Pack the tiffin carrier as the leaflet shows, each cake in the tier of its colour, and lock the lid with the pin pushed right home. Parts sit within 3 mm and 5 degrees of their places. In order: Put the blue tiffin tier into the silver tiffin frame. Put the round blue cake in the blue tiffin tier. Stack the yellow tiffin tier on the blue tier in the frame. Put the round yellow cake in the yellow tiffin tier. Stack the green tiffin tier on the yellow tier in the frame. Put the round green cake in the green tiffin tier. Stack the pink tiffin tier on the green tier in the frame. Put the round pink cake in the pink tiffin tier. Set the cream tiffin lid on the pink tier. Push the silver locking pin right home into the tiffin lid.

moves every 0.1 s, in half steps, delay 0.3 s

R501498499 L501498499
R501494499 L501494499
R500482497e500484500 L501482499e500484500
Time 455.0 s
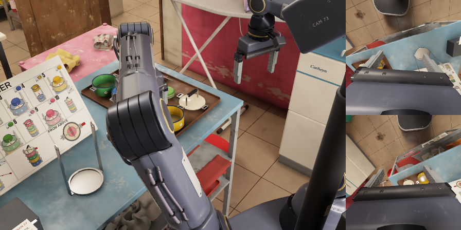C539 R555653483500600500411500454110e616597434 L475657442500600500411500454110e483597364

R500466497e500466500 L501466499e500466500
R501454499e500456500 L500454497e500456500
R501446499e499458501 L500446497e500458500
R500452497e499460501 L501452499e500460500
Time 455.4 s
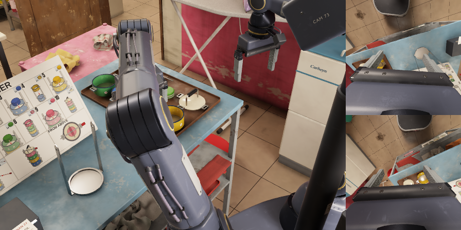C539 R555649483500600500411500454110e616594434 L475652442500600500411500454110e483593364

R500456497e500460500 L501458499e500460500
R501462499e500460500 L501462499e500460500
R501462499e500460500 L500462497e500460500
R501460499e500460500 L500460497e500460500
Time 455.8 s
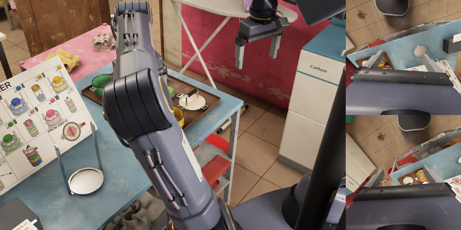C539 R555638483500600500411500454110e616584434 L475642442500600500411500454110e483584364

R501464499e500460500 L501464499e500460500
R503478497e501466501 L503478497e499466501
hold
R500498497
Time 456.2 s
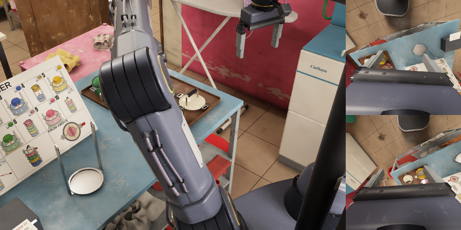C539 R555630484500600500411500454110e616576434 L475634442500600500411500454110e483575364

hold
L501496499
hold
R501498499 B500500501
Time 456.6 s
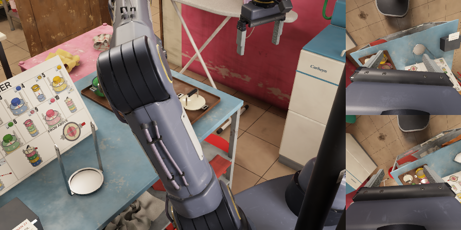C539 R555630483500600499411500454110e616574434 L475633442500600500411500454110e483573364

B500498505
B499495511
L501498499 B499492516
B499490522
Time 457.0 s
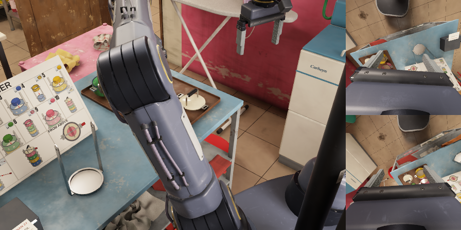C539 R555629483500600500411500454110e616574435 L475633441500600500411500454110e483573364

B499487528
B498485533
B498482540
B498479545
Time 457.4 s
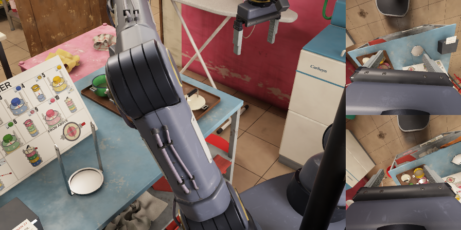C539 R552629484500600500414500448110e616574440 L475633437500600500415500448110e488573360

B498477550
B498476554
B497474558
B497471563
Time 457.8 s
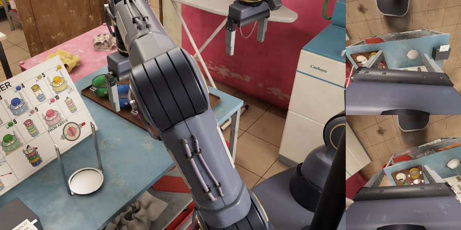C539 R545629485500600500422500437110e615574450 L475633428500600500422500437110e498573354

B498470565
B498468571
B497467573
B497465575
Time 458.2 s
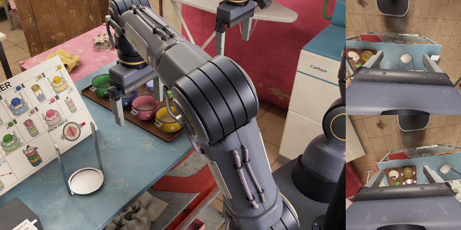C539 R535629485500600500435500424110e610574463 L477633416500600500436500423110e514573347

B498464579
B498464580
B497462582
B497461584
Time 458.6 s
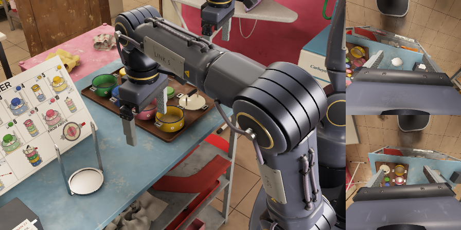C539 R524629483500600500455500411110e602574479 L484633402500600500455500411110e535573343

B498463583
B498463583
B497461585
B497461585
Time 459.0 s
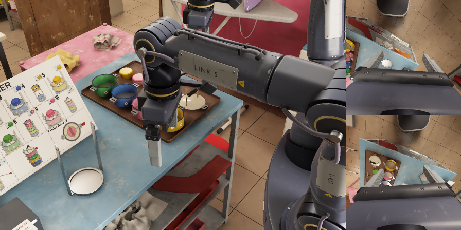C539 R512629477500600500479500402110e589574493 L494633389500600500479500402110e558573345

B498462583
B498463581
B497464580
B497465576
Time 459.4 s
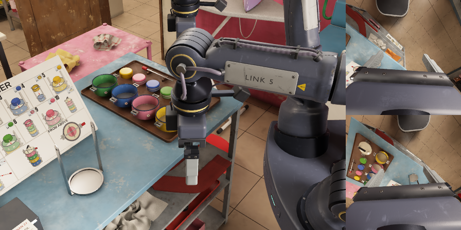C539 R503629468500600500505500400110e572574503 L507633378500600500505500400110e581573352

B498466575
B498466574
B498468570
B497470565
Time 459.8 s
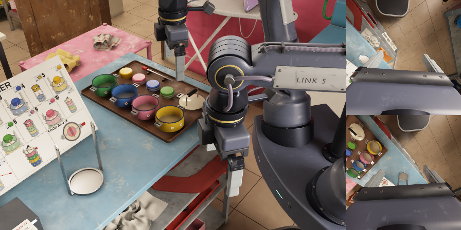C539 R496629458500600500528500404110e555574508 L521633371500600500529500404110e599573364

B497472563
B498474558
B498475554
B498478548
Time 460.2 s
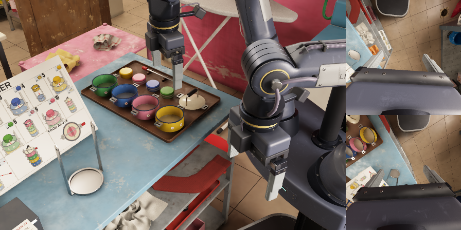C539 R492629448501600500547500412110e540574510 L535633369500600500547500412110e612573377

B498480544
B498483538
B498485532
B499488526
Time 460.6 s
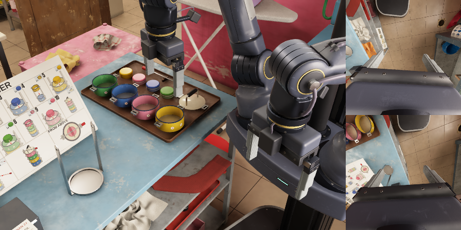C539 R490629440501600500560500420110e528574509 L545633368500600500560500420110e620573389

B499491521
B499493515
B499495510
hold
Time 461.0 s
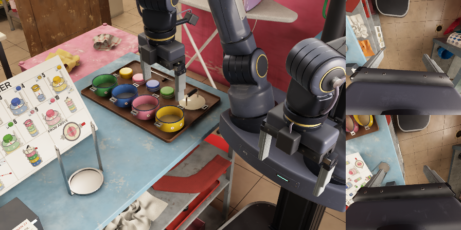C539 R490629436501600500567500425110e522574507 L550633369500600500567500426110e624573396

hold
hold
hold
hold
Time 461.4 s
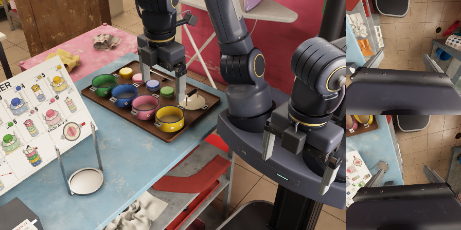C539 R490629435500600500568500427110e521574507 L551633369500600500568500427110e625573397

R495508518500498500460
R486520535500494500460
R479536553500492500460
R473550567500490500460
R468558577500488500460
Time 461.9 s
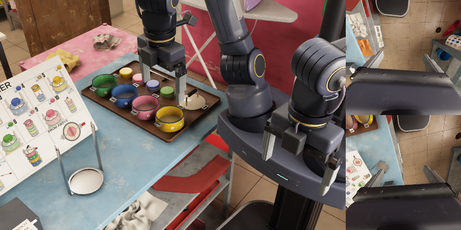C539 R489631437500600500569500428109e522573509 L551633369500600500568500427110e624573397

R465562580500488500460
R467562578500488500460
R468560580500488500463
R471558580501488501500
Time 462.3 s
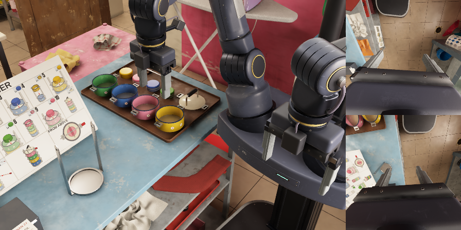C539 R482642452501600500575499433068e527573517 L551633369500600500568500427110e624573397

R471560583500486503500
R471560583499484501500
R472558584500484500500
R476554588501482501500
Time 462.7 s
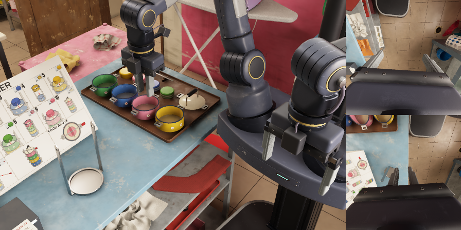C539 R475656470501600500581499441023e530573520 L551633369500600500568500427110e624573397

R482552591501482501500
R486548593501484501500
R487546594500486500500
R489544593500488500500
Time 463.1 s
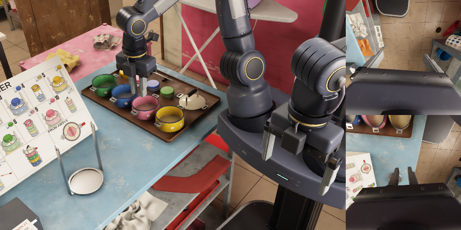C539 R469669488500600500588499452023e530573520 L551633369500600500568500427110e624573397

R489544596501490501500
R489544596501490501500
R490542595501490501500
R490542597501490501500
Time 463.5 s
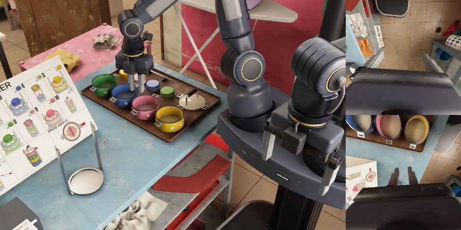C539 R466680509501600499592499461023e526574519 L551633369500600500568500427110e624573397

R492542596500492500500
R493544595500492500500
R492544593501490501500
R492546593501488501500
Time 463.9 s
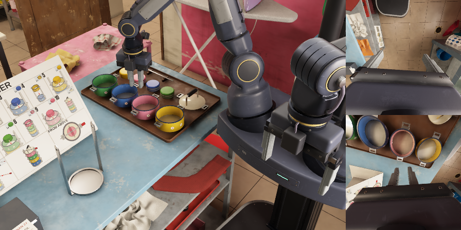C539 R463690530500600500595500468023e516577518 L551633369500600500568500427110e624573397

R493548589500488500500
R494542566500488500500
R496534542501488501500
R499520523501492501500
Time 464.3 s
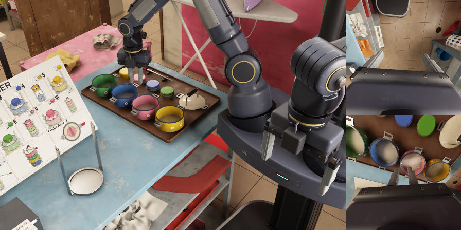C539 R461700551501600500597499475023e504586523 L551633369500600500568500427110e624573397

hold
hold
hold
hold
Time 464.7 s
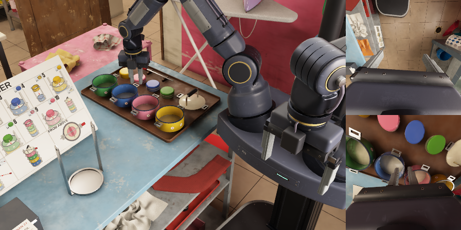C539 R460707559501600500598499482023e500590526 L551633369500600500568500427110e624573397

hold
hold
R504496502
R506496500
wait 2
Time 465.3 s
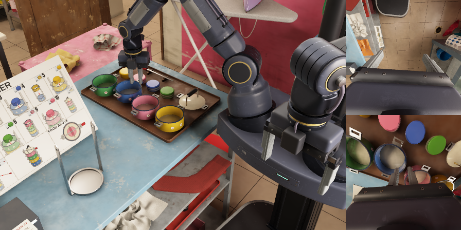C539 R460707559500600500598500482023e500590526 L551633369500600500568500427110e624573397

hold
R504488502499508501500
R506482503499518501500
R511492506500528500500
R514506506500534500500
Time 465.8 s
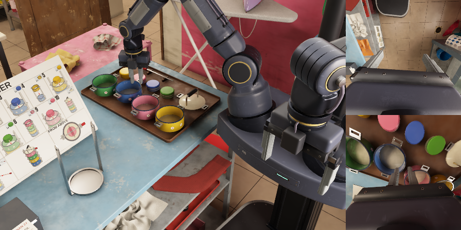C539 R460706559500600500598500481023e501589526 L551633369500600500568500427110e624573397

R513502505500534500500
R508492503500530500500
R506498500500520500500
R506512500500512500500
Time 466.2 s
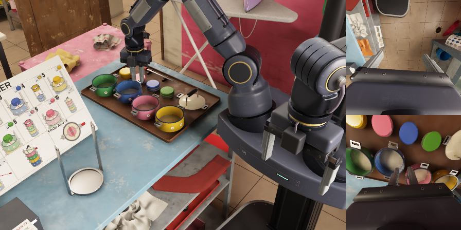C539 R462706560500600500592500460023e501589525 L551633369500600500568500427110e624573397

hold
R501502501
hold
hold
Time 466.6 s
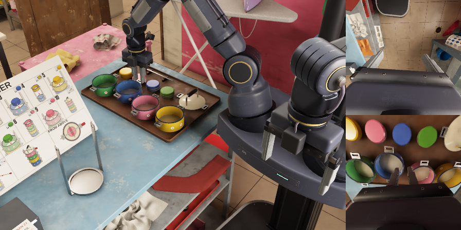C539 R463707561500600500585500448023e500589525 L551633369500600500568500427110e624573397

hold
R497520494
R492544488
R493552490
R496548496
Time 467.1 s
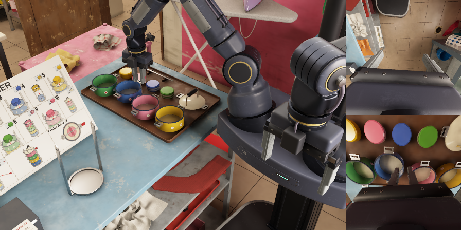C539 R462707561500600500585500448023e499590525 L551633369500600500568500427110e624573397

R500540497
R503532500
R504516502
R503504500
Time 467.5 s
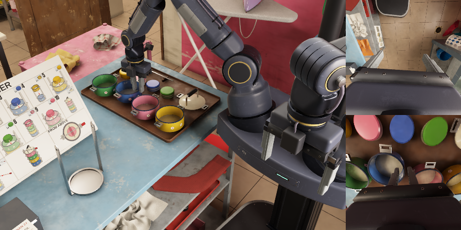C539 R461718559500600500586500448023e493597527 L551633369500600500568500427110e624573397

hold
hold
R503498500500500500476
hold
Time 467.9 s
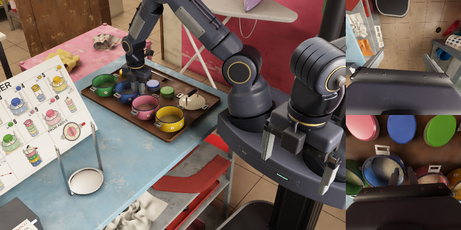C539 R461722559500600500585500448023e492598528 L551633369500600500568500427110e624573397

hold
hold
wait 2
R501494499
R499472493
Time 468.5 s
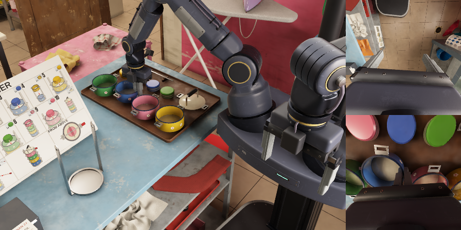C539 R461722559500600500585500448003e492598528 L551633369500600500568500427110e624573397

R495448483
R487432460501498501500
R479428437
R474432426
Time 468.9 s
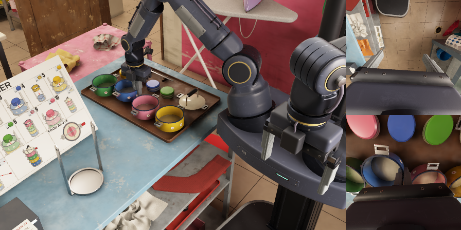C539 R460716557500600500585500448003e494595526 L551633369500600500568500427110e624573397

R475438421
R475440419
R477442414499498501500
R480446415
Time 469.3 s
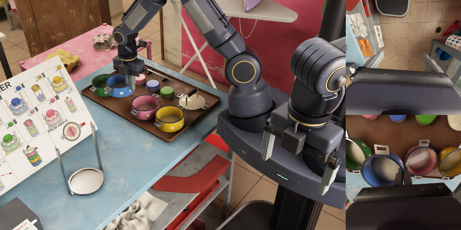C539 R454702542500600500586500449003e502586517 L551633369500600500568500427110e624573397

R480448415
R480448415
R481448410500498500500
R483448409
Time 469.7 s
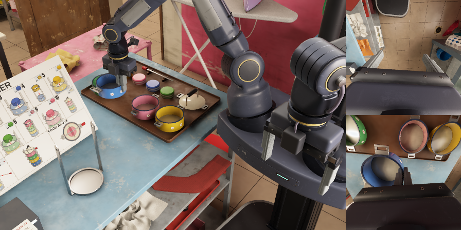C539 R449690523500600500586500450003e508580512 L551633369500600500568500427110e624573397

R483450412
R481450408
R483452406
R484456410
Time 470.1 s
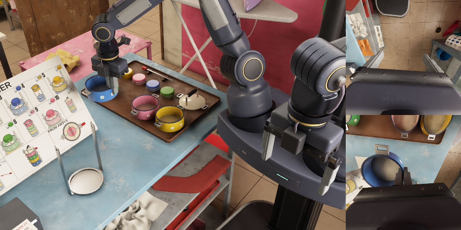C539 R445679503500600500587500450003e511578509 L551633369500600500568500427110e624573397

R484456408
R484458405
R486460406499498501500
R487466405e483510450
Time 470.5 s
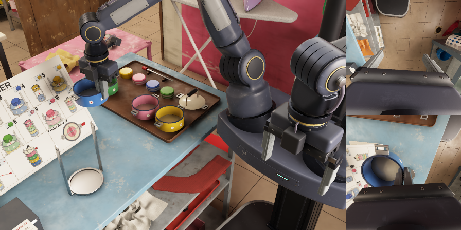C539 R441669482500600500587500450003e509578503 L551633369500600500568500427110e625573397

R489472403
R493486402
R496500408500498500500
R498514428
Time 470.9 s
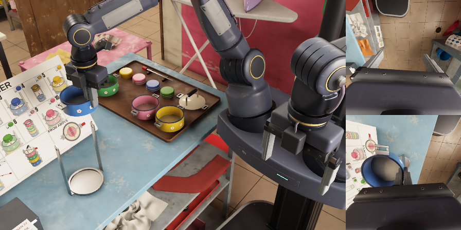C539 R437662461500600500587500451003e505581493 L551633369500600500568500427110e625573397

R500520456
R501514480
hold
hold
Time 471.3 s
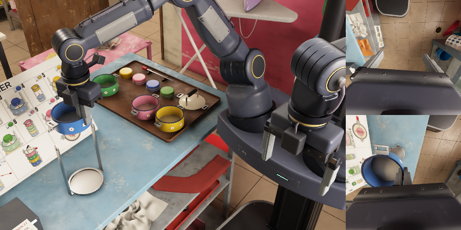C539 R436665445501600500588499452003e501585483 L551633369500600500568500427110e625573397

hold
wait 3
R501516501
R500534500500502503500
R501544501
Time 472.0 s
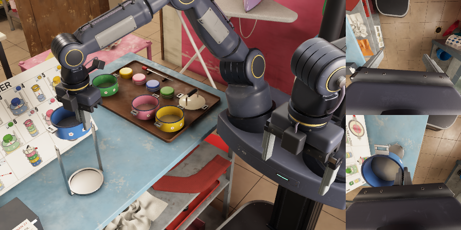C539 R436665444501600500588499452003e501585483 L551633369500600500568500427110e625573397

R500540503
R501532501
R501524501
R501510501
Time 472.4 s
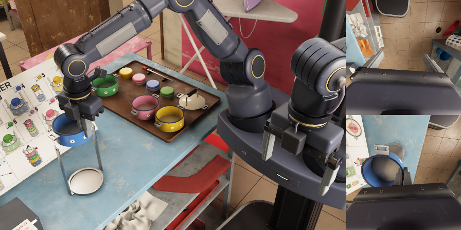C539 R436674444500600500587500451003e499587482 L551633369500600500568500427110e625573397

hold
hold
hold
hold
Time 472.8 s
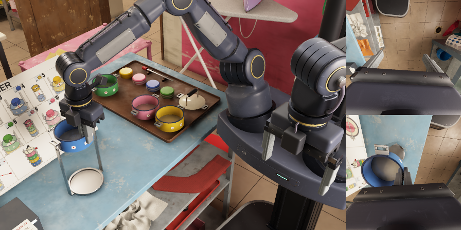C539 R435678444500600500587500451003e498588481 L551633369500600500568500427110e625573397

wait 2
R504500502
R504502502
R504504502
R503506500
R501506501
R501504501
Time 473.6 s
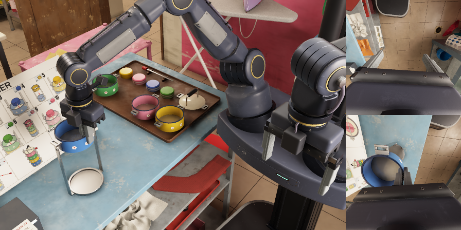C539 R436678444500600500587500451003e498588481 L551633369500600500568500427110e625573397

R501502501
hold
hold
R503498500
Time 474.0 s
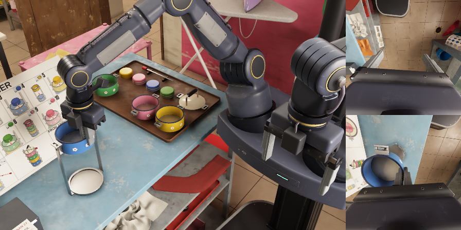C539 R436680444500600500587500451003e498588481 L551633369500600500568500427110e625573397

hold
R501512501
R501536501
R501558501
R501574501
R501580501
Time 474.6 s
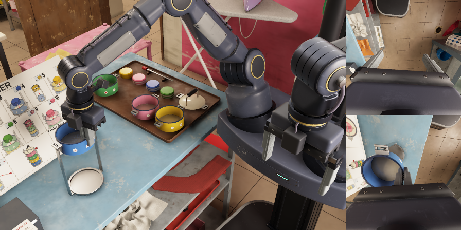C539 R436682444500600500587500451003e497589480 L551633369500600500568500427110e625573397

R503580500
R501580501
R501578501
R501568501
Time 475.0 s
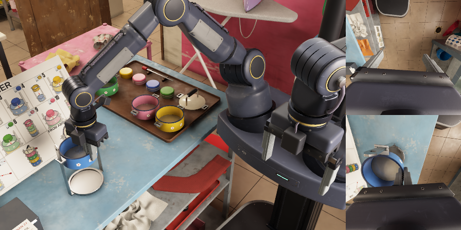C539 R436699444500600500587500451003e491596476 L551633369500600500568500427110e625573397

R501552501
R501536501
R503526500
R503514500
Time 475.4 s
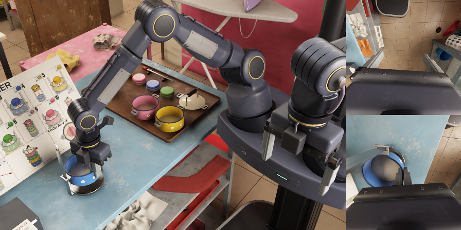C539 R436716444500600500587500451003e485604473 L551633369500600500568500427110e625573397

R501506501
hold
R501498501
hold
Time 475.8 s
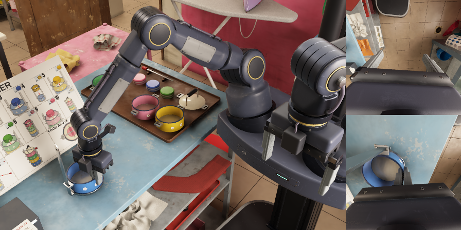C539 R436721444500600500587500451003e484606472 L551633369500600500568500427110e625573397

R501498501500500500517
hold
hold
hold
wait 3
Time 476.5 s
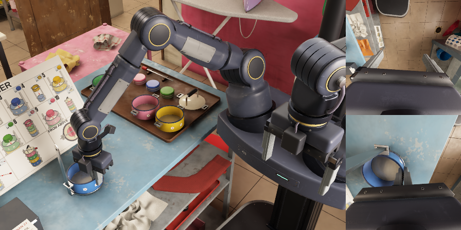C539 R436721444500600500587500451010e484607472 L551633369500600500568500427110e625573397

hold
R501472501500500500540
R501442501500500500540
R508418503500500500536
R521410505
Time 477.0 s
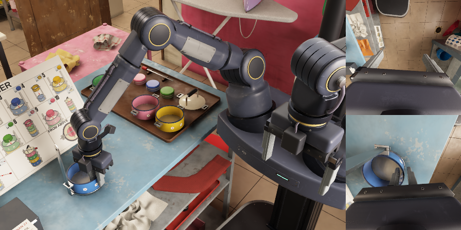C539 R436721444500600500587500451027e485605472 L551633369500600500568500427110e625573397

R542414513500508500500
R559428521500516500500
R566452534501518499500
R564472550501520499500
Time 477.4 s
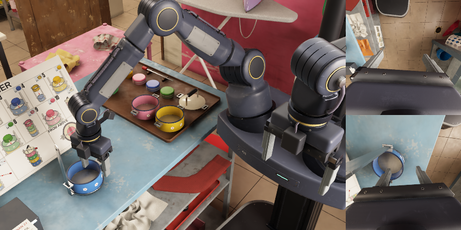C539 R439703445499600500587500450070e493593478 L551633369500600500568500427110e625573397

R550494574500520500500
R534508592500520500500
R521516598501524499500
R517516602501530499500
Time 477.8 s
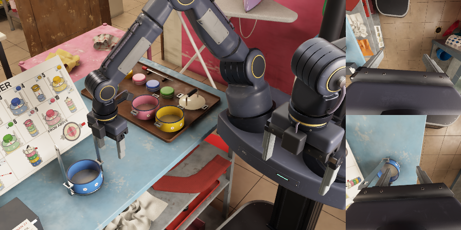C539 R452694454499600500579501438070e504583487 L551633369500600500568500427110e625573397

R516514601500528500500e510492534
R517512602500524500500e510492534
R518510601500520500500
R517508602500518500500
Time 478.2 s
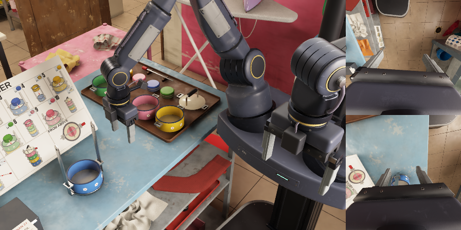C539 R457697476500600500565500424070e506580496 L551633369500600500568500427110e625573397

R517506602500516500500
R518506601500514500500
R520506602501514499500
R520506602501514499500
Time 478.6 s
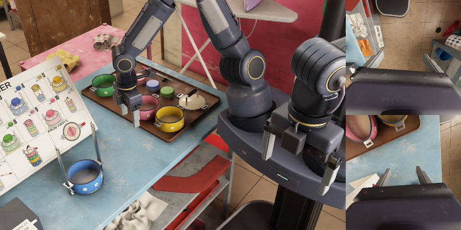C539 R460700498500600500553500415070e508579505 L551633369500600500568500427110e624573397

R520506602500514500500
R518504601501512501500
R521504604501512501500
R520506600500512500500
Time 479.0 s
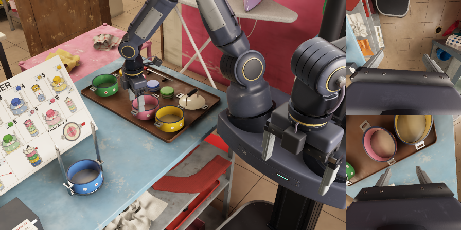C539 R464702521500600500543500410070e509579512 L551633369500600500568500427110e624573397

R520508602500512500500
R520508602500512500500
R521508604501514499500
R520508600501516499500
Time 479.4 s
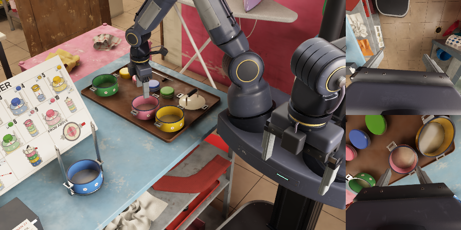C539 R468703543500600500535500406070e507582518 L551633369500600500568500427110e624573397

R520512597501520501500
R518514595501524501500
R515514568500522500500
R510514540500518500500
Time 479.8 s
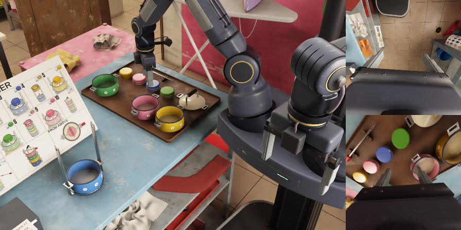C539 R472705565500600500524500403070e502588526 L551633369500600500568500427110e624573397

R505508517
hold
hold
hold
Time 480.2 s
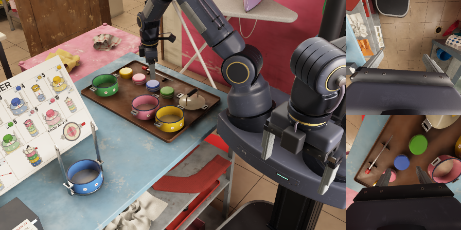C539 R475709578500600499509499400070e498593530 L551633369500600500568500427110e624573397

hold
R501522501
R500546503
R500554503
R500548500501502501500
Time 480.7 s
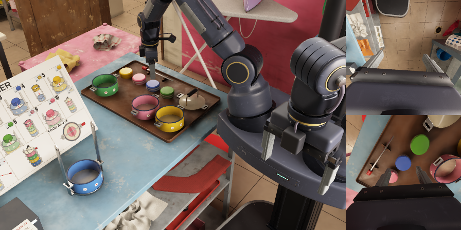C539 R474711579500600500509500400070e497594531 L551633369500600500568500427110e624573397

R503538500
R503528500
R501516499
R501504499
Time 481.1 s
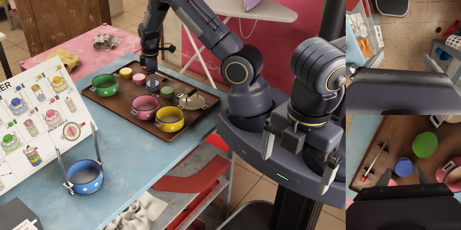C539 R474722579500600500508500400070e493601535 L551633369500600500568500427110e624573397

hold
hold
R503498500500500500497
R503498500500500500496
hold
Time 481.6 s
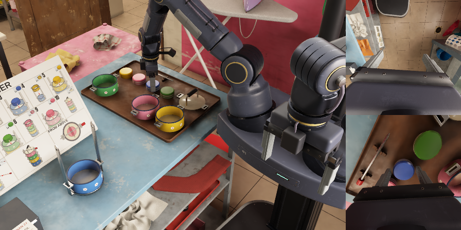C539 R474724579500600500508500400070e492603536 L551633369500600500568500427110e624573397

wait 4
R503498500500500500497
hold
R503498500500500500497
hold
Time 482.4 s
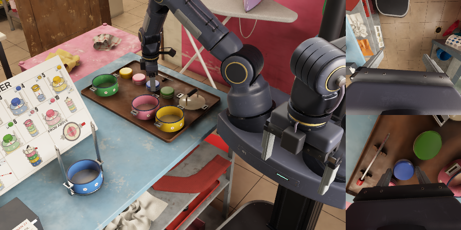C539 R474724579500600500508500400063e492603536 L551633369500600500568500427110e624573397

R501498499500500500497
hold
hold
hold
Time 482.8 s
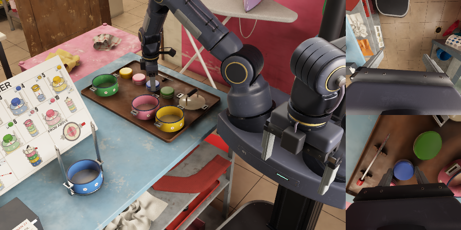C539 R474724579500600500508500400058e492603535 L551633369500600500568500427110e624573397

R501498501500500500497
R501498501500500500496
R503498500500500500509
R504498499501500501497
hold
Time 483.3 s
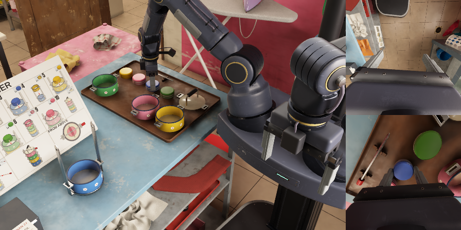C539 R474724579501600500508500400055e492603535 L551633369500600500568500427110e624573397

hold
R500498500499500501496
R501498501499500501509
R501500501500500500497
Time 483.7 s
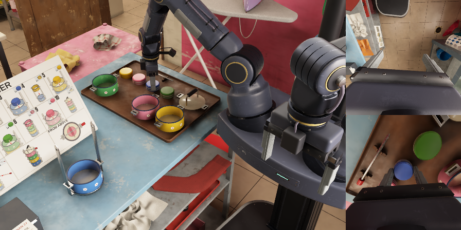C539 R474724579500600501508501400054e492602535 L551633369500600500568500427110e624573397

R503500500
hold
R503498500500500500509
hold
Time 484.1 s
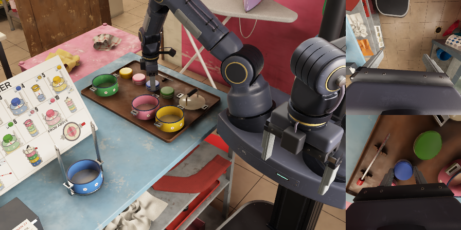C539 R474724579500600500508500400054e492603536 L551633369500600500568500427110e624573397

R501498499500500500497
R501498499500500500496
R503498500500500500509
R503498500500500500509
hold
R503500500500500500497
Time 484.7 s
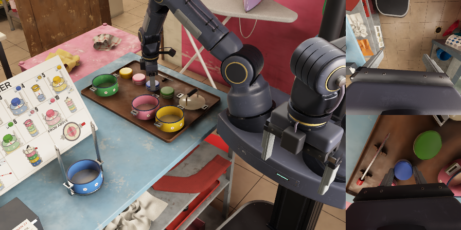C539 R474724579500600500508500400053e492603536 L551633369500600500568500427110e624573397

R503500500500500500496
R503498500500500500509
hold
hold
R501498499501500501497
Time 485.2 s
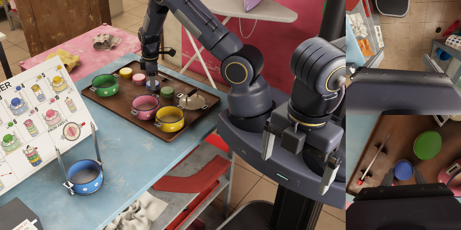C539 R474724579500600500508500400052e492603536 L551633369500600500568500427110e624573397

hold
hold
hold
hold
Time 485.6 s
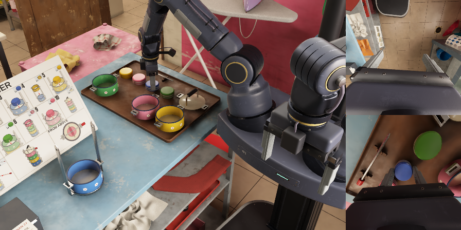C539 R474724579500600501508501400052e492602535 L551633369500600500568500427110e624573397

R503498500500500500496
R503498500500500500509
R501500501500500500497
R501500501500500500496
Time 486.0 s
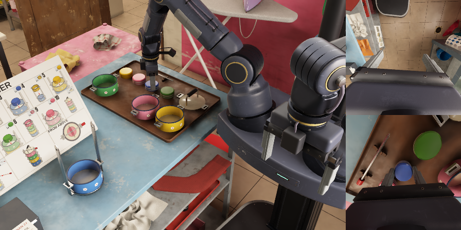C539 R474724579500600501508501400049e492602535 L551633369500600500568500427110e624573397

R503498500500500500509
R503498500500500500509
hold
hold
R501500499500500500497
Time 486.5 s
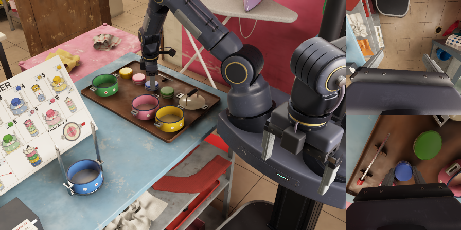C539 R474724579500600500508500400049e492603535 L551633369500600500568500427110e624573397

hold
hold
R503500500499500501509
hold
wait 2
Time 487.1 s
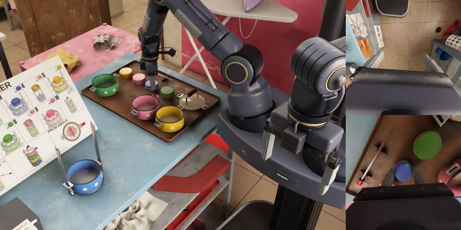C539 R474724579500600500508500400049e492603536 L551633369500600500568500427110e624573397

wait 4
R497474491e503484480
R492450480
R480436456
R472438433
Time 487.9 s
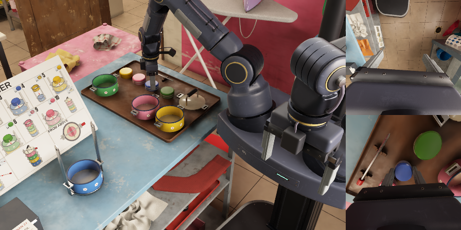C539 R474722578500600500508500400049e493601534 L551633370500600500568500427110e624573397

R468444420
R464448413
R466452411
R467454410500500500500
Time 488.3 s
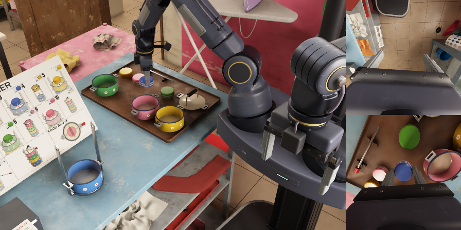C539 R468709565500600500508500400049e497591523 L551633369500600500568500427110e624573397

R469454409
R469454409
R469456409
R469456406
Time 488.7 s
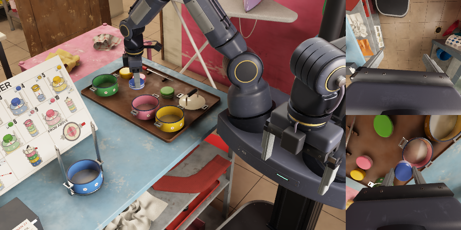C539 R460699545500600500508500400049e504583514 L551633369500600500568500427110e624573397

R470456407
R470458407
R469458409
R470458407e501494469
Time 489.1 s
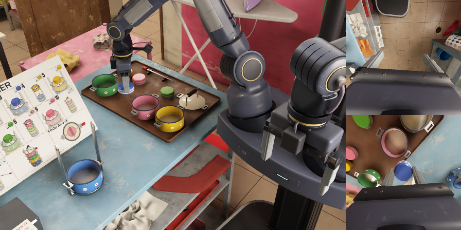C539 R452690524500600500508500400049e509579509 L551633369500600500568500427110e624573397

R469460406
R470462407
R469460406
R469462406
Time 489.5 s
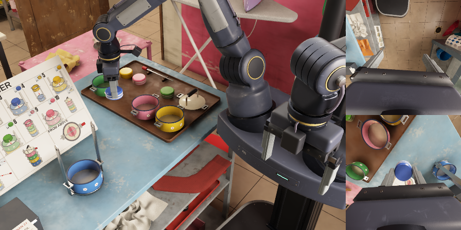C539 R445681504500600500508500400049e510578502 L551633369500600500568500427110e624573397

R467466407
R465466404
R465470404
R465472401
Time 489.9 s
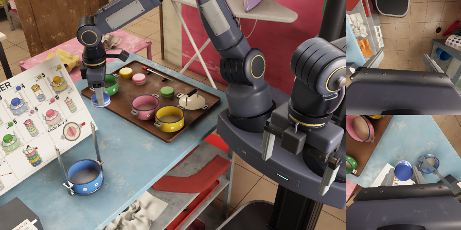C539 R438673483500600500508500400049e507579494 L551633369500600500568500427110e625573397

R466478406
R468486414
R475498433
R483508456
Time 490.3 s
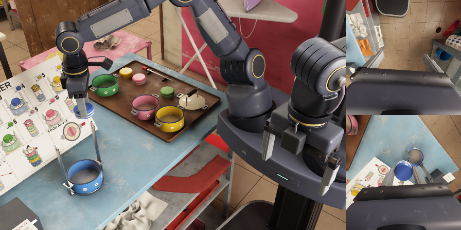C539 R429667461501600500508500400049e501585482 L551633369500600500568500427110e625573397

R492508480
hold
hold
hold
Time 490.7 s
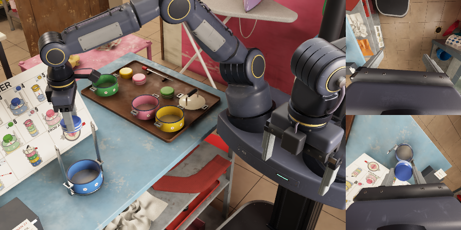C539 R425668451501600500508500400049e497590476 L551633369500600500568500427110e625573397

hold
R504522502
R506550500
R507572502
R504582502
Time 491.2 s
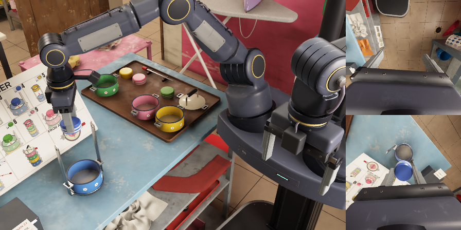C539 R425668451500600500508500400049e497591476 L551633369500600500568500427110e625573397

R503588503
R504588502e478534477
R503588500
R503588500
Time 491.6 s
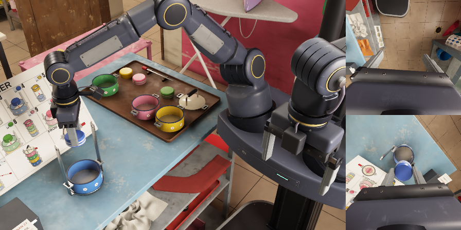C539 R425686451500600500508500400049e493595473 L551633369500600500568500427110e625573397

R501584501
R501582501
R501570501
R501550501
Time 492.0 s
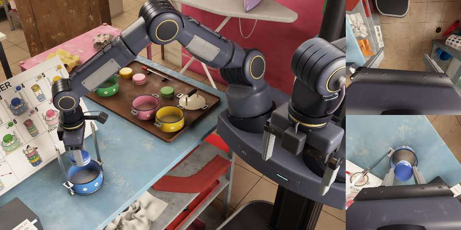C539 R426705451500600500508500400049e487604469 L551633369500600500568500427110e625573397

R503534500
R503522500
hold
R501500501
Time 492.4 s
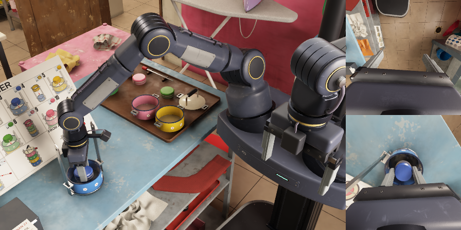C539 R426720451500600500508500400049e483611467 L551633369500600500568500427110e625573397

hold
hold
hold
hold
hold
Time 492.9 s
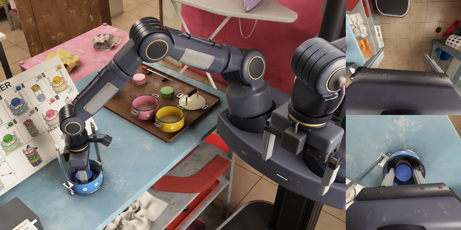C539 R426722451500600500508500400049e483612467 L551633369500600500568500427110e625573397

R503498500500498500513
hold
hold
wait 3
R500484503
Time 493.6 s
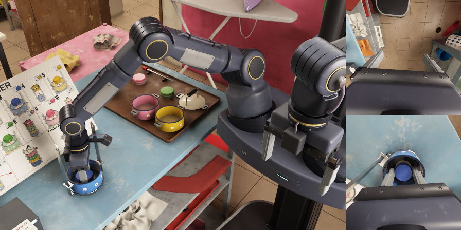C539 R426722451500600500509500400060e483612467 L551633369500600500568500427110e625573397

R500460506
R495442515
R489436532
R480446552500498500500
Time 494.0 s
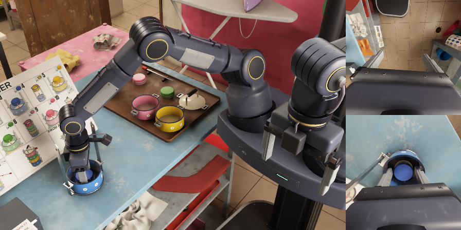C539 R425720451500600500509500400062e484609468 L551633369500600500568500427110e625573397

R474466569500496500500
R482484583500496500500
R500496593500496500500
R523500594500496500500
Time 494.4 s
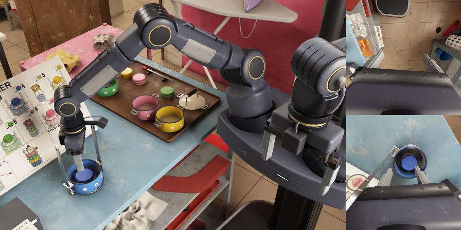C539 R422708459500600500510500401062e485604475 L551633369500600500568500427110e625573397

R540500595501496501500
R551500589501496501500
R556500582500496500500
R561500580
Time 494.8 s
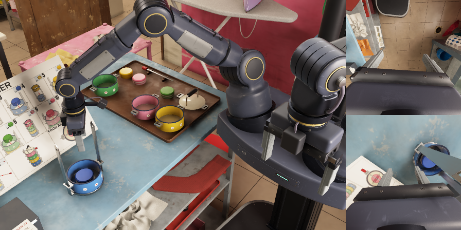C539 R423707479500600500513500401062e486599486 L551633369500600500568500427110e625573397

R566502578500498500500
R570500577500496500500
R570498571501496499500
R574498567501496499500
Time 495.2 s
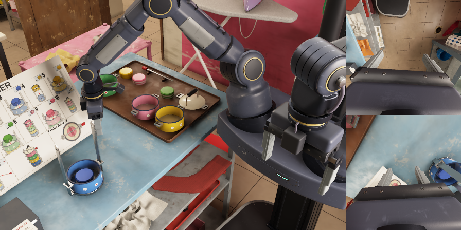C539 R436708498500600500516500401062e491591497 L551633369500600500568500427110e625573397

R580496567
R582494560500496500500
R586492553500496500500
R592490548500496500500
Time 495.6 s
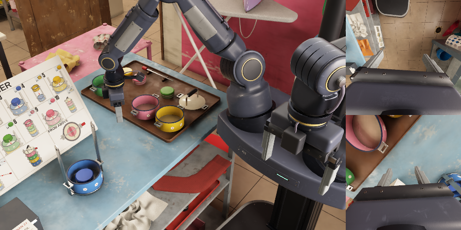C539 R452708513500600500519500402062e499585506 L551633369500600500568500427110e624573397

R595486542500496500500
R594488535501496499500
R590492531
R577500526500498500500
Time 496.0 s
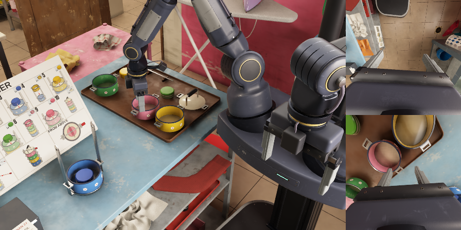C539 R471706525499600500522500402062e511579514 L551633369500600500568500427110e624573397

R556510519500496500500
R534512512
R514506506
hold
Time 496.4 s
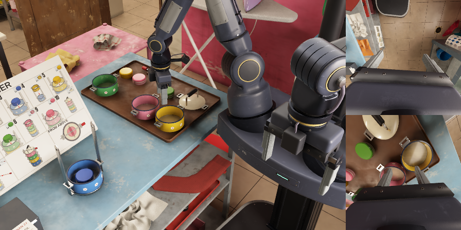C539 R488705531499600500524500403062e520576518 L551633369500600500568500427110e624573397

hold
hold
hold
hold
hold
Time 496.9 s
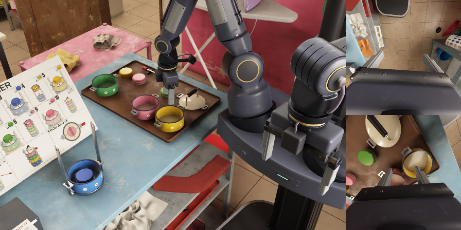C539 R491707532500600500525501403062e519576518 L551633369500600500568500427110e624573397

R501500501
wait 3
R494522500499500499462
R487546501499502499500
R487552504
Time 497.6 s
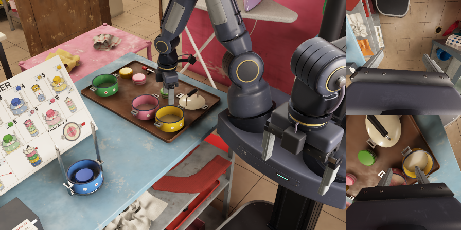C539 R491707532500600500525501403062e519576518 L551633369500600500568500427110e624573397

R494546503
R500540500
R501532499
R501516501
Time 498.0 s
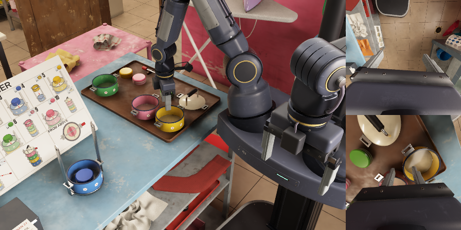C539 R489717532501600500524500403032e505583519 L551633369500600500568500427110e624573397

R501504501
hold
hold
hold
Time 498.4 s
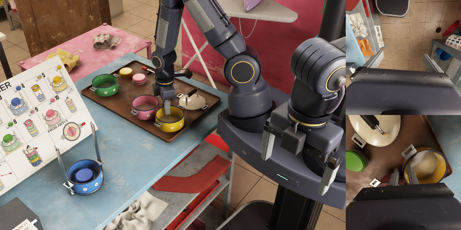C539 R489722532500600500524500403024e501587521 L551633369500600500568500427110e624573397

R503498500500500500476
hold
hold
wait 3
R500494500
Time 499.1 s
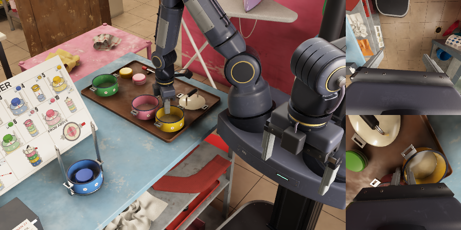C539 R489722532500600500524500403003e501587521 L551633369500600500568500427110e624573397

R497474497
R490450490
R474434475
R457430463
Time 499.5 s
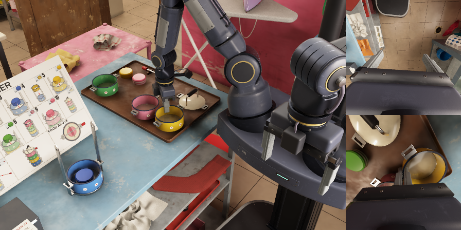C539 R488720532500600500524500403003e503585520 L551633369500600500568500427110e624573397

R448430453
R448434448
R451438445
R452438441499498501500
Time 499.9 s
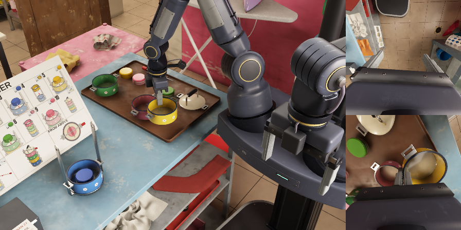C539 R479705524500600500524500403003e514577513 L551633369500600500568500427110e624573397

R452436438
R451436436
R454438436
R454438434
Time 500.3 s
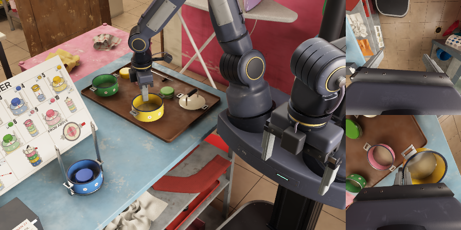C539 R468691511500600500525500403003e521574513 L551633369500600500568500427110e624573397

R454440436500500500500
R452442435e483502467
R450446435
R448452433
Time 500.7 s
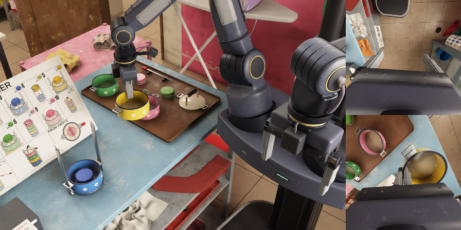C539 R457678497500600500525500403003e520574510 L551633369500600500568500427110e624573397

R444456432
R441462432
R434470430499498501500
R433480432
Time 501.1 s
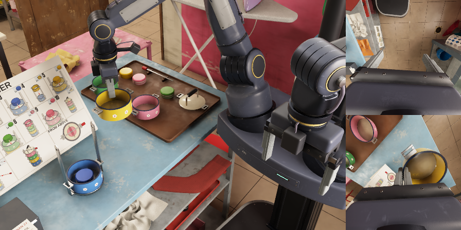C539 R445667483500600501525500403003e514576501 L551633369500600500568500427110e624573397

R434490436
R438500440
R453508453
R470514471
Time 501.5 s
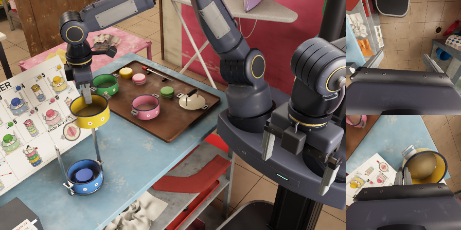C539 R430663467501600500526500403003e503583488 L551633369500600500568500427110e625573397

R486510488
hold
hold
hold
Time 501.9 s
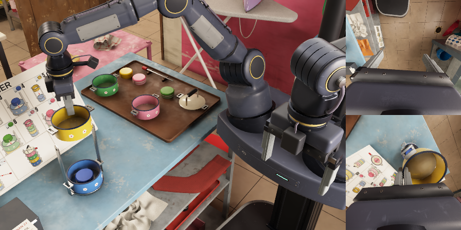C539 R422666460500600500526500403003e496590482 L551633369500600500568500427110e625573397

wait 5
R503496500
hold
hold
hold
R501514510499498499500
R498530518499496499500
R498542516
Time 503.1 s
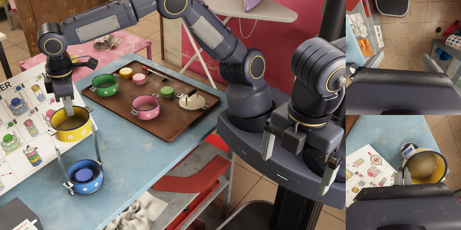C539 R422666460500600500526500403003e496589482 L551633369500600500568500427110e625573397

R500542508
R501534504
R503522503
R504512502
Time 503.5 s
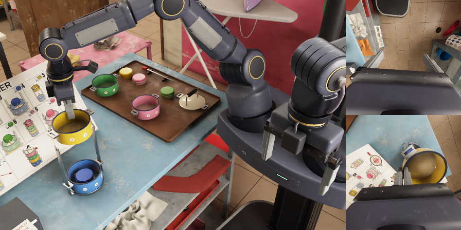C539 R422673463501600500527500404003e493591482 L551633369500600500568500427110e625573397

R503502500
hold
hold
hold
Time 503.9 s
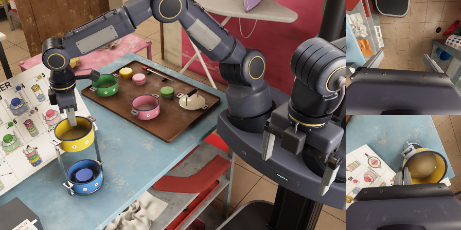C539 R422678463501600500527500404003e493592482 L551633369500600500568500427110e625573397

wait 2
R503500500
R504502502
R504504502
R503504500
R503504500
R501506501
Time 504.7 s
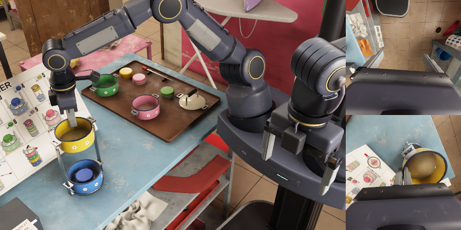C539 R422678463501600500527500404003e493592482 L551633369500600500568500427110e625573397

hold
hold
hold
R503522500
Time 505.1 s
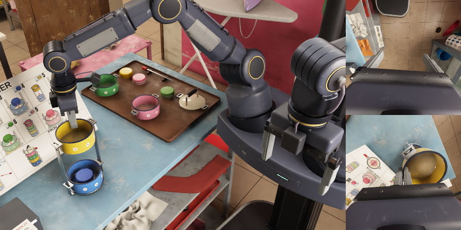C539 R422680463501600500527500404003e492593482 L551633369500600500568500427110e625573397

R503548500
R503568500
R501574499
R503574500
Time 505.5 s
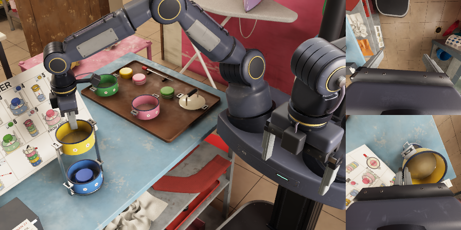C539 R422684463501600500527500404003e491594481 L551633369500600500568500427110e625573397

R503572500
R501558501
R501542501
R503530500e492518486
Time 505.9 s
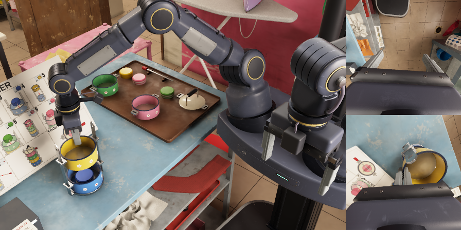C539 R422701463501600500527500404003e485601478 L551633369500600500568500427110e625573397

R503520500e495512489
R503508500
hold
hold
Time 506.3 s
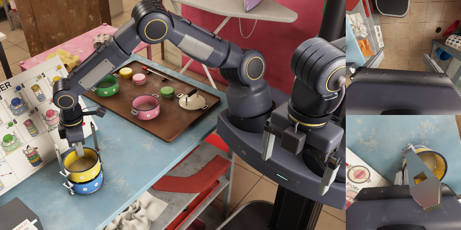C539 R422710463501600500527500404003e483605476 L551633369500600500568500427110e625573397

R501498501500500500517
hold
hold
R503498500
hold
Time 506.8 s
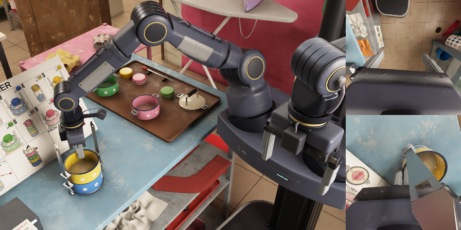C539 R422711463501600500527500404003e483605476 L551633369500600500568500427110e625573397

hold
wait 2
R501470507501500501540
R502442517501500501540
R503434538500502500540
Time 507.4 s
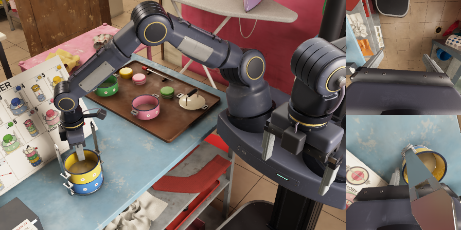C539 R422711463501600500527500404020e483605476 L551633369500600500568500427110e625573397

R504442565500506500540
R503460588500508500540
R506478602500510500540
R507492609500510500500
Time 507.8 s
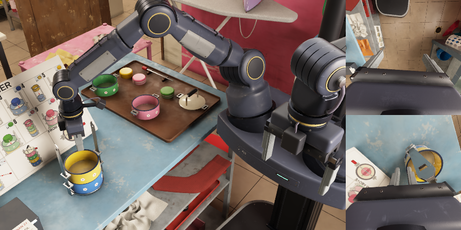C539 R422700469500600500526500403022e487598482 L551633369500600500568500427110e625573397

R508498608500508500500
R514506605500510500500
R520512602500512500500
R525514603500514500500
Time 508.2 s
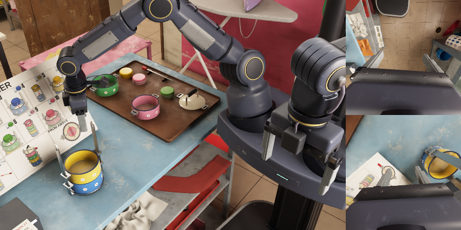C539 R423696491500600500519500402069e489594493 L551633369500600500568500427110e625573397

R527514604500514500500
R525512603500512500500
R524510607500512500500
R523508603500510500500
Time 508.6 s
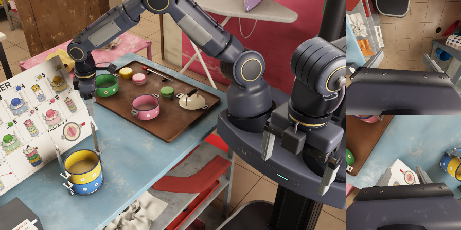C539 R427699514500600500510500400069e489594503 L551633369500600500568500427110e625573397

R523506603501508501500
R522504605501508501500
R521504607500508500500
R521504607500506500500
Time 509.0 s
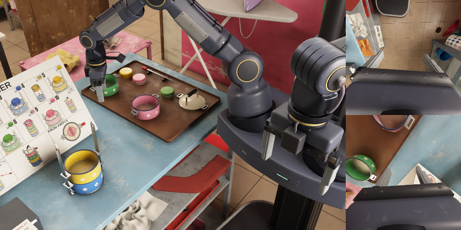C539 R432701537500600499502499400069e489596512 L551633369500600500568500427110e625573397

R521504604501506499500
R521504604501506499500
R521506604501506501500
R521506607501506501500
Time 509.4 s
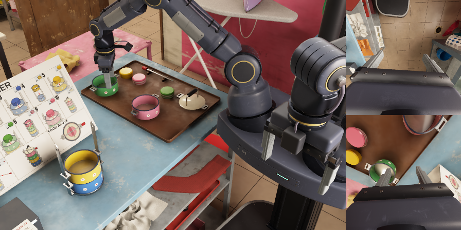C539 R436703561500600500496500400069e487601523 L551633369500600500568500427110e624573397

R520506602500508500500
R521510601500508500500
R520512597501510501500
R516514575501510501500
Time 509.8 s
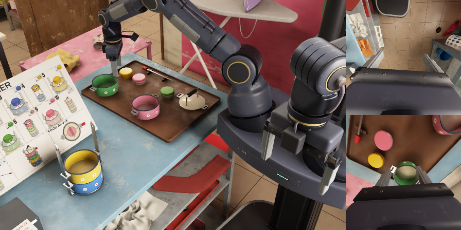C539 R440704584501600500492500400069e486610535 L551633369500600500568500427110e624573397

R513516551501510501500
R508510526
R504502507
hold
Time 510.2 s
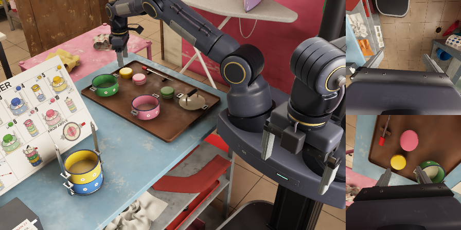C539 R443708603500600500484500401069e487620545 L551633370500600500568500427110e624573397

hold
hold
R501522501
R501546501
R501554499
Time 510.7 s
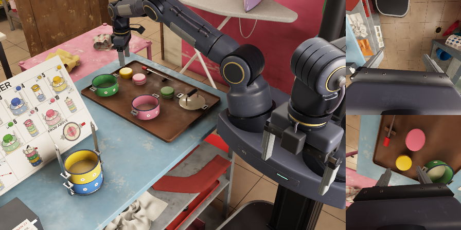C539 R444709605500600500483500402069e487621546 L551633369500600500568500427110e624573397

R501548499
R503540500
R503530500
R501516499
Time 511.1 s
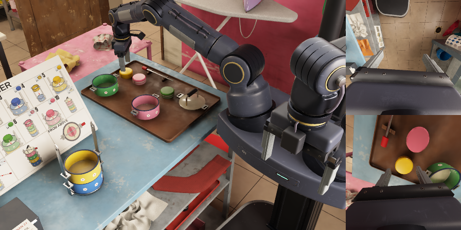C539 R444718605500600500483500402069e485627547 L551633369500600500568500427110e624573397

hold
R503498500
hold
R503498500500500500497
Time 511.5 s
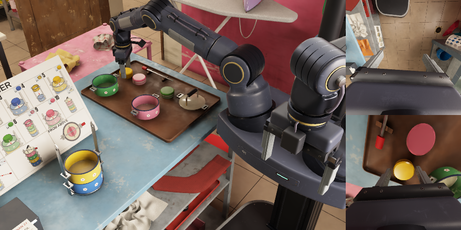C539 R444724605500600500483500402069e485630548 L551633369500600500568500427110e624573397

R503498500500500500496
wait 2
R503498500500500500497
hold
R501498499500500500497
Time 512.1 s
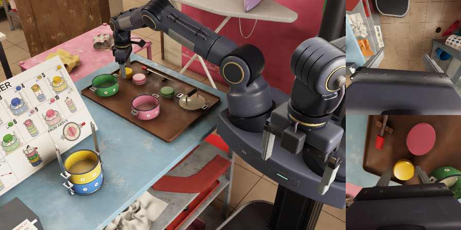C539 R444724605500600500483500402065e485630548 L551633369500600500568500427110e624573397

hold
R503498500499500501497
R503498500
hold
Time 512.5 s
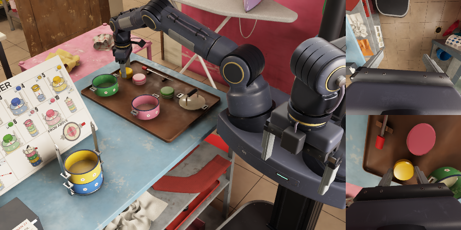C539 R444724605500600500483500402059e485630548 L551633369500600500568500427110e624573397

R501498499500500500497
hold
R503498500500500500496
R503498500500500500509
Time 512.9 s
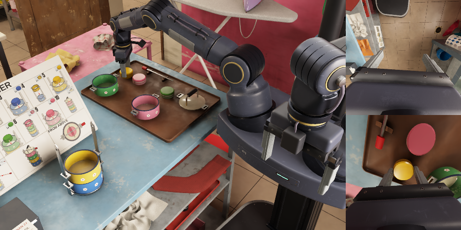C539 R444724605500600500483500402056e485630548 L551633369500600500568500427110e624573397

R503498500500500500497
R503498500500500500496
R503498500500500500509
hold
hold
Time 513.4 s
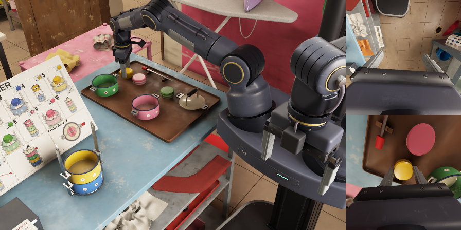C539 R444724605500600500483500402054e485630548 L551633369500600500568500427110e624573397

hold
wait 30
R500472494e498484486
R500446483
R498434458500498500500
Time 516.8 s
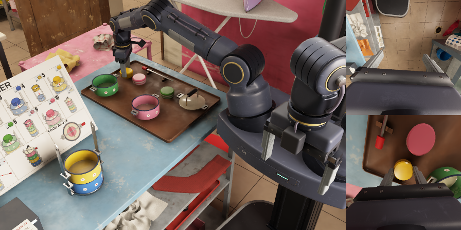C539 R444724605500600500483500402053e485630548 L551633369500600500568500427110e624573397

R496436432500496500500
R494444415500496500500
R494452406500496500500
R493458405500496500500
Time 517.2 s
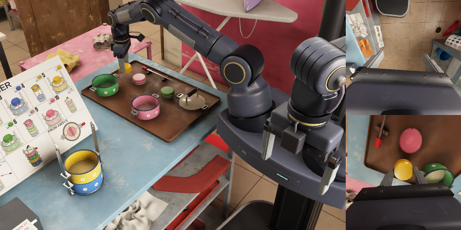C539 R443712596500600500484500401053e485618540 L551633369500600500568500427110e624573397

R493460408499496499500
R493462405499496499500
R490466405500496500500
R489468403500494500500
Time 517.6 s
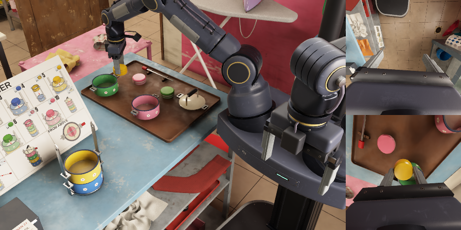C539 R441703576500600500487500401053e488603528 L551633369500600500568500427110e624573397

R489472403499494499500
R487472402499494499500
R487470402500492500500
R487470402499492501500
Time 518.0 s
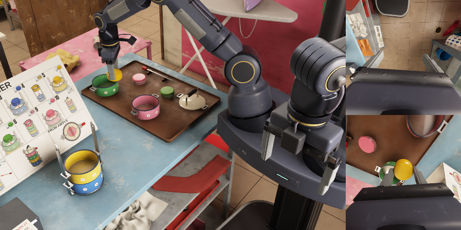C539 R438696554500600500491500400053e492594517 L551633369500600500568500427110e624573397

R490470405
R490468402500496500500
R492468401500496500500
R491468404500496500500
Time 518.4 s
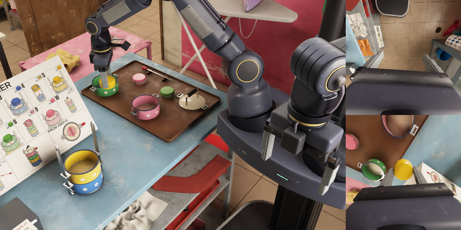C539 R435690533500600500496500400053e496588510 L551633369500600500568500427110e624573397

R491468404500496500500
R489466401500496500500
R490466402
R491468404497496500500
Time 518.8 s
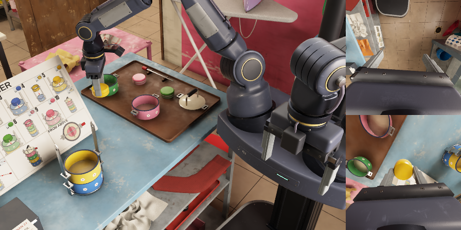C539 R432683511500600500499500400053e499585503 L551633369500600500568500427110e624573397

R491468406
R491468404500496500500
R492468401e496506452
R491472404500498500500
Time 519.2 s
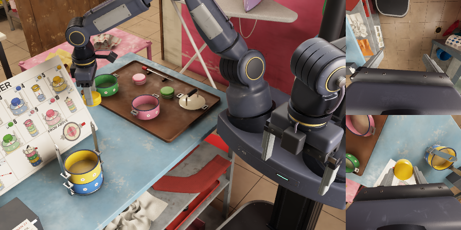C539 R429677490500600500501500400053e500584496 L551633369500600500568500427110e625573397

R491472404499496501500
R491474404499494501500
R493478411
R494488426500496500500
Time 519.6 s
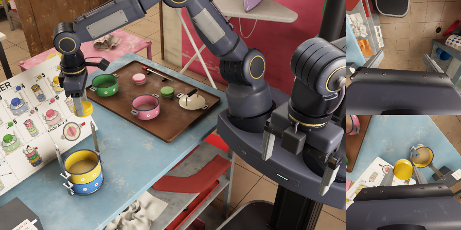C539 R427670468500600500504500400053e499586486 L551633369500600500568500427110e625573397

R496498449500494500500
R499500473
hold
hold
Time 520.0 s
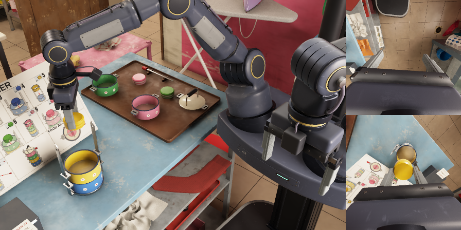C539 R425668452500600501508501400053e496590478 L551633369500600500568500427110e625573397

hold
hold
R501524501
R501552501
R501572501
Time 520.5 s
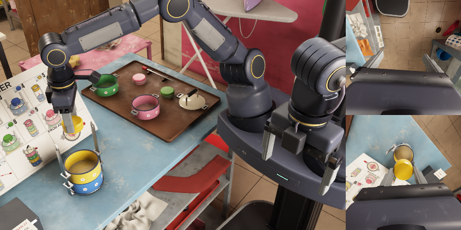C539 R425668451500600500508500400053e496590478 L551633369500600500568500427110e625573397

R501580501
R501586501
R501588501
R501586501
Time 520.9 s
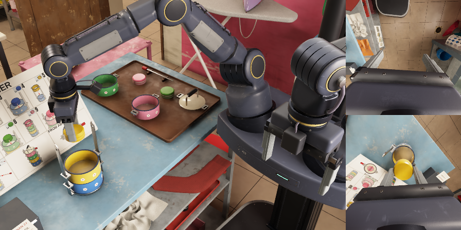C539 R425680451500600500508500400053e493594476 L551633369500600500568500427110e625573397

R503580500
R503568500
R501550501
R501532501
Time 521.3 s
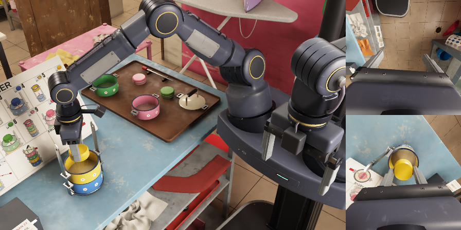C539 R425700451500600500508500400053e487601473 L551633369500600500568500427110e625573397

R501520501
R503510500
hold
hold
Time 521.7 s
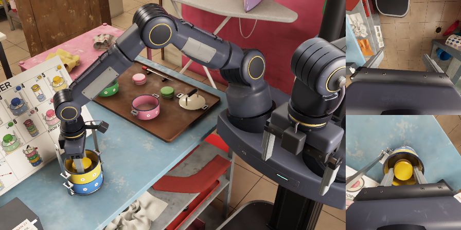C539 R425710451500600500508500400053e485606471 L551633369500600500568500427110e625573397

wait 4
R501498501500500500510
R501498501500500500509
hold
hold
hold
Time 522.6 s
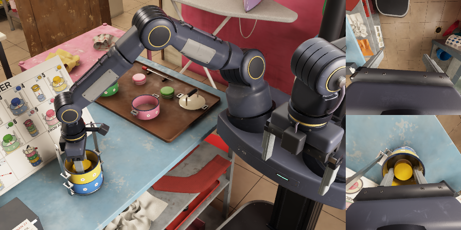C539 R425711451500600500508500400053e485606471 L551633369500600500568500427110e625573397

hold
R503484503
R503460506
R502438520500496500500
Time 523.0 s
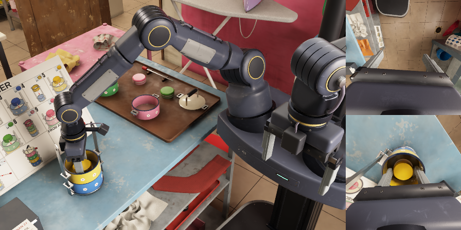C539 R425711451500600500508500400062e485606471 L551633369500600500568500427110e625573397

R502428542500494500500
R501432565500490500500
R500448585500484500500
R500468596500480500500
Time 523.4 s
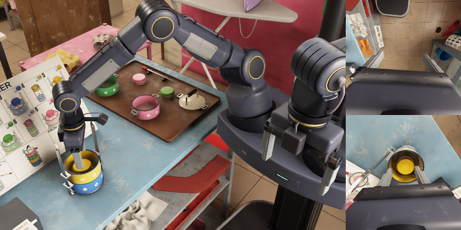C539 R425700455500600500510500401062e488599476 L551633369500600500568500427110e625573397

R500482599499482499500
R501490603500484500500
R504498601500484500500
R507506601500482500500
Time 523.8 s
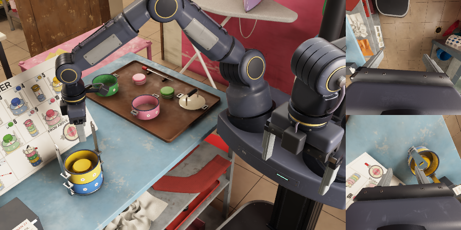C539 R424692475500600499523499403062e491593489 L551633369500600500568500427110e625573397

R513516598501480499500
R514520599503478500500
R516522595500476500500
R517522597500476500500
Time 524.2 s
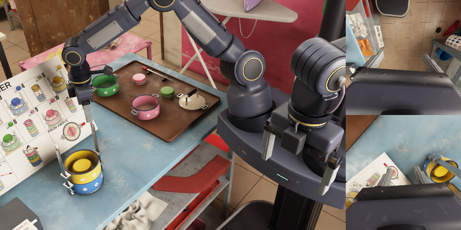C539 R426694498500600500537500407062e491591500 L551633369500600500568500427110e625573397

R517518597500480500500
R516514598500482500500
R516510598501484501500
R516508601501486501500
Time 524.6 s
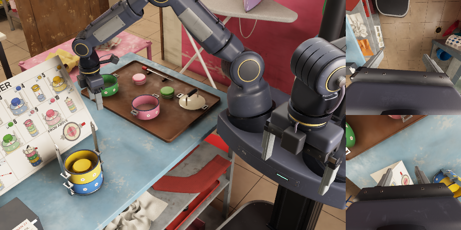C539 R429699519501600500552499415062e491593509 L551633369500600500568500427110e625573397

R515506604500486500500
R513506598500488500500
R514508599500488500500
R516510598500486500500
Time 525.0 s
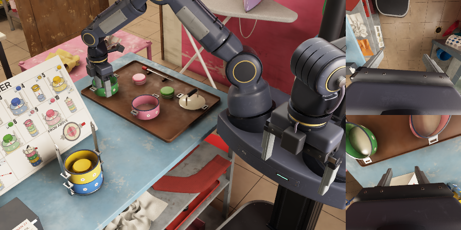C539 R432701541500600500562500422062e491595519 L551633369500600500568500427110e624573397

R516512598501484501500
R513516581501484501500e491530534
R508518555500486500500
R505516531500490500500
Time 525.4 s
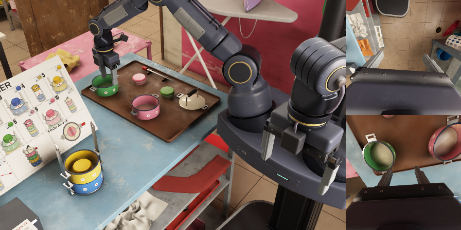C539 R435704563500600500570500429062e490601529 L551633369500600500568500427110e624573397

R505506511
hold
hold
hold
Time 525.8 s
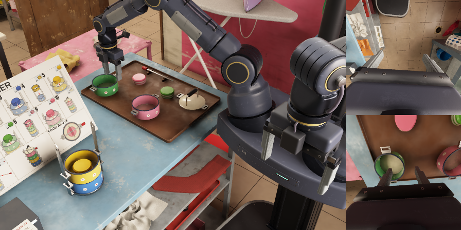C539 R436707571500600500575499434062e488605533 L551633369500600500568500427110e624573397

hold
R499520493500498500462
R493542487
R495550489
R499548493
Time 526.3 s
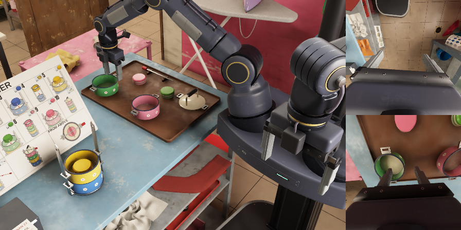C539 R436707571500600500575500434062e488606532 L551633369500600500568500427110e624573397

R503538497
R503528500
R503518500
hold
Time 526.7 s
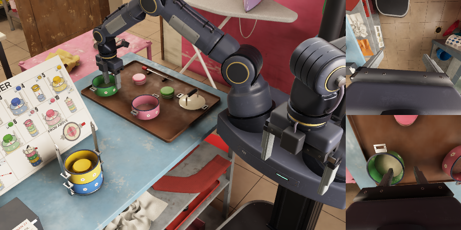C539 R434719569501600500576499435042e484612533 L551633369500600500568500427110e624573397

hold
hold
hold
R503498500501500501476
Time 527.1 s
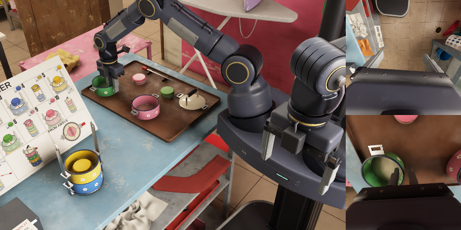C539 R434722569500600500576500435024e483614534 L551633369500600500568500427110e624573397

hold
hold
hold
hold
hold
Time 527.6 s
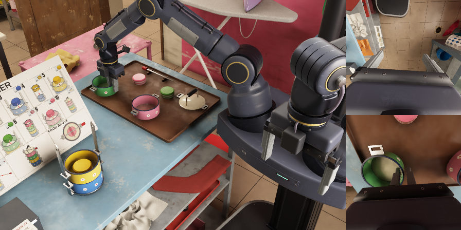C539 R434722569500600500576500435005e483613534 L551633369500600500568500427110e624573397

R501492499
R503474492
R506452483
R510442458
R516442433
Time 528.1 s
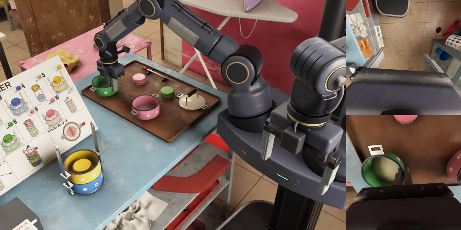C539 R434721569500600500576500435005e484612533 L551633369500600500568500427110e624573397

R518444417
R518448414
R517450413
R515450411
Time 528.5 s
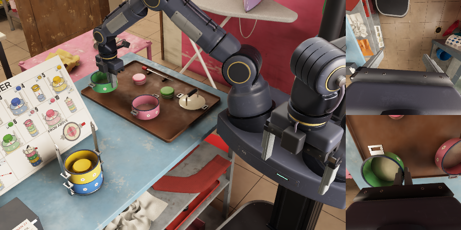C539 R436709558500600501576501435005e490599525 L551633369500600500568500427110e624573397

R512450411
R510450411
R507452411
R504454411
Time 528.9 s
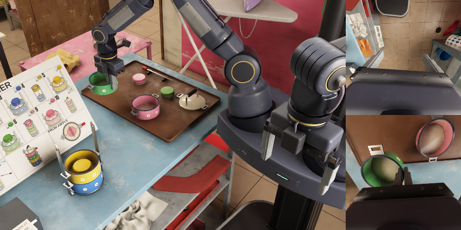C539 R439699538500600501576500435005e497589517 L551633369500600500568500427110e624573397

R503456410
R500454407
R497456407
R493456408
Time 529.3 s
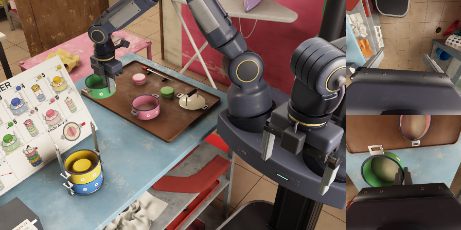C539 R440689518500600501576500435005e504583512 L551633369500600500568500427110e624573397

R491456409
R491458406497498500500
R491460406
R493462408
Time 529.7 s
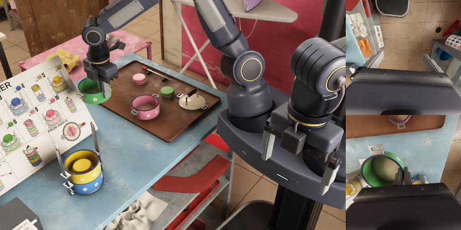C539 R439679498500600501576500435005e506581507 L551633369500600500568500427110e624573397

R493462405
R494464404
R494468404
R496470402
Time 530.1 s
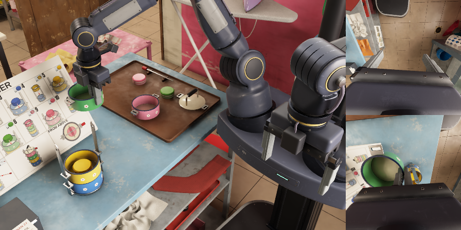C539 R436671477501600500576499435005e504582501 L551633369500600500568500427110e625573397

R498476405
R500484412
R499500435
R501510458
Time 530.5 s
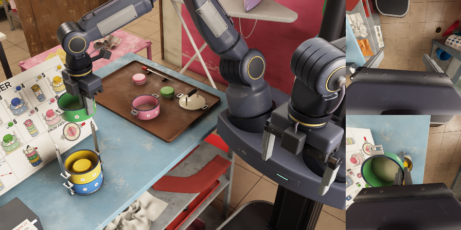C539 R435665456501600500576499435005e500584491 L551633369500600500568500427110e625573397

R501508480
hold
hold
hold
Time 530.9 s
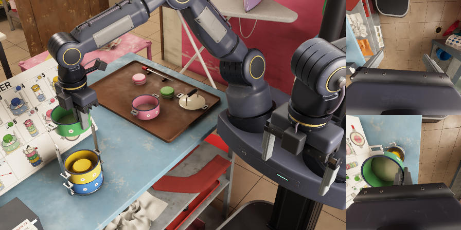C539 R435665443501600500576499435005e498587485 L551633369500600500568500427110e625573397

hold
R503498500501500501500
hold
hold
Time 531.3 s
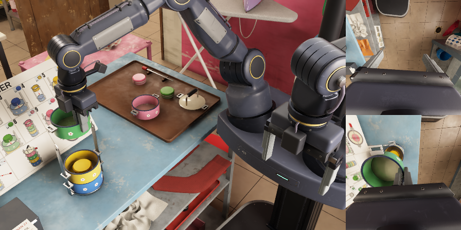C539 R434665442501600499576499435005e498587485 L551633369500600500568500427110e625573397

hold
R501516504
R501534504
R501542501
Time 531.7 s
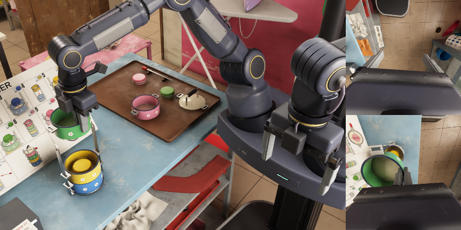C539 R435665442500600500576500435005e498587485 L551633369500600500568500427110e625573397

R503540500
R501532501
R501522501
R501510501
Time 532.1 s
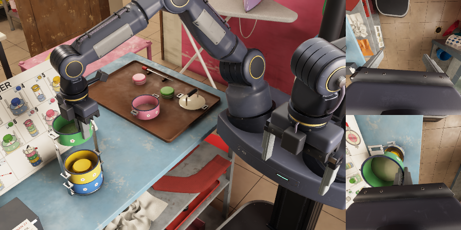C539 R435674443500600500576500435005e496589484 L551633369500600500568500427110e625573397

hold
hold
hold
hold
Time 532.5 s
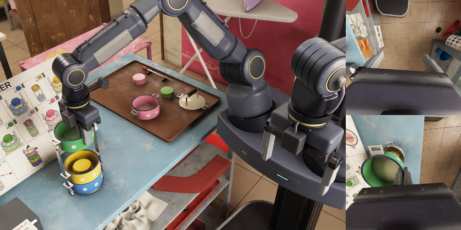C539 R434678443500600500576500435005e495590483 L551633369500600500568500427110e625573397

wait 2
R503500500
R504502502
R504504502
R501506501
R501506501
R503506500
R503504500
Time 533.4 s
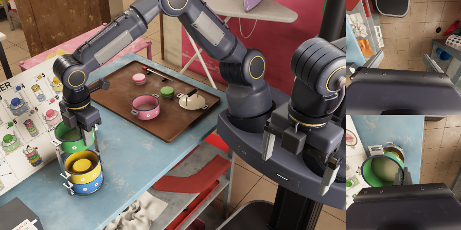C539 R435679443500600500576500435005e495590483 L551633369500600500568500427110e625573397

hold
hold
hold
R501520501
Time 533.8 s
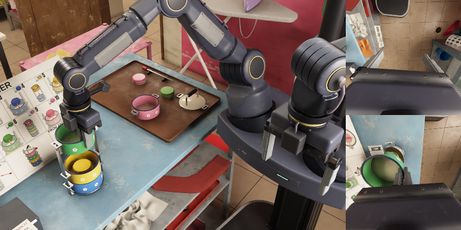C539 R435680443500600500576500435005e495590483 L551633369500600500568500427110e625573397

R501544501
R501560501
R501562501
R501552501
R503538500
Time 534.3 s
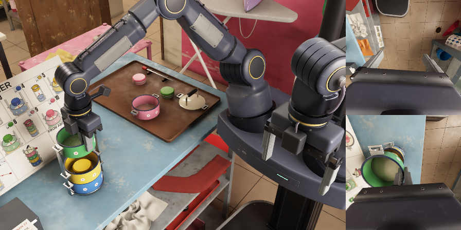C539 R435687443500600500576500435005e492593481 L551633369500600500568500427110e625573397

R503524500
R503518503
R501510501
hold
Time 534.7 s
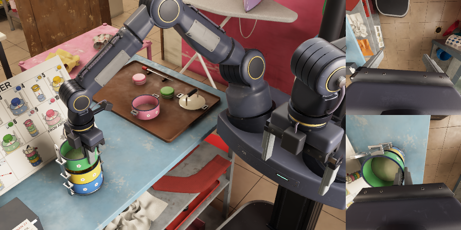C539 R435698442500600500576500435005e489597479 L551633369500600500568500427110e625573397

hold
hold
R501498501500500500515
hold
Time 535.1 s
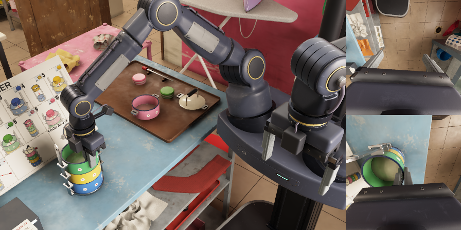C539 R435700443500600500576500435005e489597479 L551633369500600500568500427110e625573397

hold
hold
hold
hold
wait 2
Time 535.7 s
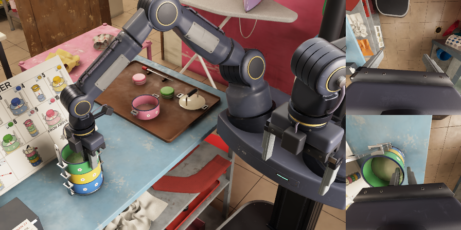C539 R434700443500600500576500435020e488597479 L551633369500600500568500427110e625573397

R503470503500500500540
R507440504500500500540
R514416512500500500540
R523408522500502500540
R537410536500508500540
R551426548500514500539
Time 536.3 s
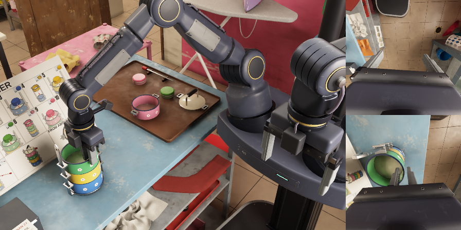C539 R435692443500600500576500435020e493592482 L551633369500600500568500427110e625573397

R559446563500516500500
R562468574501518499500
R553494585501520499500
R541518590501520499500
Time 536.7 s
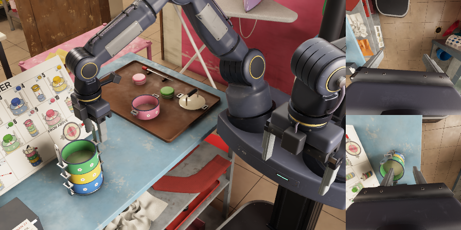C539 R444674452500600499571500430060e505581494 L551633369500600500568500427110e625573397

R527542593500518500500
R516554587500518500500
R513554587501520499500
R517548588500520500500
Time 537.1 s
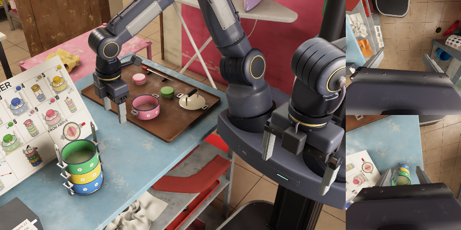C539 R454675471500600500560500420070e513576505 L551633369500600500568500427110e624573397

R526542594500520500500
R531538597500518500500
R533532593500516500500
R536528593500514500500
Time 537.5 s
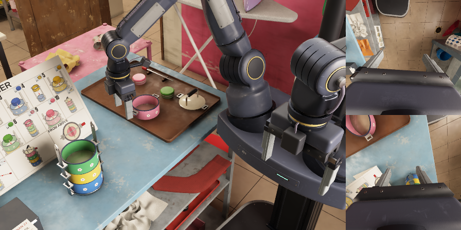C539 R458687490500600500548500412070e514576510 L551633369500600500568500427110e624573397

R540524595500512500500
R542522597501514501500
R544520596503512500500
R544518593501510499500
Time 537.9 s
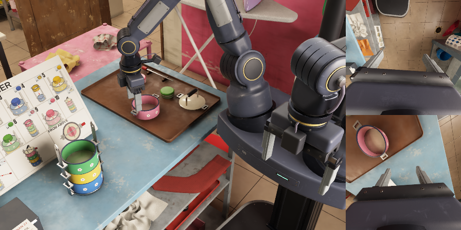C539 R465694511500600499537499407070e517576514 L551633369500600500568500427110e624573397

R544516593500510500500
R543518595500510500500
R545520598500512500500
R545520595500512500500
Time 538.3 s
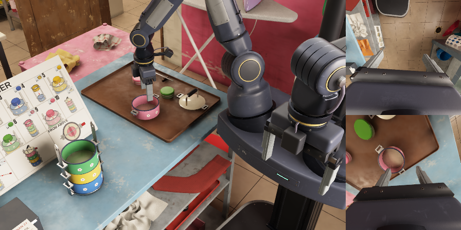C539 R474698532500600500529500404070e518577518 L551633369500600500568500427110e624573397

R545522592501514501500
R540524586503516500500
R532526569501516499500
R520524542500514500500
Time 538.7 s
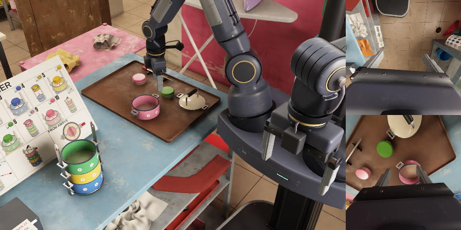C539 R484703552500600499520499402070e513580522 L551633369500600500568500427110e624573397

R512514522
hold
hold
hold
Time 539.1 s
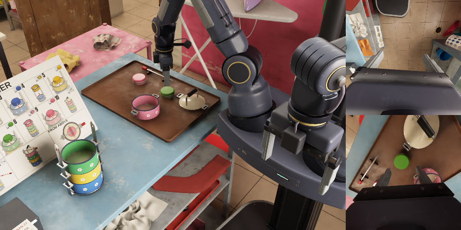C539 R489709565500600500509500400070e508585527 L551633369500600500568500427110e624573397

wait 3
R501500499
hold
R501498499
hold
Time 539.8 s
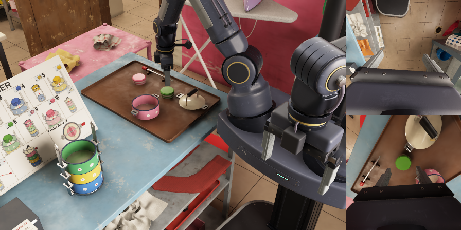C539 R489709565500600500509500400070e508585527 L551633369500600500568500427110e624573397

hold
R501524501
R501548501
R501554501500502500500
R501548501
R500540500
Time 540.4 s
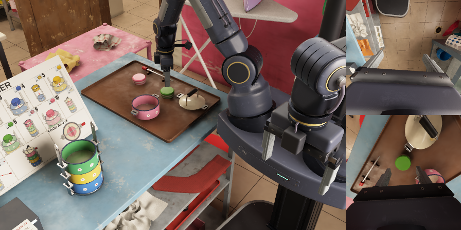C539 R489712565500600500509500400070e504588529 L551633369500600500568500427110e624573397

R501530499
R503516500
hold
hold
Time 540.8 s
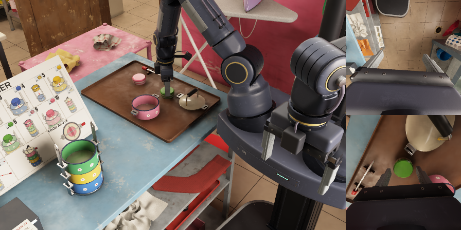C539 R489723566500600500508500400070e499594533 L551633369500600500568500427110e624573397

hold
R501498499500500500497
hold
hold
hold
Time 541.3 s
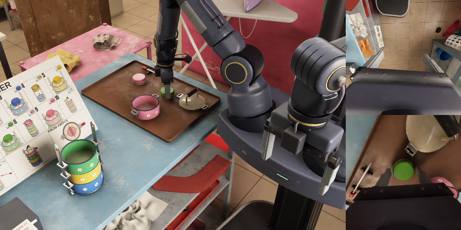C539 R489724566500600500508500400070e499595534 L551633369500600500568500427110e624573397

R503498500500500500496
hold
R503498500500500500497
hold
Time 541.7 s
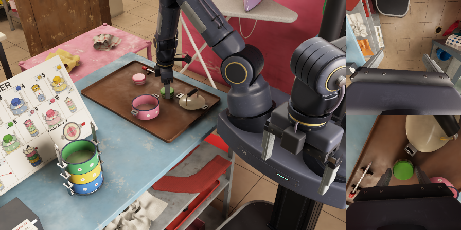C539 R489724566500600500508500400065e499595534 L551633369500600500568500427110e624573397

R501500499500500500497
hold
R503498500500500500497
hold
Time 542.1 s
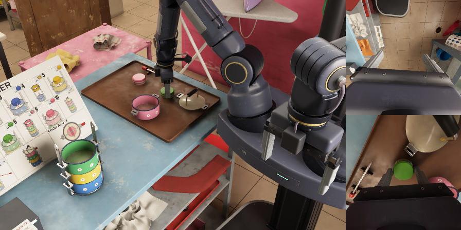C539 R489724566500600500508500400059e499595534 L551633369500600500568500427110e624573397

hold
hold
hold
R500498500499500501497
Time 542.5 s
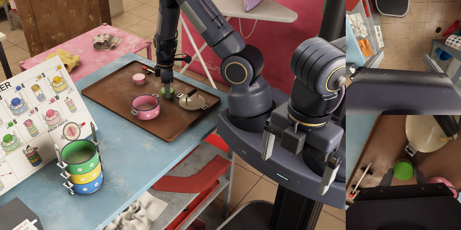C539 R489724566501600500508500400056e499595534 L551633369500600500568500427110e624573397

R500498500499500501496
R503498500500500500509
R503498500501500501497
R503500500501500501496
R501500499500500500509
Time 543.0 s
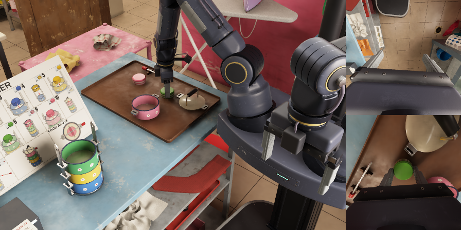C539 R489724566500600500508500400054e499595534 L551633369500600500568500427110e624573397

R501498499500500500509
hold
R503498500500500500497
hold
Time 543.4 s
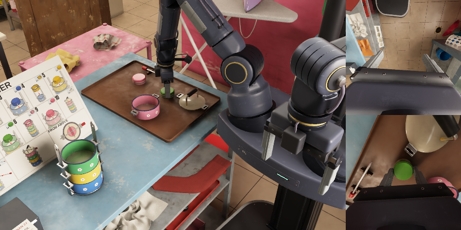C539 R489724565500600500508500400053e499594534 L551633369500600500568500427110e624573397

hold
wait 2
R501500501500500500496
R500500500500500500509
R500500500500500500497
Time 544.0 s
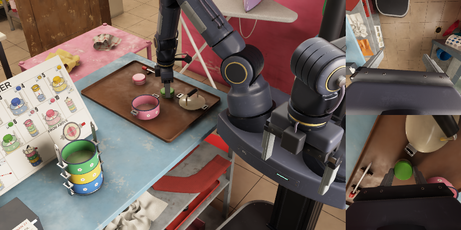C539 R489724566500600500508500400052e499594534 L551633369500600500568500427110e624573397

R503500500500500500496
R503498500500500500509
hold
hold
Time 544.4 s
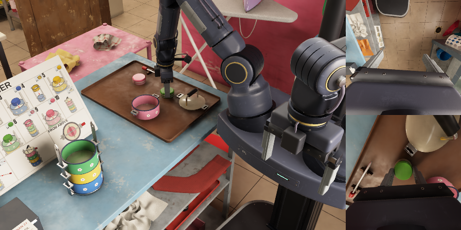C539 R489724566500600500508500400051e499595534 L551633369500600500568500427110e624573397

R503498500500500500497
hold
hold
R501498499499500501509
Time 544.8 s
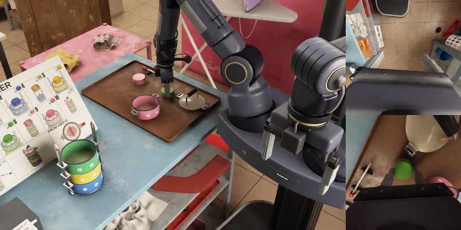C539 R489724566501600500508500400051e499595534 L551633369500600500568500427110e624573397

hold
R503500500500500500497
hold
hold
hold
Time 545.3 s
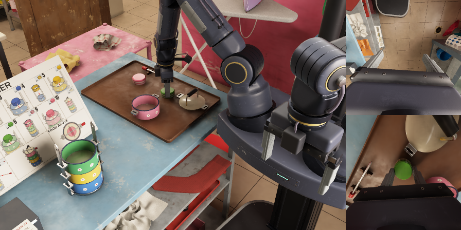C539 R489724565500600500508500400049e499594534 L551633369500600500568500427110e624573397

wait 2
R501498501500500500496
R501498501501500501509
R501498499501500501497
R501498499500500500496
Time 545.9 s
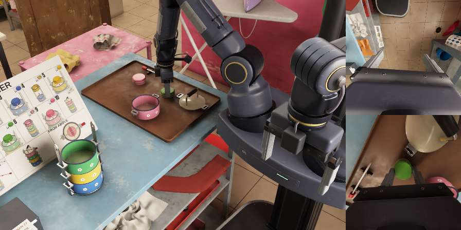C539 R489724566500600500508500400049e499595534 L551633369500600500568500427110e624573397

R501498499500500500509
R503500500500500500509
hold
hold
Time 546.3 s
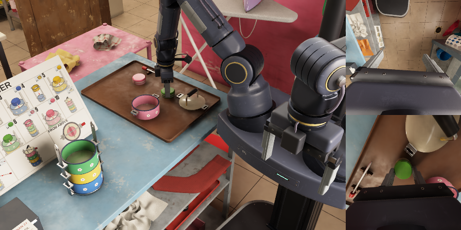C539 R489724566500600500508500400048e499594534 L551633369500600500568500427110e624573397

hold
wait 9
R497472494
R492446483
R483434461
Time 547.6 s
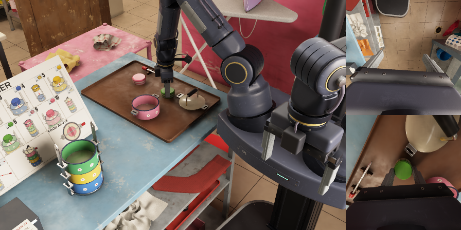C539 R489724565500600500508500400049e499594534 L551633369500600500568500427110e624573397

R472432441
R462438428
R460446422
R457452420
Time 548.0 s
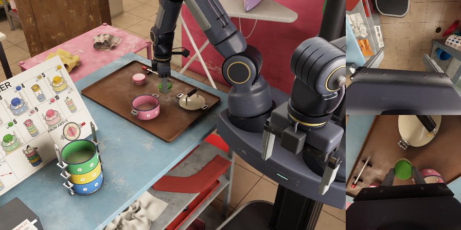C539 R485711557500600500508500400049e506585524 L551633369500600500568500427110e624573397

R456454418
R454456417
R454458417
R453458415
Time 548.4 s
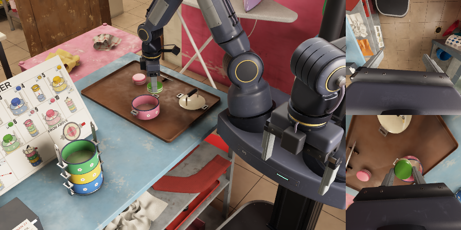C539 R475700540500600501508500400049e514578516 L551633369500600500568500427110e624573397

R456460415
R454460417
R456460418
R456460415e489500471
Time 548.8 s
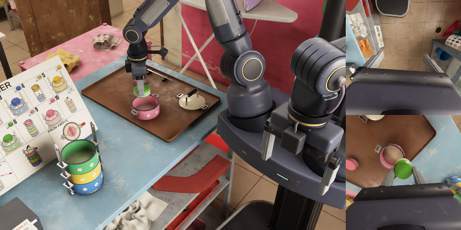C539 R464691521501600500508500400049e518576514 L551633369500600500568500427110e624573397

R454462417
R453462415
R454462417
R457462417
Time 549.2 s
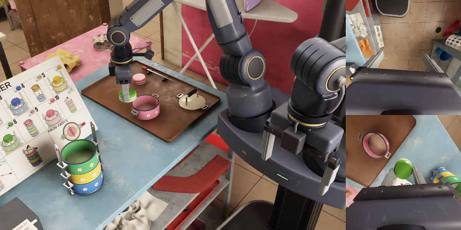C539 R454683502501600500508500400049e515576508 L551633369500600500568500427110e624573397

R457462417
R453464415
R453466415
R454466417
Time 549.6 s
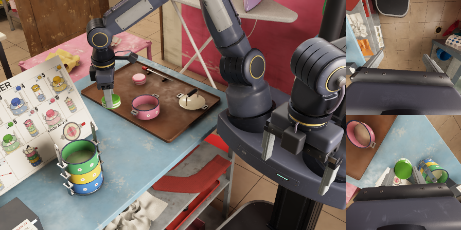C539 R443674484501600500508500400049e510578499 L551633369500600500568500427110e625573397

R454468414
R456478415
R458488421
R469502441
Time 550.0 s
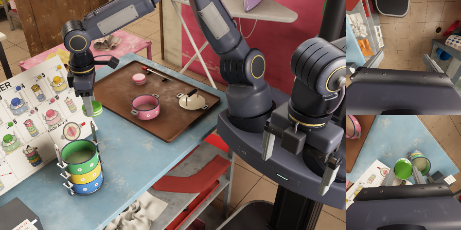C539 R432667465501600500508500400049e503583488 L551633369500600500568500427110e625573397

R480512464
R492510486
R500502497
hold
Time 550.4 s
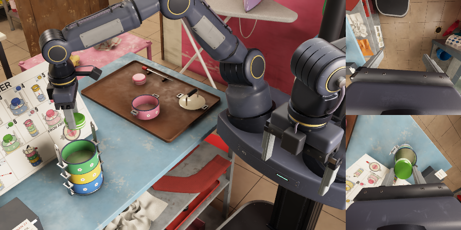C539 R425667451501600500508500400049e496590479 L551633369500600500568500427110e625573397

hold
hold
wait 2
R503498503
hold
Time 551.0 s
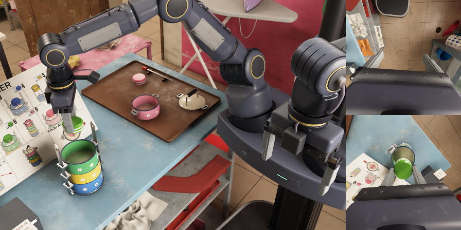C539 R425668450501600500508500400049e496591478 L551633369500600500568500427110e625573397

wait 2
R500522503
R499548501
R499570501
R500580500
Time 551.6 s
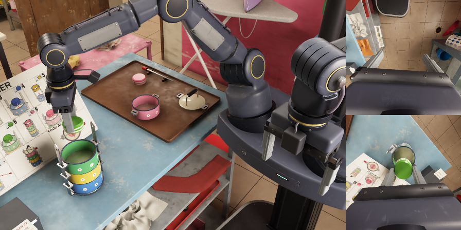C539 R425670451500600500508500400049e495591478 L551633369500600500568500427110e625573397

R501584501
R501578501
R503564500
R503546500
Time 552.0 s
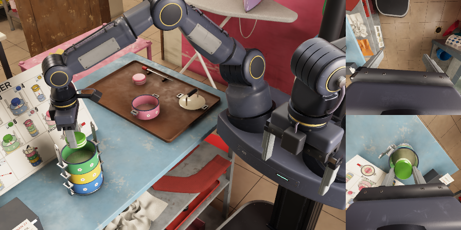C539 R424687451501600500508500400049e491596476 L551633369500600500568500427110e625573397

R503532500
R501520501
R501510501
hold
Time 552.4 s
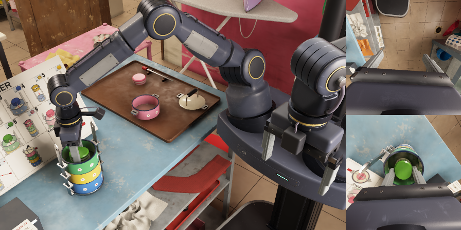C539 R424699451501600500508500400049e488601474 L551633369500600500568500427110e625573397

hold
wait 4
R501498501499500501513
hold
hold
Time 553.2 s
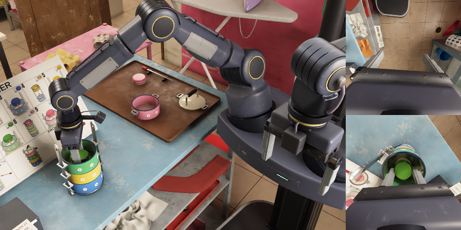C539 R424701451501600500508500400049e487601474 L551633369500600500568500427110e625573397

hold
hold
hold
R503484500
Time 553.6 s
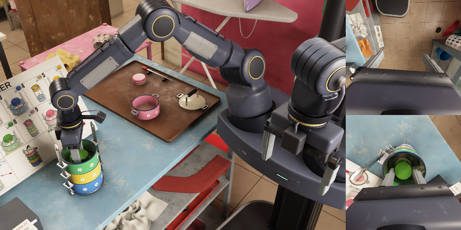C539 R424701451500600500508500400060e487601474 L551633369500600500568500427110e625573397

R503458500
R503444509500498500500
R502444523500496500500
R502460545500490500500
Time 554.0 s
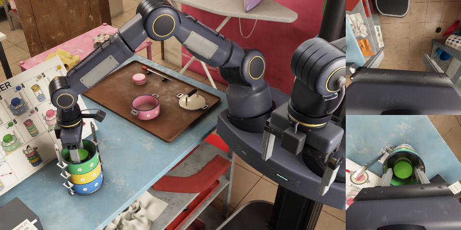C539 R424697451500600500508500400062e488599475 L551633369500600500568500427110e625573397

R502478572501482499500
R502498589501478499500
R501510598500478500500
R507518601500478500500
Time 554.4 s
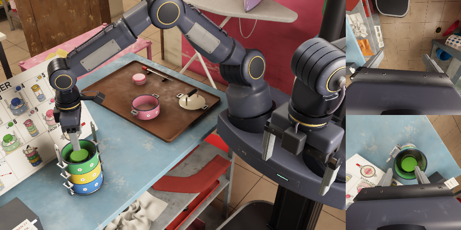C539 R424688460500600500516500401062e491594482 L551633369500600500568500427110e625573397

R513520601500478500500
R520518597500478500500
R530516596501476501500e513486540
R538514593501476501500
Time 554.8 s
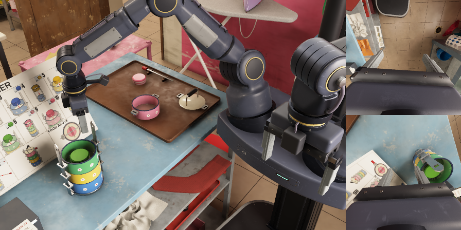C539 R425692482501600500533500406062e491592493 L551633369500600500568500427110e625573397

R547514590500478500500
R554512586500478500500
R557512584500478500500
R558512585500478500500
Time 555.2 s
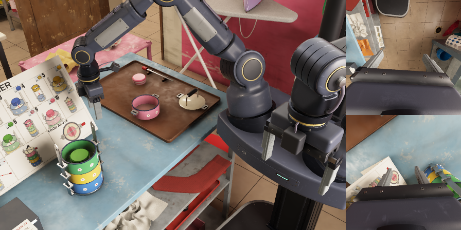C539 R433696503500600500549500413062e495588503 L551633369500600500568500427110e625573397

R558512585500478500500
R556512585500478500500
R554512589501476499500
R550512585501476499500
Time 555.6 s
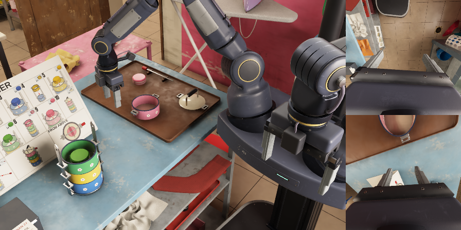C539 R445699521500600499563500422062e501585512 L551633369500600500568500427110e624573397

R547516585500480500500
R540522575500484500500
R527526552501486501500
R518522527500490500500
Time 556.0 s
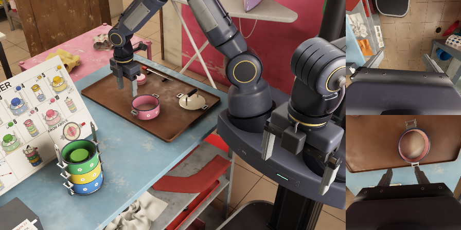C539 R456702540500600499575499434062e504585520 L551633369500600500568500427110e624573397

hold
R503500503
hold
hold
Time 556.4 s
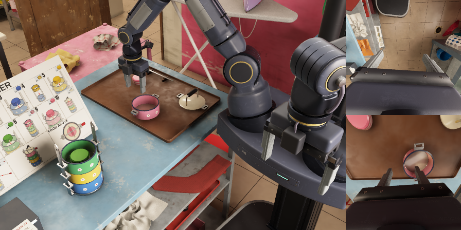C539 R460707548500600499580499440062e502587523 L551633369500600500568500427110e624573397

hold
hold
hold
R501498499
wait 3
R497522491501500501462
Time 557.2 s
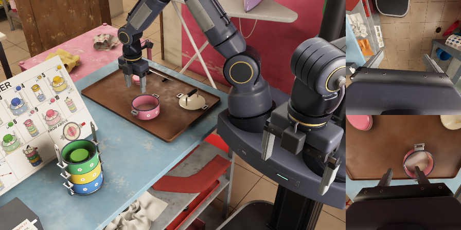C539 R460707548500600499580499440062e502587523 L551633369500600500568500427110e624573397

R495544486
R495550489
R497548494
R500542497
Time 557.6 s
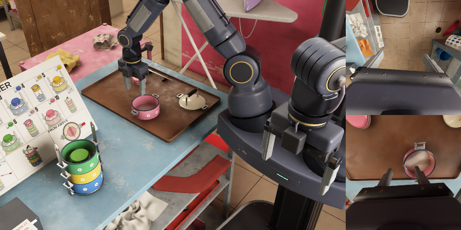C539 R459712546500600500580500440058e499590523 L551633369500600500568500427110e624573397

R503530500
R503516500
hold
R503498500
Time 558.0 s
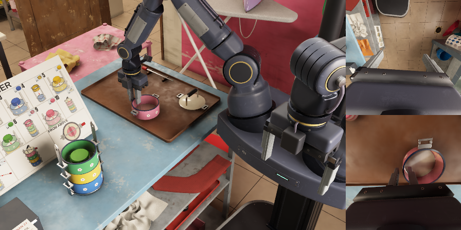C539 R458721545500600500580500440024e493595525 L551633369500600500568500427110e624573397

hold
R503498500500500500476
hold
hold
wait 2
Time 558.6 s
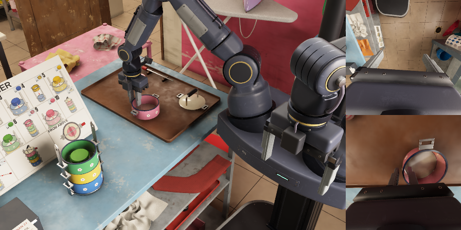C539 R458722545500600500580500440023e493596525 L551633369500600500568500427110e624573397

hold
R503494500
R500474494
R496452484
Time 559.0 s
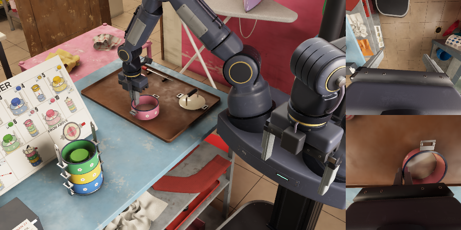C539 R458722545500600500580500440005e493596525 L551633369500600500568500427110e624573397

R485438464
R475434441
R468438428
R468444426500502500500
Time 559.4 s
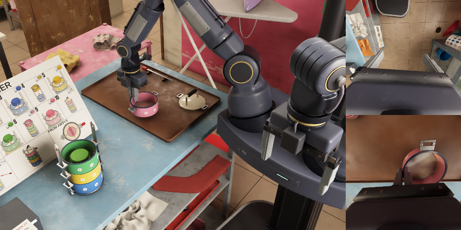C539 R456713541500600500580500440005e497590522 L551633369500600500568500427110e624573397

R468444426
R470444427499502499500
R468442426
R468442426
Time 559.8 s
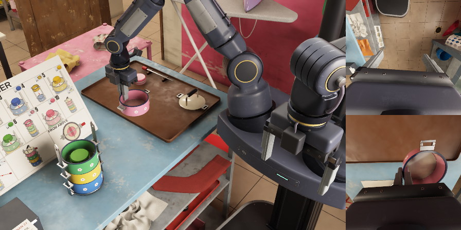C539 R449701525500600501579501439005e502585514 L551633369500600500568500427110e624573397

R467440424
R470440427500502500500
R471436428
R474436431499502501500
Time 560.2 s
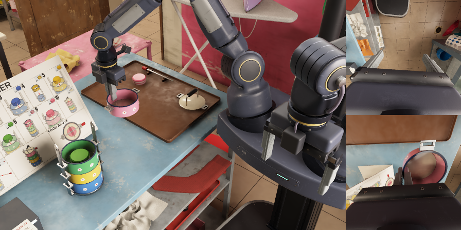C539 R441688509500600500579500439005e504582510 L551633369500600500568500427110e624573397

R475434430499502501500
R475434430500502500500
R471442426
R468452423500502500500
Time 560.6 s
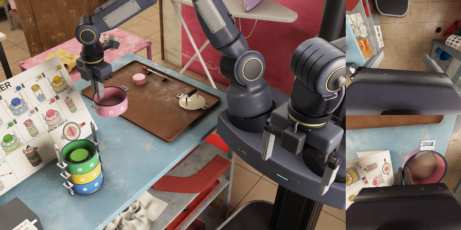C539 R435674493500600500578500437005e504581505 L551633369500600500568500427110e625573397

R464464416
R460476414
R459488415
R463500423499502501500
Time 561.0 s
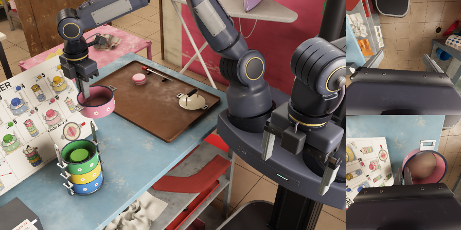C539 R427664476500600501577500436005e500584498 L551633369500600500568500427110e625573397

R473510443
R484516463
R493510481
R499502496
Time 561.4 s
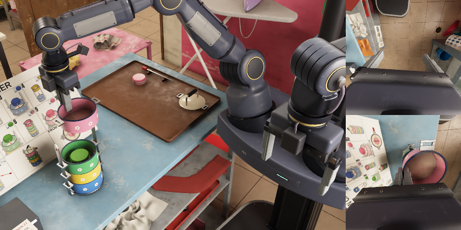C539 R419664459500600501576501435005e491592487 L551633369500600500568500427110e625573397

hold
hold
hold
hold
hold
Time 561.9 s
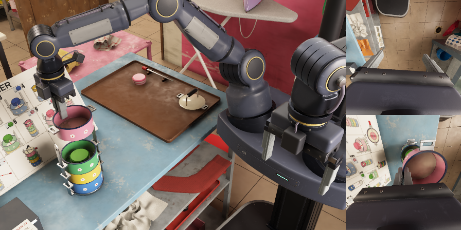C539 R417665457499600500576501436005e490594485 L551633369500600500568500427110e625573397

hold
R497514508499502499500
R491532514499506499500
R493542513
R496542507e490512490
R500534503
R503522500
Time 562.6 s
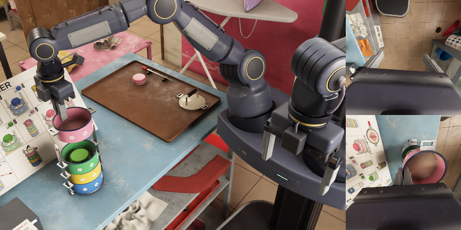C539 R416670459500600500575500434005e488596486 L551633369500600500568500427110e625573397

R504512502
hold
hold
hold
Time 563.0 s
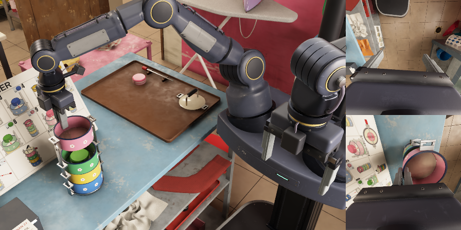C539 R415677459500600500575500434005e487598484 L551633369500600500568500427110e625573397

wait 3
R503498500
R503502500
R504504499
R503504500
R503504500
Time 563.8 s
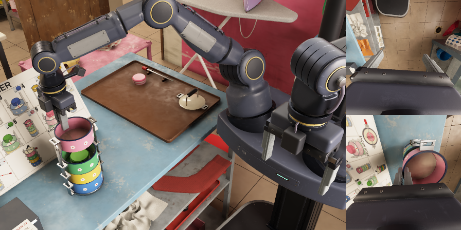C539 R415678459500600500575500434005e487598484 L551633369500600500568500427110e625573397

R504506502
hold
R501498501
hold
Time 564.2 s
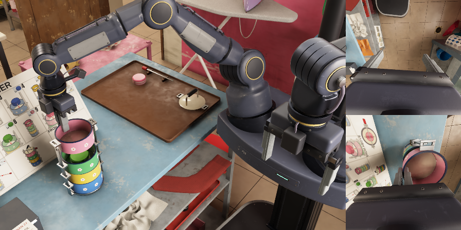C539 R416680459500600500575500434005e487598484 L551633369500600500568500427110e625573397

hold
R503514500
R503530500
R501536501
R501528501
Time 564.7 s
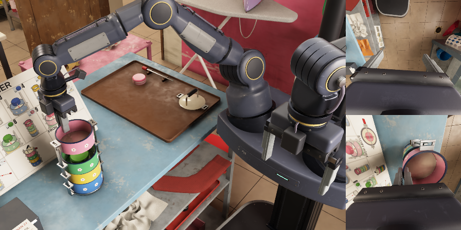C539 R416680459500600500575500434005e486598484 L551633369500600500568500427110e625573397

R503518503
R501514501
R501508501
hold
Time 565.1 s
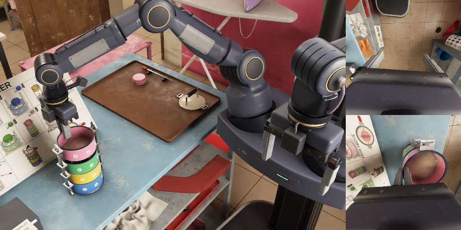C539 R416688459500600500575500434005e485600483 L551633369500600500568500427110e625573397

hold
R501498501500500500515
hold
hold
hold
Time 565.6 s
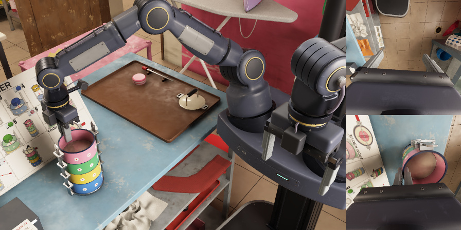C539 R416689459500600500575500434005e484601483 L551633369500600500568500427110e625573397

hold
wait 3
R505470506501500501540
R508442514501502501540
R513438532500506500540
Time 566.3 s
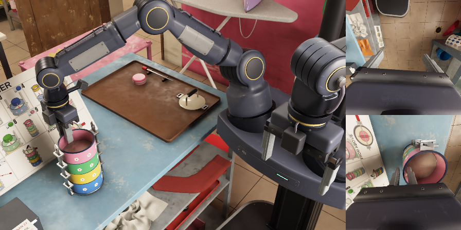C539 R415689459500600500575500434020e484601483 L551633369500600500568500427110e625573397

R521452554500508500540
R529476577500512500540
R536498593500516500531
R537514600500516500500
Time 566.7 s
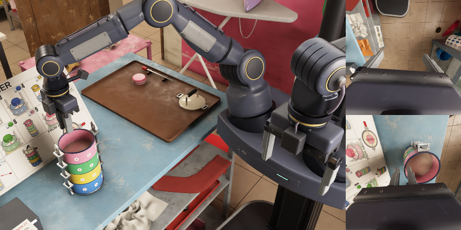C539 R417679464500600500573500432032e489594488 L551633369500600500568500427110e625573397

R538522599500516500500
R540524600500516500500
R540522600500518500500
R538522599500520500500
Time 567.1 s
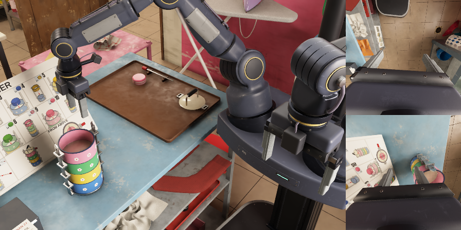C539 R424680484500600500565500424068e496587498 L551633369500600500568500427110e625573397

R537522597501522499500
R535522599501522499500
R534522597500520500500
R534520600500518500500
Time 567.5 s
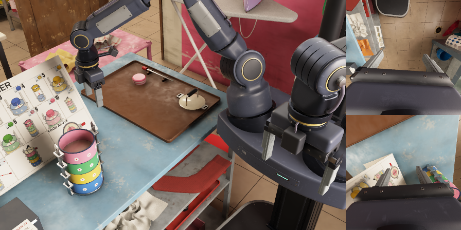C539 R433685506500600500553500415070e500585507 L551633369500600500568500427110e625573397

R535520601500516500500
R534520600500514500500
R534522603500514500500
R532522601500512500500
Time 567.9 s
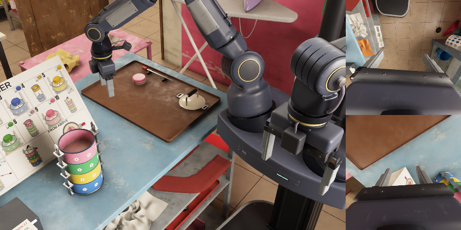C539 R440690528500600500540500408070e501585513 L551633369500600500568500427110e624573397

R532522601500510500500
R532522601500510500500
R532522601501510501500
R532522601501512501500
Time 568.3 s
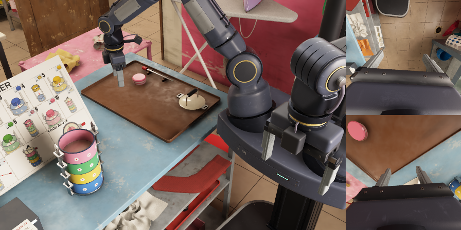C539 R447695550500600500531500405070e499588520 L551633369500600500568500427110e624573397

R532524601500512500500
R533528599500514500500
R527528590501516501500
R522526570501516501500
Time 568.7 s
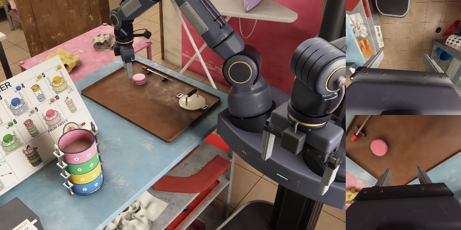C539 R453701573500600500523500403070e496595530 L551633369500600500568500427110e624573397

R517524547501516499500
R508514520
R504504504501502501500
hold
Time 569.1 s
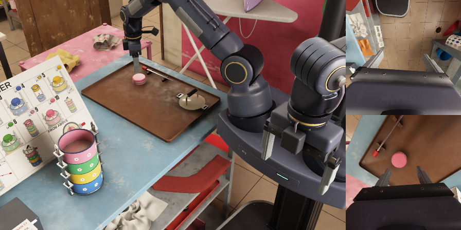C539 R459707590500600499511499401070e493603538 L551633370500600500568500427110e624573397

R503496500
hold
hold
hold
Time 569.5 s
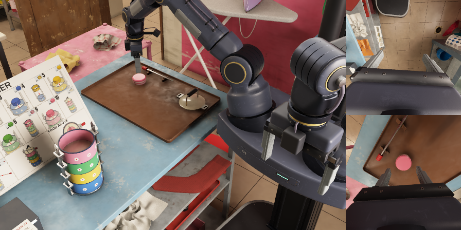C539 R459709592500600500509500400070e493604538 L551633369500600500568500427110e624573397

R501522499
R501546499
R503552500
R503548500
R503540500
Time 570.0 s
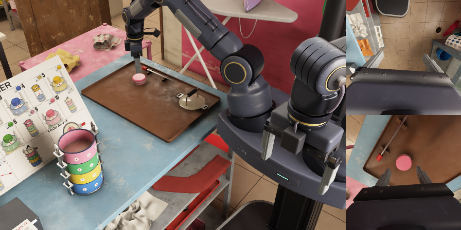C539 R459712592500600500509500400070e491607539 L551633369500600500568500427110e624573397

R503530500
R503516500
hold
hold
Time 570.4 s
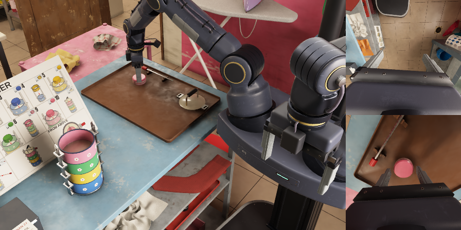C539 R459723592500600500509500400070e489612542 L551633369500600500568500427110e624573397

R500498500500502500497
hold
R503498500500500500500
R503498500500500500496
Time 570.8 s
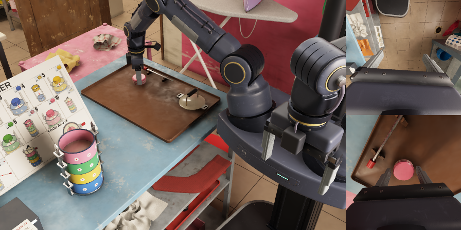C539 R459724592500600500508500400070e489613542 L551633369500600500568500427110e624573397

hold
R503498500500500500497
hold
R503498500500500500497
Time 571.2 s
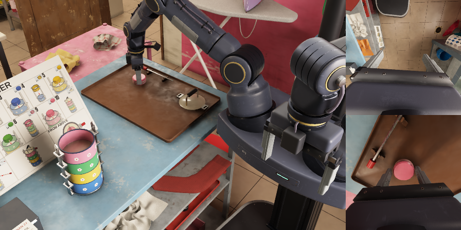C539 R459724592500600500508500400066e489613542 L551633369500600500568500427110e624573397

hold
R501498499500500500497
hold
hold
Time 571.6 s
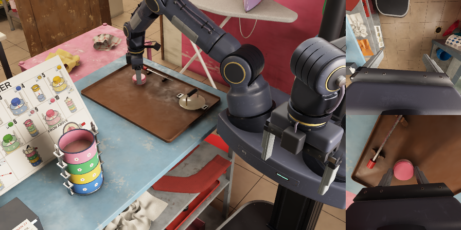C539 R459724592501600500508500400060e489613542 L551633369500600500568500427110e624573397

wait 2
R503498500499500501497
R503498500499500501496
R503498500500500500509
R503498500500500500497
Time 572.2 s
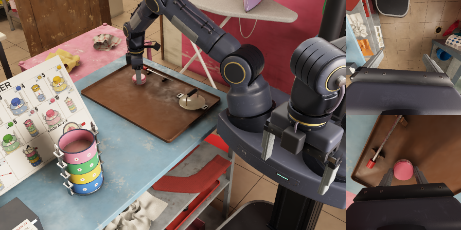C539 R459724592500600500508500400056e489613542 L551633369500600500568500427110e624573397

R503498500501500501496
R503498500501500501509
hold
hold
R501498499500500500497
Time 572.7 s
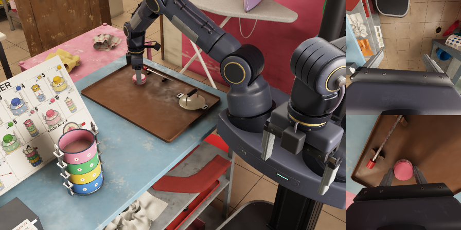C539 R459724592500600500508500400055e489613542 L551633369500600500568500427110e624573397

hold
R503498500
R503498500500500500509
hold
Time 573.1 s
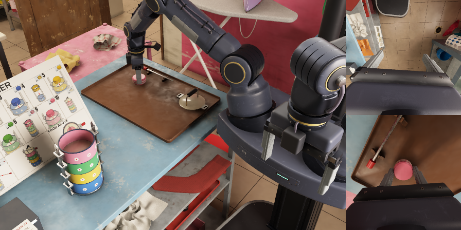C539 R459724592500600500508500400054e489613542 L551633369500600500568500427110e624573397

R501498501500500500497
hold
R503498500
R503498500500500500509
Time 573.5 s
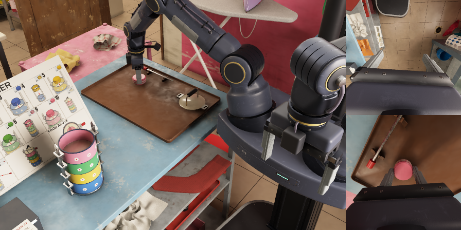C539 R459724592500600500508500400053e489613542 L551633369500600500568500427110e624573397

R501498499500500500497
R501498499500500500496
R501498499500500500509
R503498500500500500509
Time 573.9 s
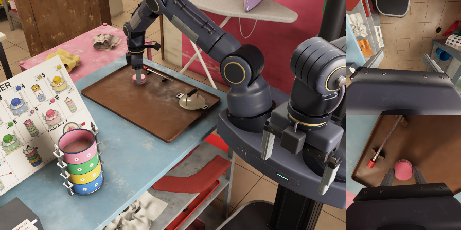C539 R459724592500600500508500400051e489613542 L551633369500600500568500427110e624573397

hold
R503498500500500500497
hold
hold
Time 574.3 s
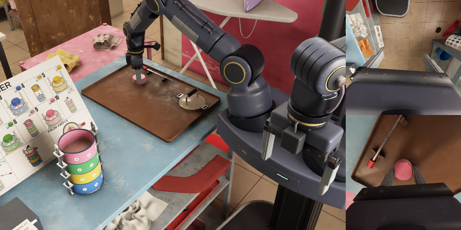C539 R459724592501600500508500400052e489613542 L551633369500600500568500427110e624573397

R503498500501500501509
hold
hold
hold
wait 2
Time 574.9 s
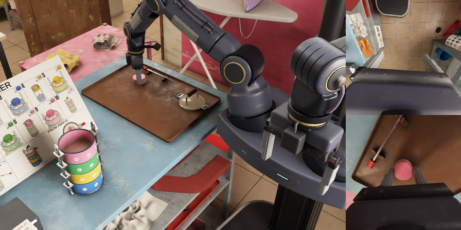C539 R459724592500600500508500400052e489613542 L551633369500600500568500427110e624573397

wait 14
R501494499
R500476492
R498456480
R491446453
R485448429
R483454415e507454444
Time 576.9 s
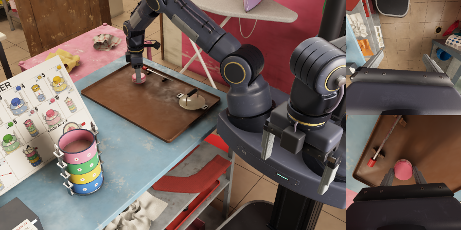C539 R458719590500600501508501400052e490609540 L551633370500600500568500427110e624573397

R481456408e509456442
R480458409
R479456407
R481458408
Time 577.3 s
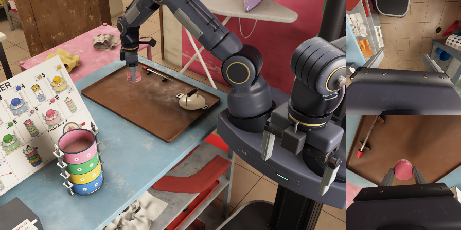C539 R454709572500600501508501400052e492598528 L551633369500600500568500427110e624573397

R480456406
R480458409
R480458409
R480458406
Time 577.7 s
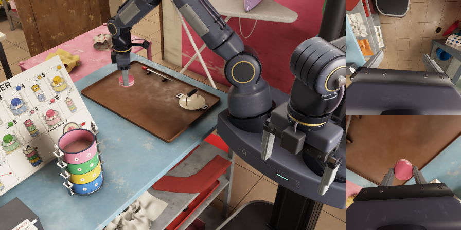C539 R449700551500600501508501400052e497589518 L551633369500600500568500427110e624573397

R480458409
R479456407
R477458409
R477458409
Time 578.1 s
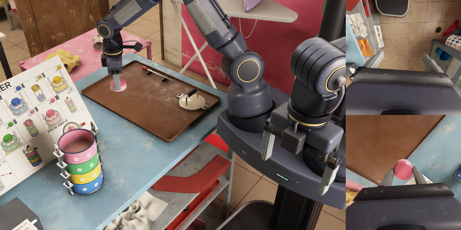C539 R444691531500600501508501400052e502584511 L551633369500600500568500427110e624573397

R476460407
R477462406
R479466405
R479466402
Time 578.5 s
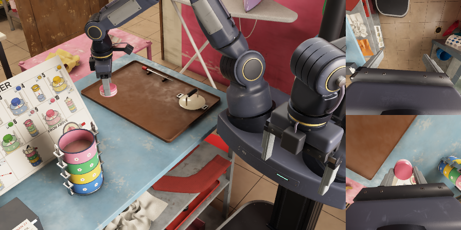C539 R438682511500600501508501400052e504581505 L551633369500600500568500427110e624573397

R480468403
R482470405499500501500
R482470402
R482472402
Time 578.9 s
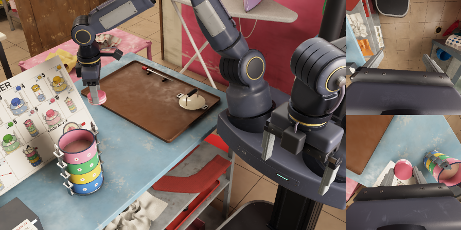C539 R433675489500600501508501400052e503582498 L551633369500600500568500427110e625573397

R480474403
R481478408
R483480409
R487492427
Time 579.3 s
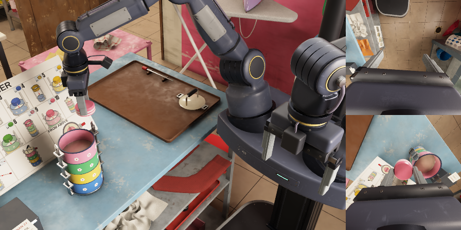C539 R429669468500600501508501400052e500585488 L551633369500600500568500427110e625573397

R492502450
R498504477
R500500494
hold
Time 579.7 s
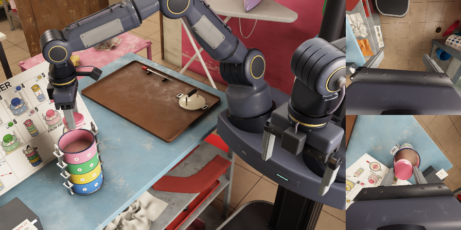C539 R425668451500600501508501400052e496590479 L551633369500600500568500427110e625573397

hold
hold
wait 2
R503498503
hold
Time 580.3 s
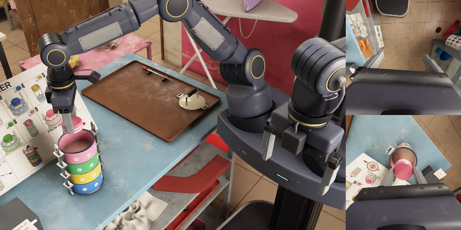C539 R425668451500600500508500400052e496590479 L551633369500600500568500427110e625573397

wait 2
R501520501
R501546501
R501566501
R501570501
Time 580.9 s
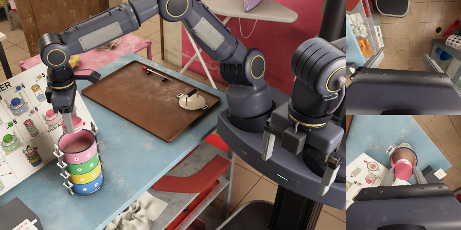C539 R425670451500600500508500400052e495591479 L551633369500600500568500427110e625573397

R501560501
R501546501
R503530500
R504520502
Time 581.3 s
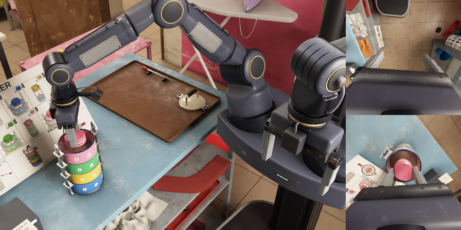C539 R425684451500600500508500400052e492595477 L551633369500600500568500427110e625573397

hold
R501500501
hold
hold
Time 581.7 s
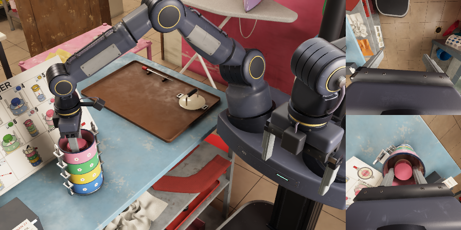C539 R425690451500600500508500400052e491596476 L551633369500600500568500427110e625573397

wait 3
R503498500500500500510
hold
hold
R501498501
hold
hold
R503484503
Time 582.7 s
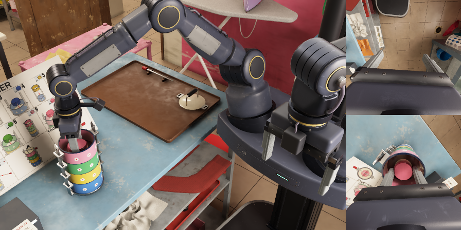C539 R425690451500600500508500400062e491596476 L551633369500600500568500427110e625573397

R503458506
R504438521500498500500
R504430543500496500500
R507448568500492500500
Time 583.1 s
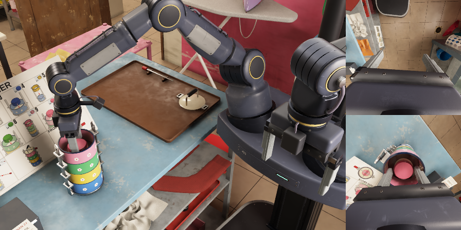C539 R425686451500600500508500400062e492595477 L551633369500600500568500427110e625573397

R509472591500486500500e517474544
R513494601500482500500
R517510602500482500500
R523522603500482500500
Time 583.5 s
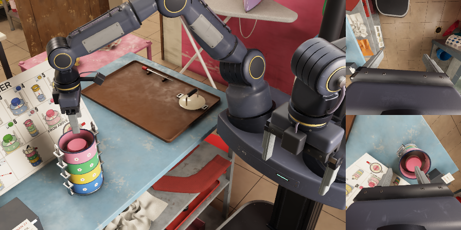C539 R426675465500600500515500401062e496588486 L551633369500600500568500427110e625573397

R528530597500484500500
R536534593501484499500
R543538592501484499500
R547542588500486500500
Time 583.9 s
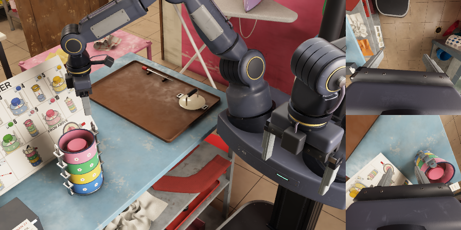C539 R430679488500600500528500404062e500584497 L551633369500600500568500427110e625573397

R550544585500488500500
R553544582500486500500
R556544577500486500500
R562542574500486500500
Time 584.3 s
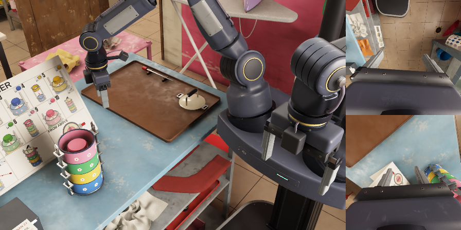C539 R440689507500600500539500408062e502583506 L551633369500600500568500427110e625573397

R569540573500484500500
R574534570501484501500
R580526565501484501500
R587518558500484500500
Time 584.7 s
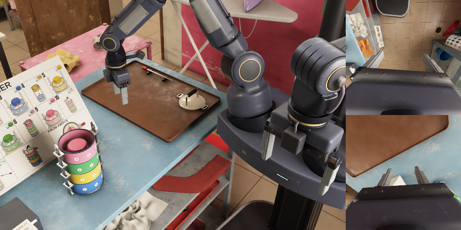C539 R453699524500600499549499413062e505582513 L551633369500600500568500427110e624573397

R593512552501484499500
R596506547501484499500
R599500541500484500500
R604494537500486500500
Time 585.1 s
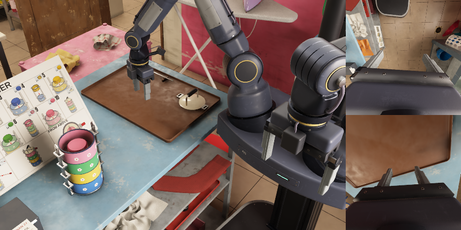C539 R472704537500600500559500420062e511580519 L551633369500600500568500427110e624573397

R602492533500488500500
R604492531501488499500
R604496531500488497500
R587502525499486499500
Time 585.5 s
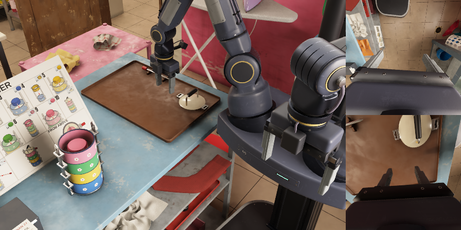C539 R494703545499600500568500426062e522576521 L551633369500600500568500427110e624573397

R562512519500486500500
R536512512501490499500
R517506506
hold
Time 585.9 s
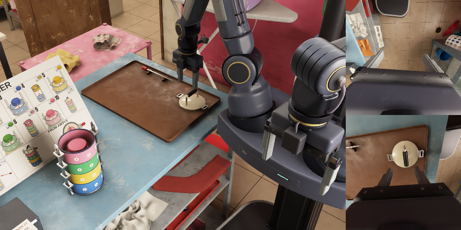C539 R512704550499600500575500434062e527574521 L551633369500600500568500427110e624573397

hold
hold
hold
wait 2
R501500499
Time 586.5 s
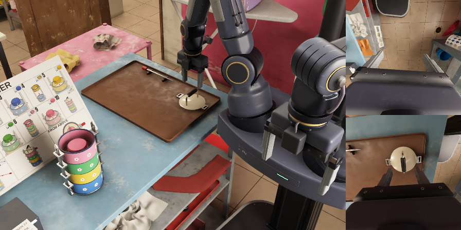C539 R514705551501600500576500435062e526575521 L551633369500600500568500427110e624573397

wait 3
R500520500499500501474
R500542500
R500548500
R500542500
R503534500
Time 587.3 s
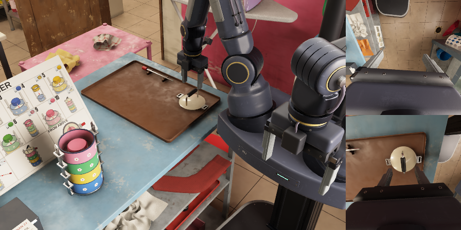C539 R514708551500600500576500435062e520578524 L552633369500600500568500427110e624573397

R503526500
R503514500
hold
R501500499
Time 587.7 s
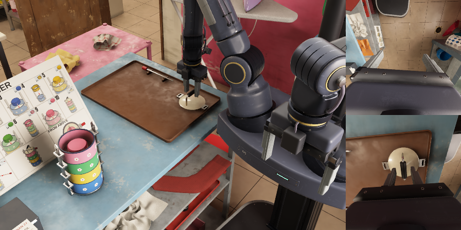C539 R514717551500600500576499435036e513583531 L551633369500600500568500427110e624573397

hold
R501498501500500500464
R501498501
hold
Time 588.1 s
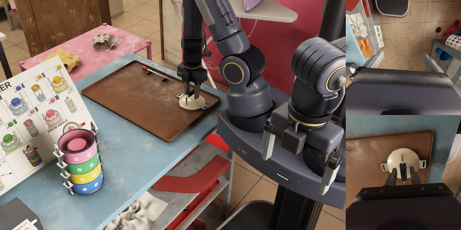C539 R514718551500600500576500435036e513584532 L551633369500600500568500427110e624573397

hold
hold
hold
R501496499
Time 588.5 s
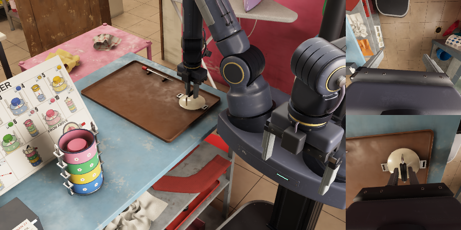C539 R514718551500600500576500435016e513584532 L551633369500600500568500427110e624573397

R496478496501502501500
R489460488501506501500
R474454472500514500500
R459458456500522500500
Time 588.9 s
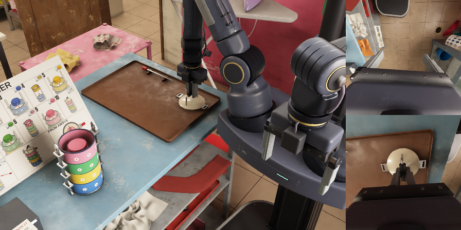C539 R513717551500600500576500435015e514583530 L551633370500600500568500427110e624573397

R448462448500528500500
R445466445500530500500
R444466443500530500500
R438464437499532501500
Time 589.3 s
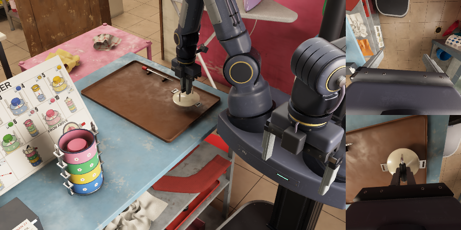C539 R505707542500600500565500424015e522576520 L551633369500600500568500427110e624573397

R433460432499534501500
R435458432499534501500
R437456430499536501500
R440454430500536500500
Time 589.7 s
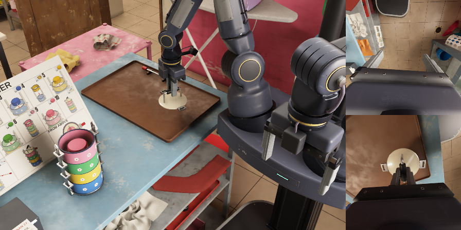C539 R491700529500600500546500411015e529573519 L551633369500600500568500427110e624573397

R441450432500536500500
R444446432499536501500
R450444432499536501500
R452442432499536501500
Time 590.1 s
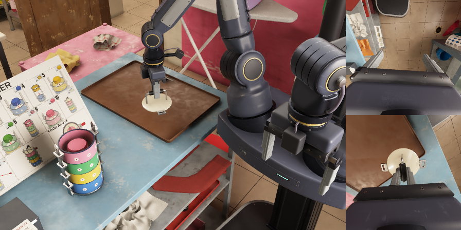C539 R477690513500600501521501402015e529573519 L551633369500600500568500427110e624573397

R452440432499536501500
R452442432500534500500
R451444431500534500500
R448450431499534501500
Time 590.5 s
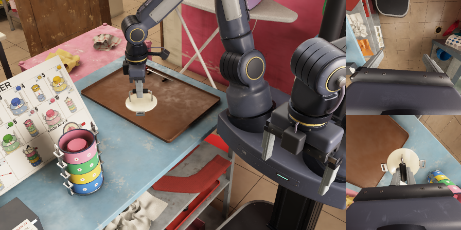C539 R466677498500600500494500400015e527573518 L551633369500600500568500427110e624573397

R445454431499534501500
R443462430500536500500
R441470429500534500500e452514438
R437476427499532501500
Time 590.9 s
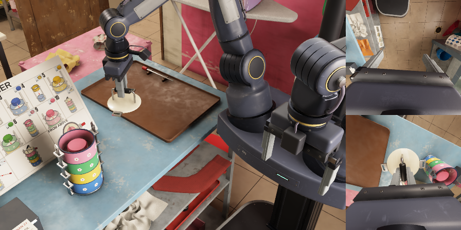C539 R454666483500600500468500405015e519575511 L551633369500600500568500427110e624573397

R437484430500530503500
R438492435500528503500
R451498445499526501500
R470506465499520501500
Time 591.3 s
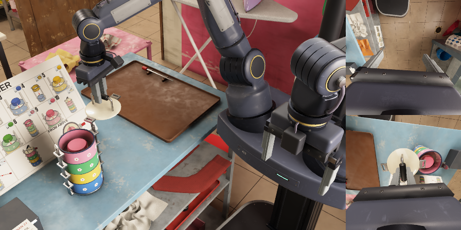C539 R440661467500600501445501416015e508579497 L551633369500600500568500427110e625573397

R485510484500512500500
R496506496500506500500
hold
hold
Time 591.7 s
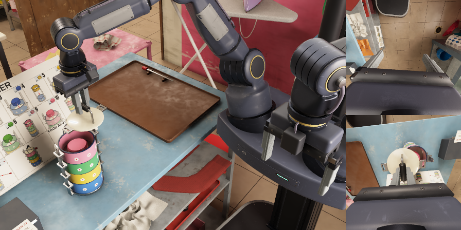C539 R432663458500600500433501426015e501584488 L551633369500600500568500427110e625573397

hold
hold
hold
hold
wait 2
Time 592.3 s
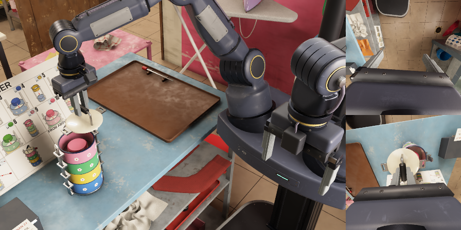C539 R431663458500600500433501426015e501584488 L551633369500600500568500427110e625573397

R504496502
hold
hold
R501496501
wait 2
R493498490
R482500478
R475502474
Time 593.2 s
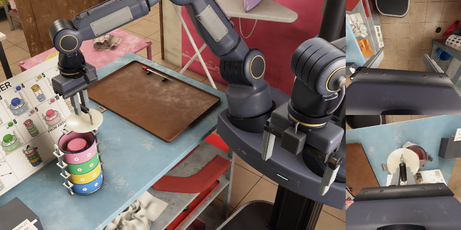C539 R432663458500600500433501426015e501584488 L551633369500600500568500427110e625573397

R475502474499500501500
R482504481
R489508488
R496510496
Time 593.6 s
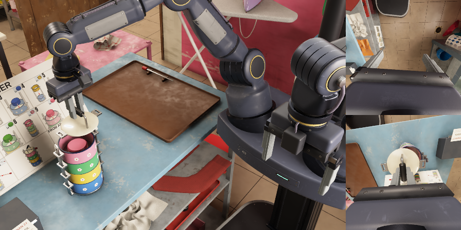C539 R427663454501600500433501426015e497588483 L551633369500600500568500427110e625573397

R499510499
R503506500
R503500500
hold
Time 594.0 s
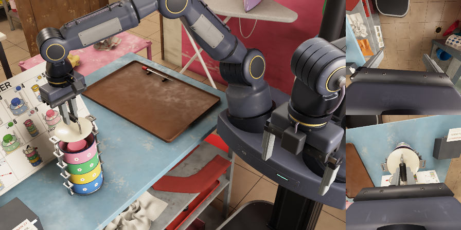C539 R425666451500600500432500426015e495590482 L551633369500600500568500427110e625573397

hold
hold
hold
hold
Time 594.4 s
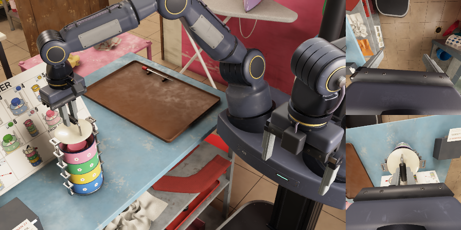C539 R424666451500600500433500426015e495590482 L551633369500600500568500427110e625573397

hold
R504504502
R503508500
R501508501
R501508501
R503508500
R503508500
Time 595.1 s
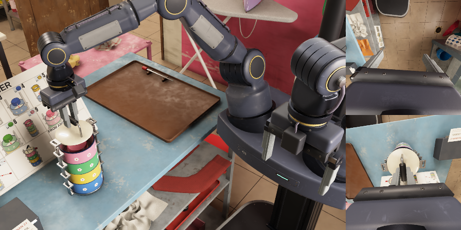C539 R425668451500600500433500426015e495591482 L551633369500600500568500427110e625573397

R504510502
R503510503
R501508501
R501508501
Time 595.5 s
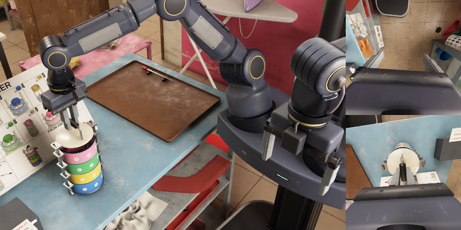C539 R425671451500600500433500426015e494591481 L551633369500600500568500427110e625573397

R503508500
R503508500
R501508501
R501508501
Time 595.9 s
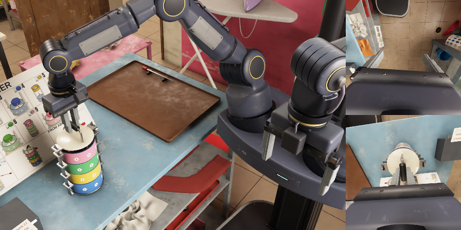C539 R425673451500600500433500426015e494591481 L551633369500600500568500427110e625573397

hold
hold
R501498501500500500517
hold
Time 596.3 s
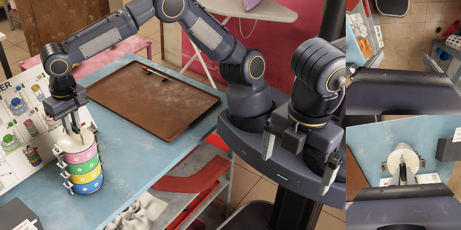C539 R425675451500600500433500426015e493592481 L551633369500600500568500427110e625573397

hold
hold
hold
hold
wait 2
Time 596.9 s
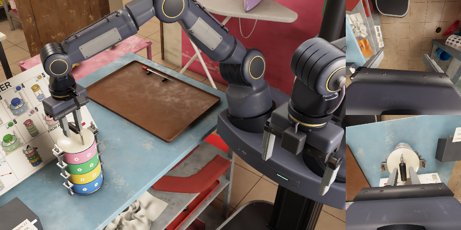C539 R424675451500600500433500426032e493592481 L551633369500600500568500427110e625573397

R504476502500500500492
R505454506
R509452524
R513466546
R519486573
R526502591
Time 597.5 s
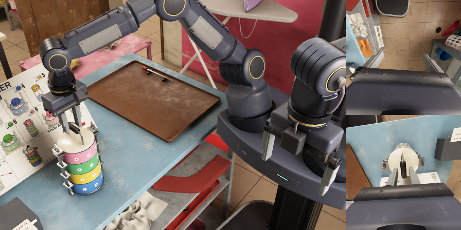C539 R425669452500600500433500426024e496589483 L551633369500600500568500427110e625573397

R528514600500498500500
R526522597
R526528597
R526530597
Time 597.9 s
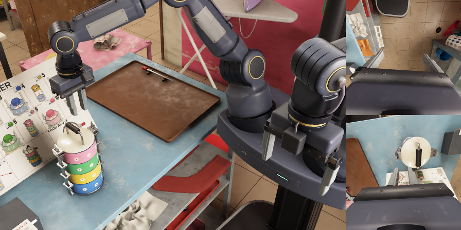C539 R429667469500600500433500426024e501583494 L551633369500600500568500427110e625573397

R527532598
R526532597
R524530595
R526530597500498500500
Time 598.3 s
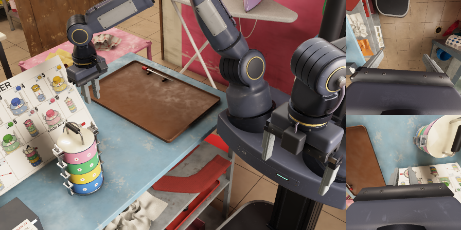C539 R435674490500600500433500426024e505581503 L551633369500600500568500427110e625573397

R527530598
R527528598
R525526600
R524524598
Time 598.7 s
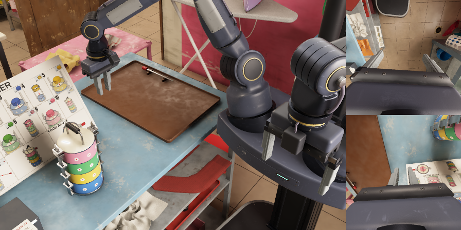C539 R440681512500600499434499425024e506581509 L551633369500600500568500427110e624573397

R524524598503498500500
R525524600
R526524597500500500500
R526522597
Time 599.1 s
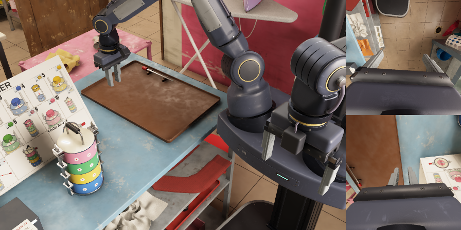C539 R445687534500600499434500425024e505583514 L551633369500600500568500427110e624573397

R525522603
R525522600
R526520597
R525520600
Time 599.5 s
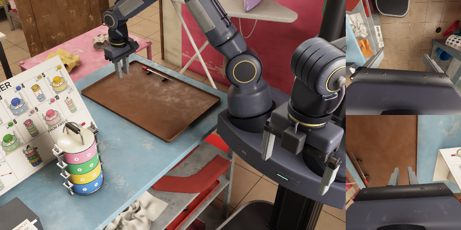C539 R450693555500600500434500425024e501587521 L551633369500600500568500427110e624573397

R524522598500498500500
R525522600
R525524600
R524524595501500501500
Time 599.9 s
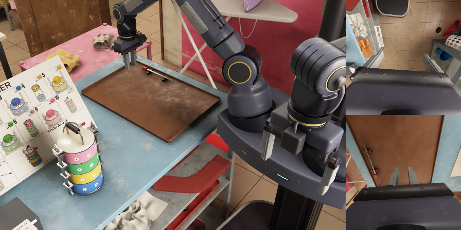C539 R455698577500600499434500424024e496595530 L551633369500600500568500427110e624573397

R526526594
R524526590
R519528573
R514524550501498501500
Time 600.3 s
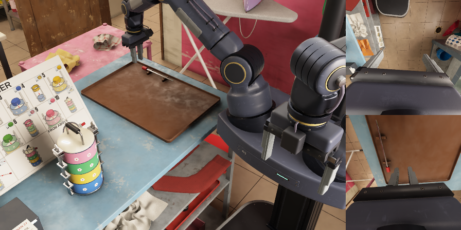C539 R460704599500600500435500424024e494607543 L551633369500600500568500427110e624573397

R509514524
hold
hold
hold
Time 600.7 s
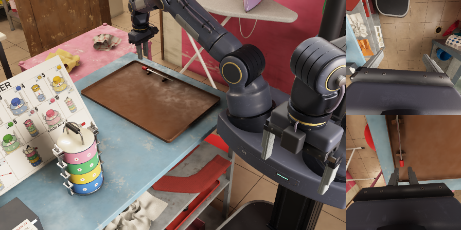C539 R464710613500600500436500423024e494616551 L551633370500600500568500427110e624573397

hold
hold
hold
hold
R499498499
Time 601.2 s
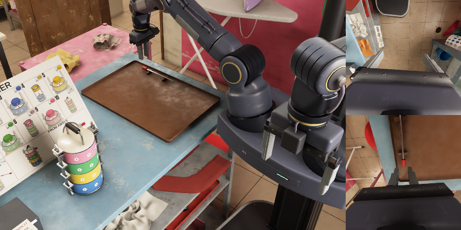C539 R464710614500600500436500423024e494616551 L551633369500600500568500427110e624573397

hold
R501498499
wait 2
R504524499500502500500
R503548497
R503556497500502500500
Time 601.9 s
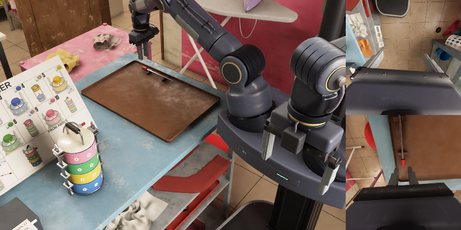C539 R463710613500600500436500423024e494616551 L551633369500600500568500427110e624573397

R501550499
R503540500
R503530500
R503516500
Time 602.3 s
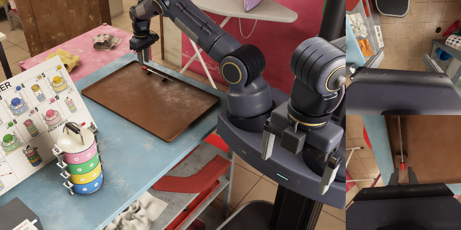C539 R464720613500600500435500424024e492622553 L551633370500600500568500427110e624573397

hold
hold
hold
R501498499500500500476
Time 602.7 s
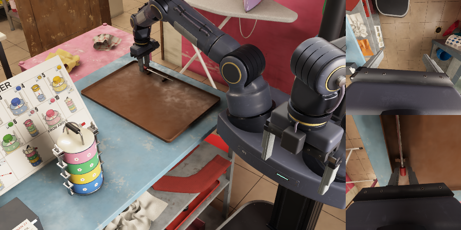C539 R464726613500600500435500424024e492625553 L551633369500600500568500427110e624573397

hold
hold
hold
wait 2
R504486499
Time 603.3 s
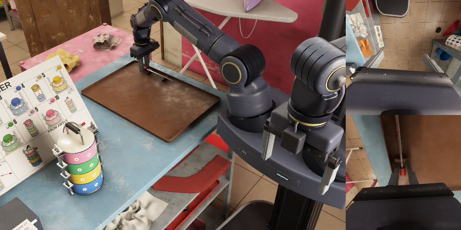C539 R464726613500600500435500424015e492625553 L551633369500600500568500427110e624573397

R504464496
R512446483500508497500
R522438462500520494500
R531436443500528494500
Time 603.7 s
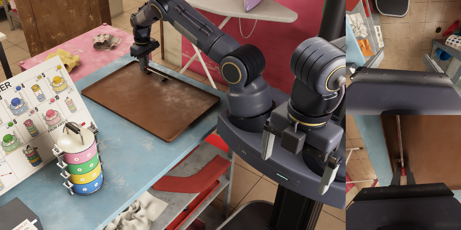C539 R464723613500600500435500424015e492622553 L551633370500600500568500427110e624573397

R537434432500532492500
R539434428499534490500
R537434426499534490500
R538438423500534492500
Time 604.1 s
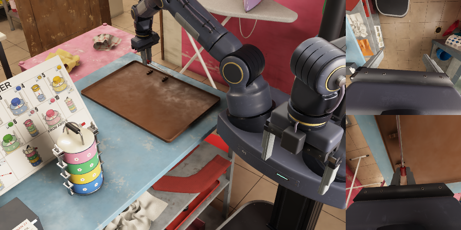C539 R470709602504600500422504438015e494606542 L551633369500600500568500427110e624573397

R535442420500536492500
R529446417499536490500
R525450413499536490500
R521454409499536490500
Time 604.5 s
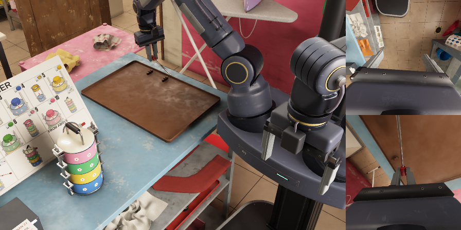C539 R477696585510599499408509461015e500591529 L551633369500600500568500427110e624573397

R518458406499536490500
R514464404499534490500
R507470403500534492500
R501474400500536492500
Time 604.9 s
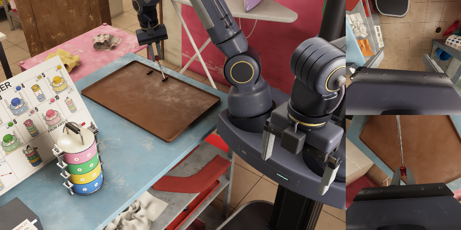C539 R481686565516599495402515487015e511580520 L551633369500600500568500427110e624573397

R497476398499536490500
R492480401500534492500
R484484399500536492500
R479490402500536492500
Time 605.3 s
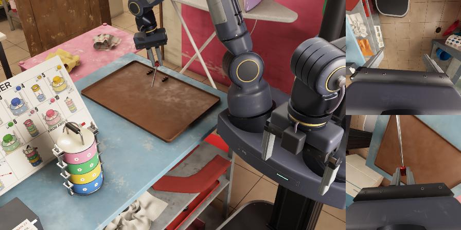C539 R482680543521597490403522513015e523575518 L551633369500600500568500427110e624573397

R473494402499536493500
R469498403499532493500
R466500403499528493500
R466504411499526493500
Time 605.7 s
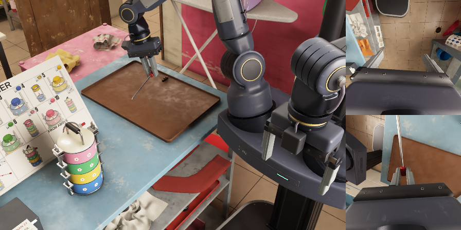C539 R477678521524596485412528538015e524574517 L551633369500600500568500427110e624573397

R467510418500528494500
R476514434499528496500
R488514461500520497500
R495512483499512499500
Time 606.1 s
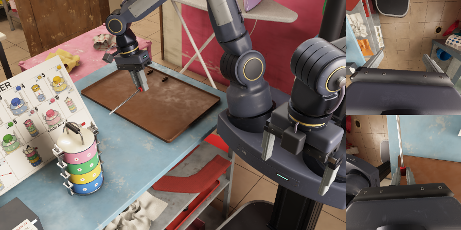C539 R469679501526594480424533556015e516576512 L551633369500600500568500427110e624573397

hold
hold
hold
hold
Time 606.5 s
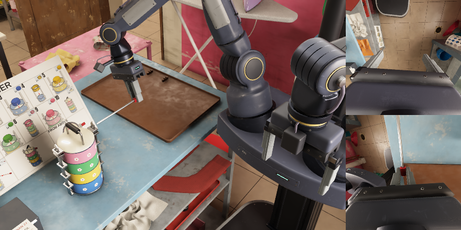C539 R467682495525594477431534563015e513577510 L551633369500600500568500427110e625573397

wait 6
R499500496
R496500493
R495500491
R493498493
R493498493
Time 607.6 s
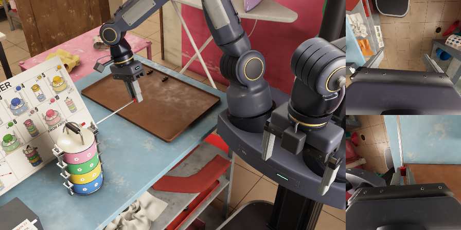C539 R466682495525594477431534563015e512578509 L551633369500600500568500427110e624573397

R496498493
R496498493
R496498493
hold
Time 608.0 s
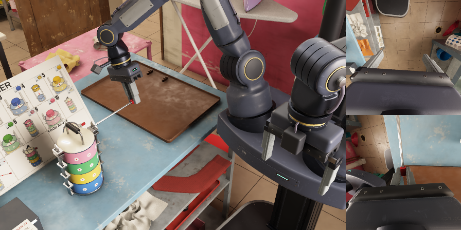C539 R465682493525594477431534563015e511578508 L551633369500600500568500427110e624573397

hold
hold
R488498484
R473498468
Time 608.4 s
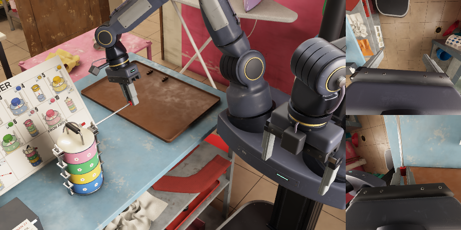C539 R464682492525594477431534563015e510578508 L551633369500600500568500427110e624573397

R464500459
R463498458
R462498456
R462498456
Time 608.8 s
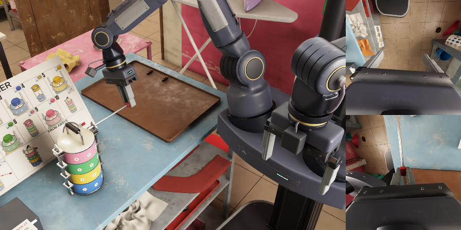C539 R459682487525594477431534563015e506580504 L551633369500600500568500427110e624573397

R464498457
R464498457
R468500464
R473498468
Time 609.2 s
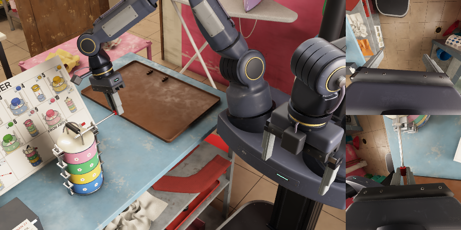C539 R451682478526594477431535563015e500584498 L551633369500600500568500427110e625573397

R479498475
R486498483
R486498485
R488498487
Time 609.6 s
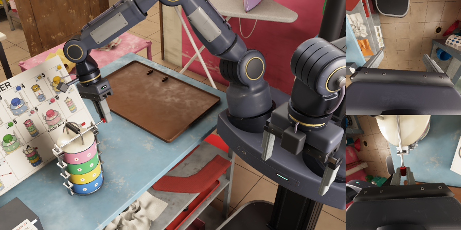C539 R443682470526594477431534563015e495588494 L551633369500600500568500427110e625573397

R495498491
hold
hold
R501498501
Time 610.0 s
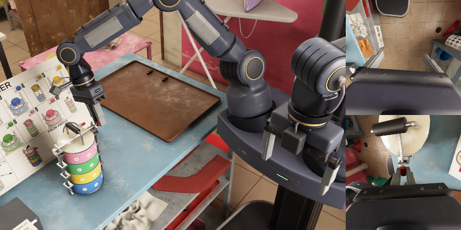C539 R440682467526594477431534563015e493590492 L551633369500600500568500427110e625573397

hold
hold
hold
R503498500500500500521
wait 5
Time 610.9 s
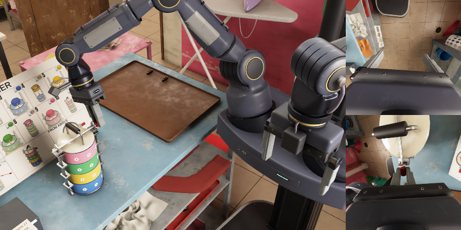C539 R440682466526594477431534563015e493590492 L551633369500600500568500427110e625573397

hold
hold
R500486506
R497464514
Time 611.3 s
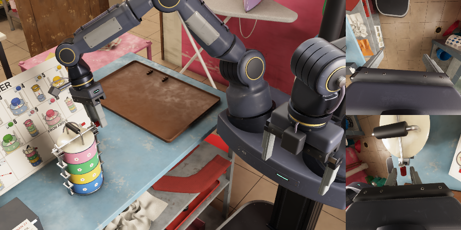C539 R440682466526594477431534563036e493590492 L551633369500600500568500427110e625573397

R497442523
R496424531
R499416534
R500416533
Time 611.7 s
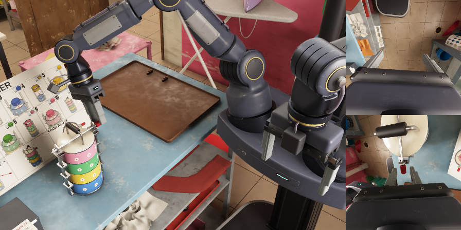C539 R440677468526594477431535563036e495588494 L551633369500600500568500427110e625573397

R502428528
R502446523
R504468516501500499500
hold
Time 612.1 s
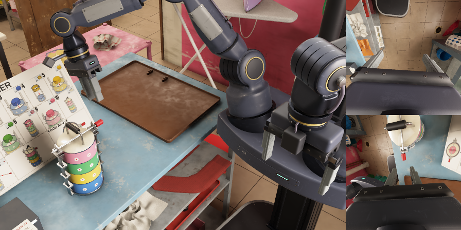C539 R439659475525594477430534563036e500584498 L551633369500600500568500427110e625573397

R503496500
hold
hold
hold
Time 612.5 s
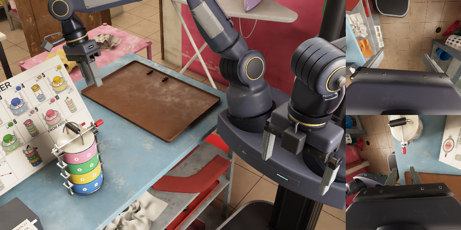C539 R439654478526594477431534563036e501584499 L551633369500600500568500427110e625573397

hold
hold
hold
hold
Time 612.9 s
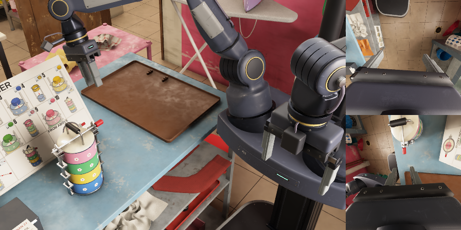C539 R439654478526594477431534563036e501584498 L551633369500600500568500427110e625573397

hold
hold
R501498501
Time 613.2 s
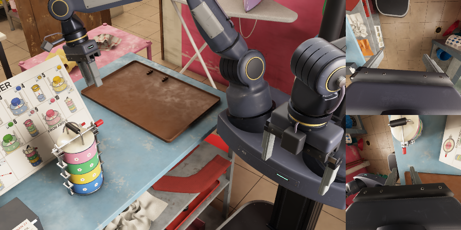C539 R439654478526594477431534563036e501584498 L551633369500600500568500427110e625573397

done
